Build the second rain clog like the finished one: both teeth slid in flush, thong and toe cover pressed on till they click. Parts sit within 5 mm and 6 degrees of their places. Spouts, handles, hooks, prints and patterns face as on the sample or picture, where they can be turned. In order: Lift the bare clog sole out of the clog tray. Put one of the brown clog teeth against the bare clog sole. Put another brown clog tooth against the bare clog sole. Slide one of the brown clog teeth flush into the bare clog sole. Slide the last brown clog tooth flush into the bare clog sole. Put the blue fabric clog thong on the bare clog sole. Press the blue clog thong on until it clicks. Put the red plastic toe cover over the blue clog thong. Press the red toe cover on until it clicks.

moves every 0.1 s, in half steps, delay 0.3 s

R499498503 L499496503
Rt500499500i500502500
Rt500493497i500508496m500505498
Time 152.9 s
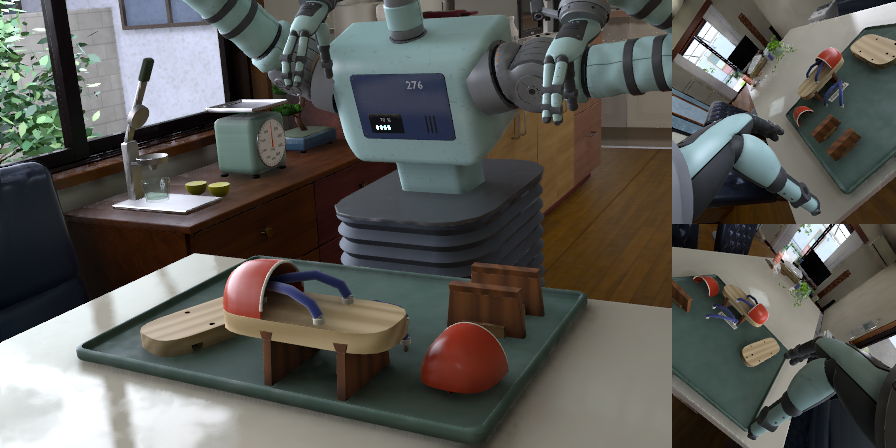C515 R491530577500600500449500414081t513490603i518589604m503590605e435482630 L573541523500600500551500586081t513510603i518411604m503410605e648531565

Rt499487493i500515491m500512493
Rt500483488i500518487m500516489
Rt499485488i500516488m500516488
Ri500512489m500511491
Rt501495495i500505495
Rt501498498
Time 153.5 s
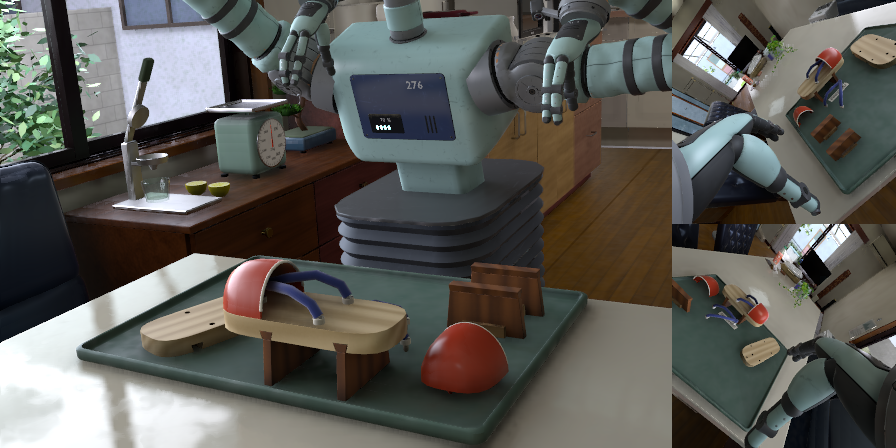C515 R491530577500600500449500414081t512478598i518600599m503599600e435482630 L573541523500600500551500586081t513510603i518411604m503410605e648531565

hold
hold
R503502505502498496500
R511508507508498490500
R518516508512496486500e495510491
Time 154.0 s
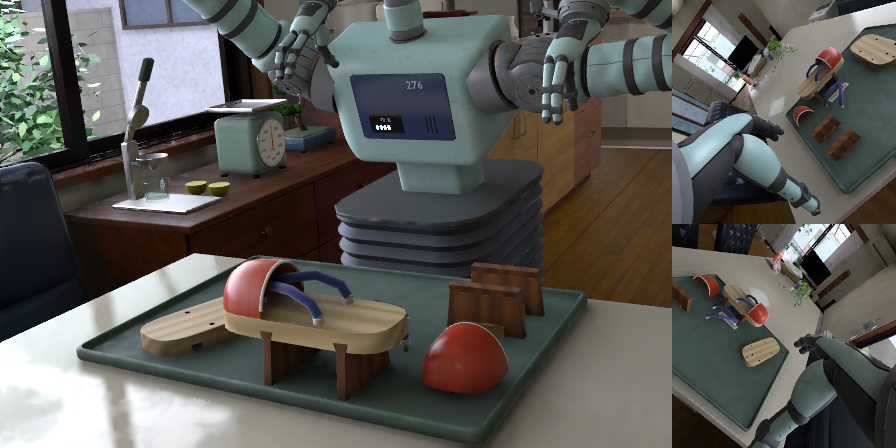C515 R491530577500600500449500414081t513469589i518610590m503610591e435482630 L573541523500600500551500586081t513510603i518411604m503410605e648531565

R528522511517494478500e493512492
R535524516522494471500e490520487
R544524520526494461500e485528483
R555520523529494455500e484530481
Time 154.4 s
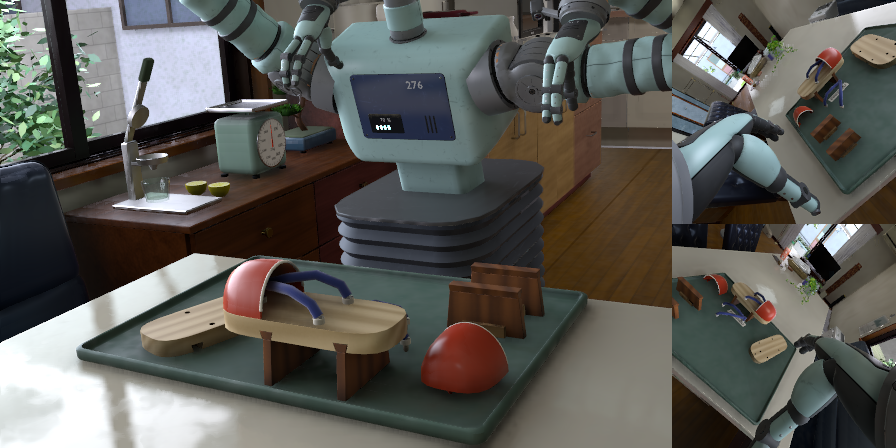C515 R493531578505600504450506413081t513469589i518610590m503610591e435483628 L573541523500600500551500586081t513510603i518411604m503410605e648531565

R564514525533496446500e483538480
R571502525537500436500e481544479
R576486522540506430500e478550478
R576464515545512422500e480554477
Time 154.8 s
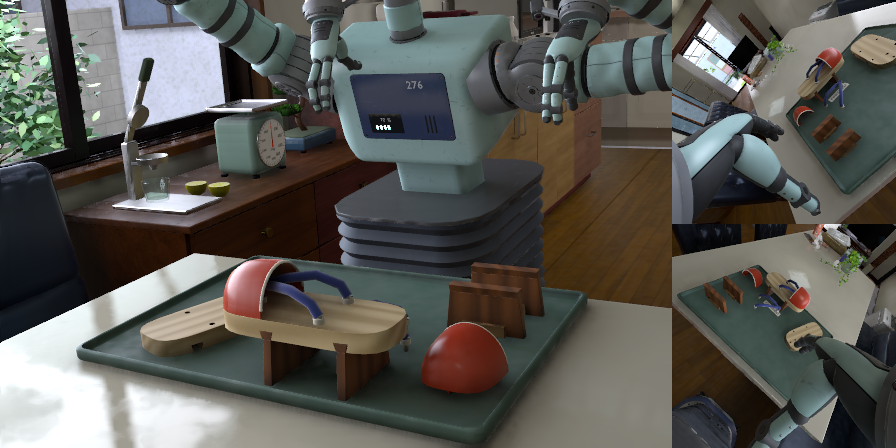C515 R505537582532591525461537416081t513469589i518610590m503610591e433488625 L573541523500600500551500586081t513510603i518411604m503410605e648531566

R571444502548520416500e479558480
R560426480552530411500e479562480
R541414455557538408500e482568481
R514408426563546409500e480568486
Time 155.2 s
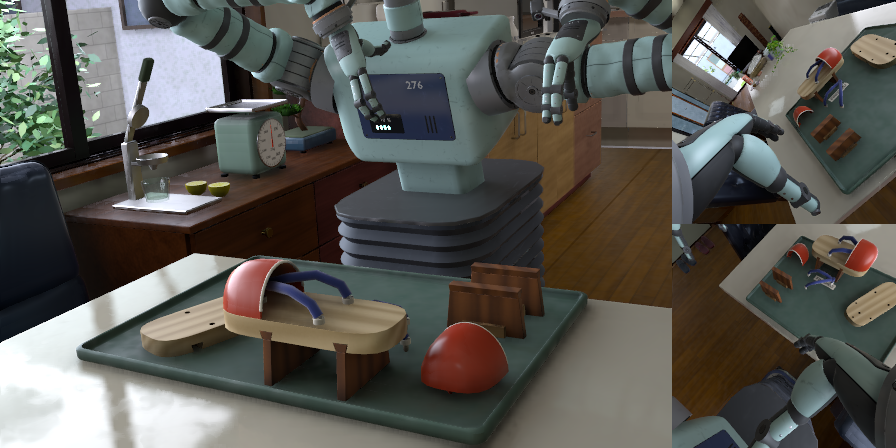C515 R523534587572552546489574434081t513469589i518610590m503610591e429498620 L573541523500600500551500586081t513510603i518411604m503410605e648531566

R484414398568556411500e481576488
R452436372576562416500e480578493
R421468354583566421500e484580496
R396510348589568426500e486582499
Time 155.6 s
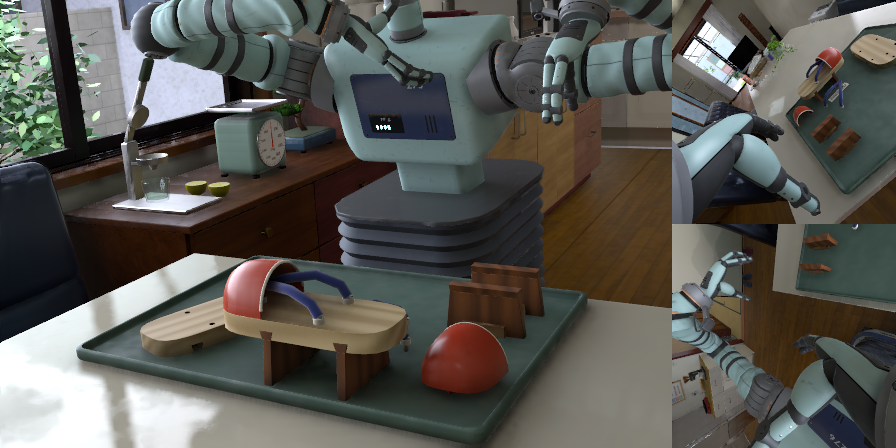C515 R533514577593476527532589468081t513469589i518610590m503610591e425510617 L573541523500600500551500586081t513510603i518411604m503410605e648531566

R381558354593568433500e488582503
R371602369599566439500e491580505
R369636392604562443500e495574508
R374658417607560446500e500568504
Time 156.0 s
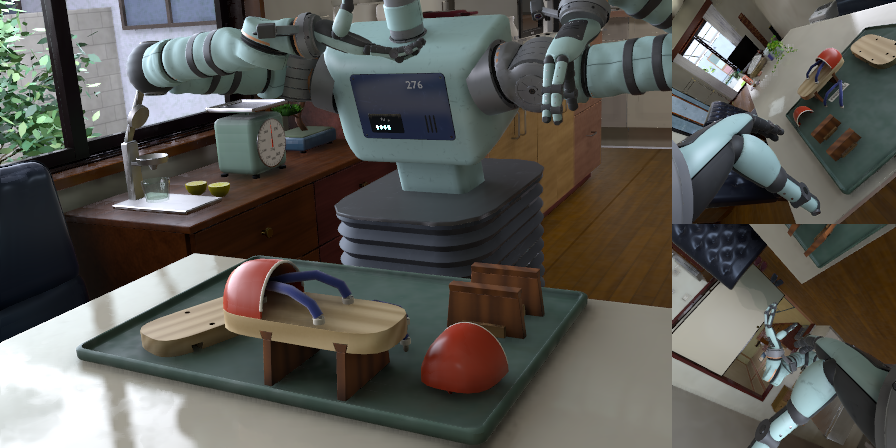C515 R520504547566433466568572490081t513469589i518610590m503610591e422526616 L573541523500600500551500586081t513510603i518411604m503410605e648531566

R379662441610558446500e508560498
R384646457608558443500e516548488
R396614469599560439500e525530476
R412580480588560441500e532516467
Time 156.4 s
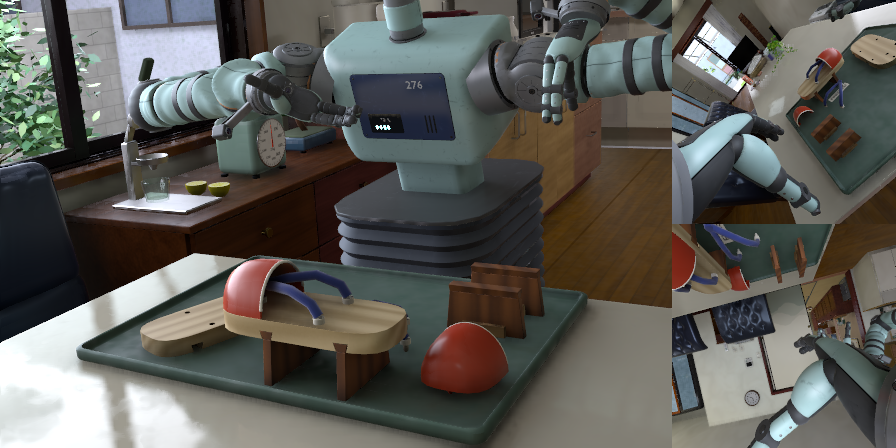C515 R486535516501478402593536493081t513469589i518610590m503610591e420542617 L573541523500600500551500586081t513510603i518411604m503410605e648531566

R428552492578558442500e536506462
R445536502568552446500e536502462
R464528510561546450500e535500465
R480522517553538457500e533498469
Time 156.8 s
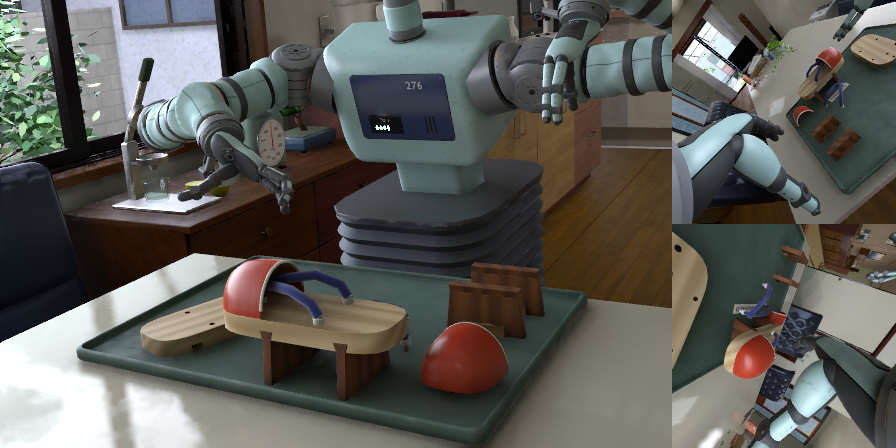C515 R462564508469557424594506466081t513469589i518610590m503610591e425549614 L573541523500600500551500586081t513510603i518411604m503410605e648531566

R491518519546530464500e529496474
R496514521540522469500e526496478
R500508519531516474500e524498481
R502504515522512482500e518498487
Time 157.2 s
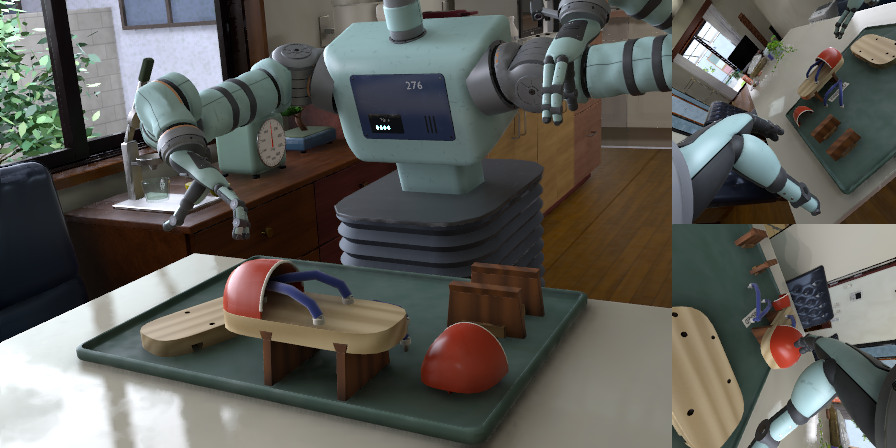C515 R454573511481594471577496436081t513469589i518610590m503610591e431550607 L573541523500600500551500586081t513510603i518411604m503410605e648531566

R503502512514508489500e513498490
R500500507507504496500
R500498504
hold
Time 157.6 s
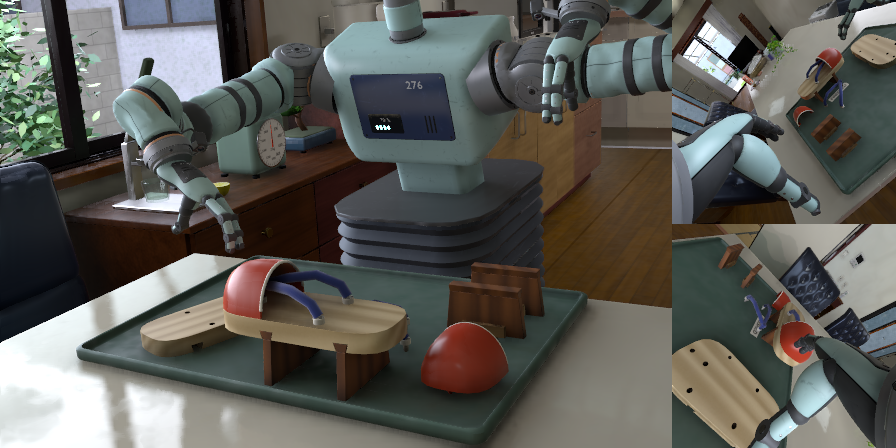C515 R454576515498600497567499425081t513469589i518610590m503610591e435549604 L573541523500600500551500586081t513510603i518411604m503410605e648531566

hold
hold
hold
R500494504
R500492507
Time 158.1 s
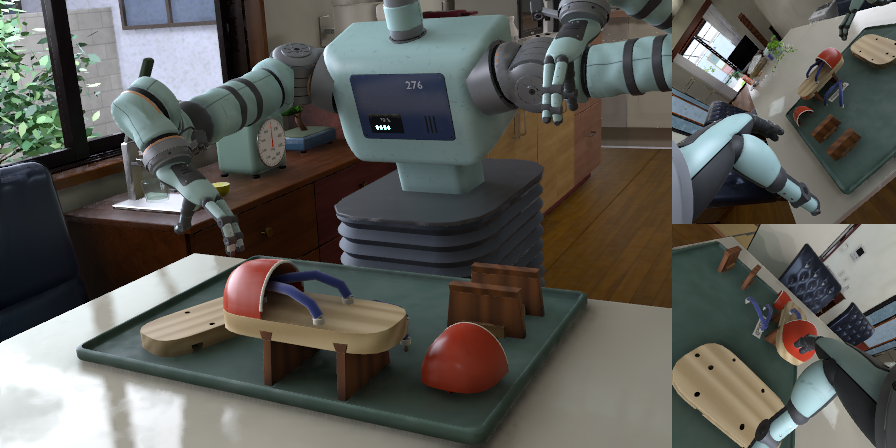C515 R454577516500600500565500424081t513469589i518610590m503610591e436549603 L573541523500600500551500586081t513510603i518411604m503410605e648531566

hold
hold
R499500503t500501501i500499501m500499501 L499504498502500503500t500499500i500501500m500501500
R499506503t500504504i500495504m500495504 L497514488505500509500t500494501i500506501m500507500
R499514503 L494530474511500519500t500489501i500512501m500512500
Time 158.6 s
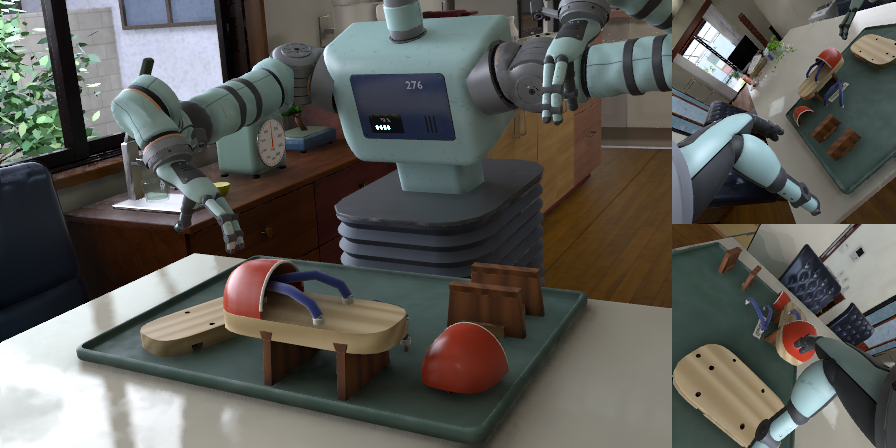C515 R454576517500600500565500424081t513469589i518610590m503610591e435549604 L573541523500600500551500586081t513510603i518411604m503410605e648531566

R501522502t500504504i500495504m500495504 L491546461515500529500t500485501i500514501m500512500
R501530502i500495504m500496504 L489560451520500537500t500487500i500512500m500512500
R500536504t500502502i500496504m500496504 L487570443523500542500t500488500i500511500m500512500
R500540504499500498500t500502501i500496503m500496503 L486576436524498544500t500488500i500511500m500512500e483576487
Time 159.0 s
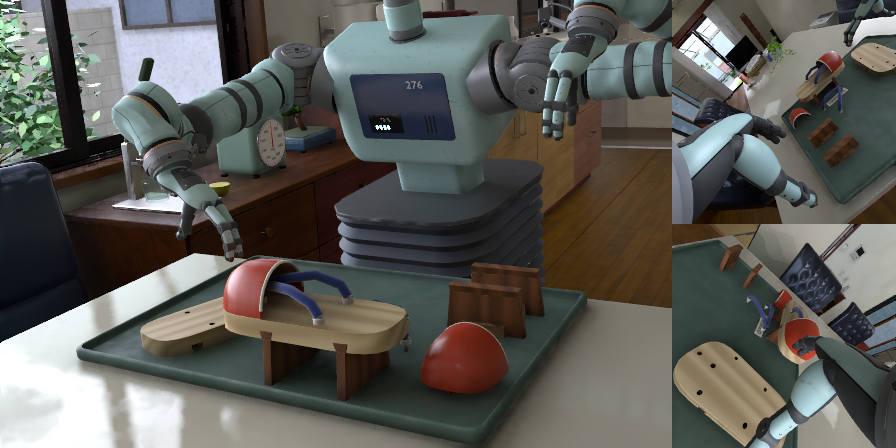C515 R454579517500600500565500424081t513472592i518606593m503606594e435550604 L572547519489599507551500586071t513503604i518420605m504419605e648535566

R499538503t500503502 L486578436525498546500t500488500i500511500m500512500
R499532503t500503502 L484578437525498546500t500494500i500503500m500501500
R500524504t500503502 L484578437524498544500t501481496i500511498m500505499
R500516504t500500499i500498501m500499501 L483578443523500542500t500499500i500503500m500504500
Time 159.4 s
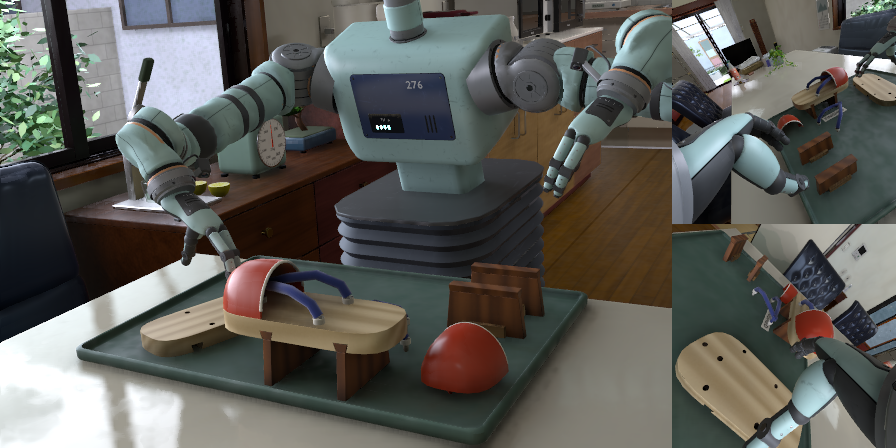C515 R455588516500600500565500424081t513475594i518601597m503602598e436555605 L568563506459588524551500586042t513488605i518434606m504433605e647549565

R499508503t500505502i500494502m500497501 L479574449521500539500t500494499i500507499m500505499
Rt500501500i500499500m500499500 L479560464516498530500t501484495i499513497m500509498
Ri500502499m500501499 L479542480512498521500t500503501i500498500m500501500
Rt500498500 L483524494507498512500i500495501
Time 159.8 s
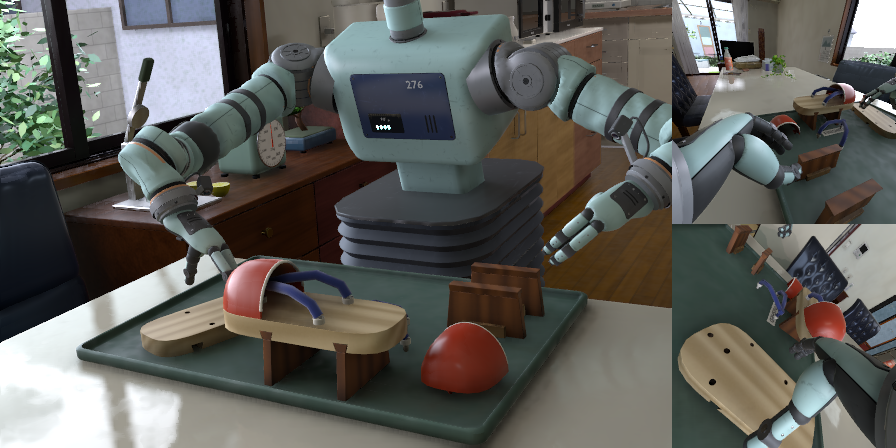C515 R455594516500600500565500424081t513478596i518599598m503600599e437558605 L564580492434564539551500586024t513477603i518442605m504439605e638567561

Rm500501500 L489510502
Rt500499500 L495502503498500501500
hold
L499496503500500500500
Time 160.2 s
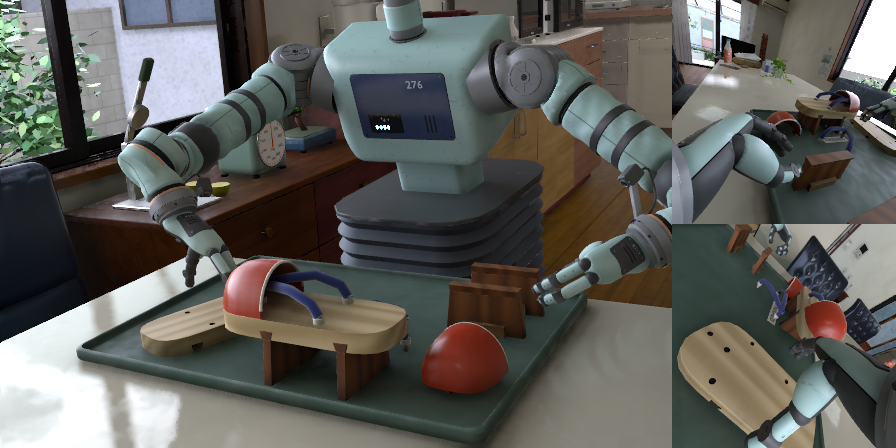C515 R454594516500600500565500424081t513479597i518600598m503601598e437558605 L560589488425550543550500587023t513477604i517442605m504441605e628577558

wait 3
L500494504
L500492504
L500492504
hold
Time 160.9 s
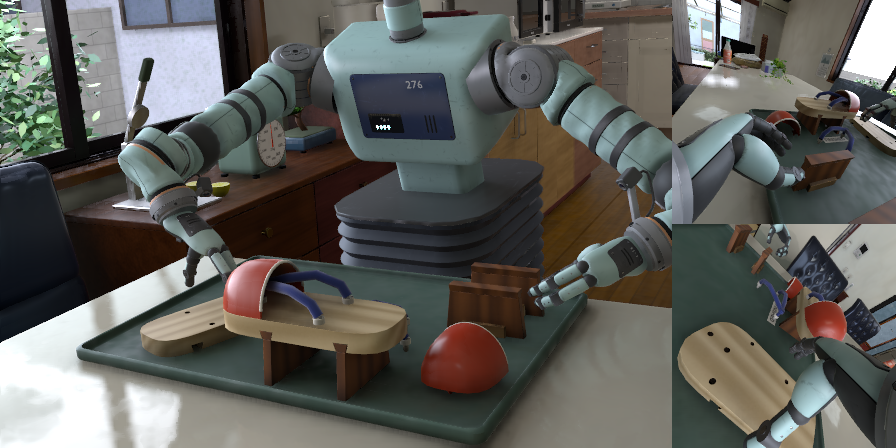C515 R454594516500600500565500424081t513478597i518600597m503601599e437558605 L559589488425550543550500587027t513480605i517441605m504441605e628578558

hold
R500500504 L494500506
R500504504 L488502507
R500510504 L479508512
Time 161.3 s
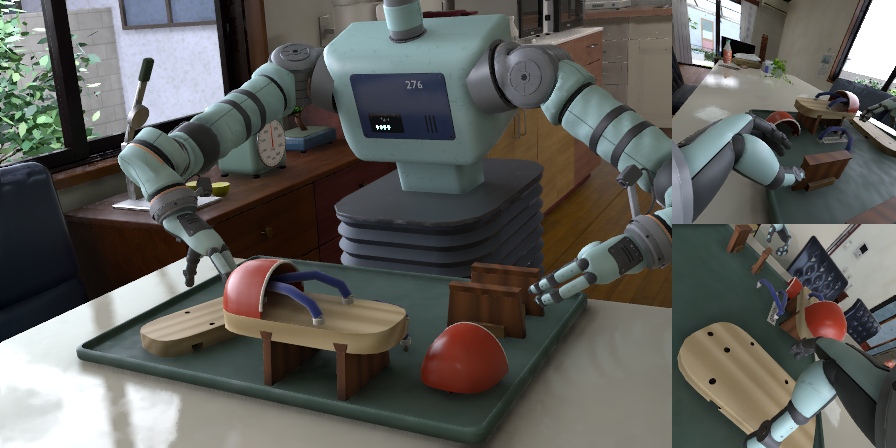C515 R454594516500600500565500424081t513478597i518600597m503601599e437558605 L559588488425550543550500587027t513480605i517441605m504441605e628578558

R498516504 L471514517
R498522504 L466518520500498500500
R500524504 L462518522
R500520504 L465518523
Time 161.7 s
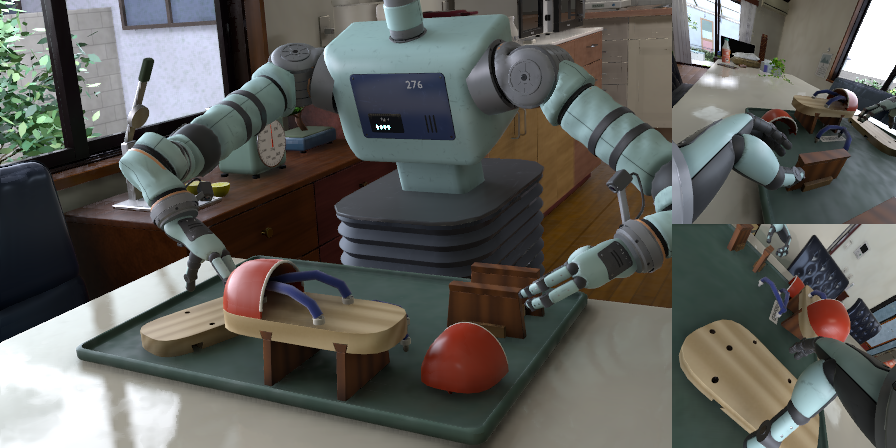C515 R455596516500600500565500424081t513478597i518600597m503601599e437559605 L556591490425550543550500587027t513480605i517441605m504441605e628579559

R500516504 L470516520
R500510504 L480510514
R499504503 L489504509
L494500506
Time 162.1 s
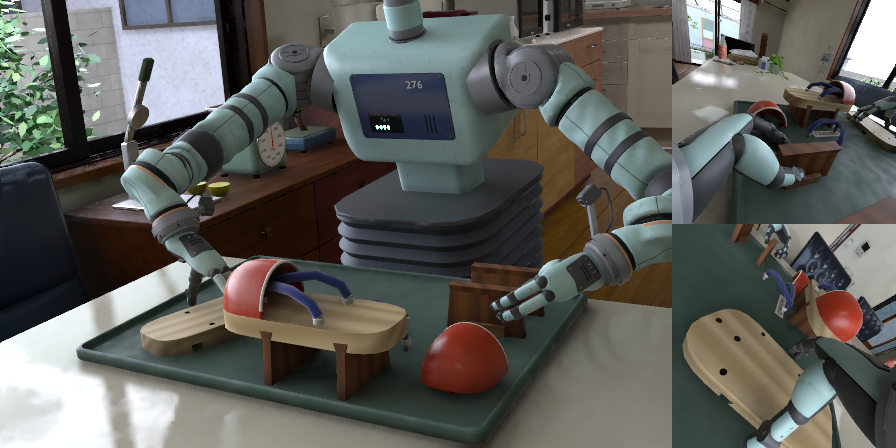C515 R454602517500600500565500424081t513478597i518600597m503601599e438561606 L548595494425550543549500587027t513480605i517441605m504441605e626583561

hold
R500496504
hold
Rt501498500i500492505m500492506
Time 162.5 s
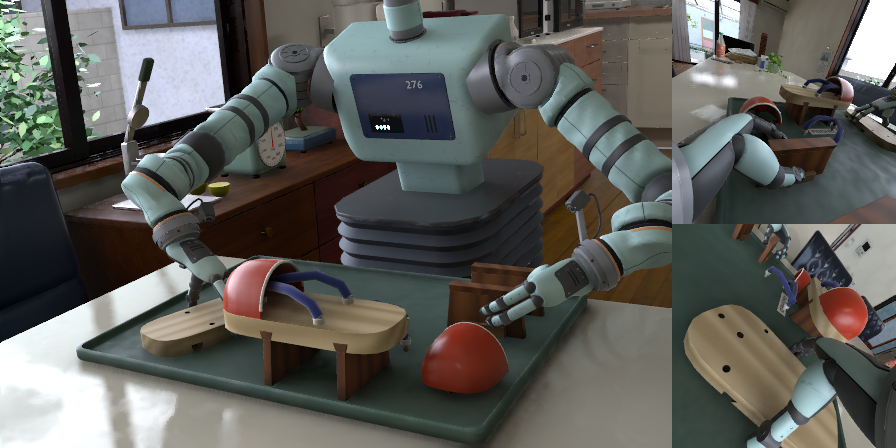C515 R454603516500600500565500424081t513478597i518600597m503601599e439562606 L546597496425550543549500587027t513480605i517441605m504441605e625585562

Rt501503503i500483507m500485506
Rt500511506i500481506m500485505
Rt499515507i500482504
Rt499513505i500478502m500496501
Rt500522506i500478502m500496501
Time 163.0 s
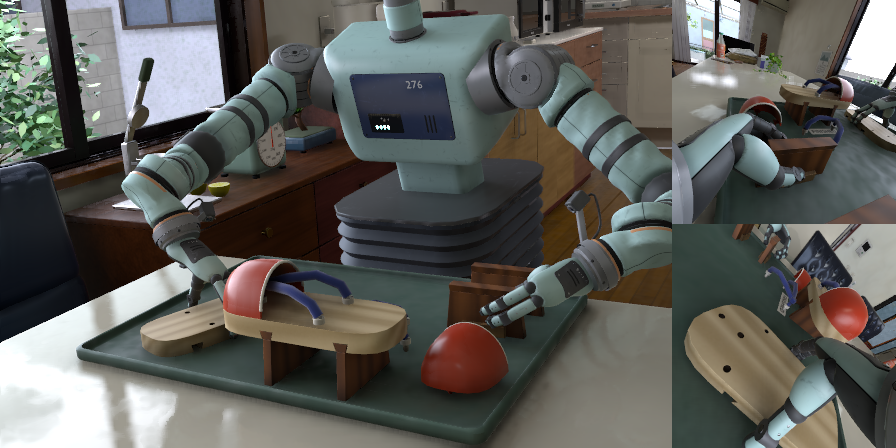C515 R454603517500600500565500424081t513479598i518591602m503591604e439562606 L546597496425550543549500587027t513480605i517441605m504441605e625585562

Rt500530506i500478501m500495501
Rt500537507i500478501m500494501
Ri500477501m500493501
Rt501533506m500491501
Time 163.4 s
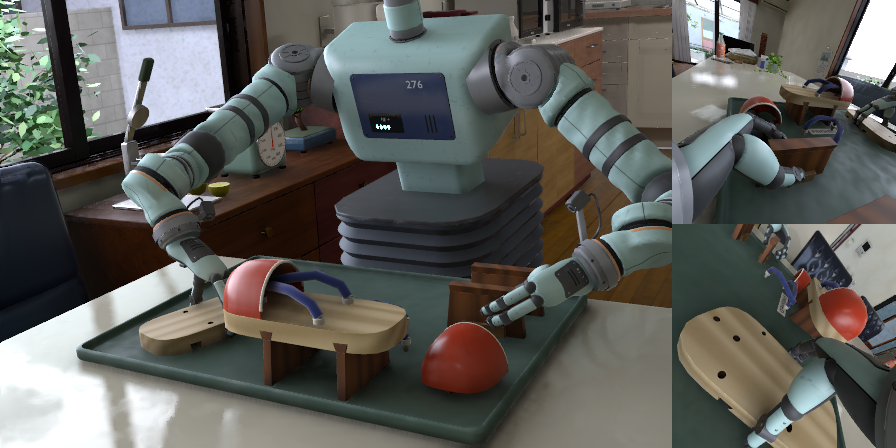C515 R454603517500600500565500424081t512482600i518584604m503585605e439562606 L546597496425550543549500587027t513480605i517441605m504441605e625585562

R499500503500500500500t502533506i499475501m500489500
hold
hold
Lt500485499i500510500m500512500
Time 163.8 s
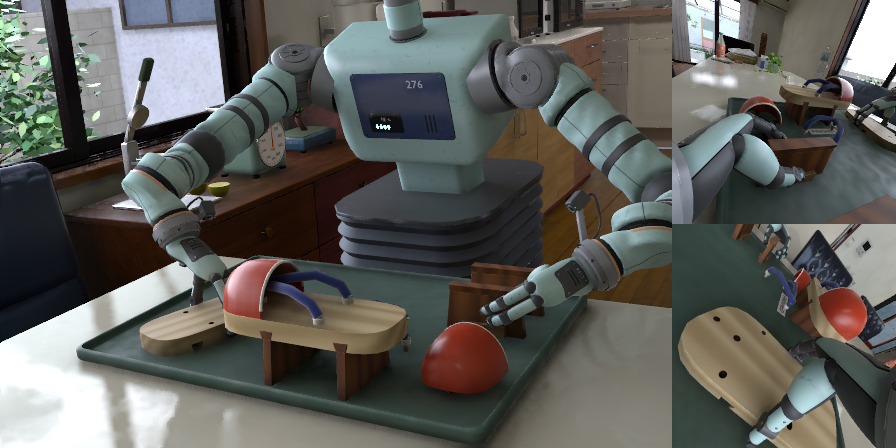C515 R454603517500600500565500424081t511484601i519585604m504586605e439562606 L546597496425550543549500587027t513480605i517441605m504441605e625585562

Lt502477496i500519494m500518493
Li500520493m500518492
Lt502485496i499518492m501517490
Lt503474490i498519490m501517488
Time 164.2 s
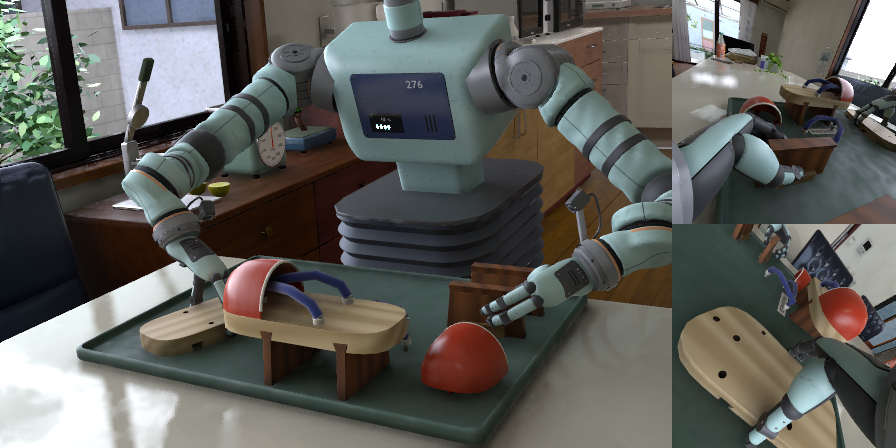C515 R454603517500600500565500424081t511484601i519585604m504586605e439562605 L546597496425550543549500587017t513475605i518445606m503446605e625585562

Lt504472489i498518489m501516488
L499496503500500500500i499518489
Lt504471488
Li497516490
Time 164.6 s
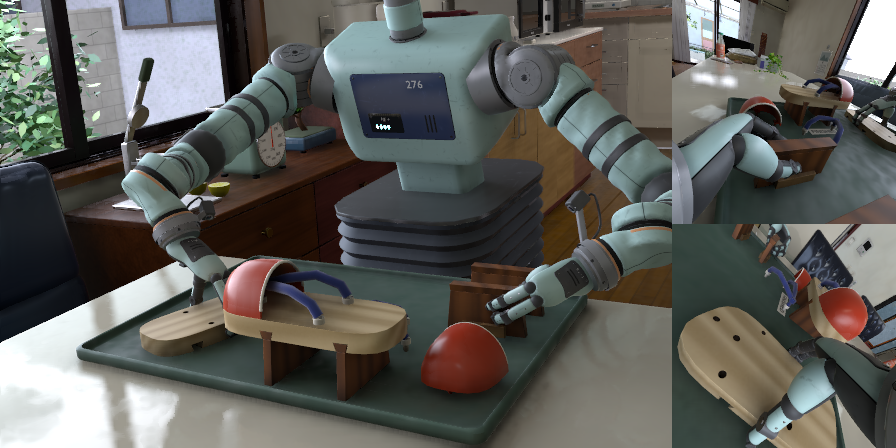C515 R454603517500600500565500424081t512484601i519585604m504586605e439562605 L546597496425550543550500587005t513472605i518455603m504454601e625585562

hold
hold
R500494504 L501490502
R501488506 L499484503
R506476515499498498500 L491474508500500500500
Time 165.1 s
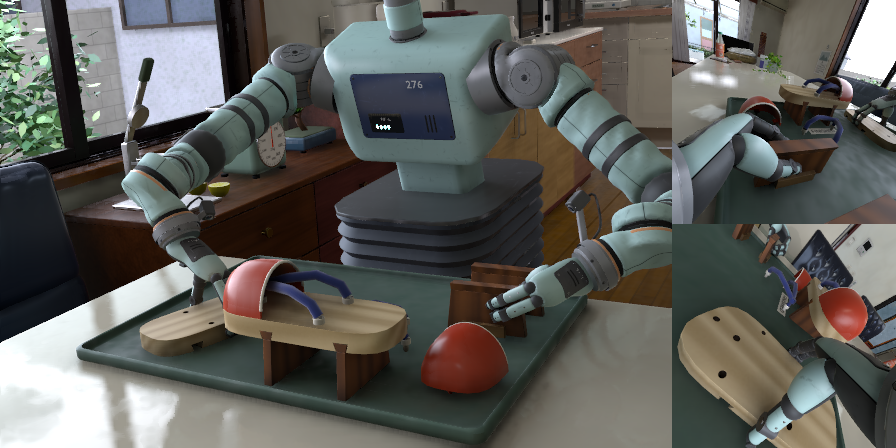C515 R454603517500600500565500424081t512484601i519585604m504586605e439562605 L546597496425550543550500587005t513472606i519456602m505455601e625585562

R515466529500494500500 L479466512500502500500e494496490
R526460547500490500500 L462464522500504500500
R535458563499486498500 L444466531503506501500
R543458577499484498500 L428474540504508500500
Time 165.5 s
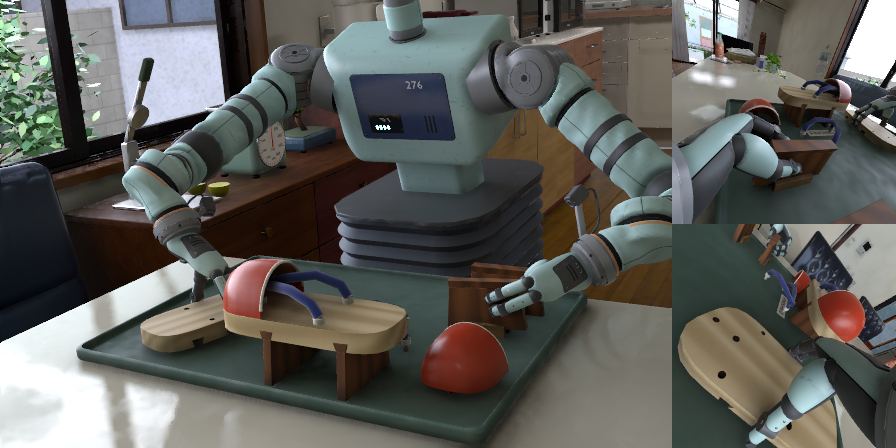C515 R455601518500600500566500425081t512484601i519585604m504586605e437562607 L545594496425550544550500587005t513473606i519456602m505455601e626583561

R548460585502482499500 L417482544503508498500
R550462589502480499500 L412488548503510498500
R549462587502480499500 L413494549504510500500
R544466578502482499500 L411500550504510500500e442520481
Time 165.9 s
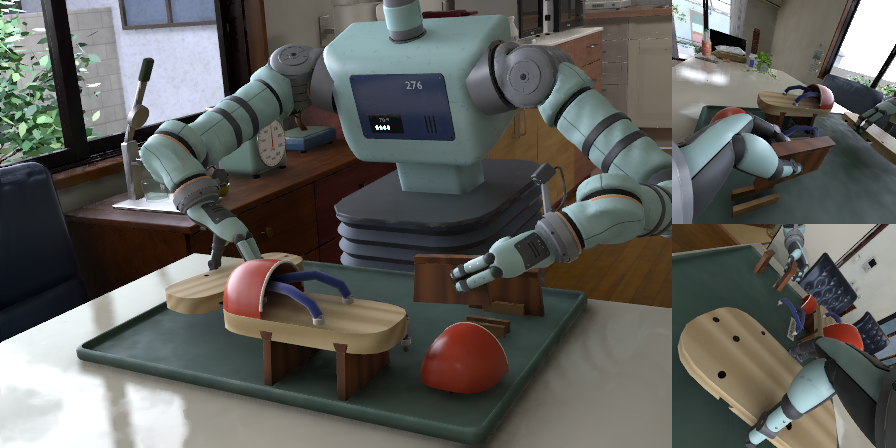C515 R461593528500600499571499430081t512484601i519585604m504586605e429564615 L536589501427549547553498585005t513473606i519456602m505455600e623582558

R538472564502486499500 L412504547503510501500
R526480545503490498500 L415508545503510501500
R514486527502494499500 L421510542504510500500
R508492514502496499500 L434508534502510499500
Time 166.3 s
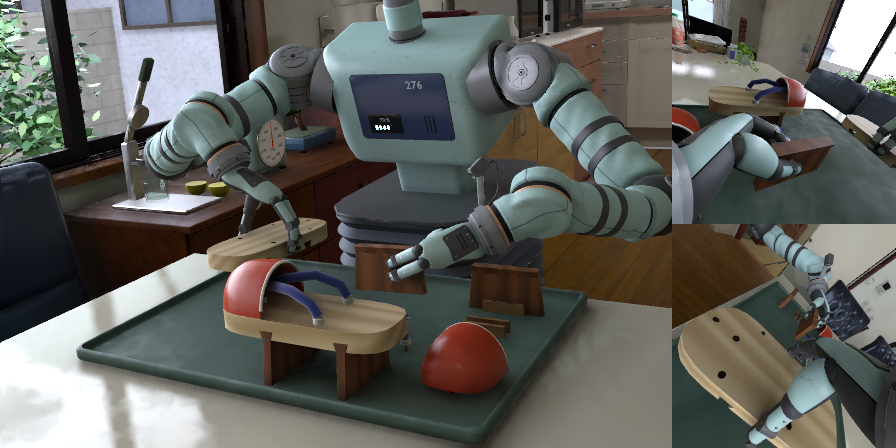C515 R473585548499600499581500442081t512484601i519585604m504586605e422563623 L514587513432548555560495579005t513473606i519456602m505455600e614584553

L451504527500508500500
L471500517500504500500
L486498508500502500500
L496496505500502500500
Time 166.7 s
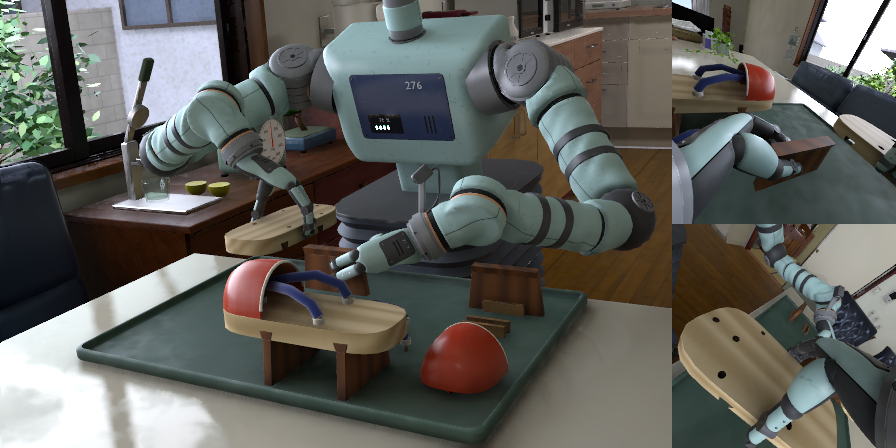C515 R477583555500600500584500446081t512484601i519585604m504586605e421562624 L496590522437547561567493574005t513473606i519456602m505455600e601587550

hold
R499496503 L501498502
hold
hold
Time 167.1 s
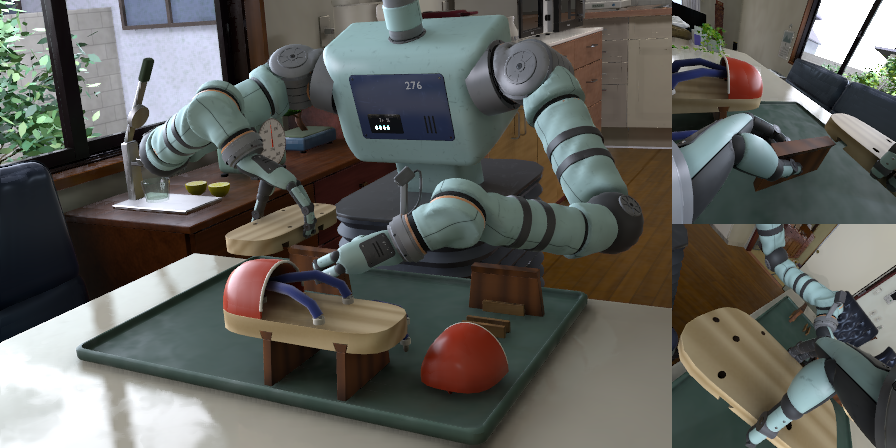C515 R477583555500600500584500446081t512484601i519585604m504586605e421562624 L492590524438547563569492572005t513473606i519456602m505455600e598588549

R501496502
hold
R502496499
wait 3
L495496503500508500500
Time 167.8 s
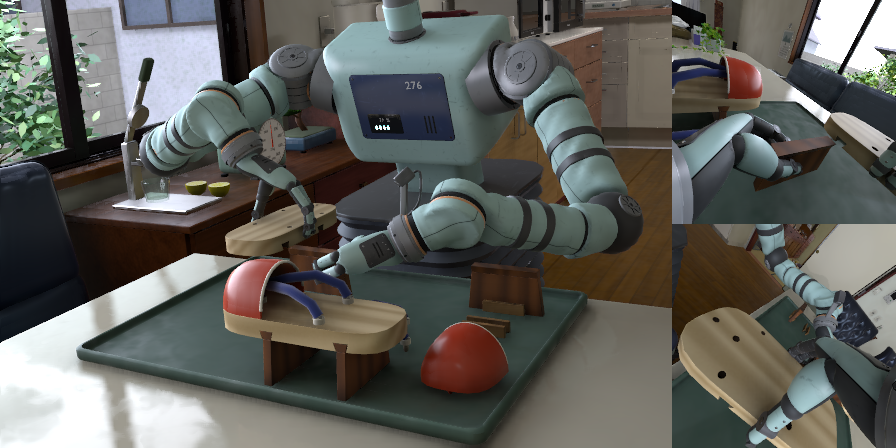C515 R477582555500600500584500446081t512484601i519585604m504586605e421562624 L492591524439547563569492572005t513473606i519456602m505455600e598588549

L489496504500518500500
L487496505500522500500
L487496505499518498500
L490494506499510498500
L492494507500504500500
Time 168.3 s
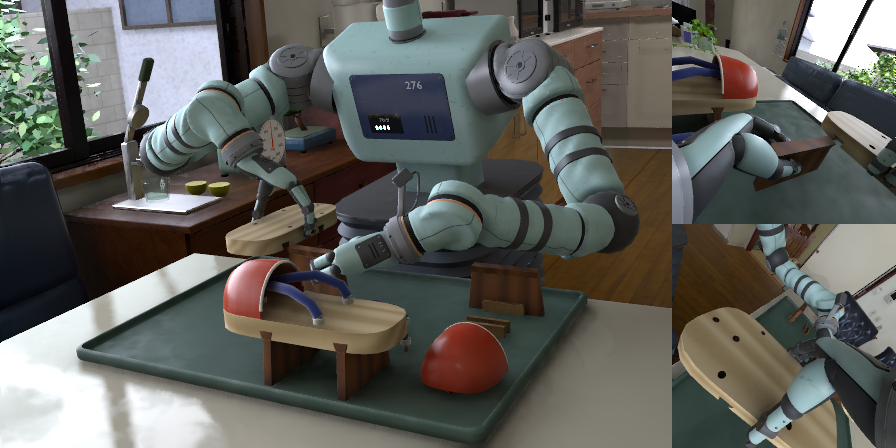C515 R477582555500600500584500446081t512484601i519585604m504586605e421562624 L491591525443547567573492567005t513473606i519456602m505455600e595587548

L494496501500500500500
L497498499500496500500
L506498506500482500500
L511496514500470500500
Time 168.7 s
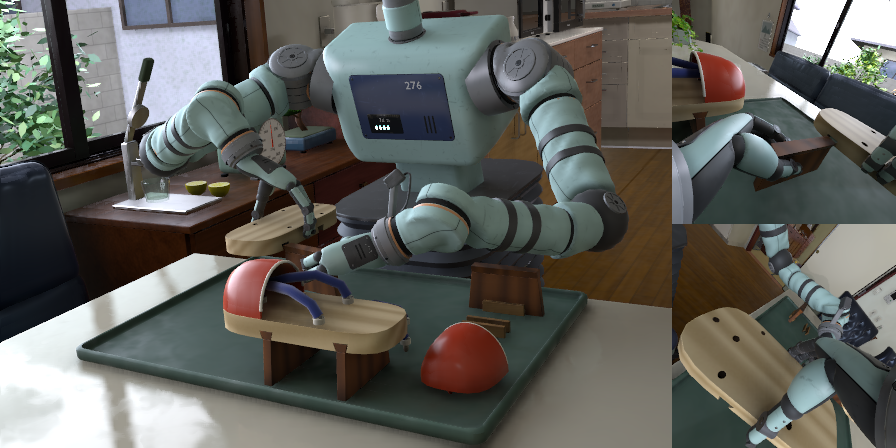C515 R477582555500600500584500446081t512484601i519585604m504586605e421562624 L489590526450547572579492561005t513473606i519456602m505455600e591585546

L509496515498474501500
L506496515498482501500
L501498513500486500500
L498498513500490500500
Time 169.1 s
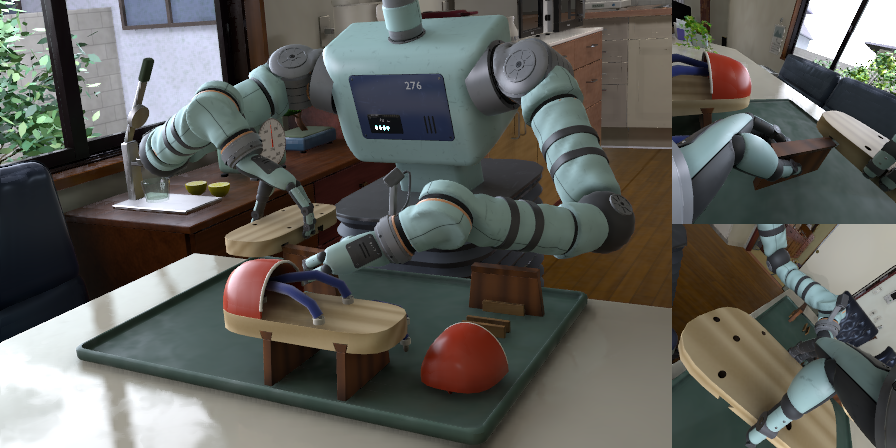C515 R477583554500600500584500446081t512484601i519585604m504586605e421562624 L489591526441548565571492570005t513473606i519456601m505455600e595587548

hold
L499496505500498500500
hold
L501498502
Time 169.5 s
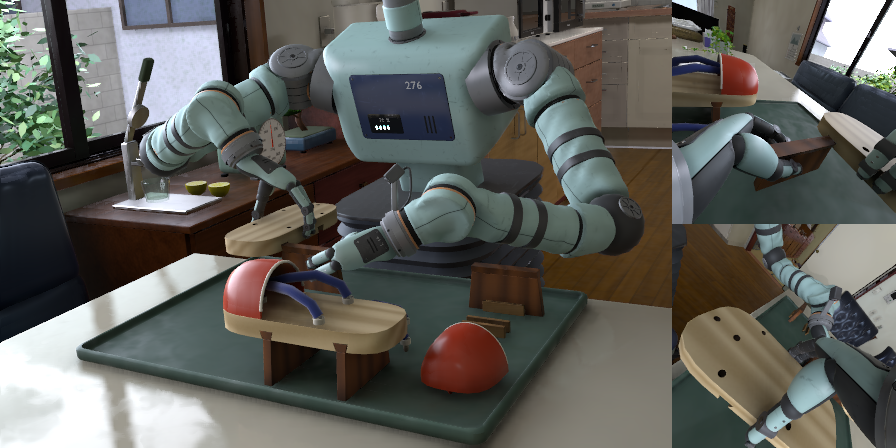C515 R477583555500600500584500446081t512484601i519585604m504586605e421562624 L489591528434548558563492577005t513473606i519456601m505455600e599589550

L501498502
L496496505
L491496508
L484496512
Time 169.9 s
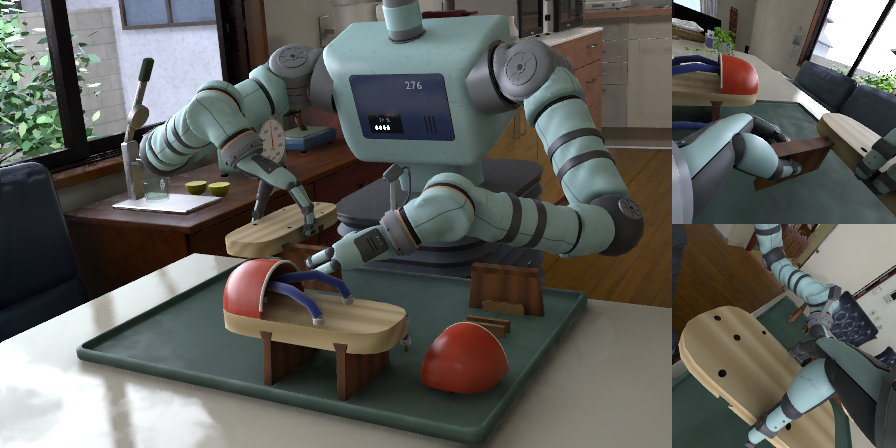C515 R477582555500600500584500446081t512484601i519585604m504586605e421562624 L489591529433548557562492578005t513473606i519456601m505455600e599589551

L480496514
L479496515501500502500
L479496515e474512506
L484496512
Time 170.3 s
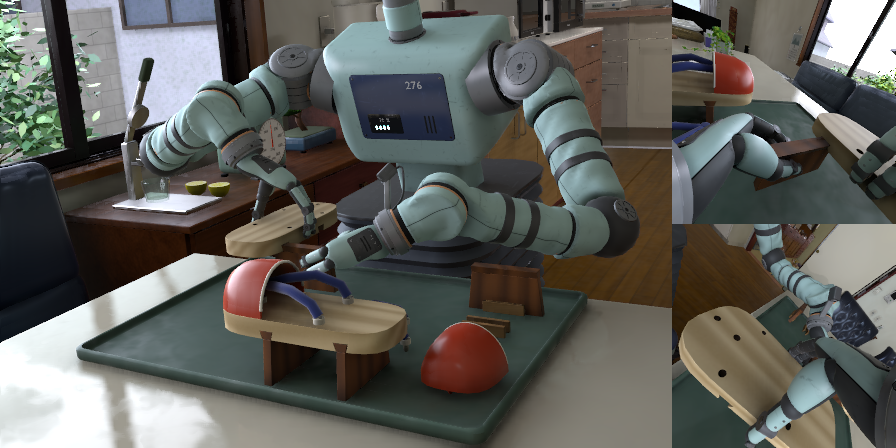C515 R477582555500600500584500446081t512484601i519585604m504586605e421562624 L486591530433548558562492578005t513473606i519456601m505455600e597589551

L489498509
hold
L499496503
hold
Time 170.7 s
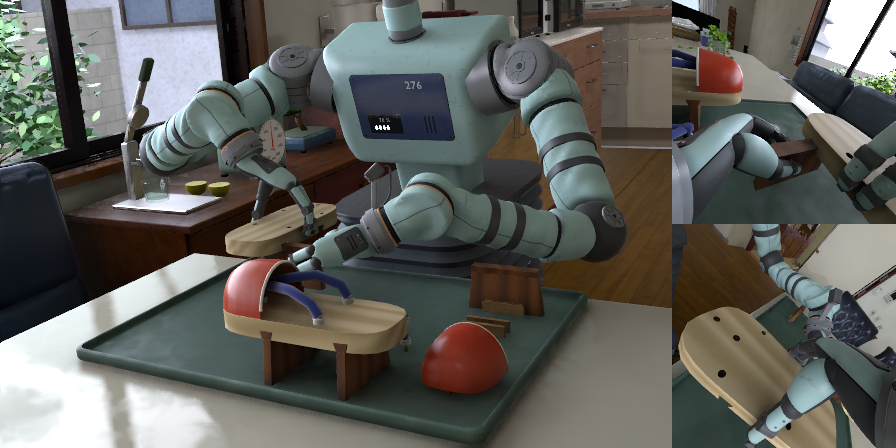C515 R477582555500600500584500446081t512484601i519585604m504586605e421562624 L482591533433547558562492578005t513473606i519456601m505455600e593591551

hold
Lt503477492i497512493m499511492
Lt501492498i499504498m500504498
Lt500501500i500499500m500499500
Lt500501500
L506492499t500501500i500498500m500498500
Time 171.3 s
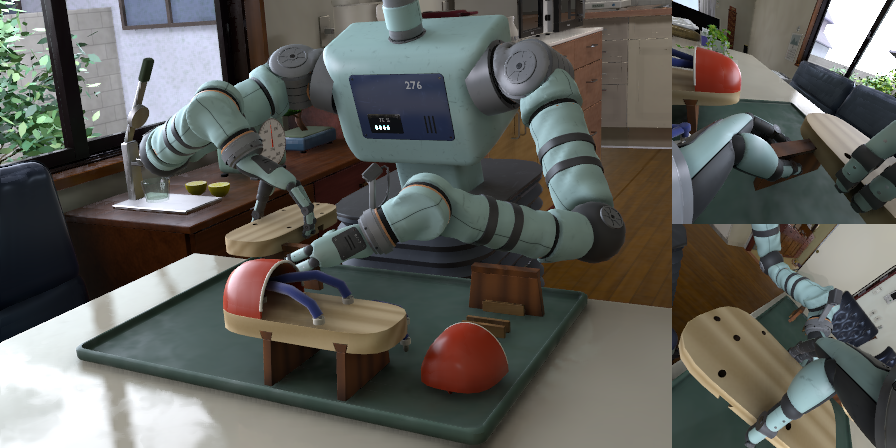C515 R477582555500600500584500446081t512484601i519585604m504586605e421562624 L482591533433547558562492578005t513473606i520456601m505455600e592591551

L515488491t500502500i500498500m500498500
Rt503533506m499497500 L527480479t500506499i501493501m500493501
Rm499496500 L539472472t500510498i500488502m500488503
Rt502533506m499494500 L556470469498500501500i499489503m499489504
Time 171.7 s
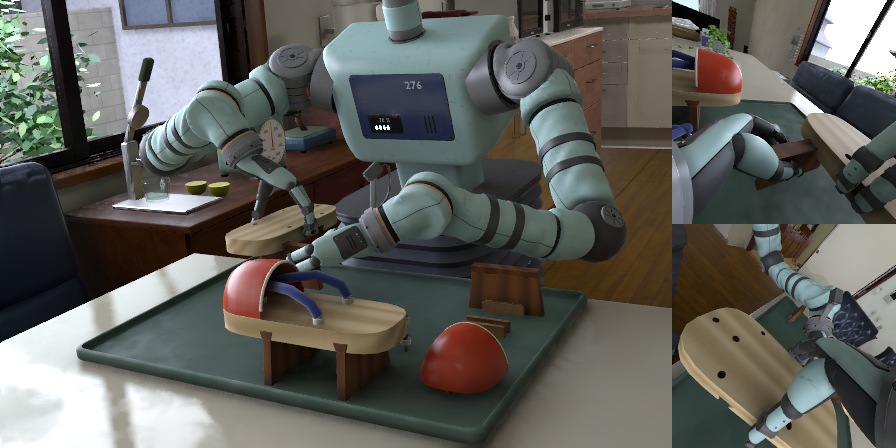C515 R477582555500600500584500447081t512484601i519585604m504586605e421562624 L483590533433547558562492578010t513476606i520454602m505453600e593591551

Rt501532506m499491500 L569474468498498501500t500503498i498493502
Rt499532505i499474501m499488500 L585478471498496501500t500499500
Rm499486500 L597482475497496499500t500497500i499499501m499499501e574484519
L602486477496494500500
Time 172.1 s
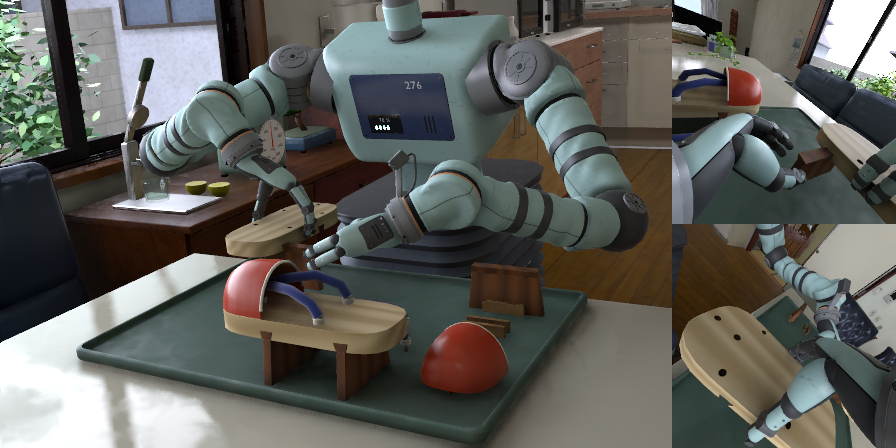C515 R477583555500600500584500446081t513485602i519586603m503587605e421562624 L491586527433547557562493578027t513483605i520444604m505444603e600587549

L604490476497494502500t500498500i499499500
L604494476498496501500
L604496476497496499500e557488538
L604498476496494500500
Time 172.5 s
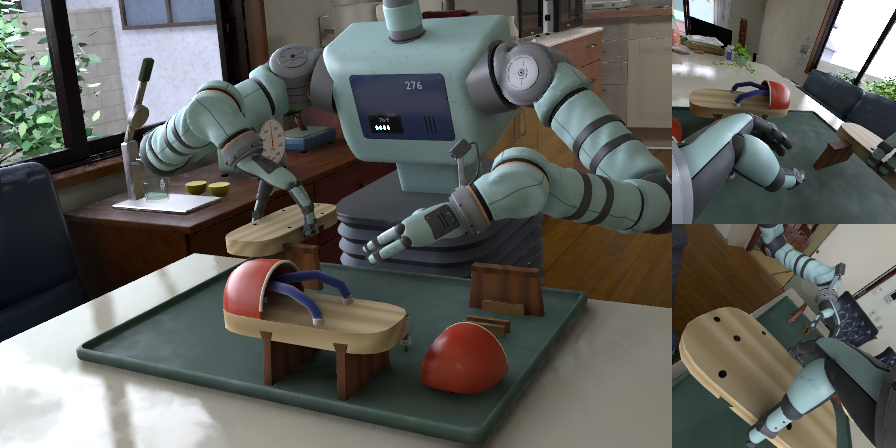C515 R477582555500600500584500446081t512485601i519585603m503586605e421562624 L514582520430548553558495581029t513482604i518441606m504440605e616583553

L604502476496494500500
L604512476497494499500
L602520477498494501500
L596524478498496501500
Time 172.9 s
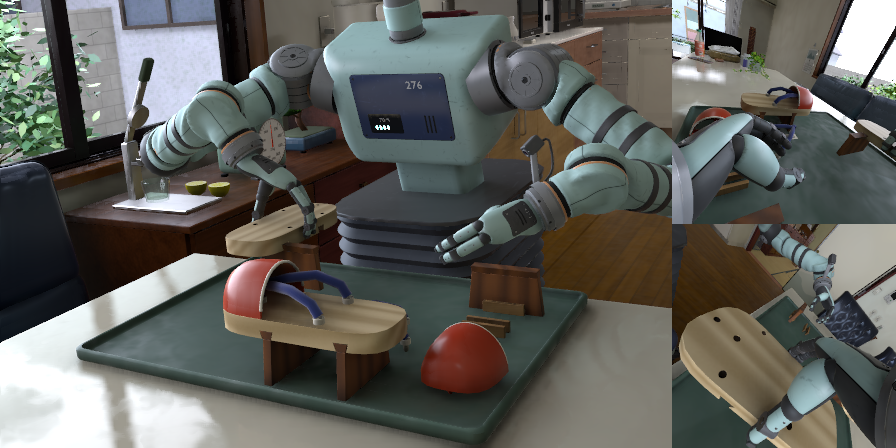C515 R477582555500600500584500446081t511485601i519585604m503586605e421562624 L538582513428549548555498584028t513481604i517440605m504441605e631579562

L586526480497496499500
L562520487
L538512494499498498500e498510508
L518504499e495508503
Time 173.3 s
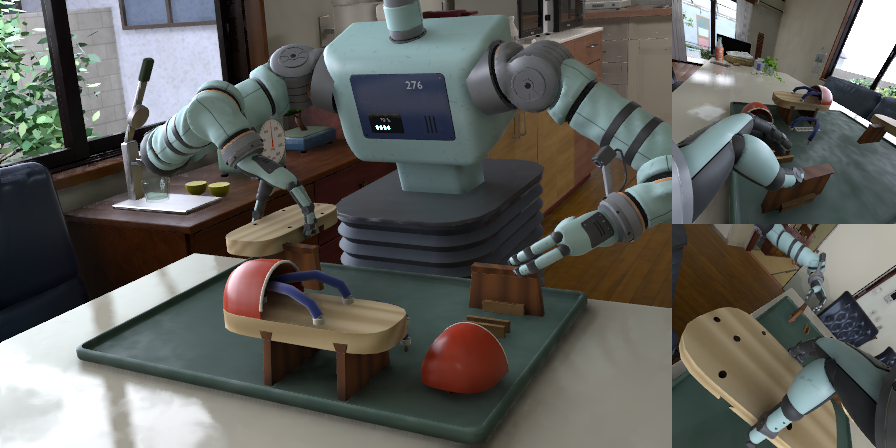C515 R477582555500600500584500446081t511485601i519585604m503586605e421562624 L557586508426550545552500586028t513481604i517440605m504441605e639579571

Le496502498
L499498503500500500500
hold
hold
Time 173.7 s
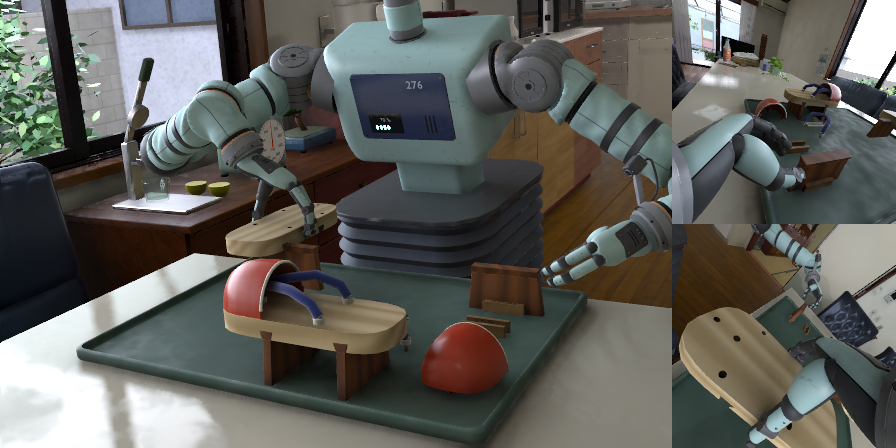C515 R477582554500600500584500446081t511485601i519585603m503586605e421562624 L567589506425550543550500587028t513481604i517440605m504441605e640580574

hold
hold
L499494503
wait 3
L492500507
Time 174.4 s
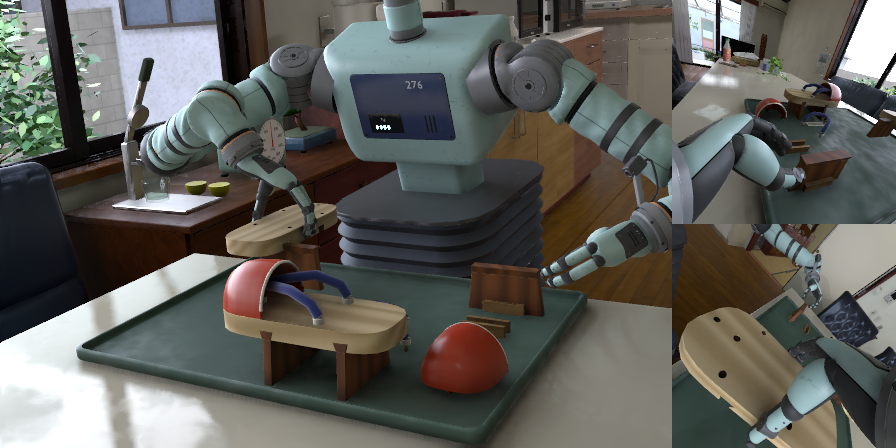C515 R477582554500600500584500446081t511485601i519585604m503586605e421562624 L567589506425550543550500587028t513481604i517440605m504441605e639580574

L486506511
L475514517
L466520520
L462520522
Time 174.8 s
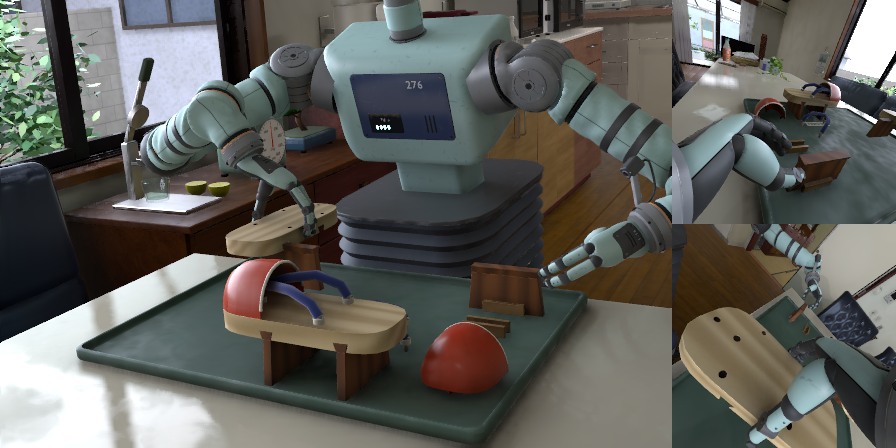C515 R477582554500600500584500446081t511485601i519585604m503586605e421562624 L566590506425550543550500587028t513481604i517440605m504441605e639580574

L465518523
L473514518
L484508512
hold
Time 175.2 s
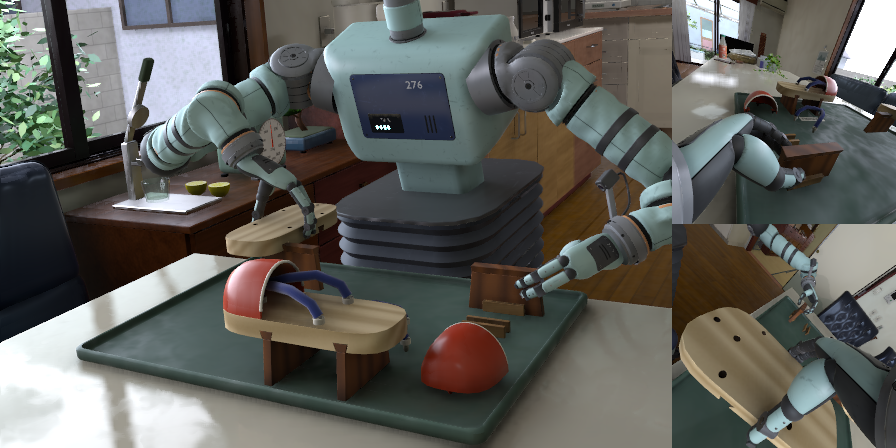C515 R477583554500600501584500446081t511485601i519585604m503586605e421562624 L558595510425550543550500587028t513481604i517440605m504441605e637584576

hold
L499496503
hold
Lt500494500i500506500m500506500
Lt501478497i500516497m500517494
Lt502477497i500518495m500518493
Li499518493m501517491
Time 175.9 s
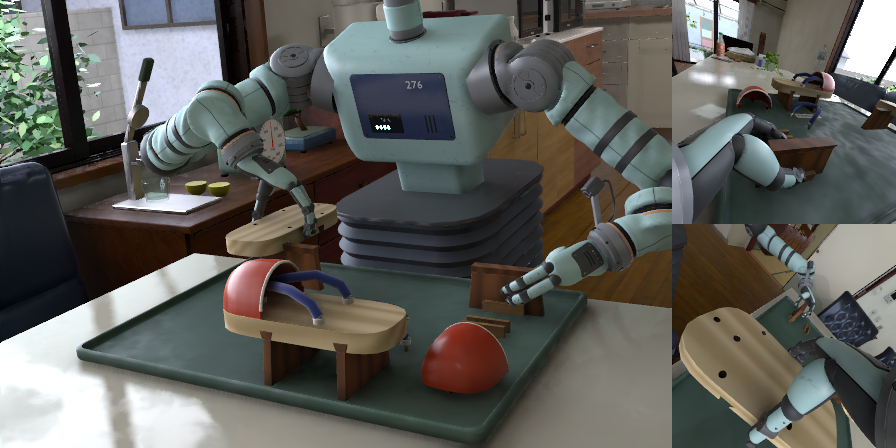C515 R477582554500600500584500446081t511485601i519585604m503586605e421562624 L555597512425550543550500587028t513481604i517440605m504441605e636586577

Lt502478493i499519490m501516490
Lt504468486i499519490m501517488
Lt504464482i499518489m500516487
Li499517490
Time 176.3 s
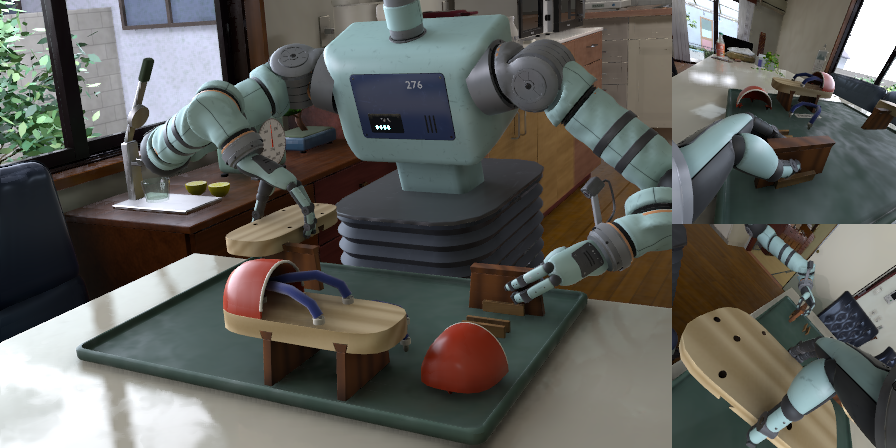C515 R477582554500600500584500446081t511485601i519585604m503586605e421562624 L555597512425550543550500587006t513471605i518452603m504453602e636586577

Lt503464482
hold
hold
L499492503
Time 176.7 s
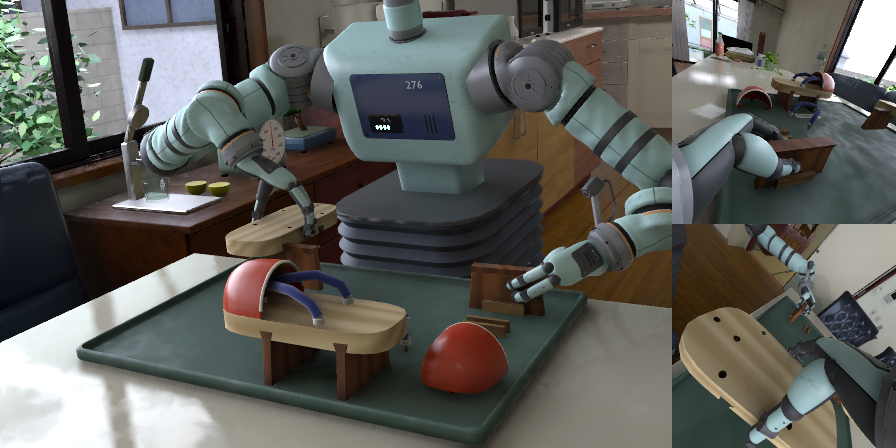C515 R477583554500600500584500446081t511485601i519585603m503586605e421562624 L555597512425550543550500586005t513471606i518454602m503454601e636586577

L499486503
L492476507
L483472515498502501500
L464472526501504502500
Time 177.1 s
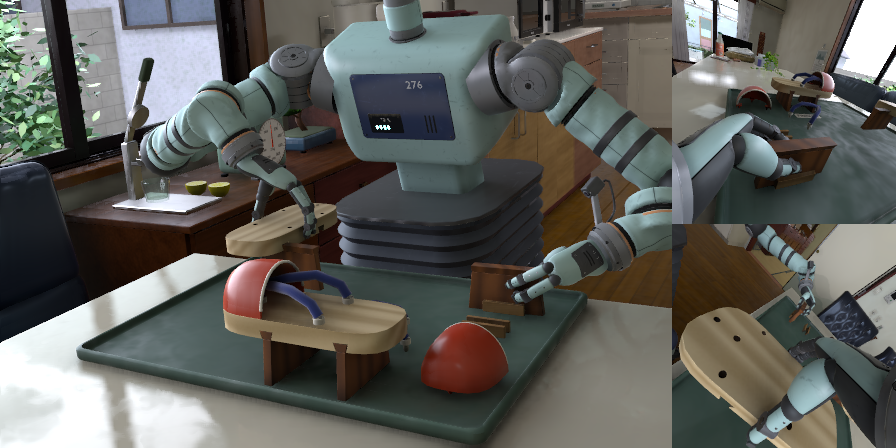C515 R477583554500600500584500446081t511485601i519585604m503586605e421562624 L555597512425550544550500586005t513471606i519455602m503454601e636585577

L447478536501506502500
L433486544500508500500
L423492550500510500500
L418496553501512502500e465520476
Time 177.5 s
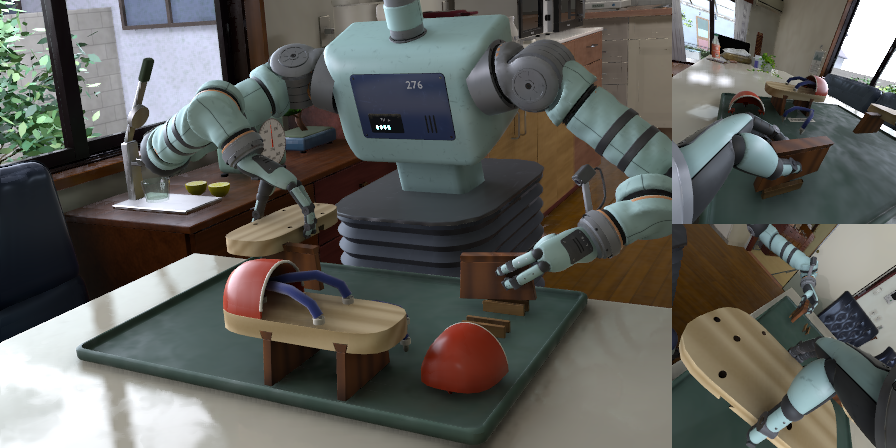C515 R477582555500600500584500446081t511485601i519585603m503586605e421562624 L551592515426550545552500586005t514472606i519455602m503455600e637584575

L416496554501512502500e460524475
L415496557502510499500e456522473
L417496556502510499500
L419496552501512502500
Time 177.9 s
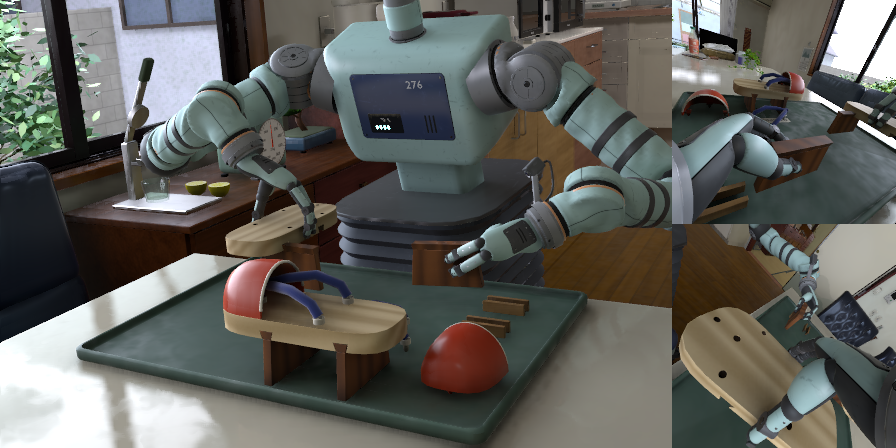C515 R477583554500600501584500446081t511485601i519585603m503586605e421562624 L535591525429549551558500581005t514472606i519455602m503455600e632586571

L424496548501512502500
L437496539500510500500
L452496529500508500500
L471496517500506500500e467512492
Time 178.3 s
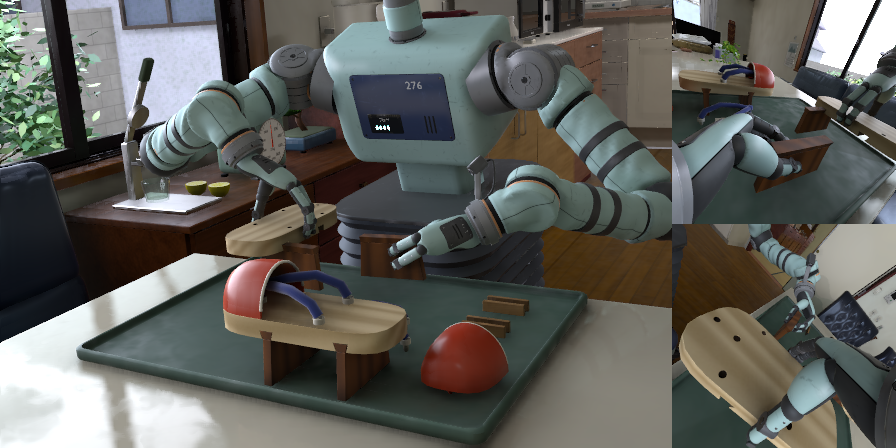C515 R477582555500600500584500446081t511485601i519585604m503586605e421562624 L518591536433549556564499577005t514472606i519455602m503455600e623590565

L485498509500504500500
L494498506
hold
hold
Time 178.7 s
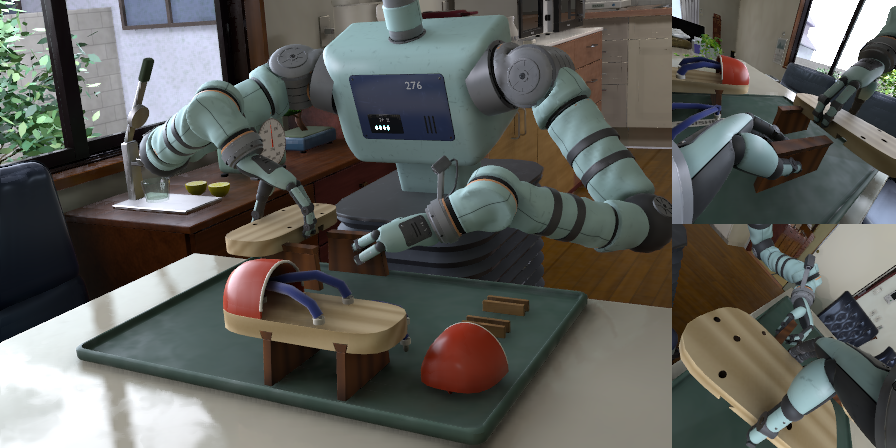C515 R477583555500600500584500446081t511485601i519585604m503586605e421562624 L505591544438548561570499572005t514472606i519455602m503455600e614593562

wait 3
L503496501
hold
hold
L499498503
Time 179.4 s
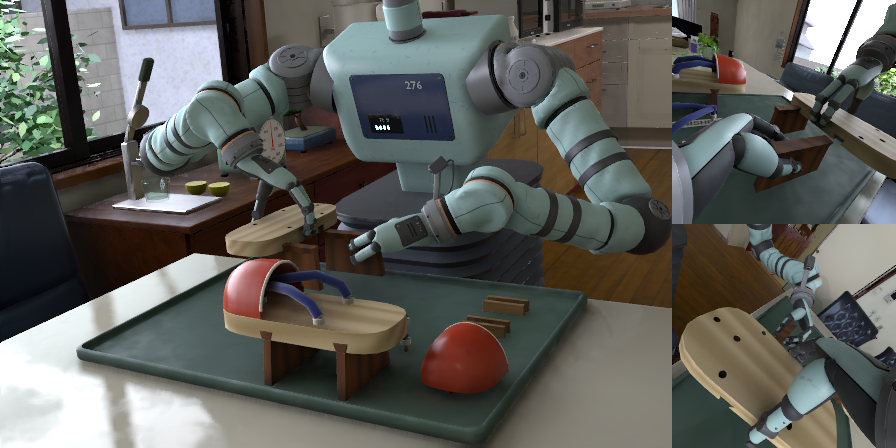C515 R477583555500600500584500446081t511485601i519585604m503586605e421562624 L505591544438548562570499571005t514472606i519455602m503455600e613593562

hold
L497496502500506500500
L491494505501514502500
L487494505501520502500
L485494506501520502500
L485496506501516502500
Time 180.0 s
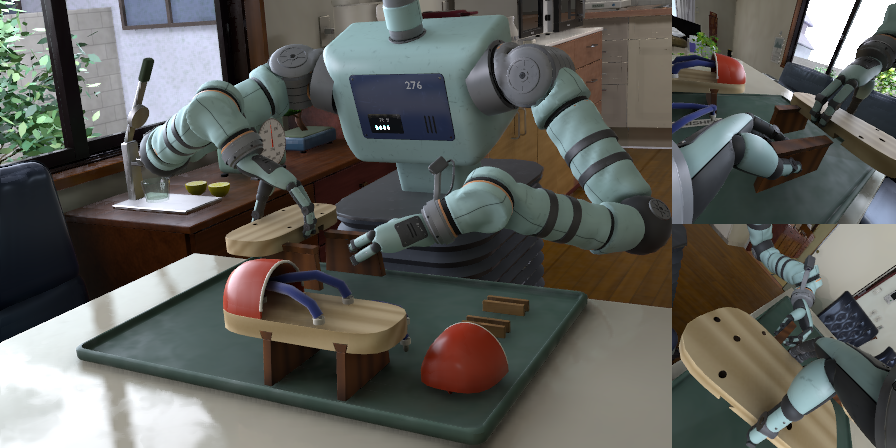C515 R477582555500600500584500446081t511485601i519585604m503586605e421562624 L504591544439548563571499570005t514472606i519455602m503455600e613593561

L490496506
L494496506
L496496500
L499496503499490498500
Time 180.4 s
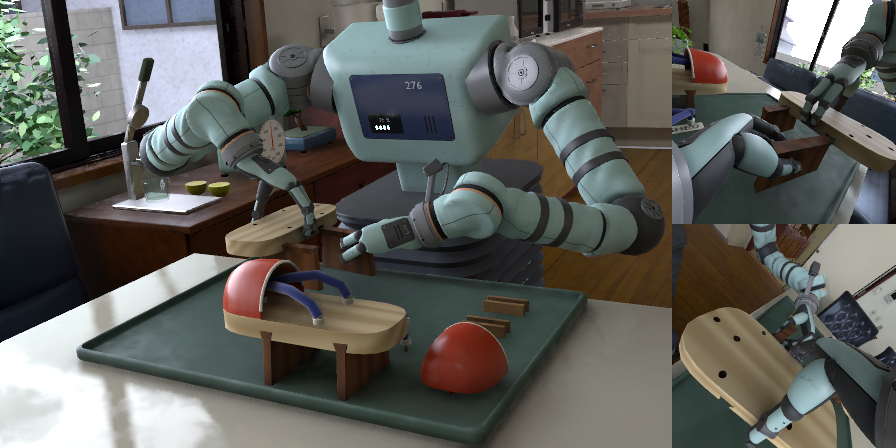C515 R477583554500600500584500446081t511485601i519585604m503586605e421562624 L502590545448547571581499559005t514472606i519455602m503455600e608592557

L508498509499474498500
L512498516498470501500
L507496517499478503500
L502496515500484500500
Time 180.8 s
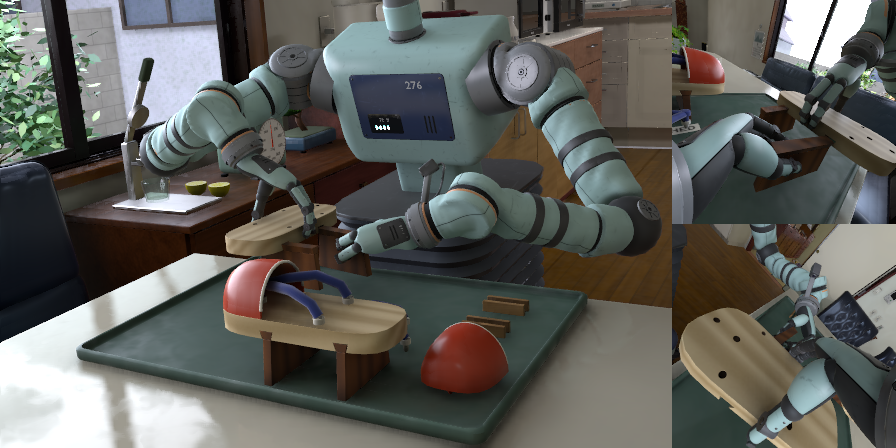C515 R477583554500600500584500446081t511485601i519585604m503586605e421562624 L501590546447547570579499561005t513472606i519455602m503455600e608592557

L498498513500488500500
L499498510500492500500
hold
L500498504
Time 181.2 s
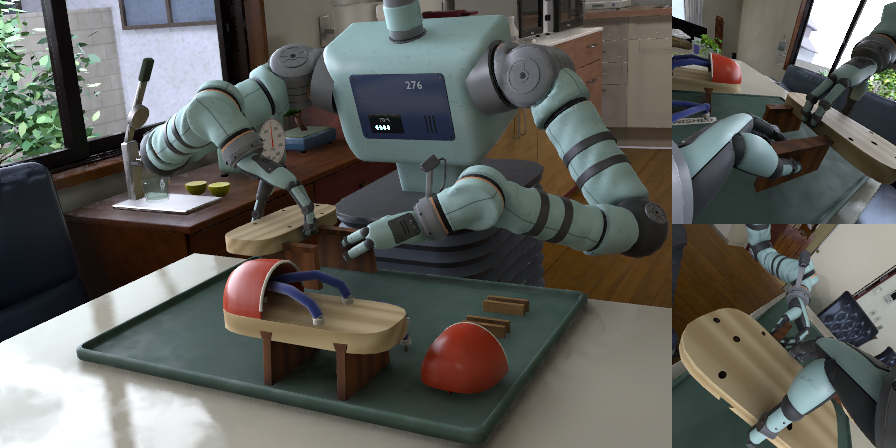C515 R477582555500600500584500446081t511485601i518585604m503586605e421562624 L502590548435547559567499574005t514472606i519455602m503455600e612595563

hold
hold
L496496505
L491496508
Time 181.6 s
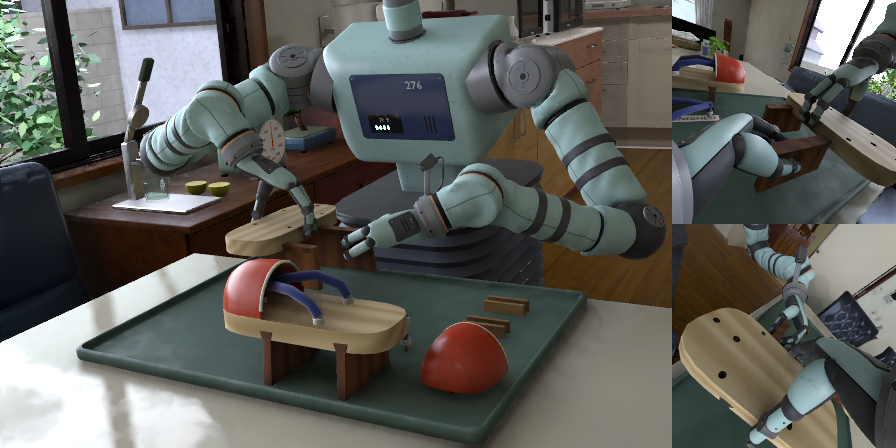C515 R477583555500600500584500447081t511485601i519585604m503586605e421562624 L502591549433547557564499577004t514472606i519455602m503455600e612596565

L484498512
L480498514
L479496515
L479496515
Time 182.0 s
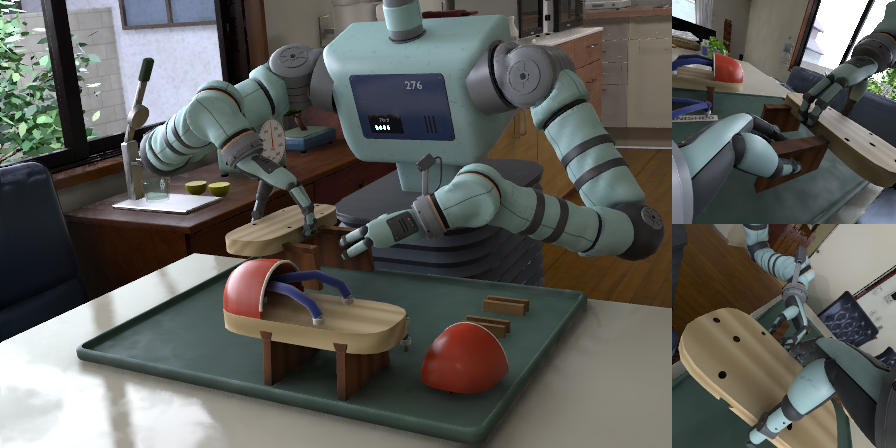C515 R477583555500600500585500447081t511485601i519585604m503586605e421562624 L501591550433547557564499577004t514472606i519455602m503455600e611597565

L483496515
L489496509
L494496506
hold
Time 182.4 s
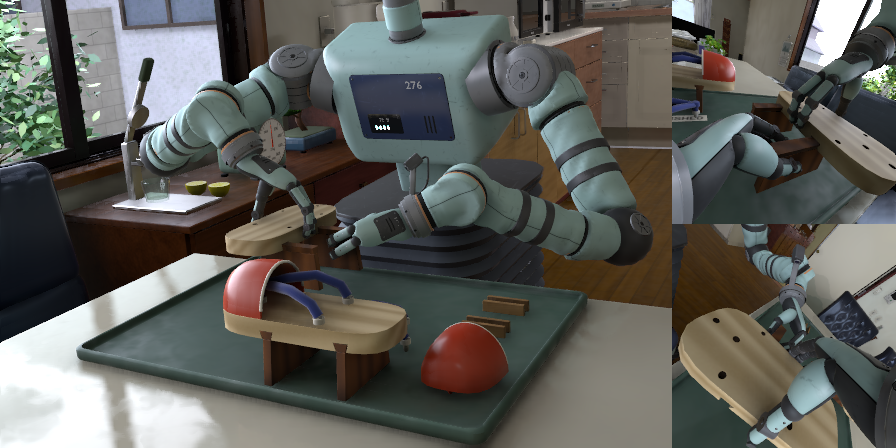C515 R477583555500600500585500447081t511485601i519585604m503586605e421562624 L496591553433547557564499577004t514472606i519455602m503455600e607599565

hold
hold
L501498502t502481494i499509496m501508495
Lt499500500i500501500m500501500
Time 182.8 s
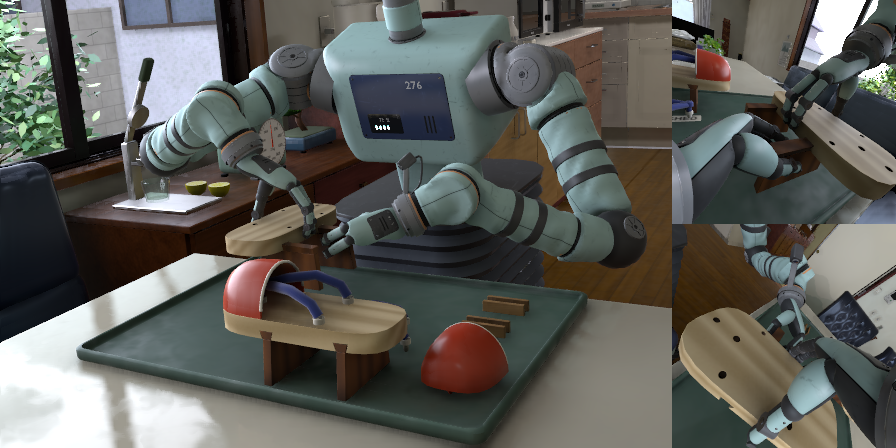C515 R477583555500600500584500447081t511485601i519585604m503586605e421562624 L494590554433547557564499577004t514472606i519455602m503455600e605599565

Lt500501500i500499500m500499500
Lt499501500i499498500m500498500
L506494499t500501500i500498500m500497500
L512488493t500502499i500498500m500497500
R501502502 L521482485t499511498i500488501m499489502
R501508502 L531478477501500502500t499508498i499487502m500488504e523484491
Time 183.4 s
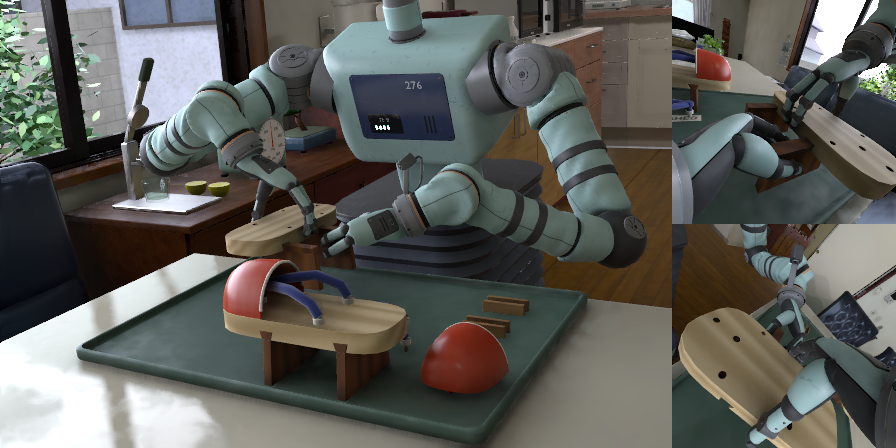C515 R477583555500600500585500447081t511485601i519585604m503586605e421562624 L494591554433547557564499577008t514474606i519453603m503454600e605599565

R499514503 L536482474502494503500t499506499i499490502
R499520503500500500500 L535492477501488506500t499501500m501496503
R499518503 L531510486503480510500i499501501
R499514503 L525522492507474512500t500499500i499501500
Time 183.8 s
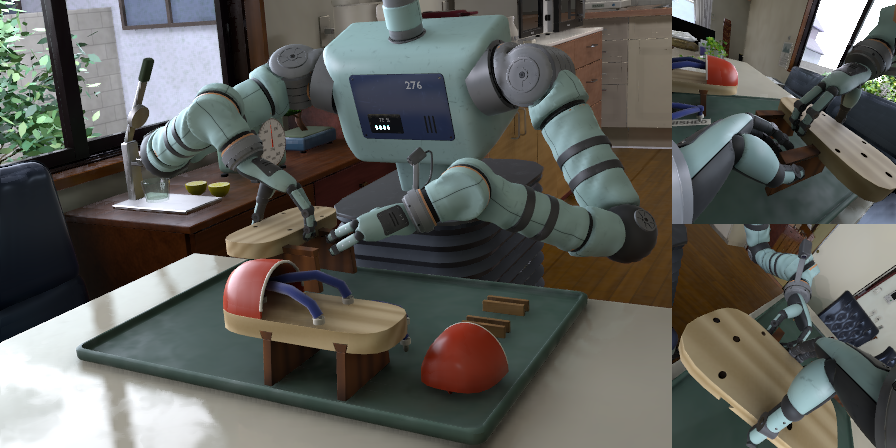C515 R477584555500600501584500446081t511485601i519585604m503586605e421563624 L499588550433547557564499577024t513481605i519443604m503445602e609596563

R499506503 L519520496506478510500
R501500502 L512514500503484505500
hold
hold
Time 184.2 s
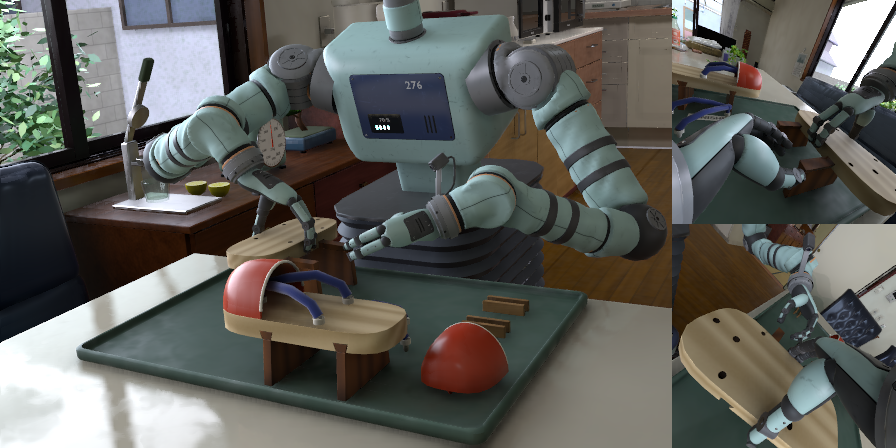C515 R477589555500600501584500446081t511485601i519585604m503586605e422566626 L505590545422540548553500585029t513482605i518440605m504440605e615600573

hold
R499498503t502516505i500487502m500499501 L498498504t500495500i500504500m500504500
Rt501500500i500500501m500500501 L496498505
R501498502t500499500i500501500m500501500 Lt500495500m500504500
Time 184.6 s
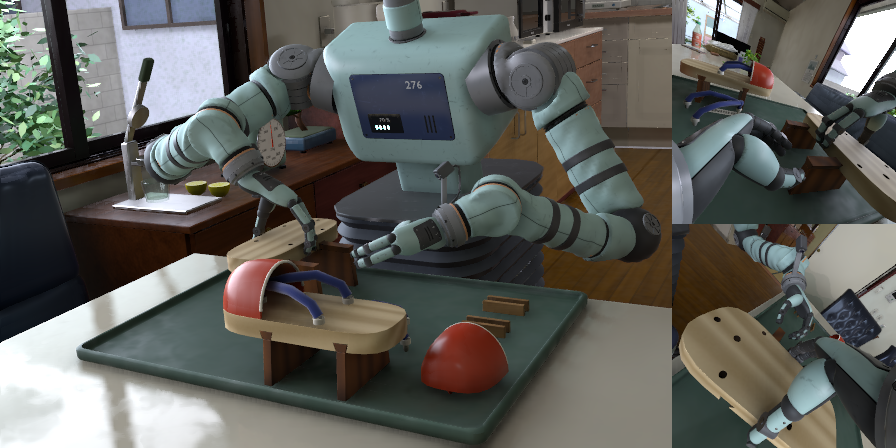C515 R477589555500600501584500446081t511485601i519585604m503586605e422566626 L507592545418537543546500589029t513481605i517441605m504441605e615602579

Rt500499500i500501500m500501500 L498496504t500495500i500504500m500504500
Rt499499499i500501500m500502500 L496496505t500496500i500504500m500504500
R502496503500500500500t499497498i500502500m500503500 Lt500496500i500504500m500504500
R501494509496500493500t500494496i500509497m500508496 L497498502t500495500i500504500m500504500
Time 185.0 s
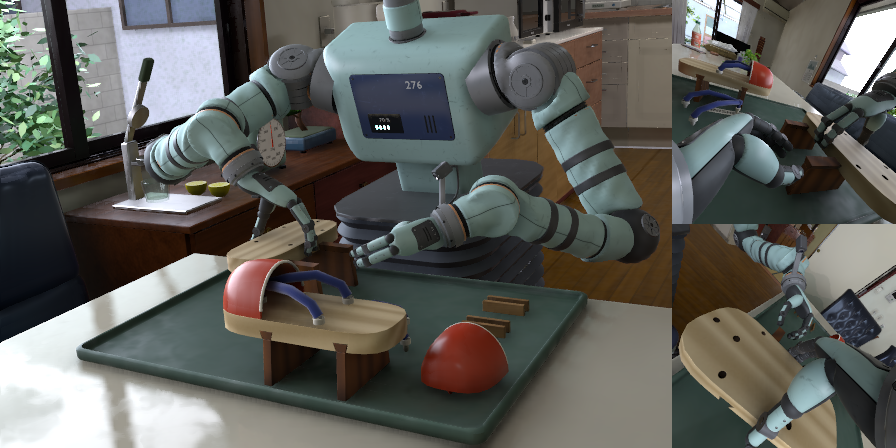C515 R476589555500600500584500447081t512482600i519587604m503588605e422566626 L506592545418537543547500589021t513477605i517444605m504444605e615603579

R501490513491500485500t502492494i499514493m500512493 Lt500495500i500504500m500504500
R502486522481498472500t503495496i499511494 Li500504500m500504500
R505484532474498460500t501499499i499505496 L502496503t500496499m500501500
R505482536471498455500t500503502 Lt501487495i500508497m500504498
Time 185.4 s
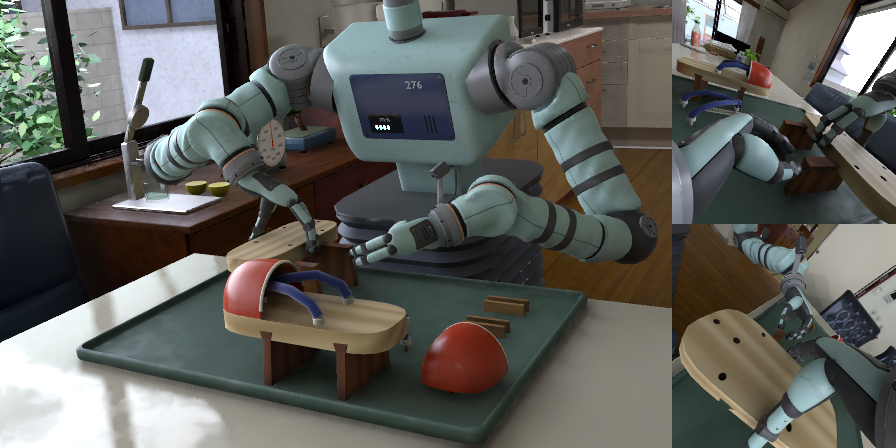C515 R477589555503600499584498447081t511479598i519591603m503591605e421567627 L505592546418537543547500589012t513472605i517448605m504449605e614603579

R504482535472498456500t500504502 Lt500497499i500501500m500501500
R503488524479498468500 Lt501492497i500505498m500503499
R504492514488500479500m501500500 Lt501494498
R504496507494500490500 Lt500495499i500504499
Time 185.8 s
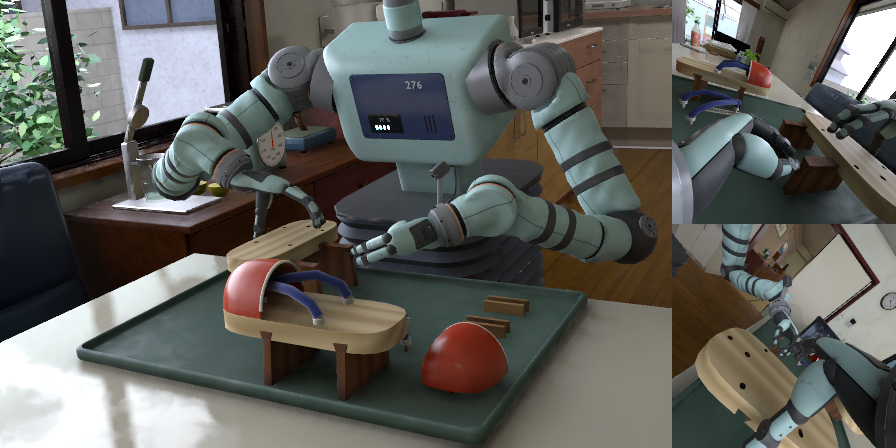C515 R478586560525596485581471450081t513475595i518601597m503601599e421579641 L505592546418537543547500588004t513468604i517452605m504452605e614603579

Lt500505502i500498501m500498501
R501496502 Lt500506502
hold
hold
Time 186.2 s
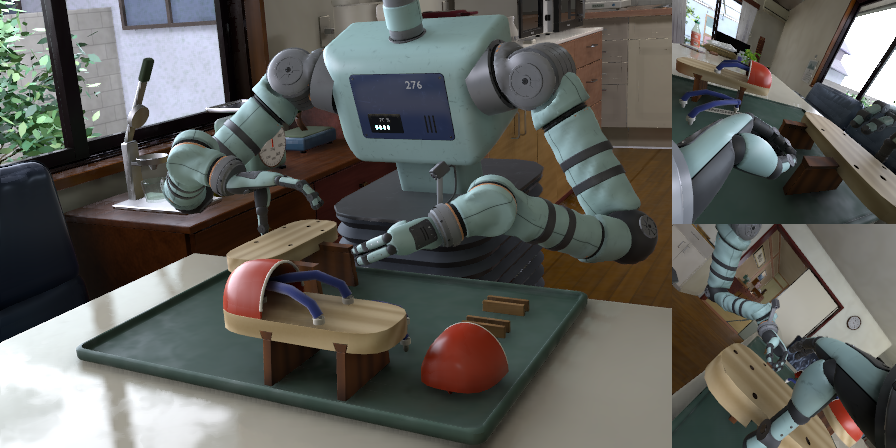C515 R479584564545585472573447456081t513478597i518600597m503601598e425587649 L505592546418537543547500588000t513462602i518454604m504455604e614603579

R503498498499500498500 L497496502
R507498496 L491494505499502498500
R509498495499500498500 L485494509
R507498496 L479494512
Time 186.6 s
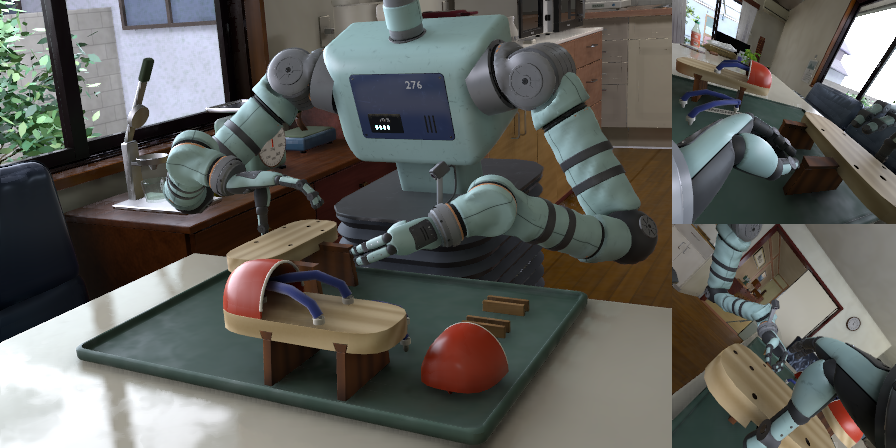C515 R479584564545585472573447456081t513479597i518600597m504601598e425587649 L505592546418537543547500588002t513468604i518453605m504453605e614603579

R504498500 L473496518
L468498524
R504498500t499501501 L463500524t502503501
R506498499t499502501 L465500523
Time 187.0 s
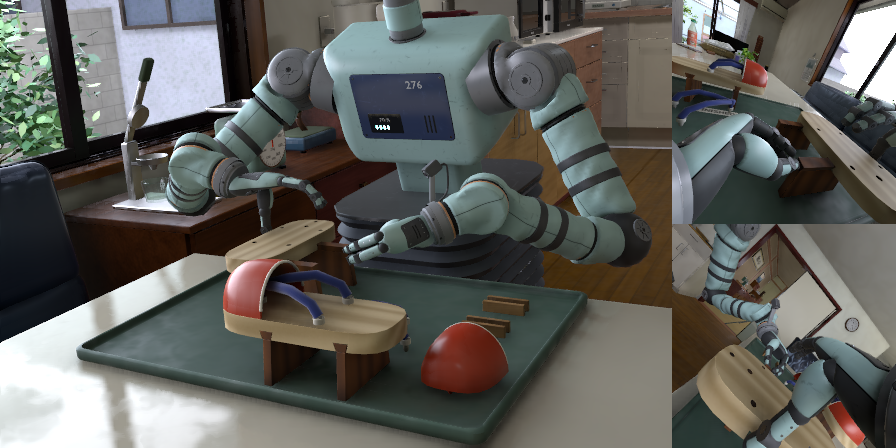C515 R481584563546584472572446457081t513478597i518600597m504601598e426587648 L502591547419538544547500588003t513468604i518453605m504453605e611604578

R506498499e509510492 L467498522t502505502
R506498499 L470498520
R508498498t499503501 L475500517t503506502
R510498497 L479498515t504506502
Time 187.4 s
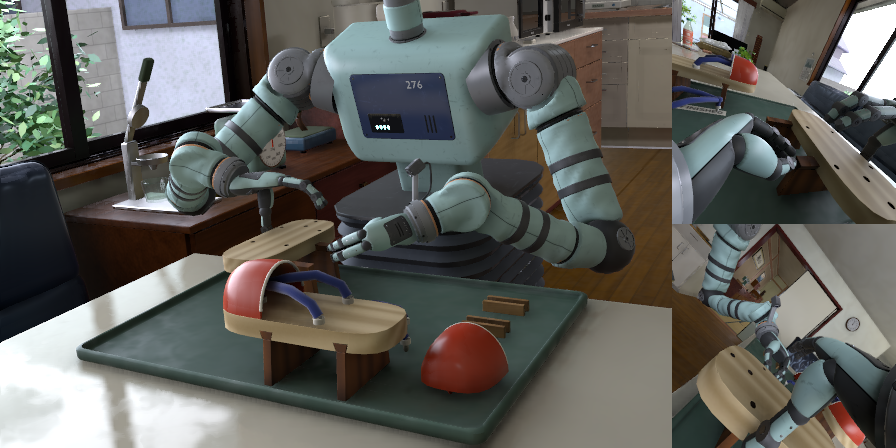C515 R481584563546584472572446457081t513477596i518600597m504601598e426587647 L496591551419538544547500588000t511465603i518453605m504452605e604607579

R510498497t498503502 L485498514t504506502
R510498497t498504502 L487498513500500500500t504506502
Lt505506502
Rt496506502
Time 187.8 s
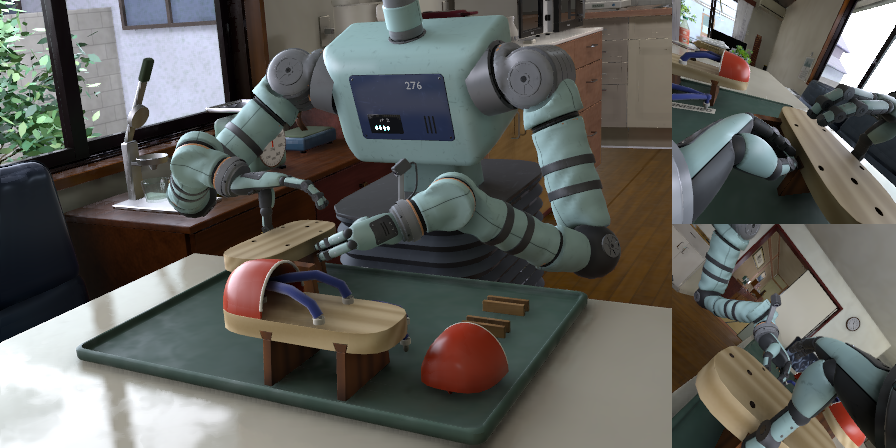C515 R481584562545585472573447456081t514477596i518600597m504601598e426588647 L491591553419539544547500588002t511467604i518453605m504452605e599609580

Rt496506503 Li501498501
R511498498t496506503 Lt506506501
Rt496506503
Rt496507503 Lt506506501
Rt496508503 Li501497502
R501498502t495508503 L497498506i501496502
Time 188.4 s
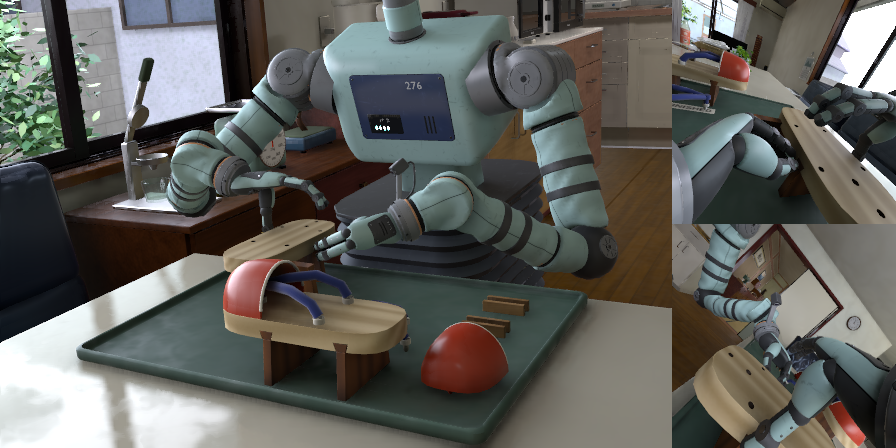C515 R481584562545585472573447456081t515476595i518600597m504601598e426588647 L491591554419539543547500588002t511468604i518454605m504452605e599609581

R490498506499500498500t495508503 L507496500
R479498503t496506503 L517498485t505504501i500496501
R468496493500500500500 L529498467t501500500i500498500
R464496470t501498500 L533498441t497497499i499501499
R463498450t502495498 L529498420t496496499e524468451
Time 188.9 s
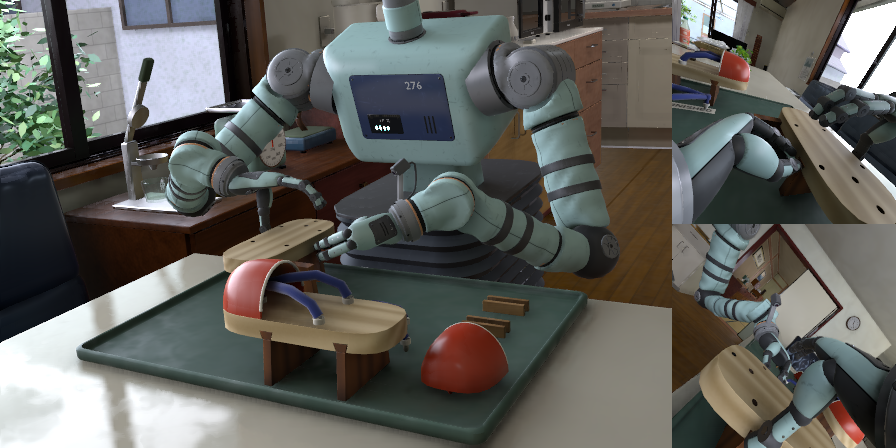C515 R480584563545585472573447456081t512480597i518600597m504601598e426587648 L492591553419539544547500588007t515472605i518452606m504452605e600609580

R463498441t503495498 L513498411501500502500t496496499i500502499e505468446
R464498443 L496496414i500501500e488470444
R470498453 L483496431498500501500e474478453
R478496467497502499500 L479496452e469488467
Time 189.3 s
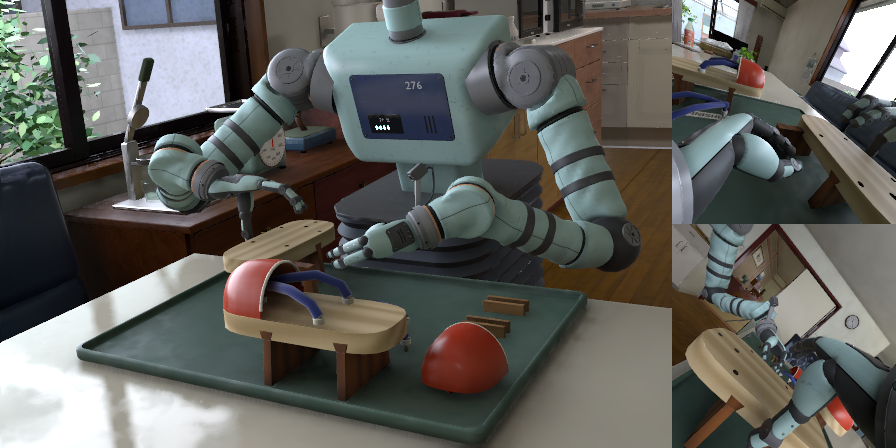C515 R473584558545585473573447456081t511483599i518600597m504601598e425585644 L497592544419539544547500588007t516472605i518451606m504452605e606603573

R488494484 L487496478
R496496498
L499496503
hold
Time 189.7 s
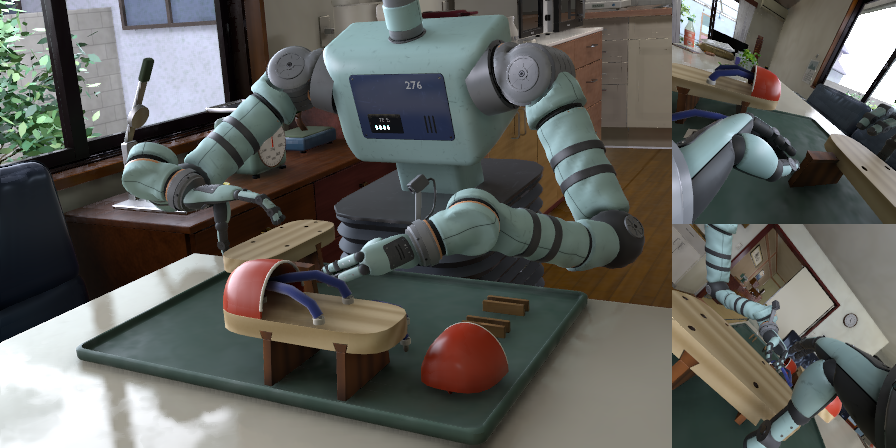C515 R465584545546584472572446456081t513479597i518600597m504601598e426581635 L495592525419538544548500588004t513469604i518453605m504452605e602598562

hold
Le520472472
Le540442446
Le540428442
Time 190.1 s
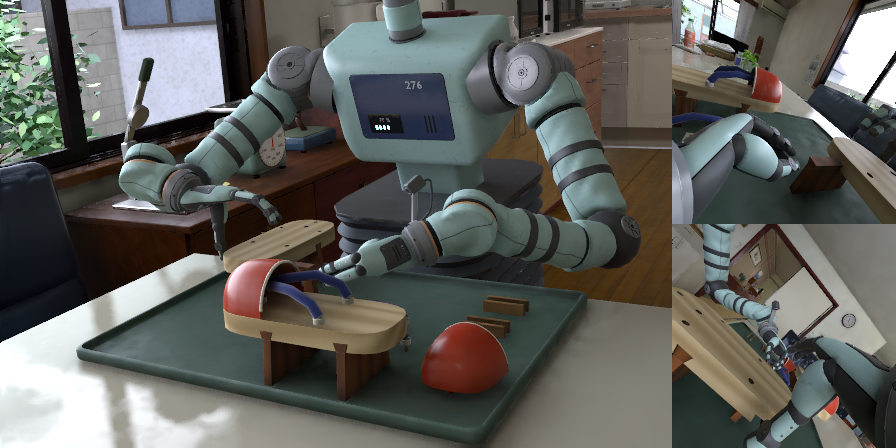C515 R465584545546584472572446456081t513479597i518600597m504601598e426581634 L494591524418538544548501588004t513468604i518453605m504452605e602598562

Le530426445
Le520428451
Le512434458
hold
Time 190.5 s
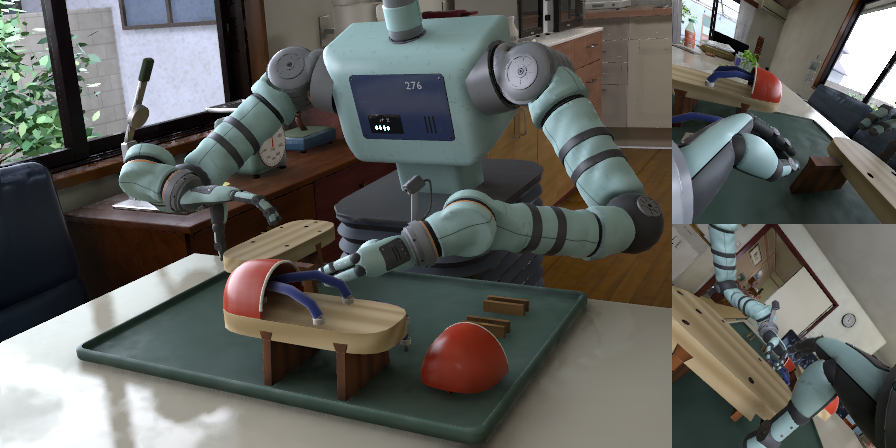C515 R465584545546584472572446456081t513479597i518600597m504601598e426581634 L494591524418538544548501588004t513468604i518453605m504452605e608588553

hold
hold
R503496498501500502500 L496498505
R508496493 L488498507
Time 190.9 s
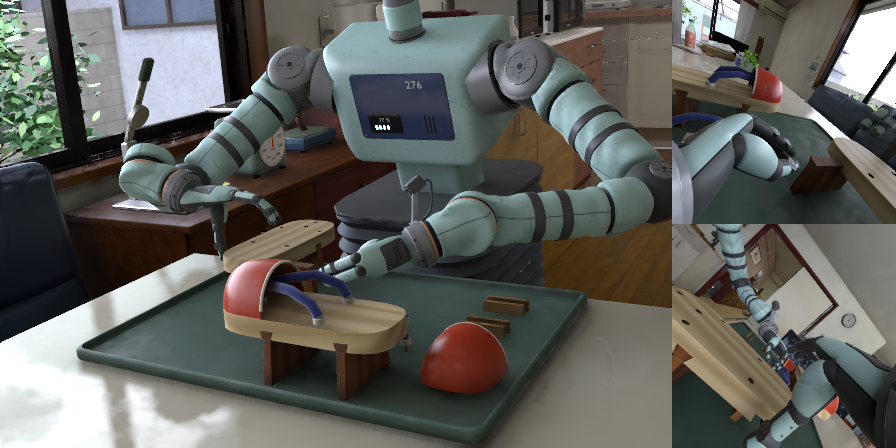C515 R465584545546584472572446456081t513479597i518600597m504601598e426581634 L494592524418538544548501588004t513468604i518453605m504452605e612576546

R511496491501500502500 L483498510
R514496492 L478498513
R513496495 L475498517
R508496498 L475498520
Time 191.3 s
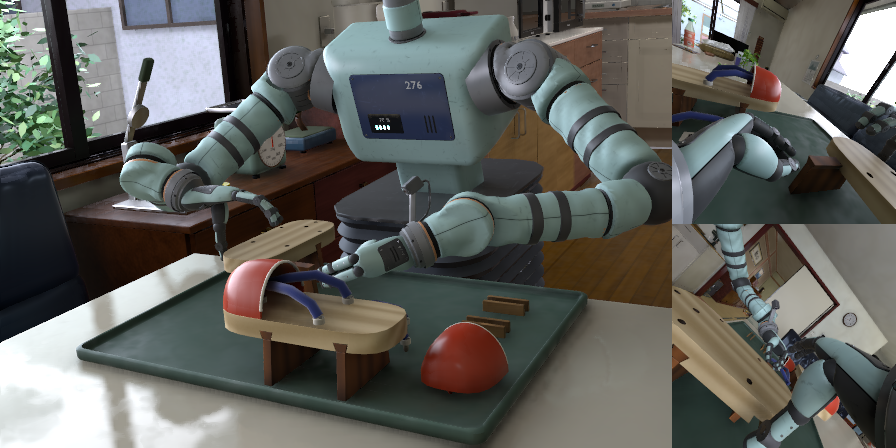C515 R465584544545585472572447456081t513479597i518600597m504601598e427581633 L493592525418538544548501588004t513468604i518453605m504452605e611577546

L473496521
R503496501 L470496520
R504498500t499501500 L468498521t502502501
L469498523
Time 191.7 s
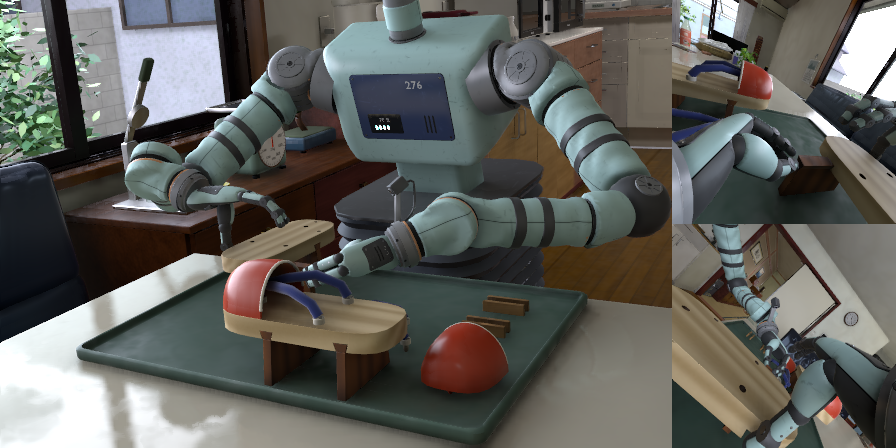C515 R468584542544585473573448456081t513478597i518600597m504601598e427581632 L488592527419538544548501588003t512468604i518453605m504452605e606582547

R504496500 L473498521t503503502
R506496499t499501501 L478496518
R508496498t500501501 L481496516t503503501
R509496499t500501501 L483498515
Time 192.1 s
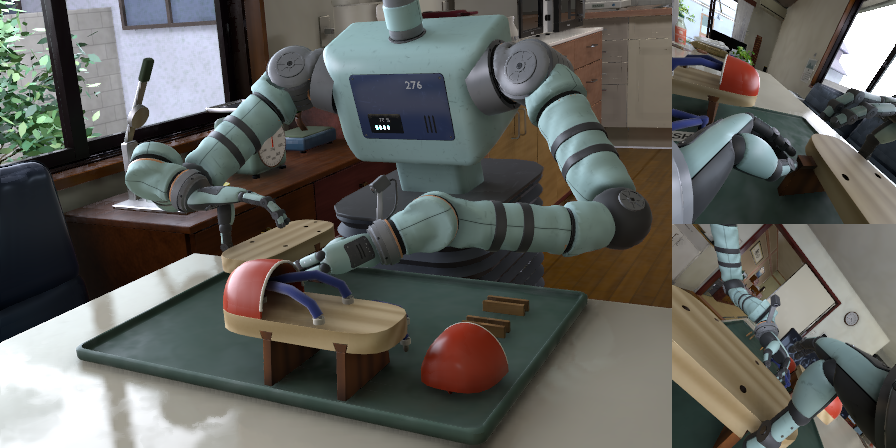C515 R468584542544585473573448455081t513478596i518600597m504601598e428581631 L481592531419538544548501588002t511467604i518453605m504452605e600587549

R509496499 L487498513t504503501
Rt499503502 L486498511
Rt499504502 Lt506504502
R510498497499500498500
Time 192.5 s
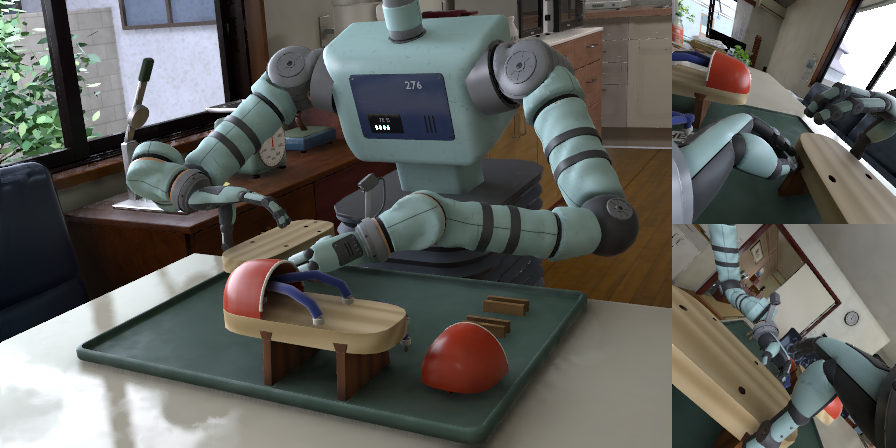C515 R468584542544586473573448455081t513476596i518600597m504601598e428580631 L478592533419538544548501588002t511467604i518453605m504452605e596589550

Rt498506502 L488500512501500502500t507505502
Rt497506503 L488500512
Rt497507503 Lt508506501
hold
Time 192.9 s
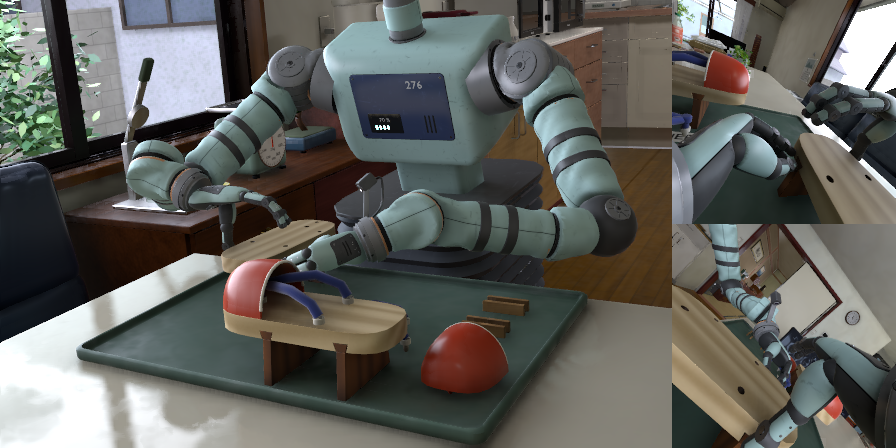C515 R468584541543586473573449455081t514475595i518600597m504601598e428580631 L478591534419538544548500588002t510467604i518453605m504452605e596589550

Rt497508503 Lt509507501
R509498499t498508504 L490500511
R500496504499500498500t498508504 L500498504t510506502i500501500
R492496510 L511498498
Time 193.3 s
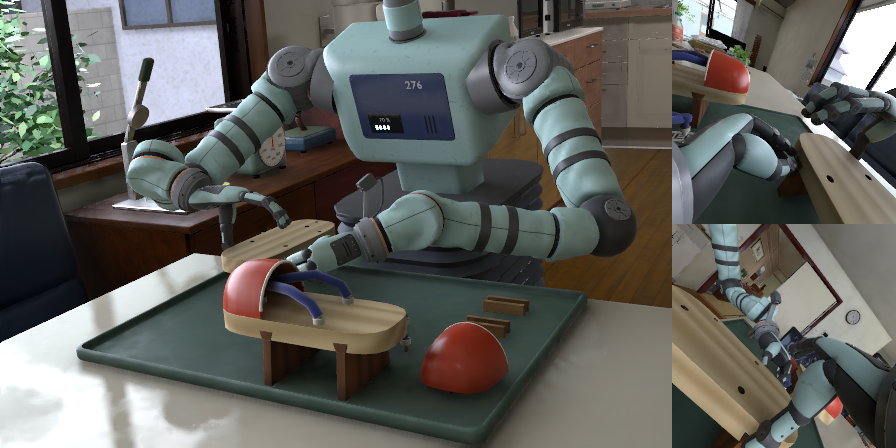C515 R468584541543586473573449455081t514475595i518600597m504601598e428580631 L477592534418538544548500588002t510467604i518453605m504452605e596589550

R484498512500500500500 L517496493500500500500
R482496513 L520494491i500499500
R489496509t500498499 L515496494t495497499i500499500
Rt501496498 Lt493495499
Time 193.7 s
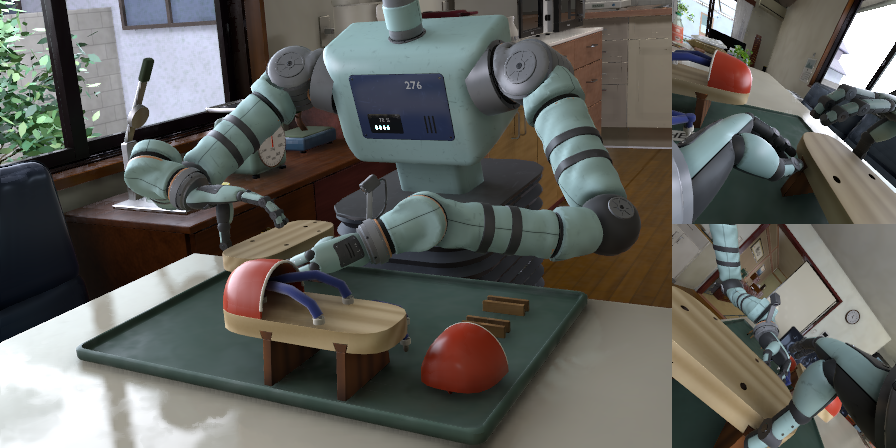C515 R467584542543586473573449454081t513479597i518600597m504601598e427580632 L479592533419537544548500588006t517472605i518453605m504452605e597588550

Rt501495498
hold
R499496503501500502500 L501496502t499502500i500497500m500497500
R491492501504500507500 L503496498499498498500t499509500i500491500m500491500
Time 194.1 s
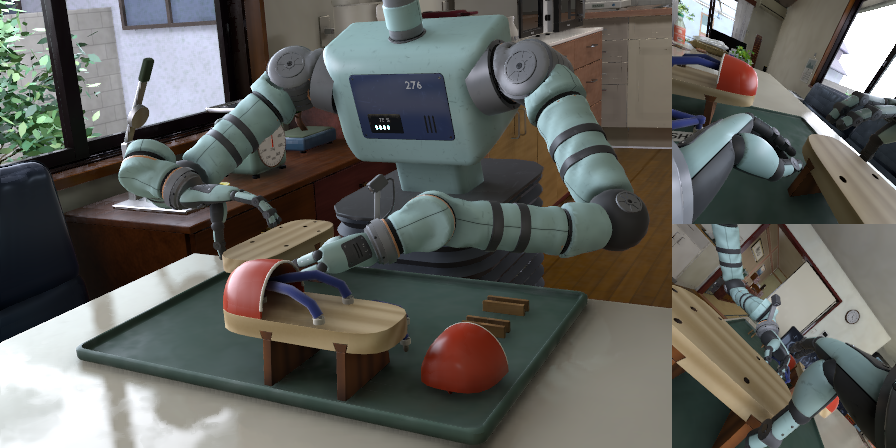C515 R464584544543586473573449454081t512481598i518600597m504601598e426580633 L481592531419538544548500588005t515470605i518453605m504452605e600587549

R481488500508500514500 L506494494497498495500t499514500i500486500m500486500
R465478500516500528500 L512490488497496490500t500518500i500483500m500483500
R448472498523498540500 L517486481495492487500t500519500i500482500m500482501
R442468497525498543500 L521484473492488482500t500519500i500481500m500482500
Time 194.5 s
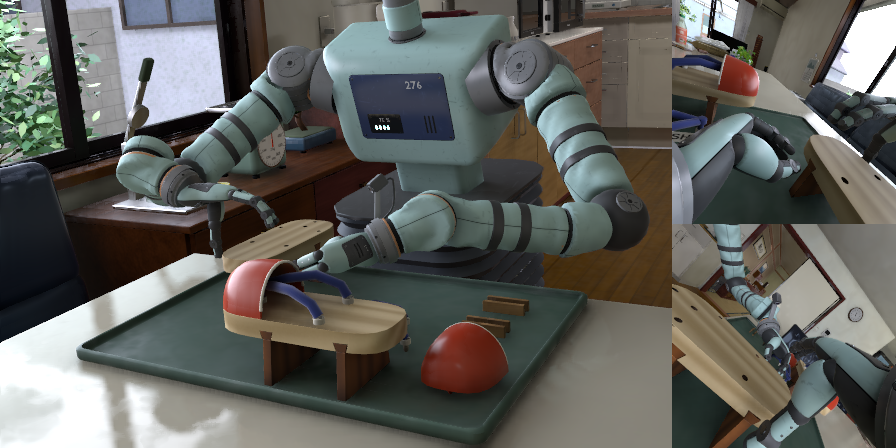C515 R463584544540588475575453453081t513478597i518600597m504601598e425578633 L482592531419539543547500588013t513473605i518448605m504448605e600587549

R444468496524500541500 L527484468489486478500t500518500i500483500m500483500e504472479
R458476499517502532500 L530482464489484474500
R475484501509500520500 L530484461488484472500
L532488460488484472500
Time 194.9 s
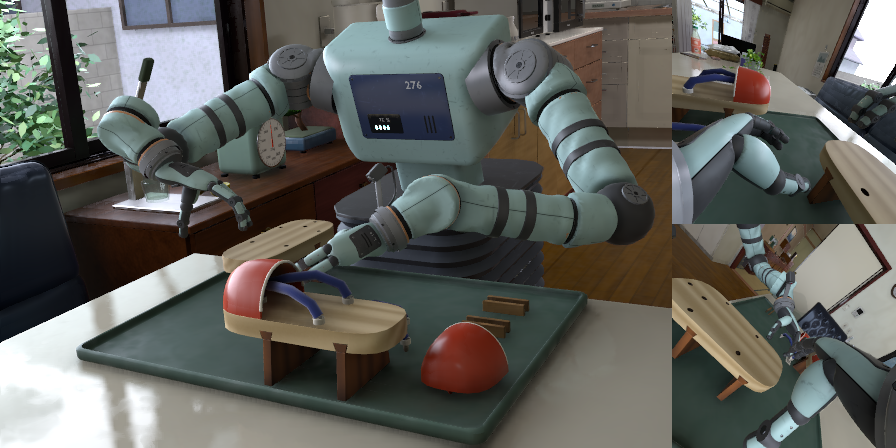C515 R451579543513599492585485449081t513478597i518600597m504601598e419562627 L486590525421550536541499591057t512495605i518426606m504426606e601584547

R498494501501500502500 L530490461488484472500
L530492461488484472500
L529494459486482473500
R502498503 L529494459486482473500
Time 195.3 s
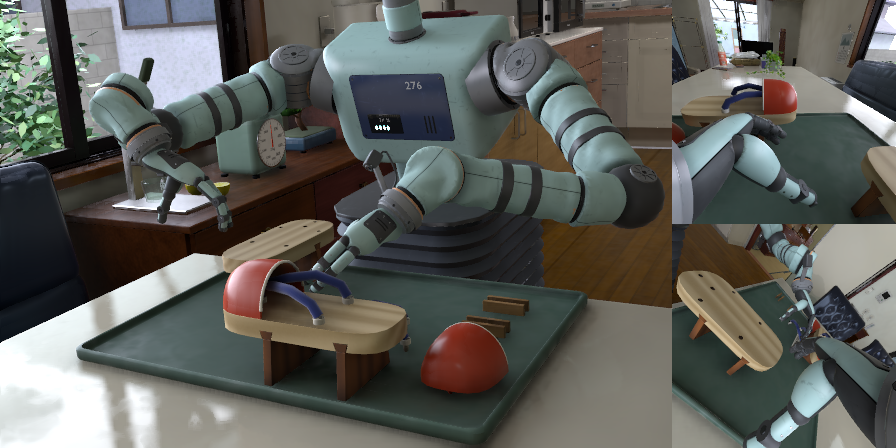C515 R445576543500600499585499448081t513478597i518600597m504601598e419554623 L493588515430568521529500596074t513504605i518418606m504418605e602576542

L530494461488484472500
L529494462489484474500
L526496466490486476500
L521496473491488480500
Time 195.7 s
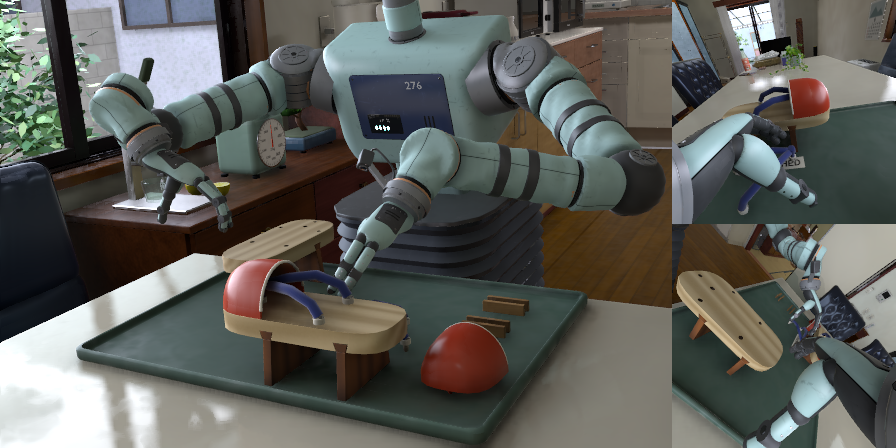C515 R445576543501600499585499448081t513478597i518600597m504601598e419553623 L500588506444583506517505598074t513504605i518418606m504418605e601570538

L516496479494490485500
L511496487497494490500
L506496494497496495500
L503496498
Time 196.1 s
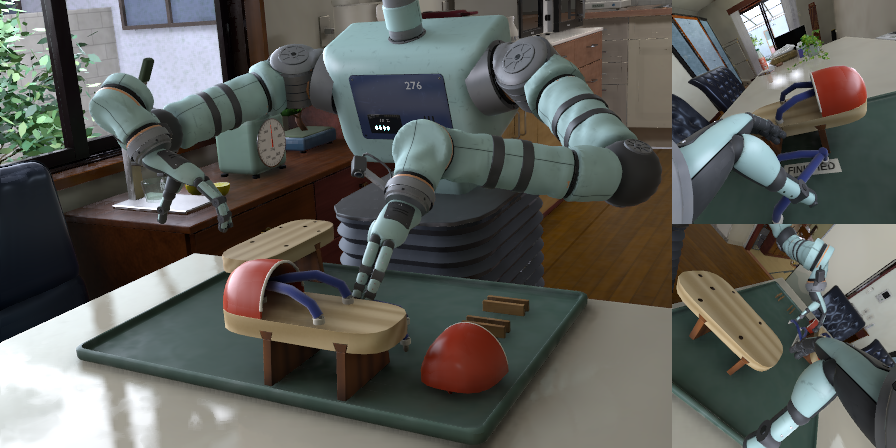C515 R445576543501600499585499448081t513478597i518600597m504601598e419554623 L506588498459591495508510599074t513504605i518418606m504418605e599566536

hold
hold
hold
L499502503
L500508504
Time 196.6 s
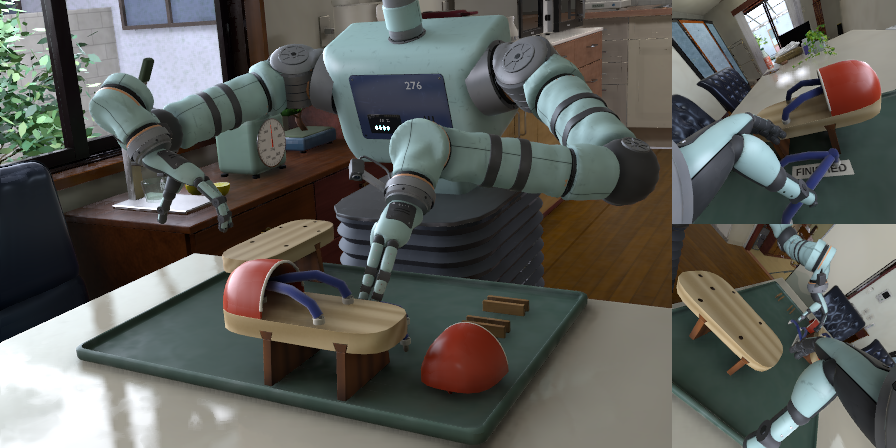C515 R445576543501600499585499448081t513478597i518600597m504601598e419554623 L507588496462592492506511599074t513504605i518418606m504418605e598565535

L502518503
L501526502
L499528503
L500524504
L502516503
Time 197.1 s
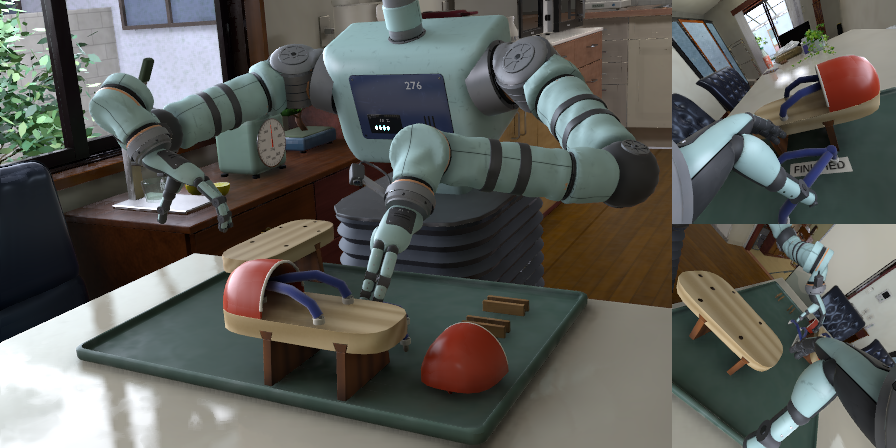C515 R445576543501600499585499448081t513478597i518600597m504601598e419554623 L507590496462592492506511599074t513504605i518418606m504418605e598567536

L501508502
hold
hold
hold
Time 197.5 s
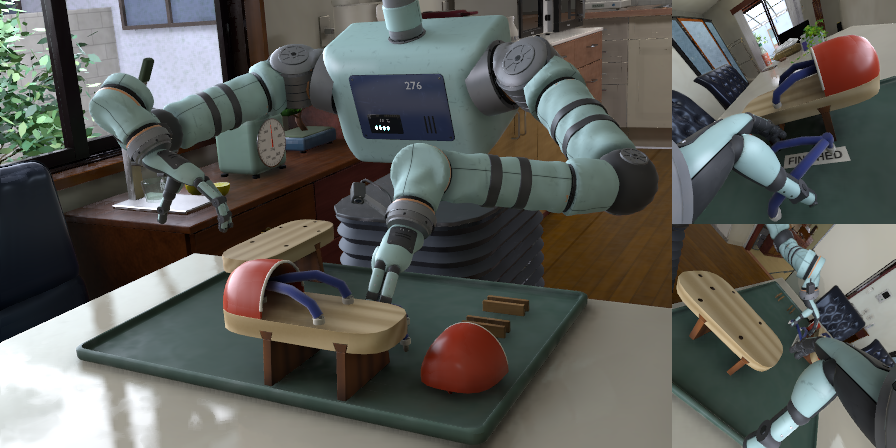C515 R445576543501600499585499448081t513478597i518600597m504601598e419554623 L507596496462592492506511599074t513504605i518418606m504418605e598570537

Lt500489499i500509500m500513500
Lt500484500i500514501
Li500514500
Lt500490499i500511499
Lt500487498i500511498m500506499
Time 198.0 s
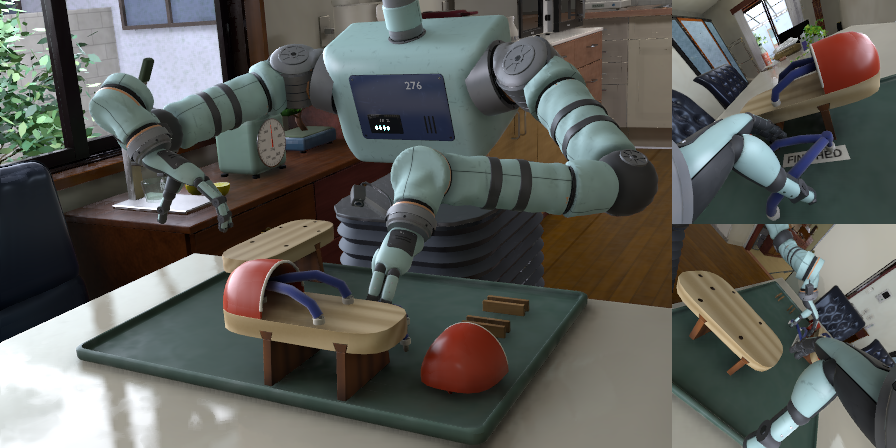C515 R445576543501600499585499448081t513478597i518600597m504601598e419554623 L507597496462592492506511599064t513499605i518422606m504423605e598570537

Lt500483497i500514498m500508499
Lt500481497i499518497m500509499
Lt500482497i499521496m500510499
Lm500510499
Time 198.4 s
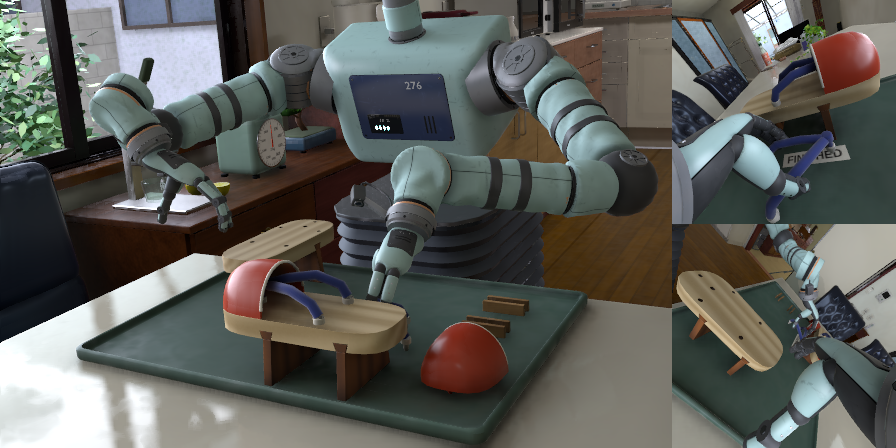C515 R445576543501600499585499448081t513478597i518600597m504601598e419554623 L507597496462592492506511599050t512492604i518431605m504429605e598570537

Lt501482497
hold
hold
L501490502500502500500
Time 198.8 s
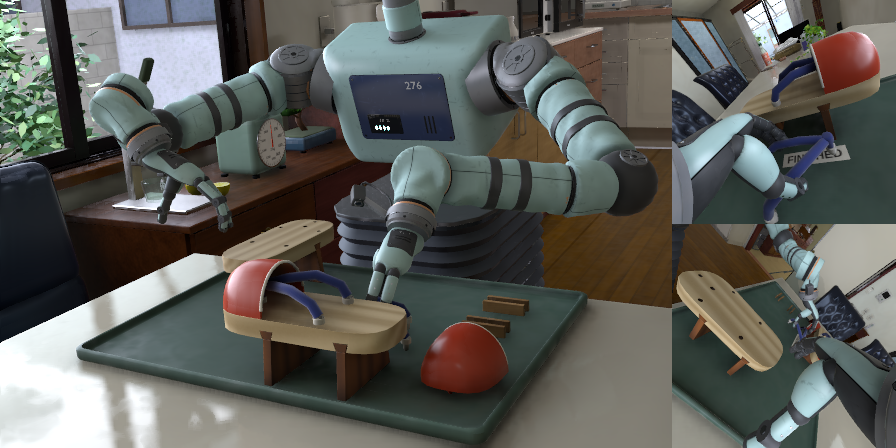C515 R445576543501600499585499448081t513478597i518600597m504601598e419554623 L507597496462592492506511599047t511491603i518433605m503431605e598570537

L500482504500504500500
L496468514500510500500e499480491
L491456524500520500500
L482444536500534500500
L476436549500546500500
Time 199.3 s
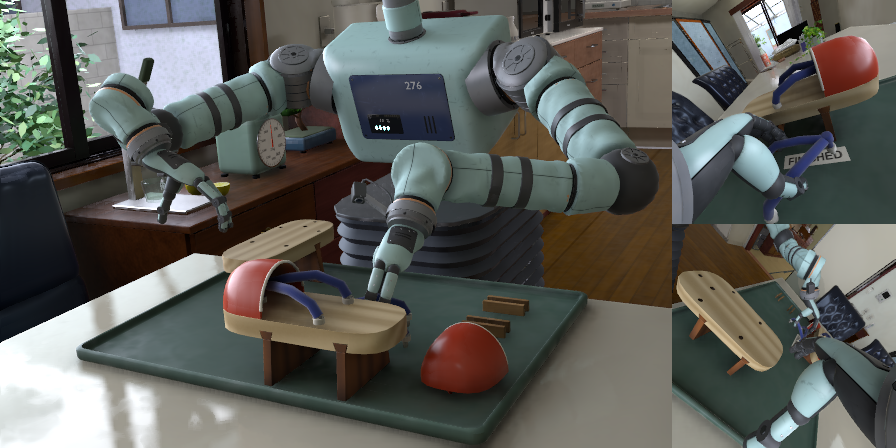C515 R445576543501600499585499448081t513478597i518600597m504601598e419554623 L507595496462592493507511599046t511491603i518433605m503431605e599569537

L473436556499554498500
L471438561499558498500
L468450563500560500500
L468464563500560500500
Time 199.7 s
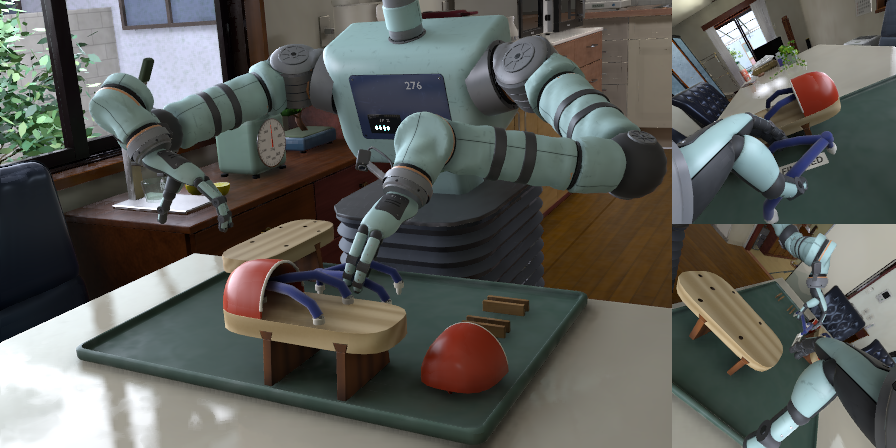C515 R445576543501600499585499448081t513478597i518600597m504601598e419554623 L503584504461592502531511594046t511491603i518433605m503431605e600562535

L468478563501560502500
L468488563501562502500
L468494563500562500500
L467496566500560500500
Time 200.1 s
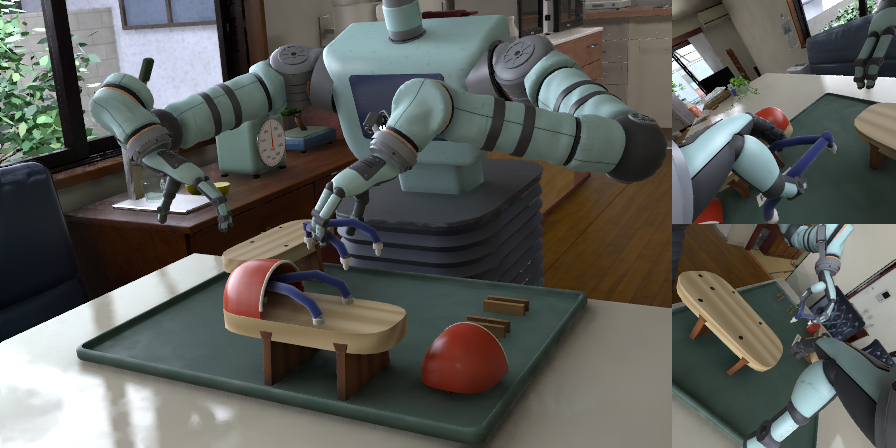C515 R445576543501600499585499448081t513478597i518600597m504601598e419554623 L496574518467593517569511572046t511491603i518433605m503431605e599556532

L467498566501560502500
L466496564501560502500
L468498563498560501500
L469498565498560501500
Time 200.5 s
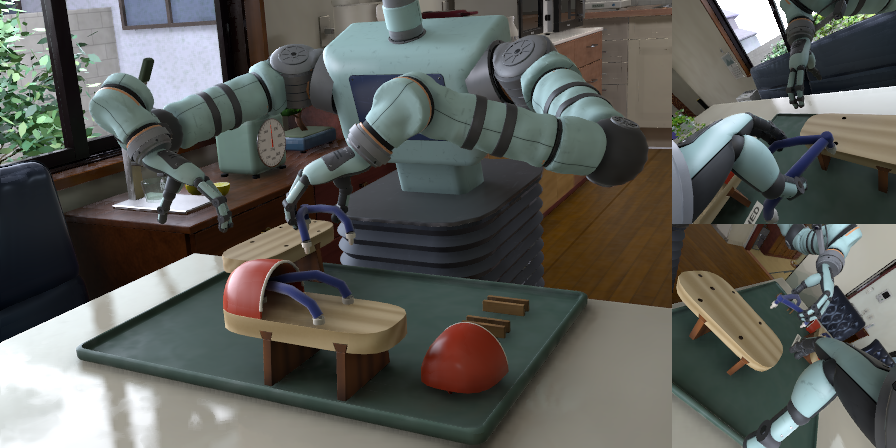C515 R445576543501600499585499448081t513478597i518600597m504601598e419554623 L490573530477593528592511538046t511491603i518433605m503431605e591557531

L469498565500558500500e422510509
L470500560500554500500
L476504549499544503500
L483506538499532503500
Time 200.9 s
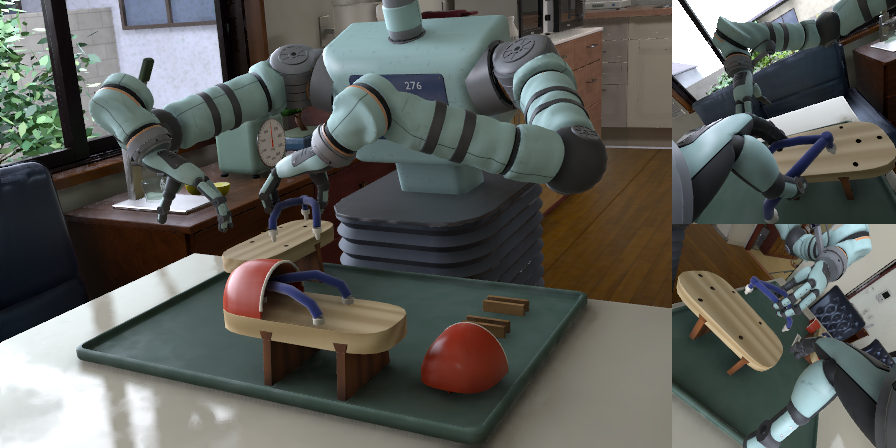C515 R445576543501600499585499448081t513478597i518600597m504601598e419554623 L482573547493593536598512487046t511491603i518433605m503431605e577559531

L491504524500520500500
L498504513500510500500
L500502504
L501498502
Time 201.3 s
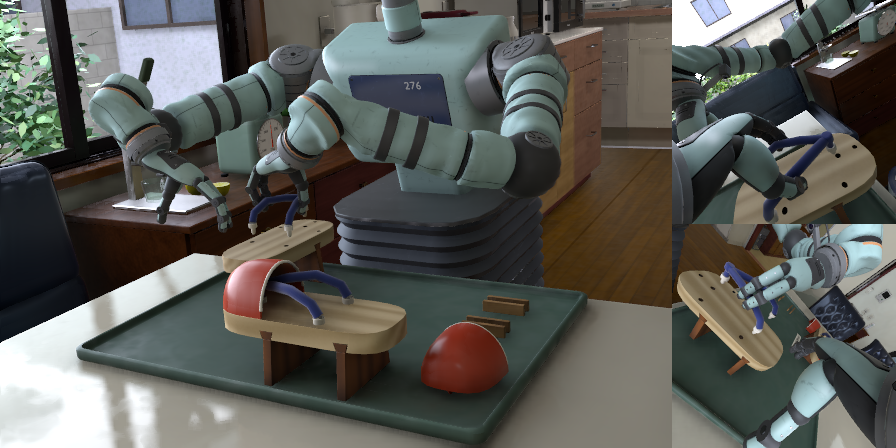C515 R445576543501600499585499448081t513478597i518600597m504601598e419554623 L477575557505593536588513455046t511491603i518433605m503431605e563560534

hold
hold
L504500502498498501500
L504506502
L502510503498498501500
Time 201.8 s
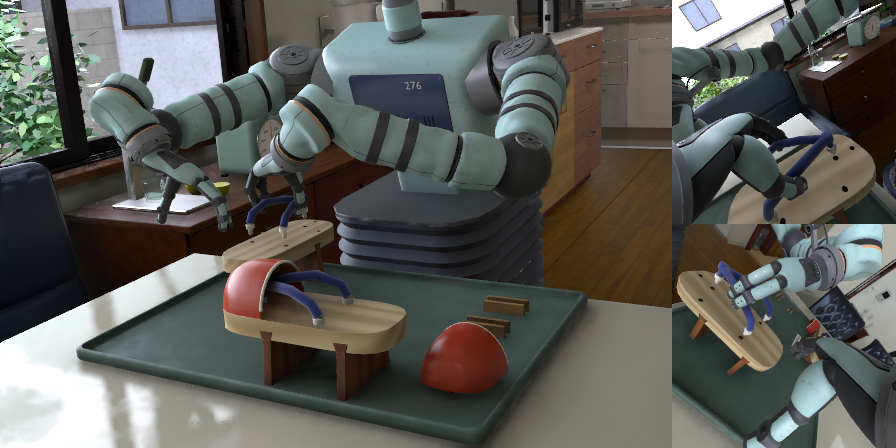C515 R445576543501600499585499448081t513478597i518600597m504601598e419554623 L476576559507593536586513451046t511491603i518433605m503431605e561560534

L502512503497498502500
L504512502
L503512501
L501510502
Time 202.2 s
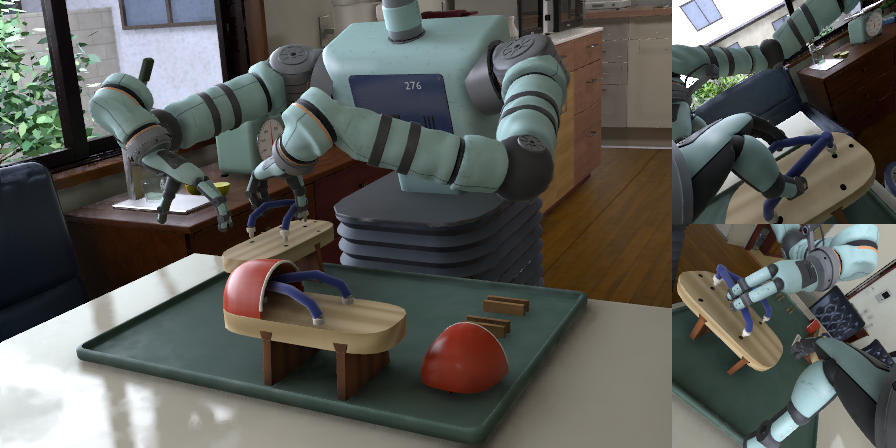C515 R445576543501600499585499448081t513478597i518600597m504601598e419554623 L476577559506593535586513451046t511491603i518433605m503431605e562562535

L501506502
hold
L503498501
hold
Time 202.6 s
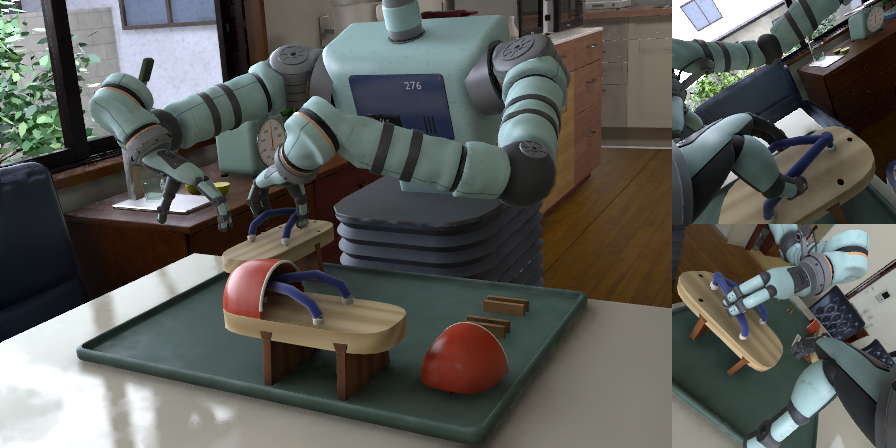C515 R445576543501600499585499448081t513478597i518600597m504601598e419554623 L476581559505594534587513452046t511490603i518433605m503431605e563564535

hold
Lt503487499i499514498m500499500
Lt501496500i500505500
Lt500501500i500499500
Lt499501500
Lt500502500i500499500m500499500
Lt500502500i500499500
Lt500505500i500495500m500495500
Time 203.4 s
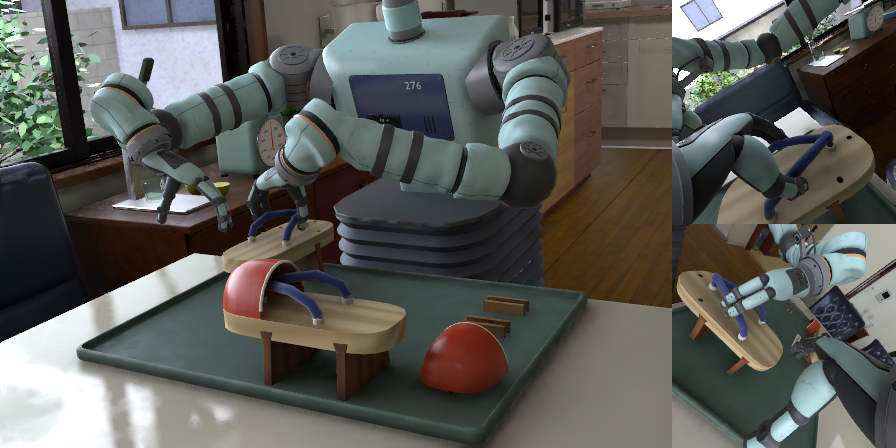C515 R445576543501600499585499448081t513478597i518600597m504601598e419554623 L477581559505594534587513452050t511492603i518430605m503429606e563564535

Lt501511501i499488500m500490500
Lt501509501
Lt501505501i499494500m500495500
Li500499500
hold
L501496502
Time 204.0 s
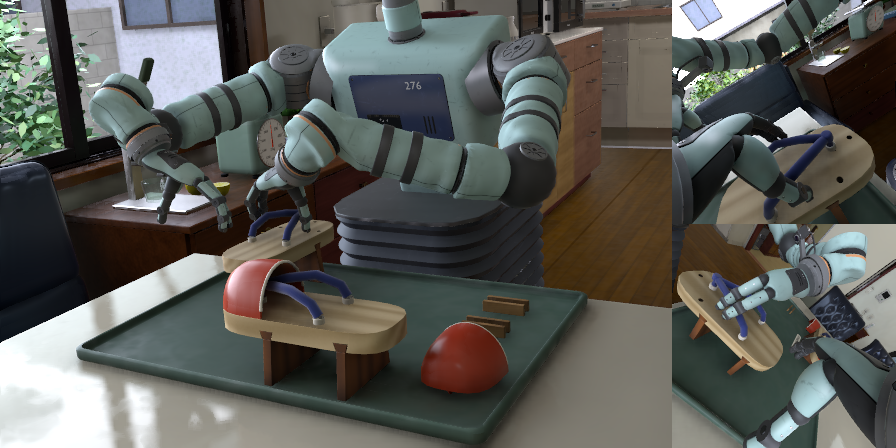C515 R445576543501600499585499448081t513478597i518600597m504601598e419554623 L477581559505594534587513452069t512502604i518420606m503420606e563564535

L501490502492500502500t501500500
L501484502481502504500
L501474502466502506500
L501468502456502508500
L501472502464502505500
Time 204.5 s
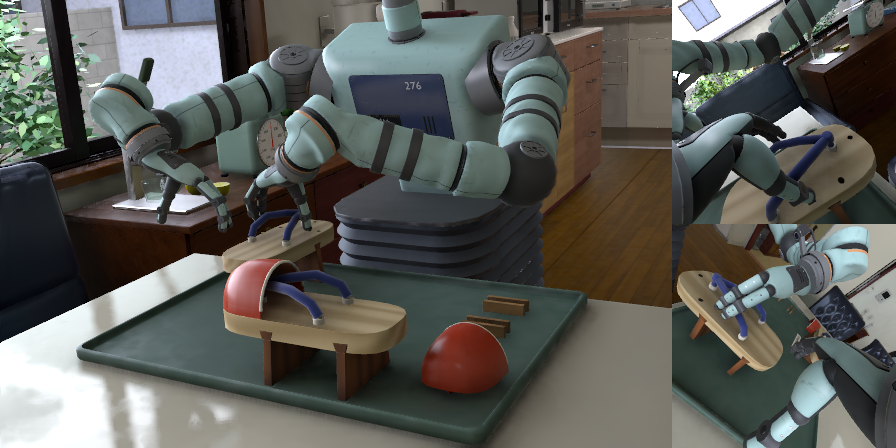C515 R445576543501600499585499448081t513478597i518600597m504601598e419554623 L476581559504595532587512451071t512502604i518419606m503419606e563563535

L501482502476502503500
L501490502
L503496501497500502500
hold
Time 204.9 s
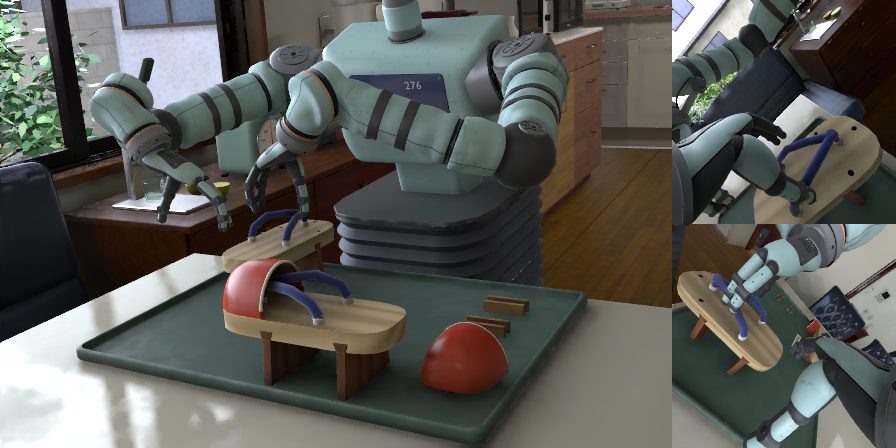C515 R445576543501600499585499448081t513478597i518600597m504601598e419554623 L476575558500600503585502448071t513503604i518419606m503419606e563556533

L501496502500500500500
L501496502
Lt500497500i500502500m500502500
Lt500491500i500508500m500508500
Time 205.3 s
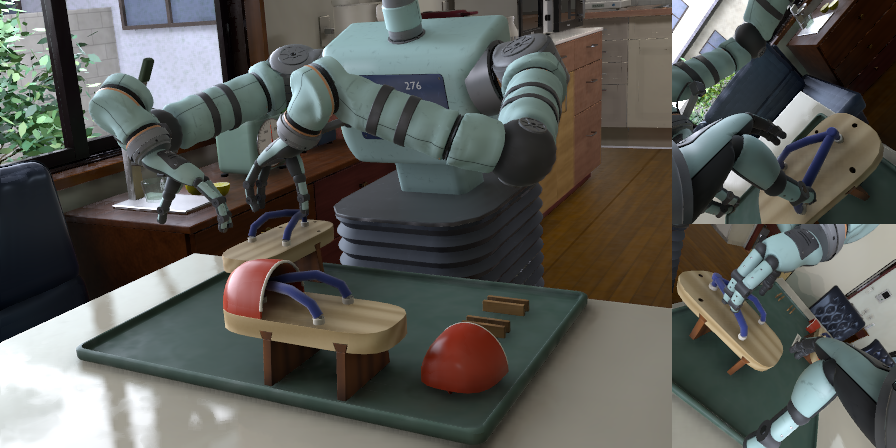C515 R445576543501600499585499448081t513478597i518600597m504601598e419554623 L476575558499600500585501448071t513503604i518419606m503419606e563555533

Lt500488500i500511500m500511500
Lt500488500i500511500m500512500
Lt500494500i500506500m500507500
Lt500489499i500506499m500504499
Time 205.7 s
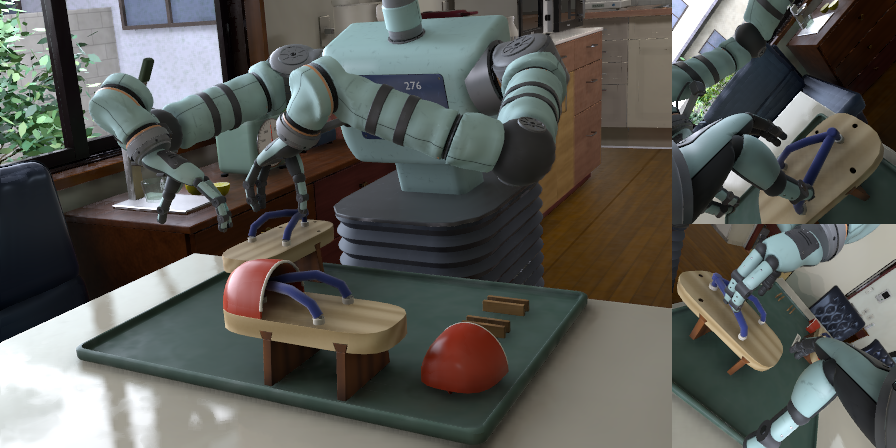C515 R445576543501600499585499448081t513478597i518600597m504601598e419554623 L476575558500600500585500448062t513498605i518424606m503423606e562555533

Lt500499500i500502500m500502500
Lt500497500i500503500m500503500
Lt501483496i500513498m500509498
Lt500499500i500502500m500502500
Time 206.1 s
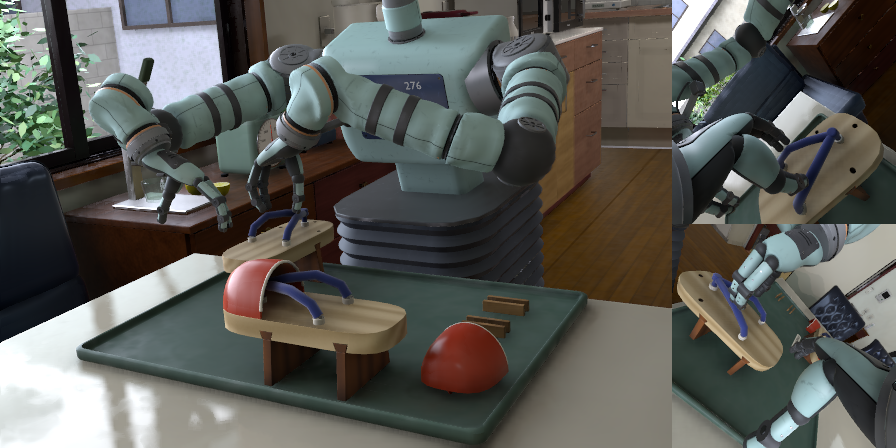C515 R445576543501600499585499448081t513478597i518600597m504601598e419554623 L476575558500600500585500448044t513488604i518432605m503432605e562555533

Lt500502500
L501504502
L501510502
L503516501
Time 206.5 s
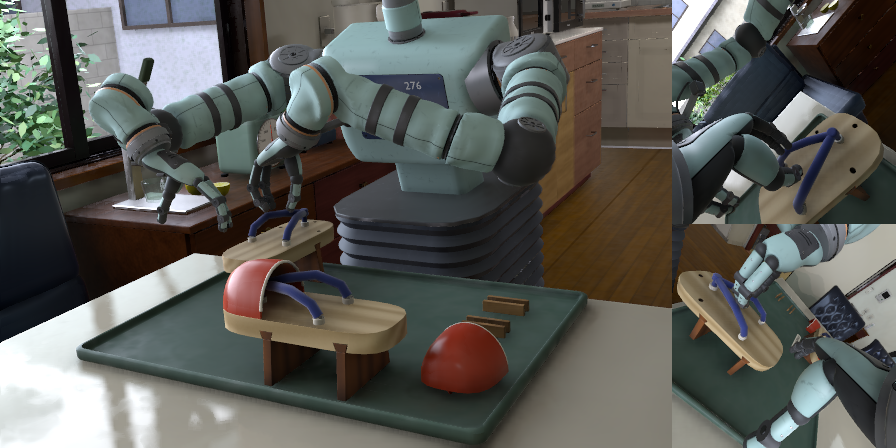C515 R445576543501600499585499448081t513478597i518600597m504601598e419554623 L476575558500600500585500448028t513479603i518440605m503438605e562555533

L503524501t500502501m500499500
L503526501t500503501
L502528499m500498500
Lt501504502
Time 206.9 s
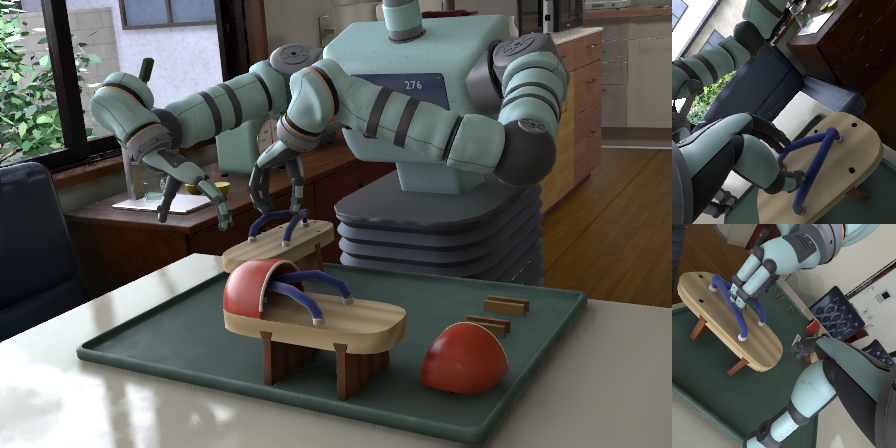C515 R445576544501600499585499448081t513478597i518600597m504601598e419553623 L476576558499600500585500448036t512484603i518435605m503437605e562556533

hold
L502518499t502505502m500497501
L502506499
L502494499t502506501
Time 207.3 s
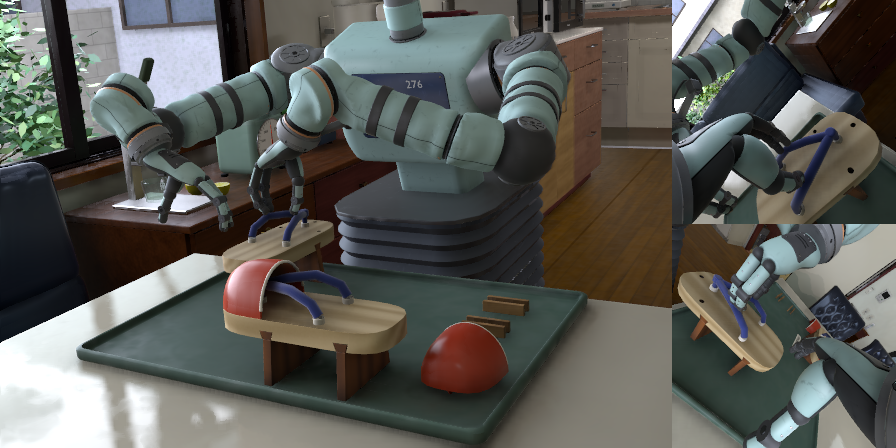C515 R445576544501600499585499448081t513478597i518600597m504601598e419554623 L476576558500600499585499448036t512484603i518435605m503437605e562556533

L503486501t502507501
L504484502
Lt499500500m500501500
Lt499497499
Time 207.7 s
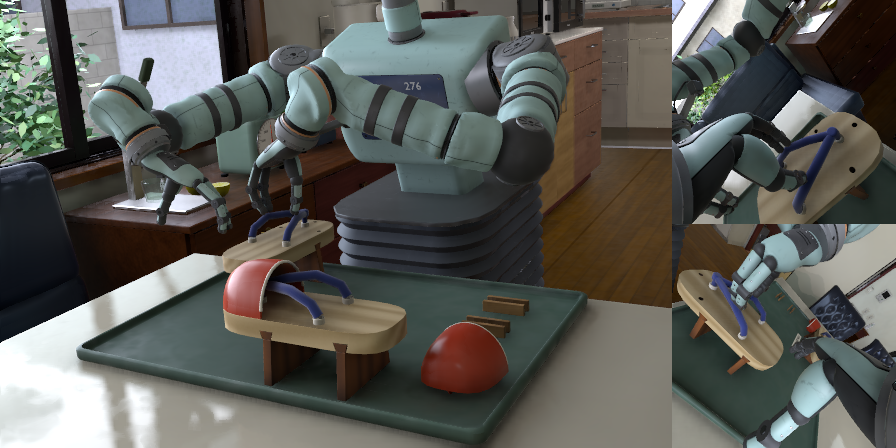C515 R445577543501600499585499448081t513478597i518600597m504601598e419554623 L476575558501600500585499448039t513486605i518435605m503434605e562555532

hold
hold
Lt499504501i500493500m500498500
Lt499520500i500477497m500485499
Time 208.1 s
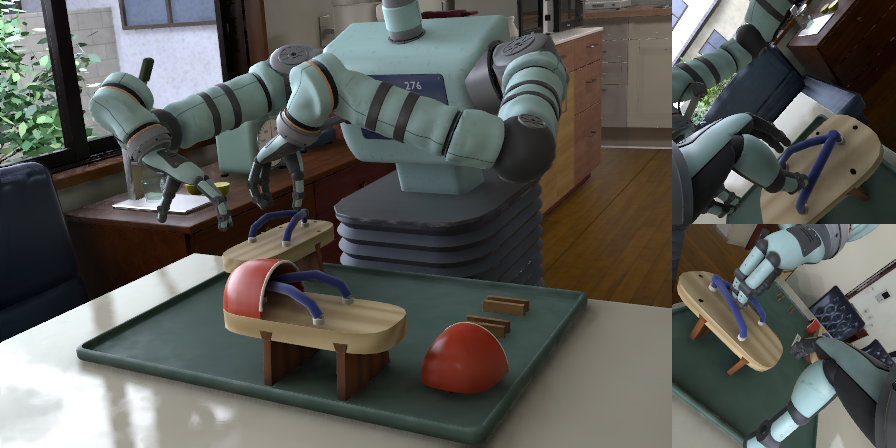C515 R445576543501600499585499448081t513478597i518600597m504601598e418554623 L476574558500600500585500448040t513488605i518435605m503435605e562554532

Lt499533494i500465491m500469494
Lt499537486i500466487m500462488
Lt499528485i500474486m500468486
Lt499515489
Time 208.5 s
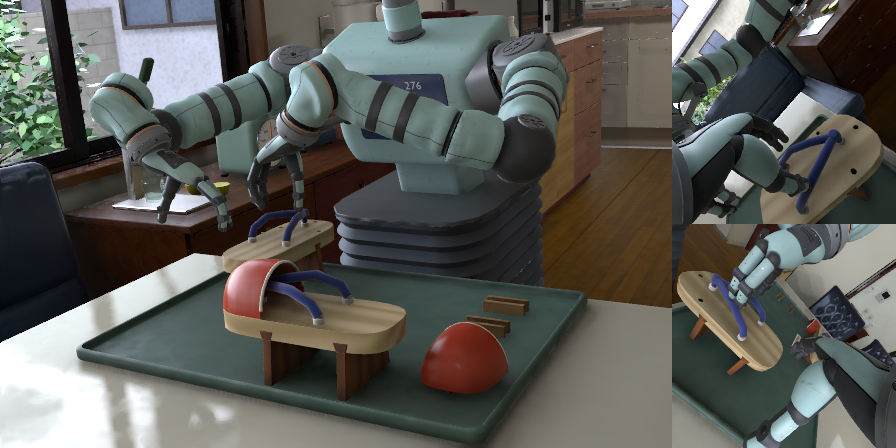C515 R445576543501600499585499448081t513478597i518600597m504601598e418554623 L476574558500600500585500448060t512497606i518422605m503427605e562554532

Lt501506494
Lt502502497
Rt500502501i500499501m500497502 L503496501500498500500t501499501i500502502m500502502
Rt500508505i500493505m500492506 L508498493500492500500t501493506i500508507m500508507
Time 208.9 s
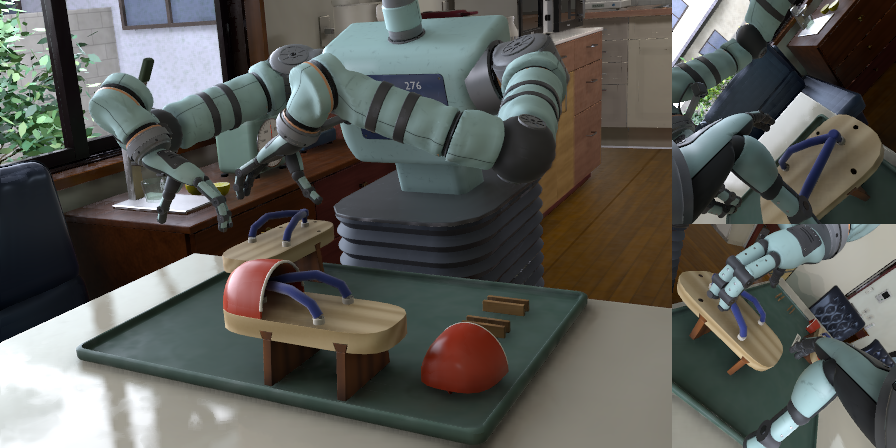C515 R445576543501600499585499448081t513478597i518600597m504601598e419554623 L476574558500600500585500448081t511530591i518391590m503391592e562554532

Rt500512507i500489507m500488507 L513500483500482500500t500490508i500510508m500509507
Ri500488507m500487505 L522502466500466500500i500505503m500502501e532508495
Rt500507503i500487504m500486502 L531502451500452500500t500503498i500502502m500501501
Rt500509502i500488502m500488500 L536504444500444500500t500502498i500503502m500504503
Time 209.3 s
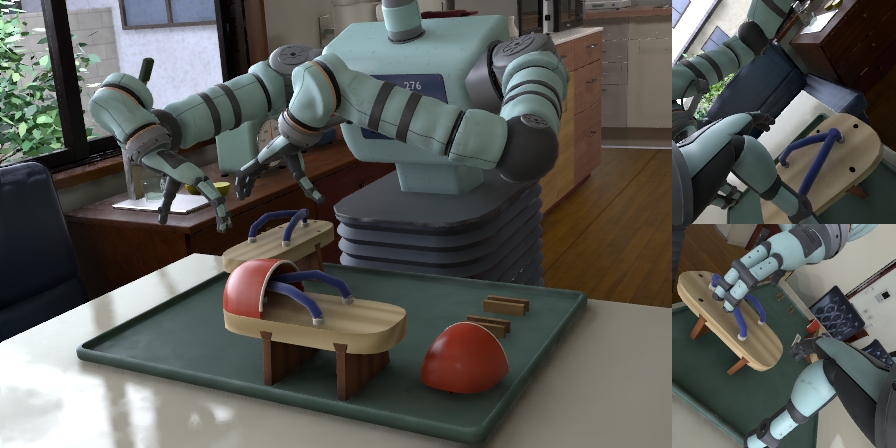C515 R445576543501600499585499448081t513480598i518599598m504599600e419554623 L477574557500600500587500450081t513529592i518392592m503392593e563554532

Rt500511501i500490501m500488500 L538504443500442500500t500502499m500504504
Ri500489500m500488500 L539504440499440498500t500498501m500504503
Rt500507500i500488500m500488500 L539504440499440498500t500497502
Rt500509500i500488500m500488500 L539504440500440500500t500496502e537494499
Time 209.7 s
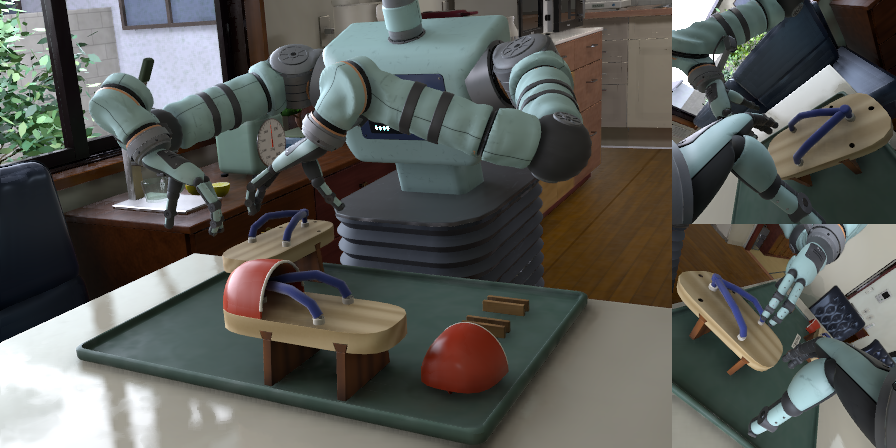C515 R445576543501600499585499448079t513491604i518583605m504582605e419554623 L483575547500600500598501482081t513525595i518398597m503397597e574554530

Rt500512500i500488500m500488500 L539502440498440501500t500492504i500506503m500504501e531496501
Rt500512500i500490500m500495500 L537502441498440501500t501480507i500515505m500509502
Rt500511500i500495500m500495500 L537504441500438500500t500499501i500499500m501500500
Rt500502500i500497500m500498500 L539504440499438498500t500504498i500495498m500497499
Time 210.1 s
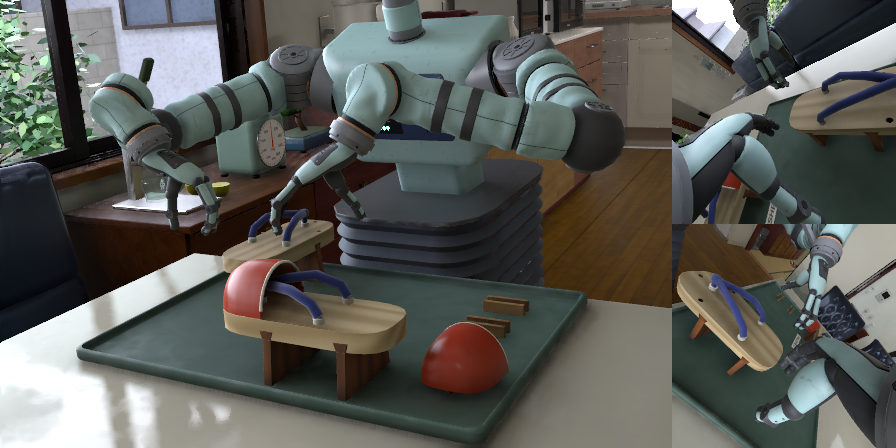C515 R445576543501600499585499448050t513504605i518568605m504566605e419554623 L492576532500600500594500533081t513521597i518401598m503401600e584551529

Rt501515497i500489497m500492498 L539504440499440498500
Rt500502500i500499500m500499500 L537502441500440500500
Rt500504500i500498500m500499500 L537500441499440498500
Rt499498501i500505501m500503501 L538498443499440498500
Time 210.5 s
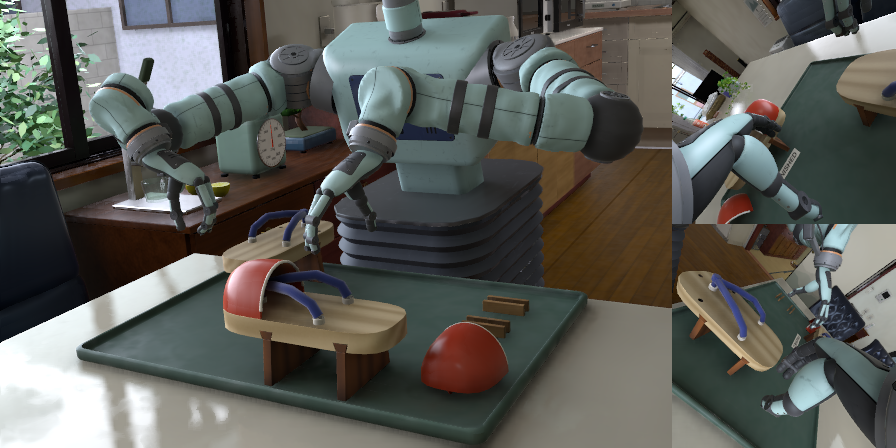C515 R445576543501600499585499448033t513514605i518561605m504560605e419554623 L500578518500600500569500573081t513516600i518403600m504403600e590548529

L537496441498438501500
L537498441500440500500
L537498441499440498500
L537502441499438498500
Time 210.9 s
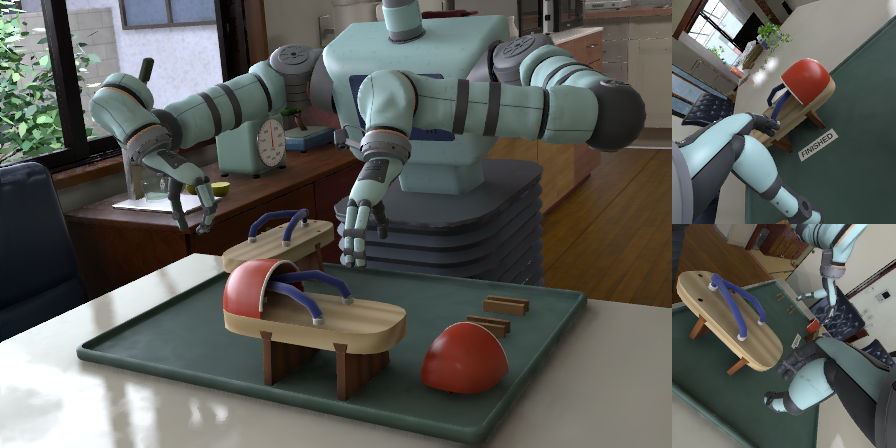C515 R445576543501600499585499448027t513519604i518558605m504559605e419554623 L509578504500600500528500596081t513519598i518402599m503401600e591545529

L537508441499440498500
L537512441500440500500
L536512444500440500500
L536512444499440498500
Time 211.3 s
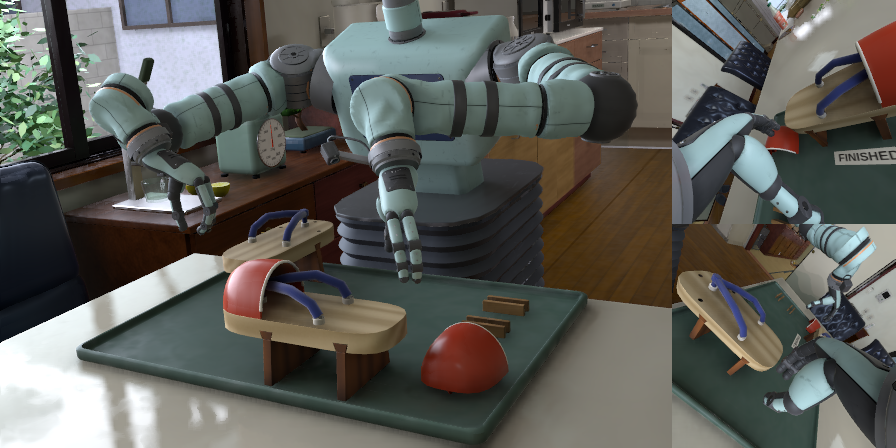C515 R445576543501600499585499448028t513519605i518560605m504560605e419554623 L517579490500600500482500598081t513519598i518402599m503401600e588541528

L537514441497440499500
L535512445498442501500
L531512451500448500500
L524508465500462500500
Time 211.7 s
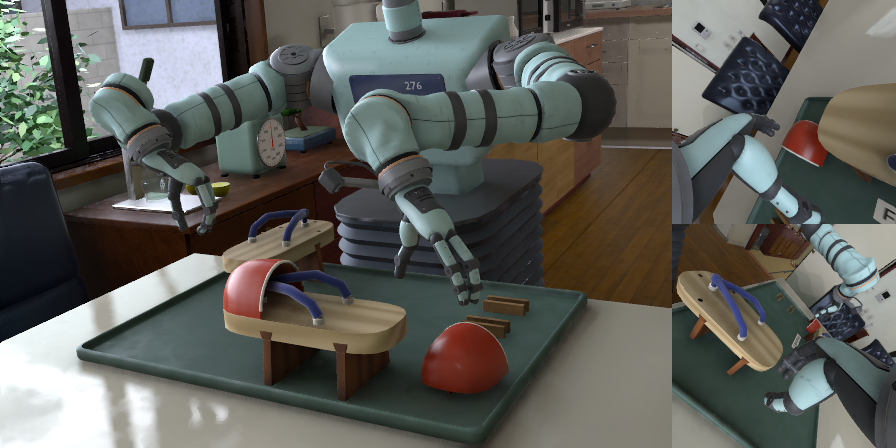C515 R445576543501600499585499448028t513519605i518560605m504560605e419554623 L525583476500600500439500579081t513519598i518402599m503401600e581540528

L515504482499476498500
L507500496497488499500
L502498503
hold
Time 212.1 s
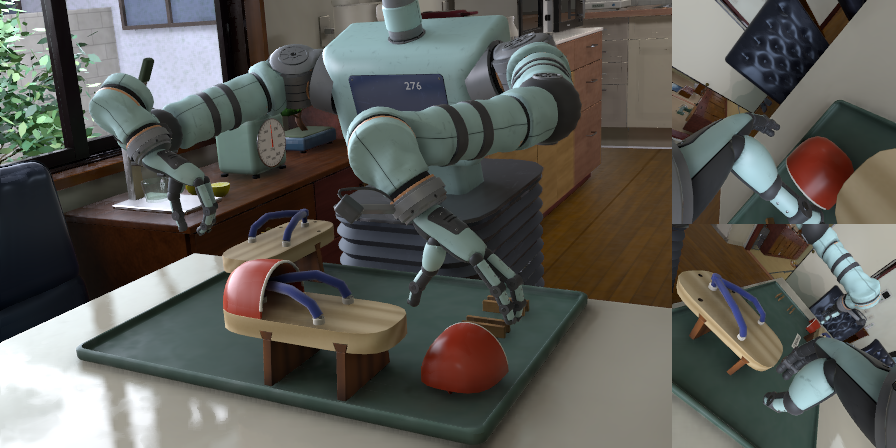C515 R445576543501600499585499448028t513519605i518560605m504560605e418554623 L532586466500600501416500554081t513519598i518402599m503401600e570540529

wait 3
L501496506
hold
hold
L500504504
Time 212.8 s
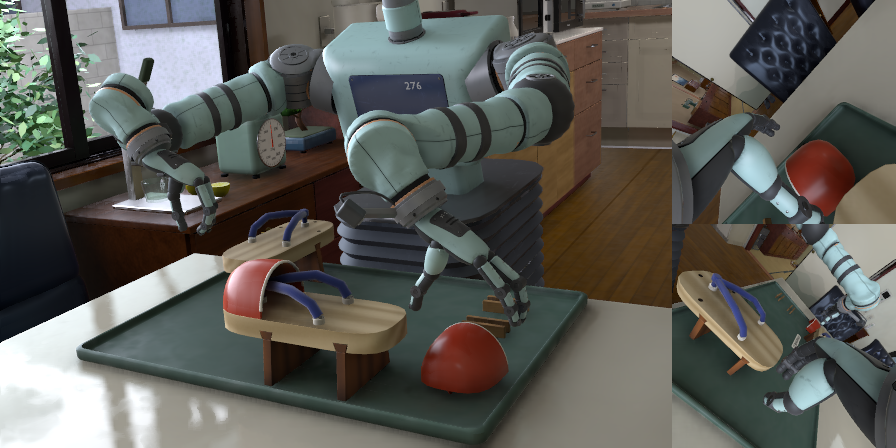C515 R445576543501600499585499448028t513519605i518560605m504560605e418554623 L532586465500600499414501551081t513519598i518402599m503401600e568541529

L501516506
L501532506501500502500
L500546504
L501548506
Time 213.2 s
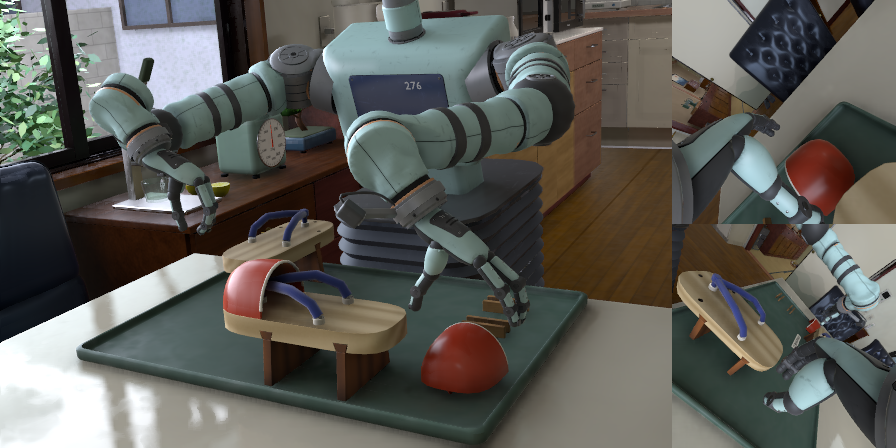C515 R445576543501600499585499448028t513519605i518560605m504560605e418554623 L532587465500600500414501551081t513519598i518402599m503401600e568541529

L501540506
L502526503
L500514504
hold
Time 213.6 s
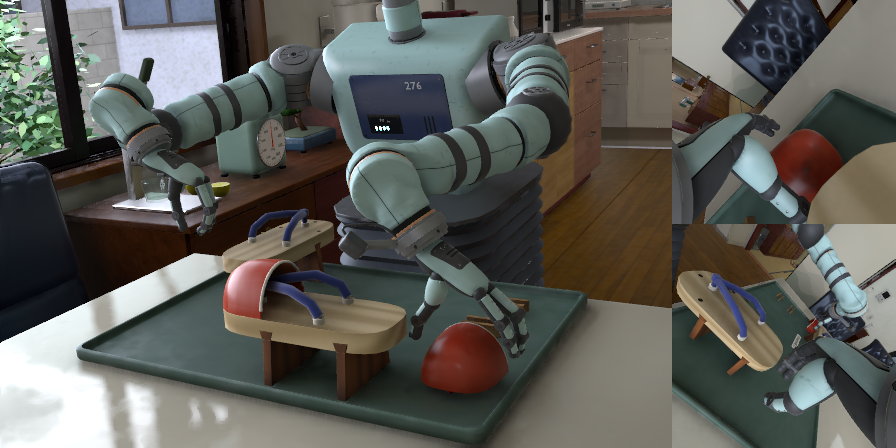C515 R445576543501600499585499448028t513519605i518560605m504560605e418554623 L532596466500600500414500551081t513519598i518402599m503401600e567546530

hold
hold
hold
hold
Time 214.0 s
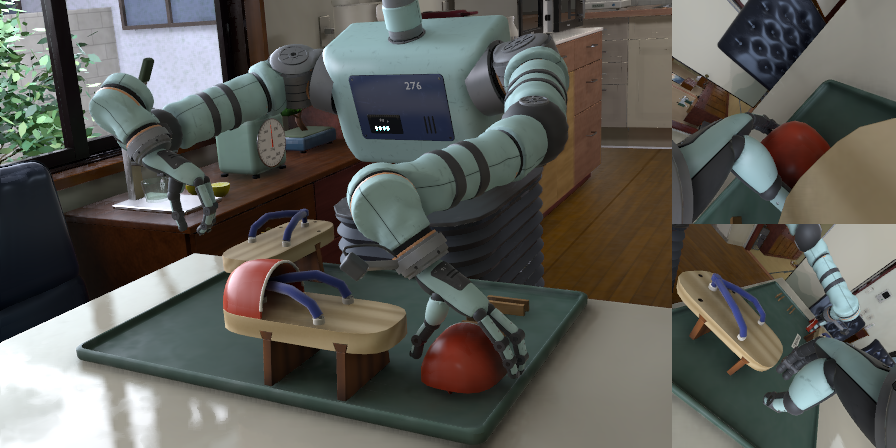C515 R445576543501600499585499448028t513519605i518560605m504560605e418554623 L531601466500600500414500551081t513519598i518402599m503401600e566548530

L503496505
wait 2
Lt501503500i500508504m500509505
Lt501498503i500520506m500518505
Lt500490506i500520506m500518505
Lt499482506m500514502
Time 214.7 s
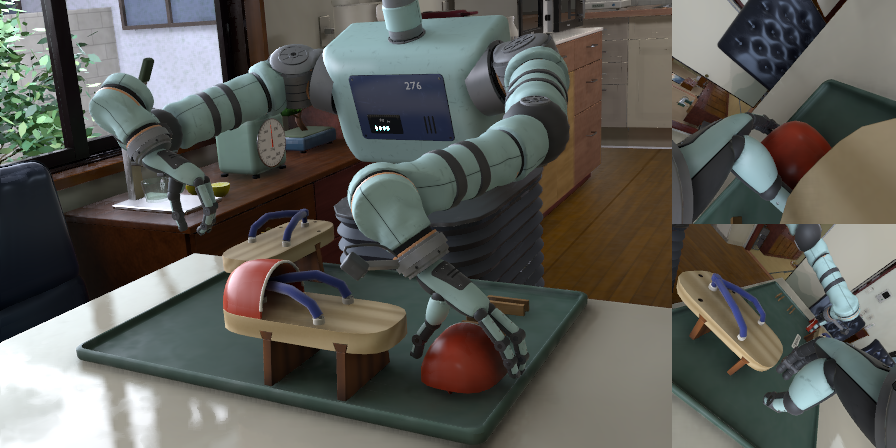C515 R445576543501600499585499448028t513519605i518560605m504560605e418554623 L532601466500600500414500551081t513519598i518402599m503401600e566548530

Lt499481504i500506501
Lt499477502i500508501m500507500
Lt497477501i500511501m500510500
Lt497474500i500514501m501514499
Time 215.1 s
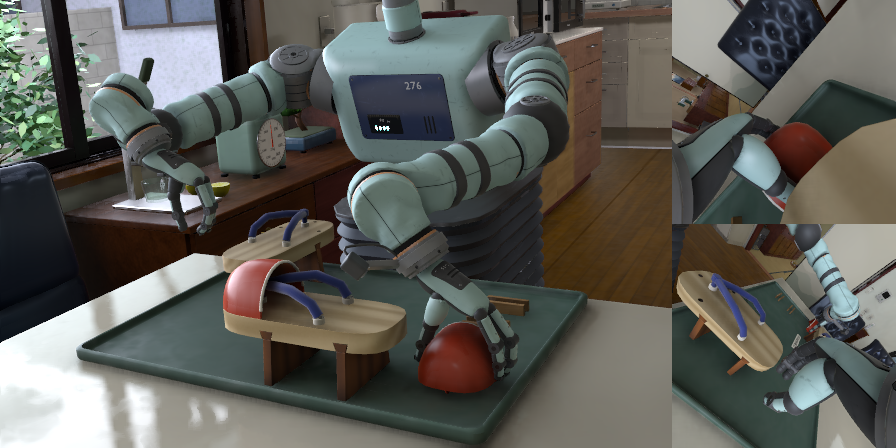C515 R445576543501600499585499448028t513519605i518560605m504560605e418554623 L532601466500600500414500551081t513513602i518419605m503418605e566548530

Lt496472498i500518500m501518498
Lt498471498
Lt499469498
hold
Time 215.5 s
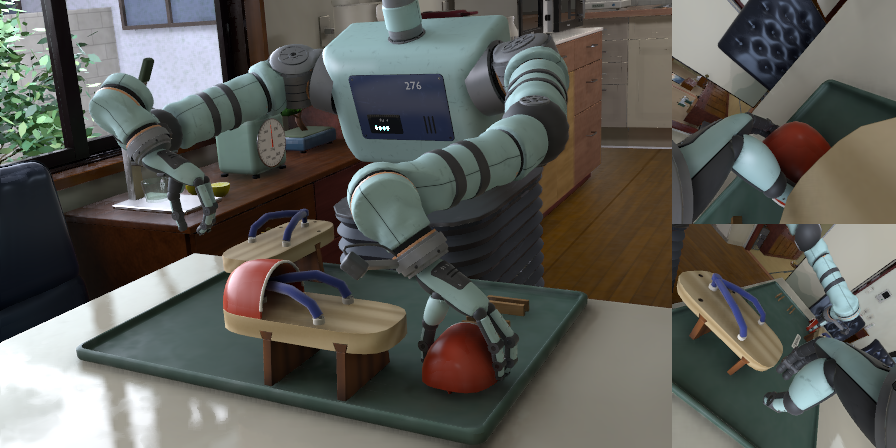C515 R445576543501600499585499448028t513519605i518560605m504560605e418554623 L532601466500600500414500551075t511505603i518418605m504417605e566548530

L502494503
L505488504500502500500
L504480507500504500500
L504466511500512500500
L508452518500524500500
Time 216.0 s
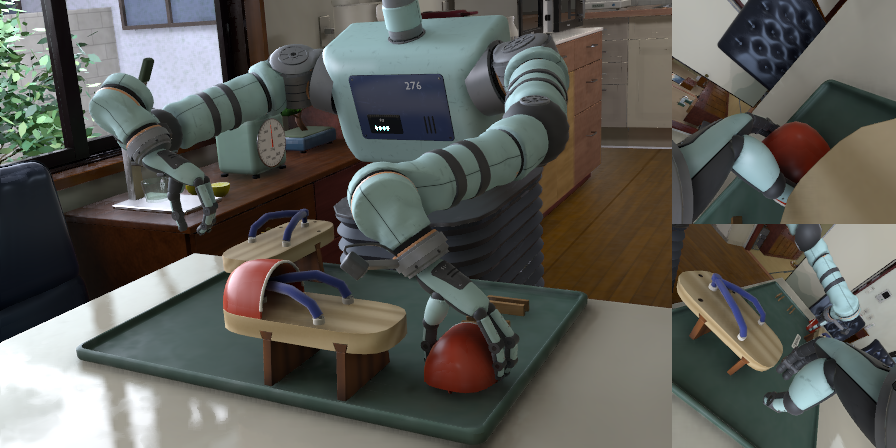C515 R445576543501600499585499448028t513519605i518560605m504560605e418554623 L532601466500600500414500551073t510503604i519418604m504417605e566548530

L514444527500540500500
L519438535500552500500
L519436540500558500500
L519438540500562500500
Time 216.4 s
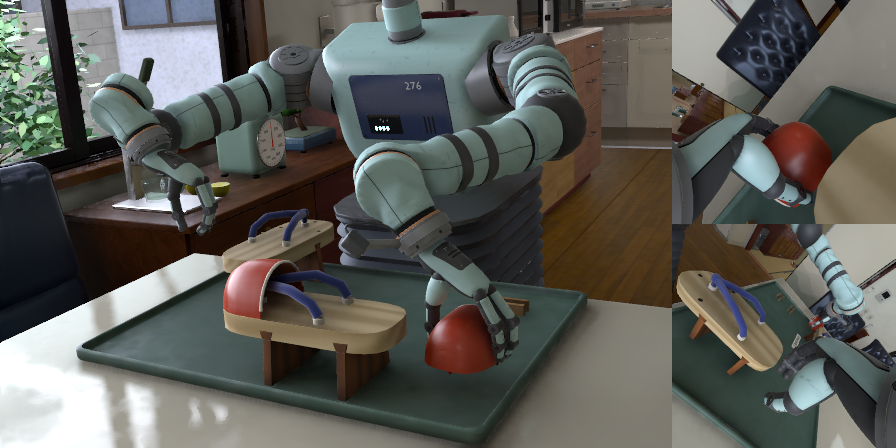C515 R445576543501600499585499448028t513519605i518560605m504560605e418554623 L532594468500600500420500560073t510502604i519418604m504416605e574545528

L517440541500564500500
L514442547500562500500
L504452558500558500500
L492464570500556500500
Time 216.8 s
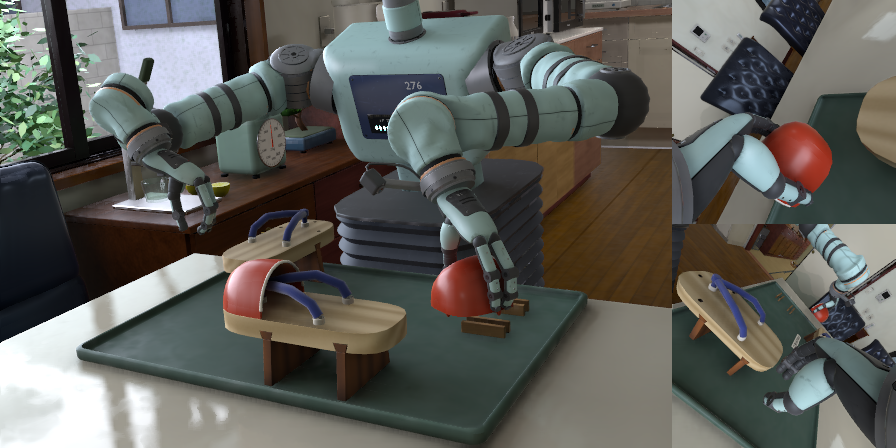C515 R445576543501600499585499448028t513519605i518560605m504560605e418554623 L536583474500600499447501585073t510502604i519418604m504416605e594540529

L478478585500552500500
L467488597501546502500
L462494604501544502500
L460496605501546502500
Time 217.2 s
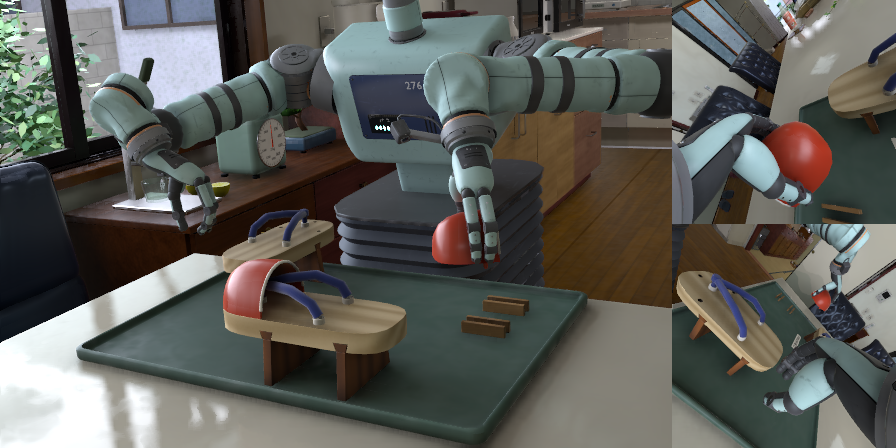C515 R445576543501600499585499448028t513519605i518560605m504560605e419554623 L537572488499600498496502600073t510502604i519418604m504416605e609535533

L459498603501546502500
L460498601501548502500
L460496593503552501500
L459496584503556501500
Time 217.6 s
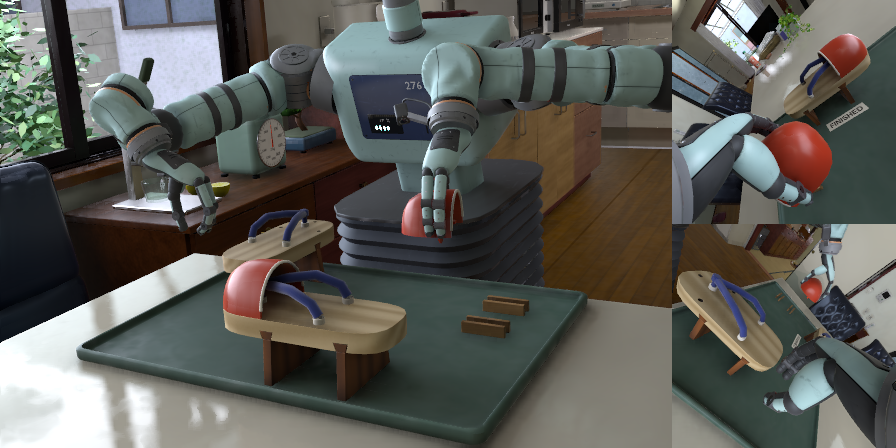C515 R445576543501600499585499448028t513519605i518560605m504560605e419554623 L529571509498600497531503595073t510502604i519418604m504416605e613534534

L458496578501560502500
L459496576502564503500
L459498573502566503500
L458496571502564503500
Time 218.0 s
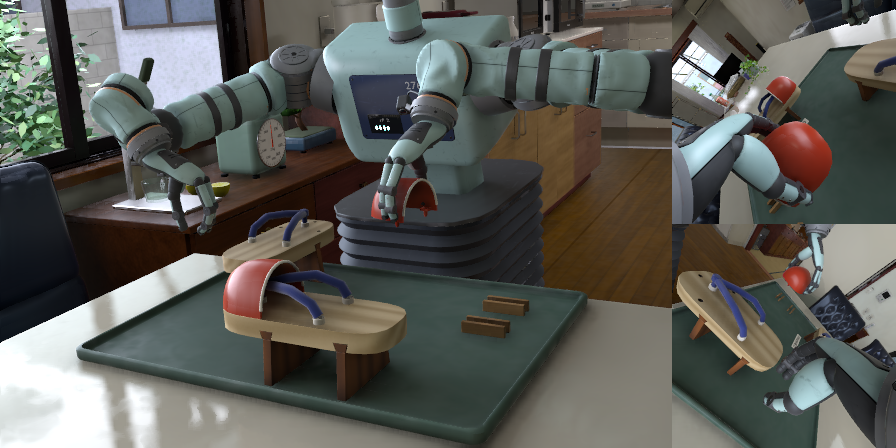C515 R445576543501600499585499448028t513519605i518560605m504560605e419554623 L522571528497600498560503580073t510502604i519418604m504416605e610537533

L458496571502564503500
L458496571502564503500
L455496569502564503500
L448494566501564502500
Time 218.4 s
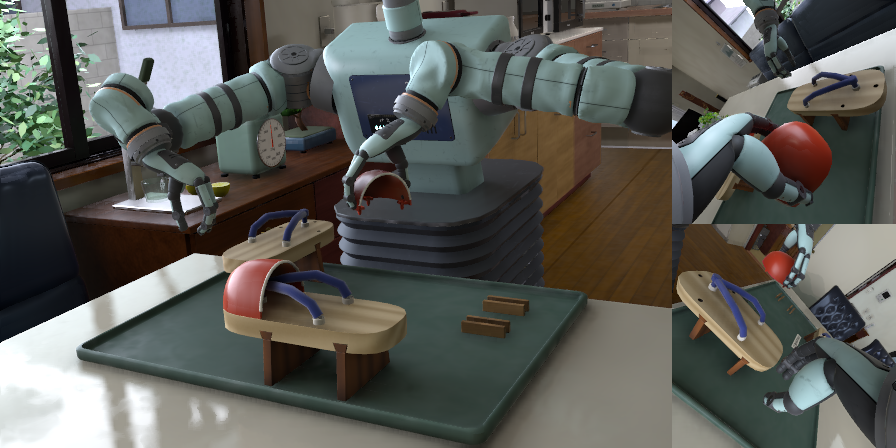C515 R445576543501600499585499448028t513519605i518560605m504560605e419554623 L513571544496600500590504543073t510502604i519418604m504416605e605542532

L436494557501560502500
L425496547502556503500
L429504533502548503500e407534508
L439512522501536502500e422534514
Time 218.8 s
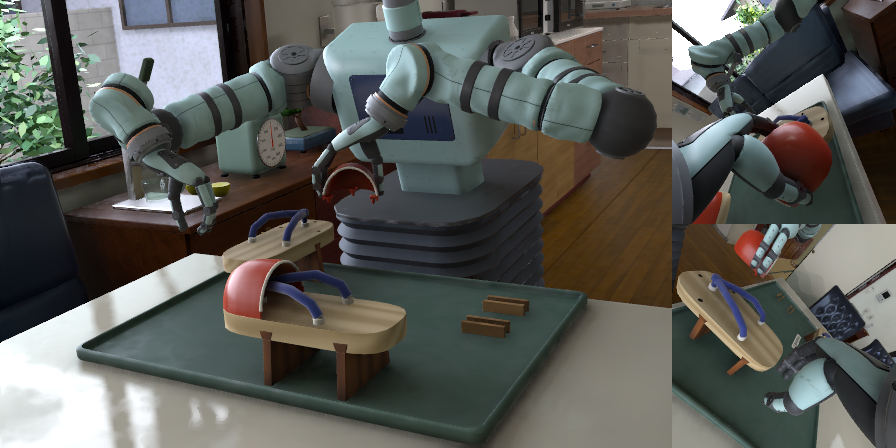C515 R445576543500600499585499448028t513519605i518560605m504560605e419554623 L502571560495600504599505489073t510502604i519418604m504416605e592548529

L459522513501522502500
L479528508499510503500
L495524503498504501500
L501514502
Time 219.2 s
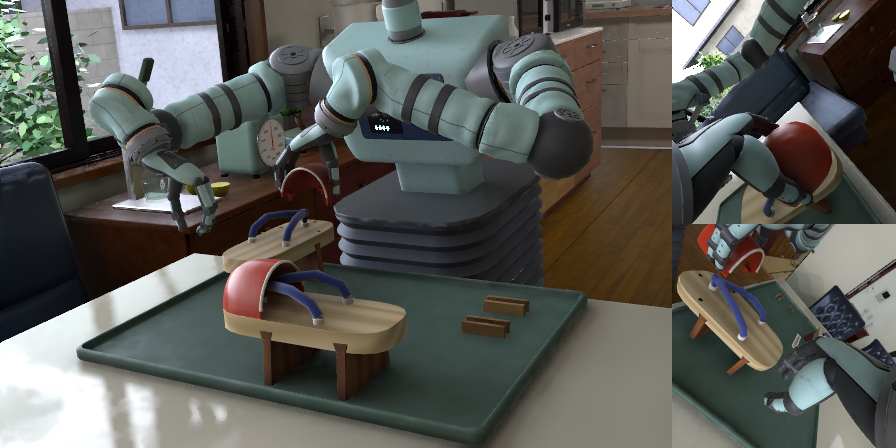C515 R445576543501600499585499448028t513519605i518560605m504560605e419553623 L486572568497600507589506454073t510502604i519418604m504416605e572554530

hold
Lt504496501
L503498501t507495501
Lt508494501
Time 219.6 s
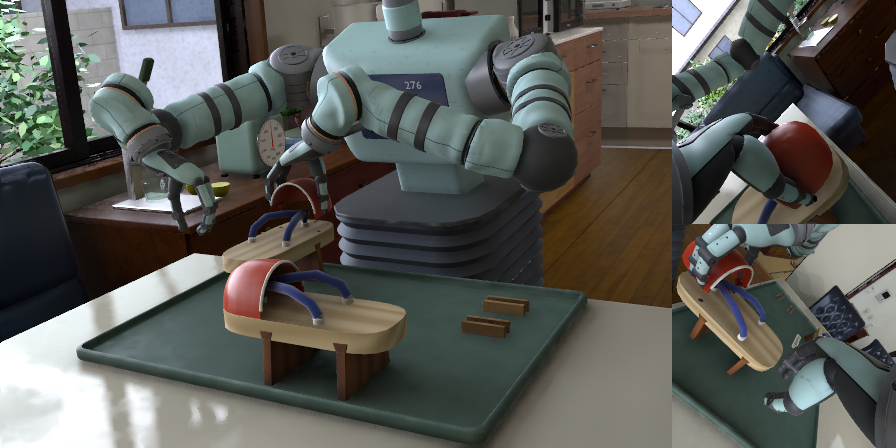C515 R445576543501600499585499448028t513519605i518560605m504560605e419553623 L483578569497600507586506450074t510502604i519417604m504415604e570558532

Lt504488502
L501498502497500499500t498480502
L499502503494500497500t494475502m500514498
L499508503490500494500
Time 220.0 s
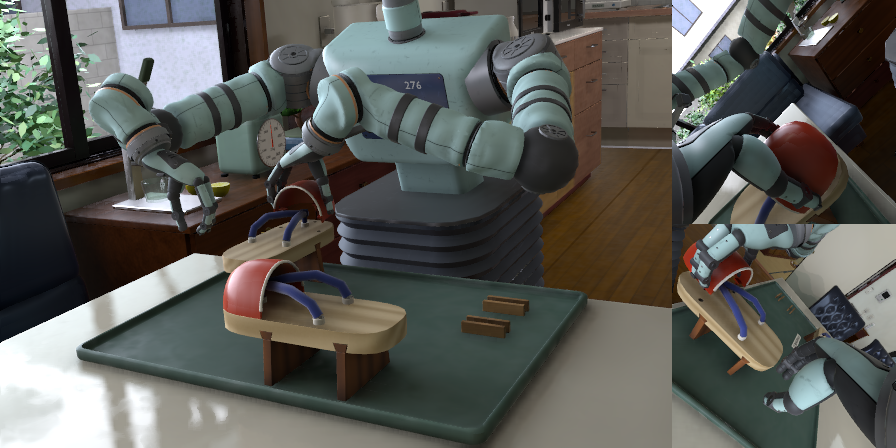C515 R445576543501600499585499448028t513519605i518560605m504560605e419553623 L483578569496600506586506450077t516509603i518419604m504419605e570558532

L499512503487500494500
L499510503490500494500
L501510502
L501510502
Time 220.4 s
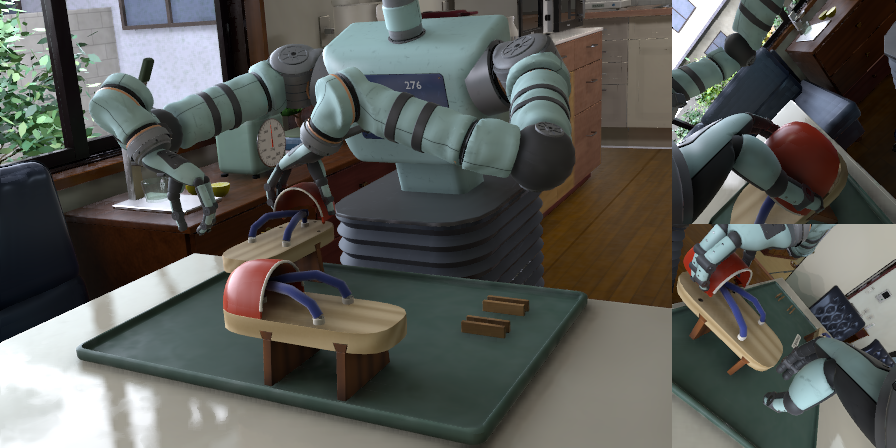C515 R445576543501600499585499448028t513519605i518560605m504560605e419553623 L483579569499600502586502450078t516510603i518420604m504420605e568557532

L501510502
L503510501
L500512500
hold
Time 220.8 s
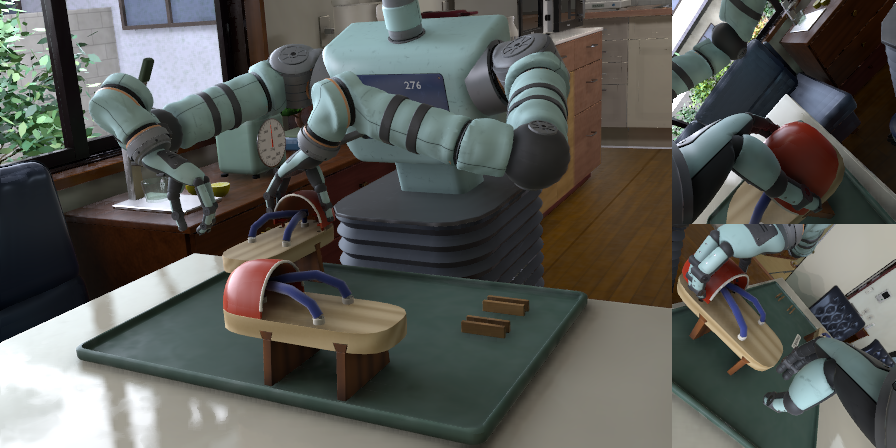C515 R445576543501600499585499448028t513519605i518560605m504560605e419553623 L483582569501600498586498450078t515510603i518419604m504419604e567557532

hold
L499504498
L500498500
L500492500
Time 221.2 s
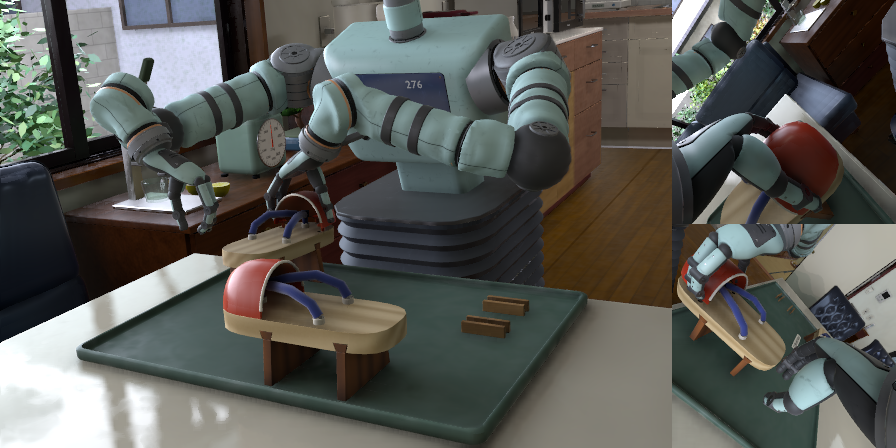C515 R445576543501600499585499448028t513519605i518560605m504560605e419554623 L483582569501600497586498450079t515510603i518419604m504418604e567557532

L503490501
L503490501
hold
L502496503
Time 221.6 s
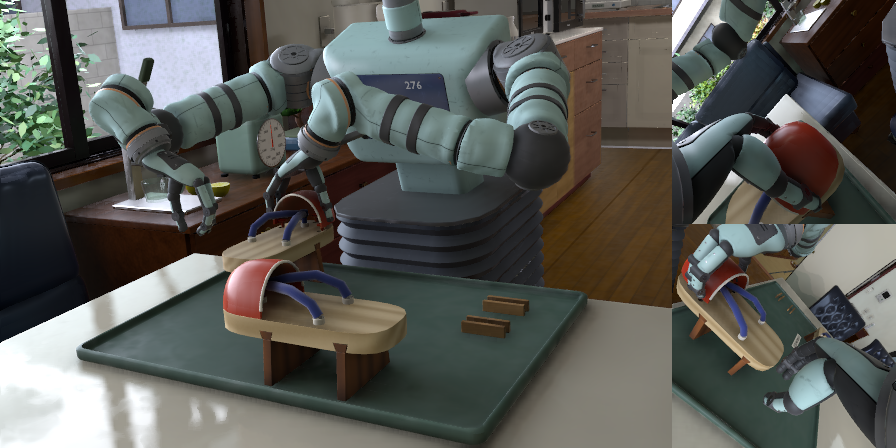C515 R445577543501600499585499448028t513519605i518560605m504560605e419554623 L483582569501600498586498450078t515509603i518419604m504418604e567557532

hold
hold
hold
L502498499
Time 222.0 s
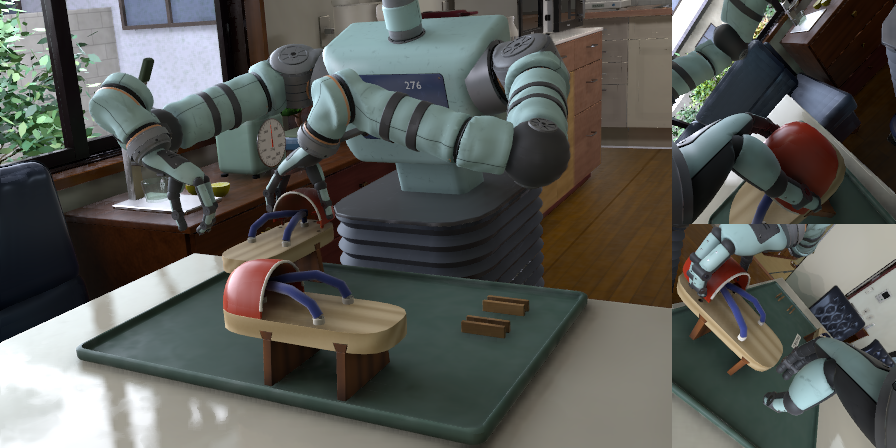C515 R445576543501600499585499448028t513519605i518560605m504560605e419553623 L483581569501600498586498450078t515509603i518419604m504418604e567556532

L501498497
hold
hold
hold
L499494503500502500500
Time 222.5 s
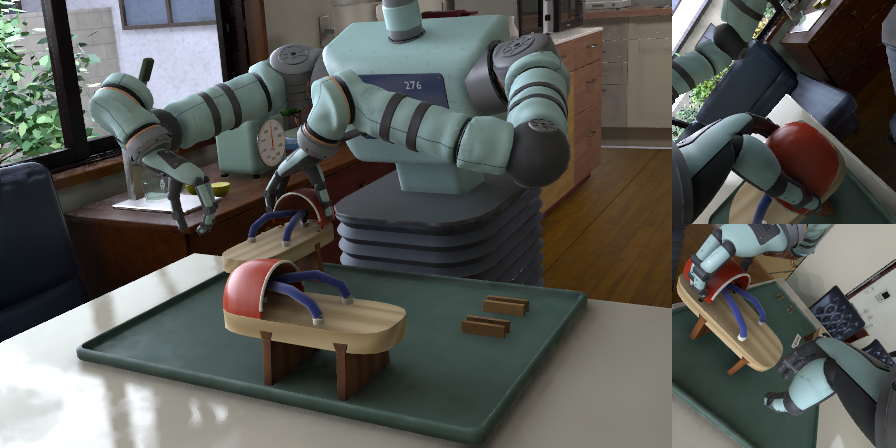C515 R445576543501600499585499448028t513519605i518560605m504560605e419553623 L483581568501600498586498450078t515509603i518419604m504418604e567556532

L496494505501506502500
L496496505
L498502504500504500500
L499508503
L501510502
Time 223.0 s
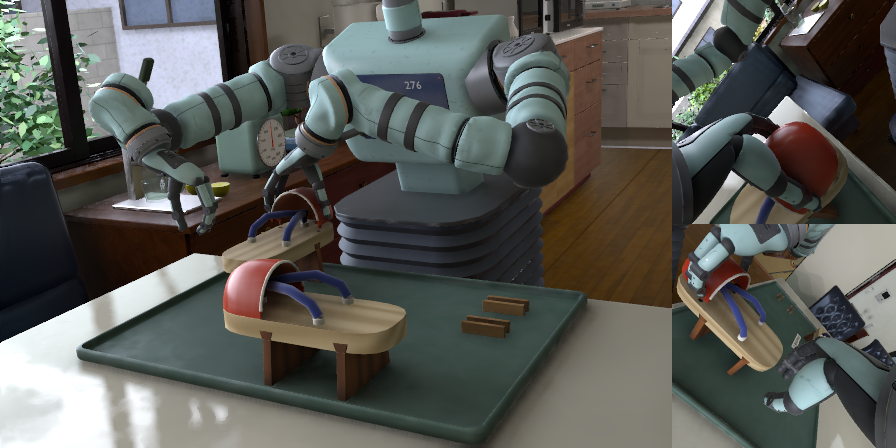C515 R445576543501600499585499448028t513519605i518560605m504560605e419553623 L482581569501600498585498447078t515509603i518419604m504418604e566556532

L504508502
L504506502
hold
hold
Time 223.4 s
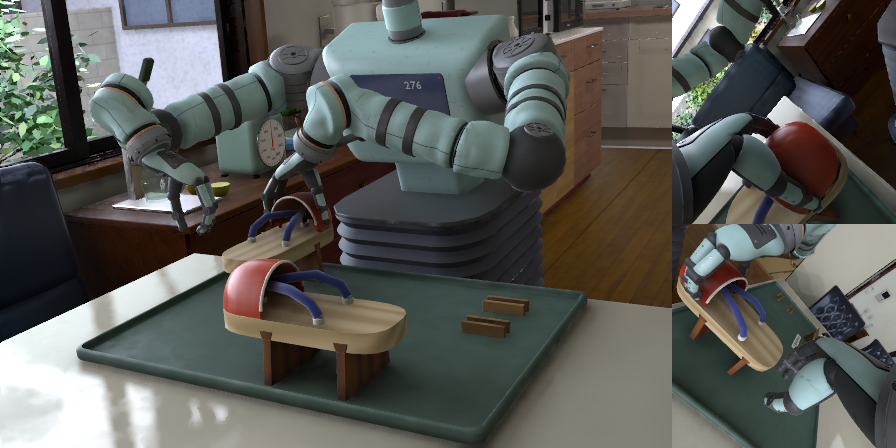C515 R445576543501600499585499448028t513519605i518560605m504560605e419553623 L482583569501600498584498446078t515509603i518419604m504418604e566557532

hold
R512500500500496500500 Lt499482502i500513501m500512499
R526502501500492500500 Lt499494501i500504500m500504500
R547506500500484500500 Lt500501500i500499500m500499500
R566510498500476500500 Lt500502500i500499500m500499500
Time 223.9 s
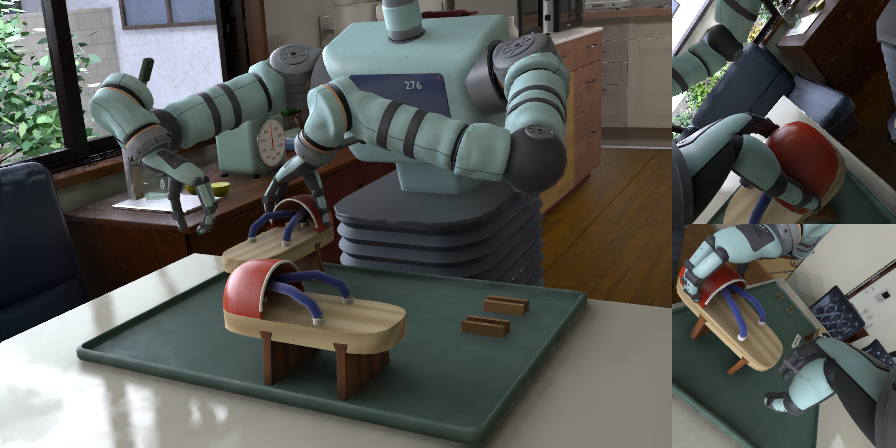C515 R445576543501600499586499448028t513519605i518560605m504560605e419553623 L482584569501600498584498446078t515509603i518419604m504418604e566558533

R573512498500474500500 L502492503501500502500t500502500i500499500m500499500
R569512499500476500500 L505484504t500501500i500498500m500498500
R551508500500482500500 L508472505503498501500t500503499i500495500m500494500
R531502501500490500500 L509464507t499507496i500489497m500490498
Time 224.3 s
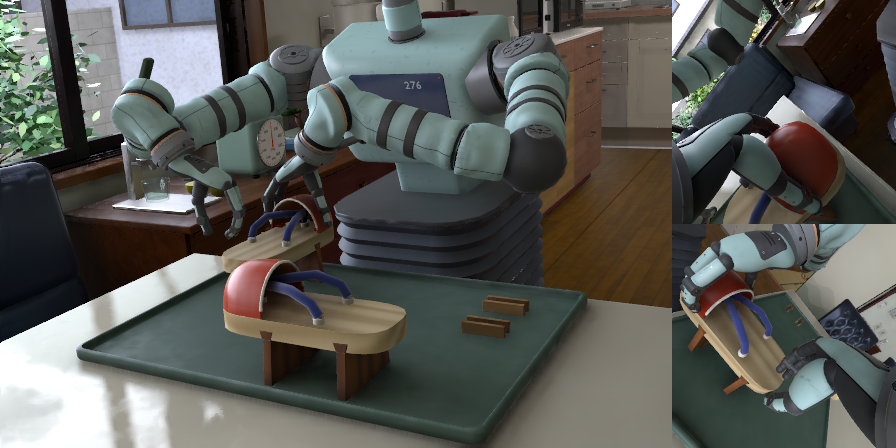C515 R457579543501600499592499461028t513519605i518560605m504560605e422555619 L482584569501600498584498446081t515512603i518416604m504416604e566558533

R514500501500496500500 L507470508503498501500t499506497m500491498
L504478507t498502498
Lt499499500
Li499500500
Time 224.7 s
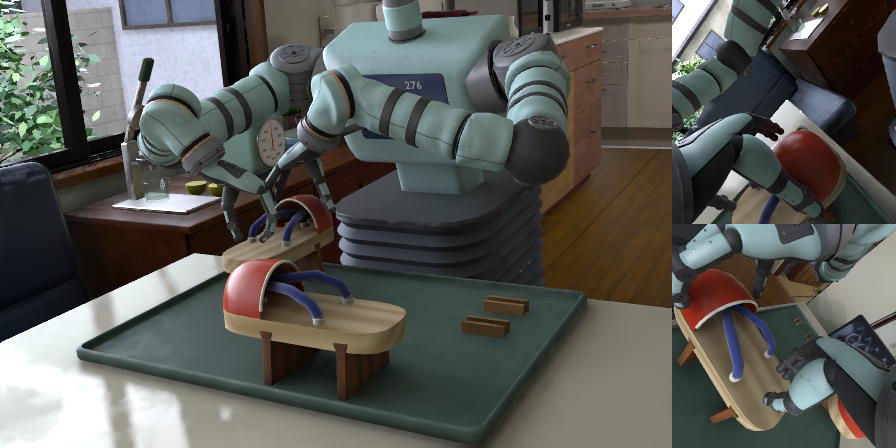C515 R466581542501600499596499472028t513519605i518560605m504560605e426557614 L483578570500600500585500447081t514517601i518409603m504409603e567555532

Lt500499500
R502496503 Lt500499500
hold
Lt500496502i500502502m500502502
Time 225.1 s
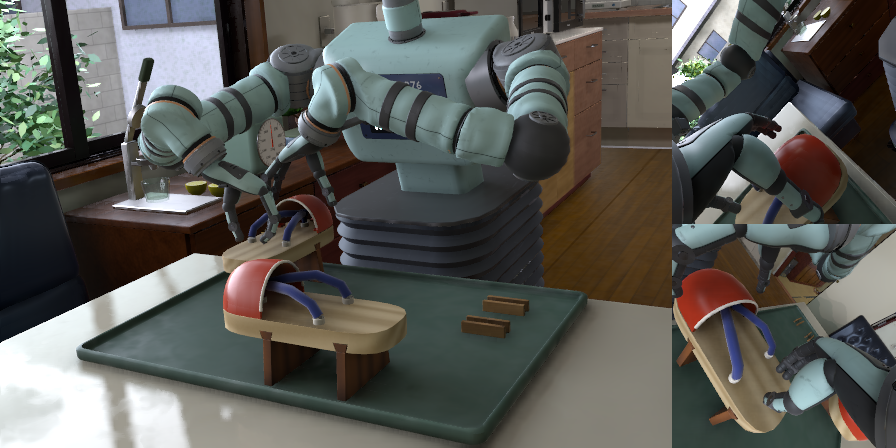C515 R466581542501600500596499472028t513519605i518560605m504560605e426557614 L483576570500600500585500448081t513517600i518405601m504405602e567553531

R501500502 L501496502t500491504i500508504m500508503
R501502502 Lt500488504i500513504m500512503
R501506502 L501496502t500488503i500514503m500512502
R501510502 L501494502t500491501i500510501m500511500
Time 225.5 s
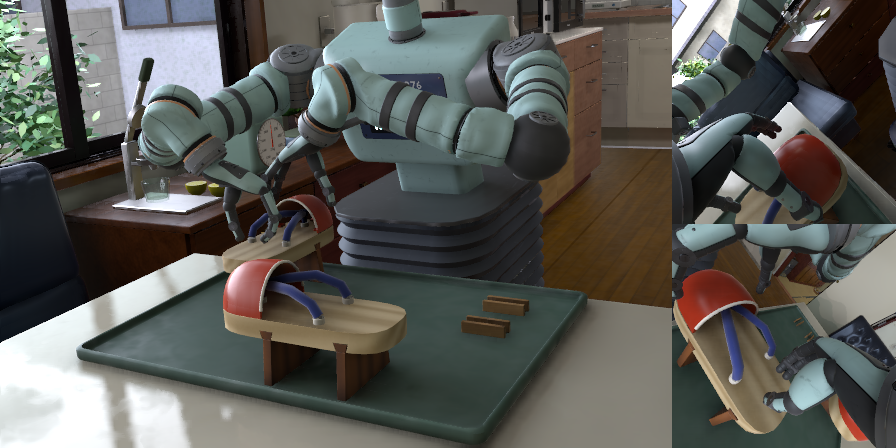C515 R466581542501600499596499472028t513519605i518560605m504560605e426557614 L483576570500600500585500448081t513516601i517405601m504405603e567554531

R501510502 L503492501i500510500m500512500
R501510502 L504492502t500499500i500511500m500512500
R501508502 L502492503t500495500i500511500m500512500
R501506502 L502490503t500490500i500511500m500512500
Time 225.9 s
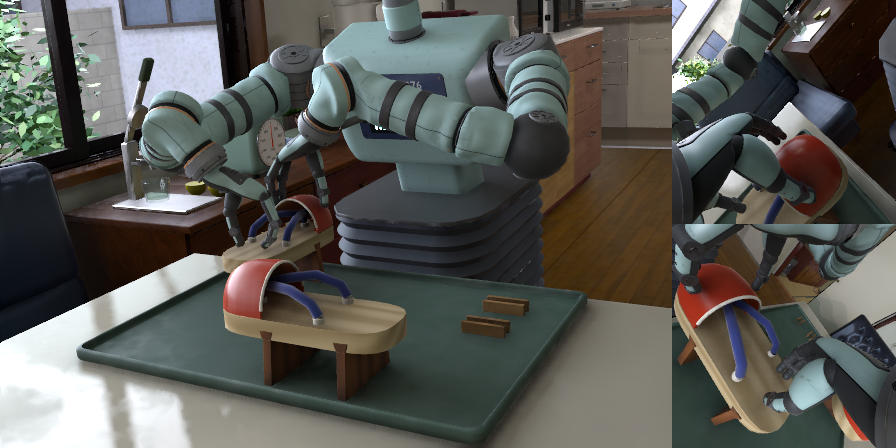C515 R466584542501600500596499472028t513519605i518560605m504560605e427558615 L483576570500600500585500448069t513502605i517421606m504420605e567553531

L501490502t500489500i500510500m500507500
L503490501501498502500t500490500i500505500m500502500
L503492501t500490500m500499500
Rt501500500 L503494501500500500500t500495500i500506499m500503499
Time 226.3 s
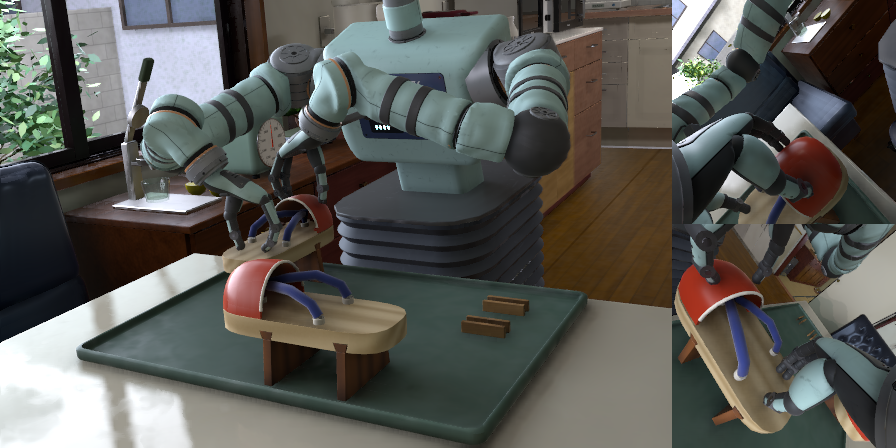C515 R466584542500600499596499472028t512519604i518560605m504560605e427559615 L484574571500600500585500447049t513495605i517434606m504434606e567552531

L500494500
L500494500t500496499i500509498m500506499
L501494502t500495499m500505500
Li500507499m500504500
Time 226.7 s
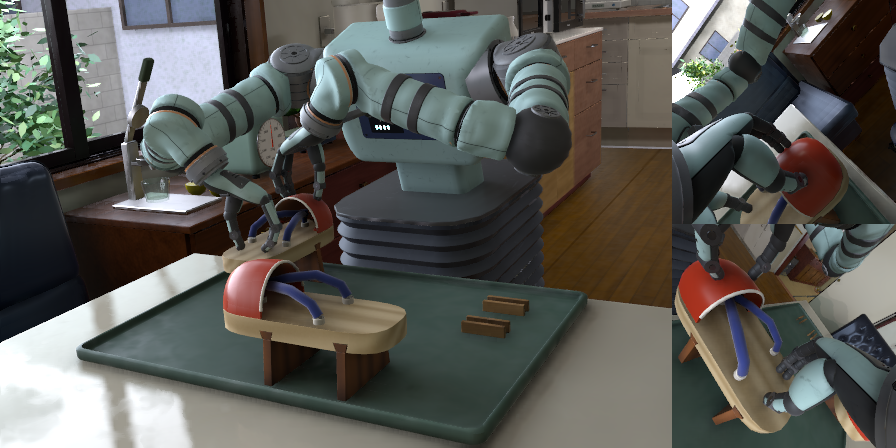C515 R466585542500600500596500472029t513519604i518560605m504560605e427559615 L484573571499600501585501448037t513487605i517439606m504436605e567552531

Rt501505500i500497500m500498500 L501504502t500496500m500504500
Rt501510498i500494499m500497499 L500512500
Rt501513498i500493499m500496499 L502518499
Rt500499500i500502500m500501500 L503524498
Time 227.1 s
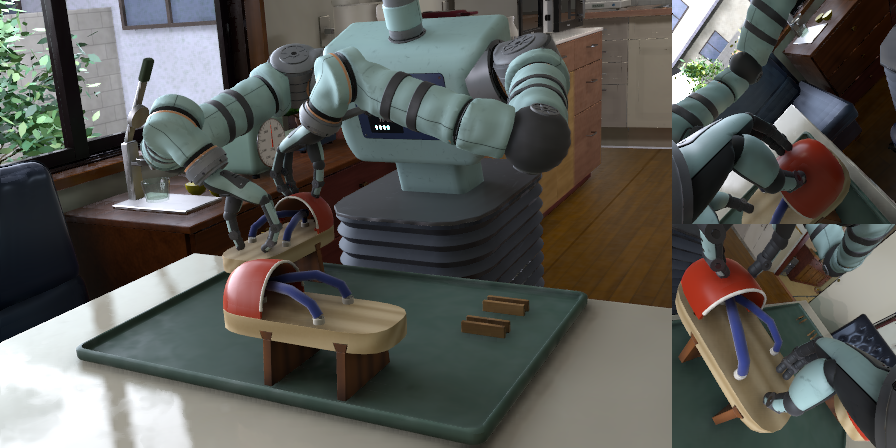C515 R466585542500600499596500472028t513519604i518560605m504560605e427559615 L484573571499600500585501448030t513485604i518444605m504440605e567551531

Rt500494501 L502528499
Rt500491502i500506501 L501530497t501498500
Rt500491502i500504501
Rt500491502i500504501 L501528495t501499500
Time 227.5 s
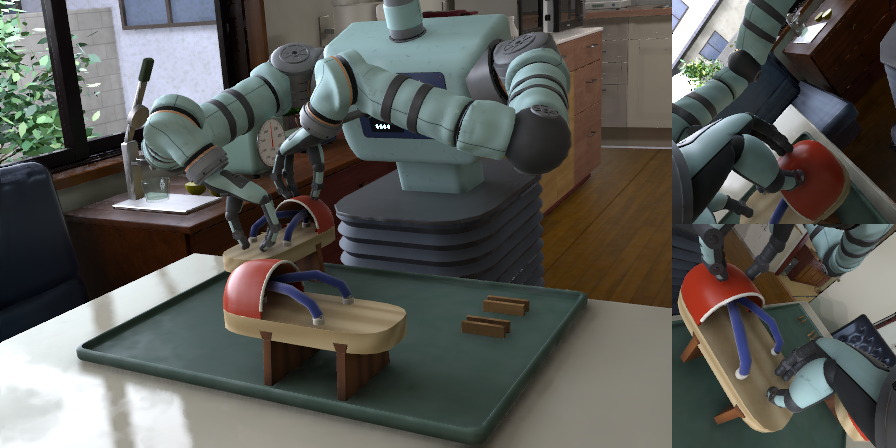C515 R467584543500600499596499472019t513525603i518556604m504558605e427559615 L484574571499600500585501448027t512483604i517446604m504440605e567552531

Rt500490502 L501518495t501500500i500501500e505524504
R497504499t500490501 L501508495m500502500
R498494501t500490501 L502496496
R498484501t499490501i500501500 L503486498
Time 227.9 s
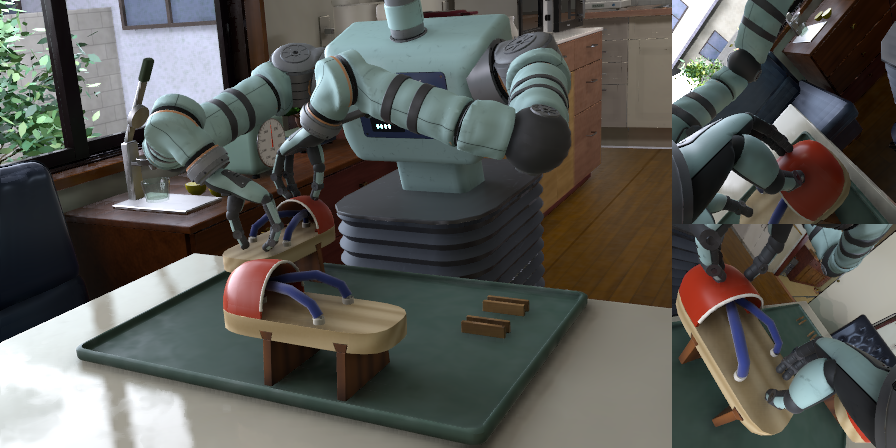C515 R467584543501600499596499472025t513522604i518560605m504559605e427559614 L484574571499600500585501448028t512483604i517446604m504440605e567552531

R501482502i500499500 L503484501t501501500i500500501
Rt500502500i500498500 Lt500498501i500493501m500498500
Rt500506499 L503494505
hold
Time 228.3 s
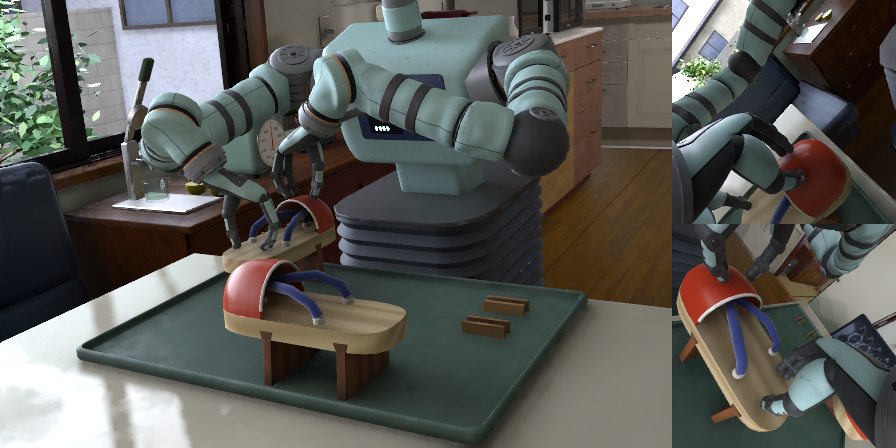C515 R466583542501600500596499472035t513513605i518562606m504559605e427558614 L484573570500600501585501448027t513483604i517447604m504442605e566552531

Lt500499500
Rt500502500
R501500502
L501500502
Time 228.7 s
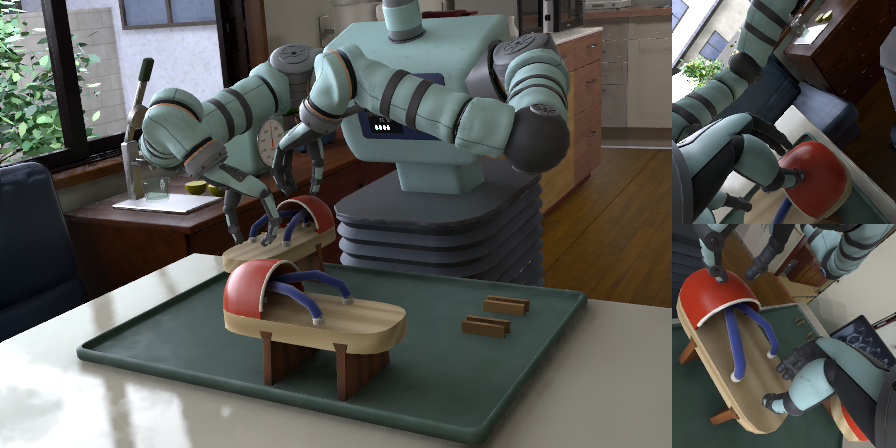C515 R466582542501600499596499472030t513518604i518560606m504559605e427557614 L484572571499600500585501448029t513482605i518440605m504440605e567551531

hold
hold
hold
R501488502t500495500i500505500m500506500 L501488502t500506500i500494500m500495500
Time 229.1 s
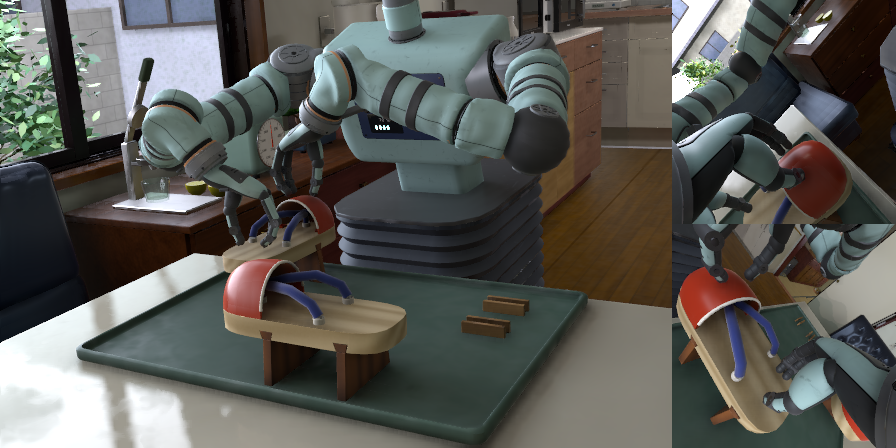C515 R466583542501600499596499472028t513519605i518560606m504559605e427558614 L484572571500600501585501448029t513481604i518440605m504439605e567551531

R498476501t500489500i500511500m500511500 L502474499t500511500i500489500m500489500
R487458498t500484500i500516500m500516500 L504456486t500515500i500485500m500486500
R473442493t500481500i500518500m500518500 L504442472
R454436485t500485500i500514499m500514500 L510436450
R437434479 L514434434
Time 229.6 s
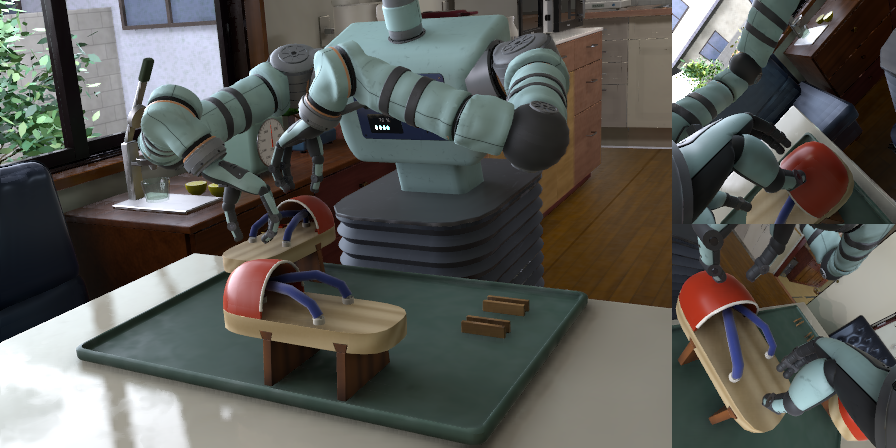C515 R466581542501600499596499472032t513517605i518562606m504562605e426556614 L484570571500600501585501448034t513484604i518437605m504437605e566549530

R431436478 L515438426
R435444480 L513444432
R452458486 L511460452
R473474493 L507474473
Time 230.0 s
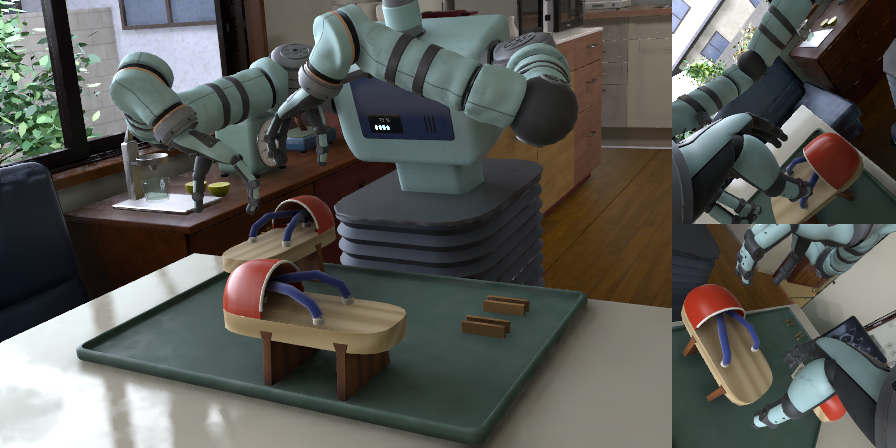C515 R456567539501600500596499472073t513496605i518582605m504582605e426546611 L486556560499600501585501448060t513497604i518424605m504425605e569540529

R487486498 L503488489
hold
hold
hold
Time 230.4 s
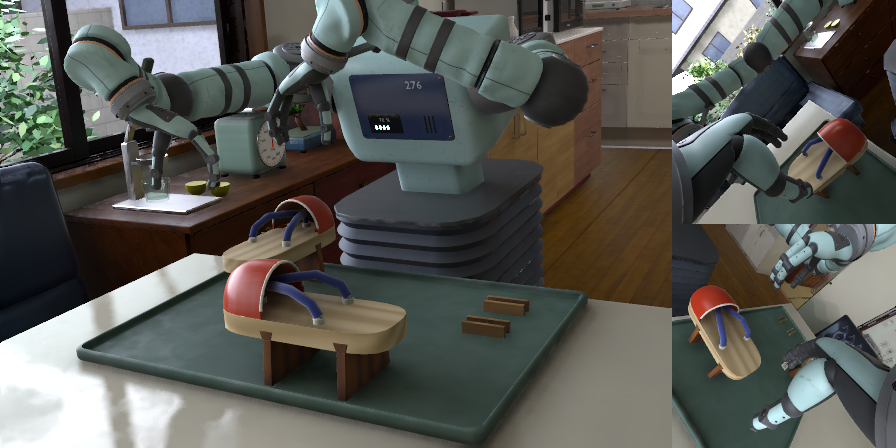C515 R445558535501600500596499472075t513495605i518583605m504583605e428537608 L488547548499600501585501448060t513497604i518424605m504425605e572535528

L501496502
hold
R503496505
hold
hold
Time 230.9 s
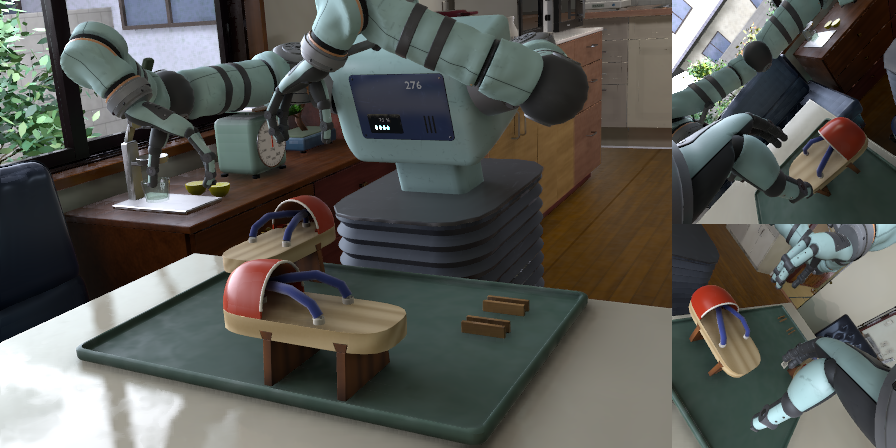C515 R444558535501600500596499472075t513495605i518583605m504583605e429536608 L488547548500600501585501448060t513497604i518424605m504425605e572534528

hold
hold
hold
hold
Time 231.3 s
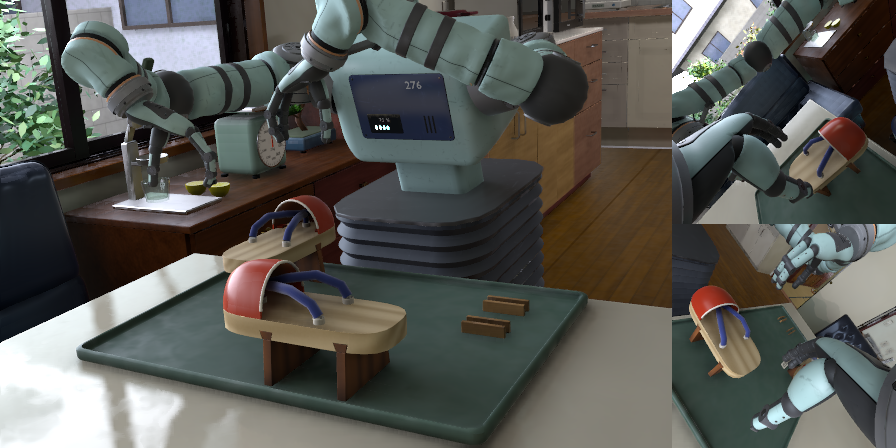C515 R445557535501600500596499472075t513495605i518583605m504583605e428536608 L488547548500600501585501448060t513497604i518424605m504425605e572534528

hold
hold
hold
hold
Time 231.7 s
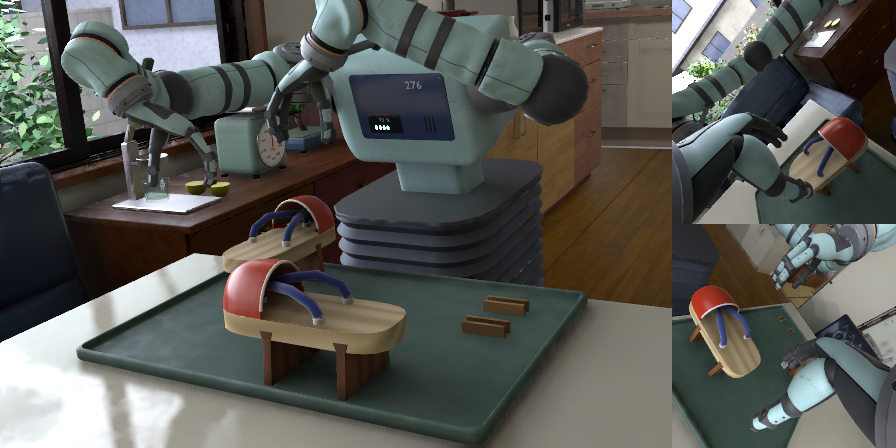C515 R445557535501600500596499472075t513495605i518583605m504583605e428536608 L488547548500600501585501448060t513497604i518424605m504425605e572534528

hold
hold
hold
hold
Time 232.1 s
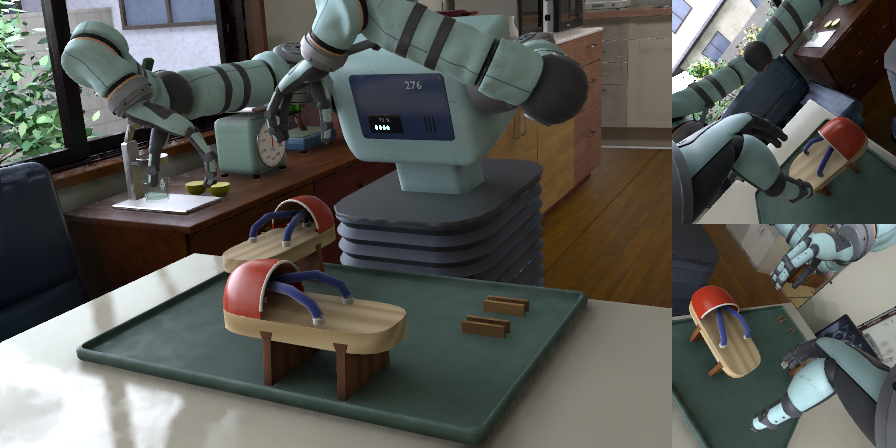C515 R445557535501600500596499472075t513495605i518583605m504583605e428536608 L488547548500600501585501448060t513497604i518424605m504425605e572534528

done
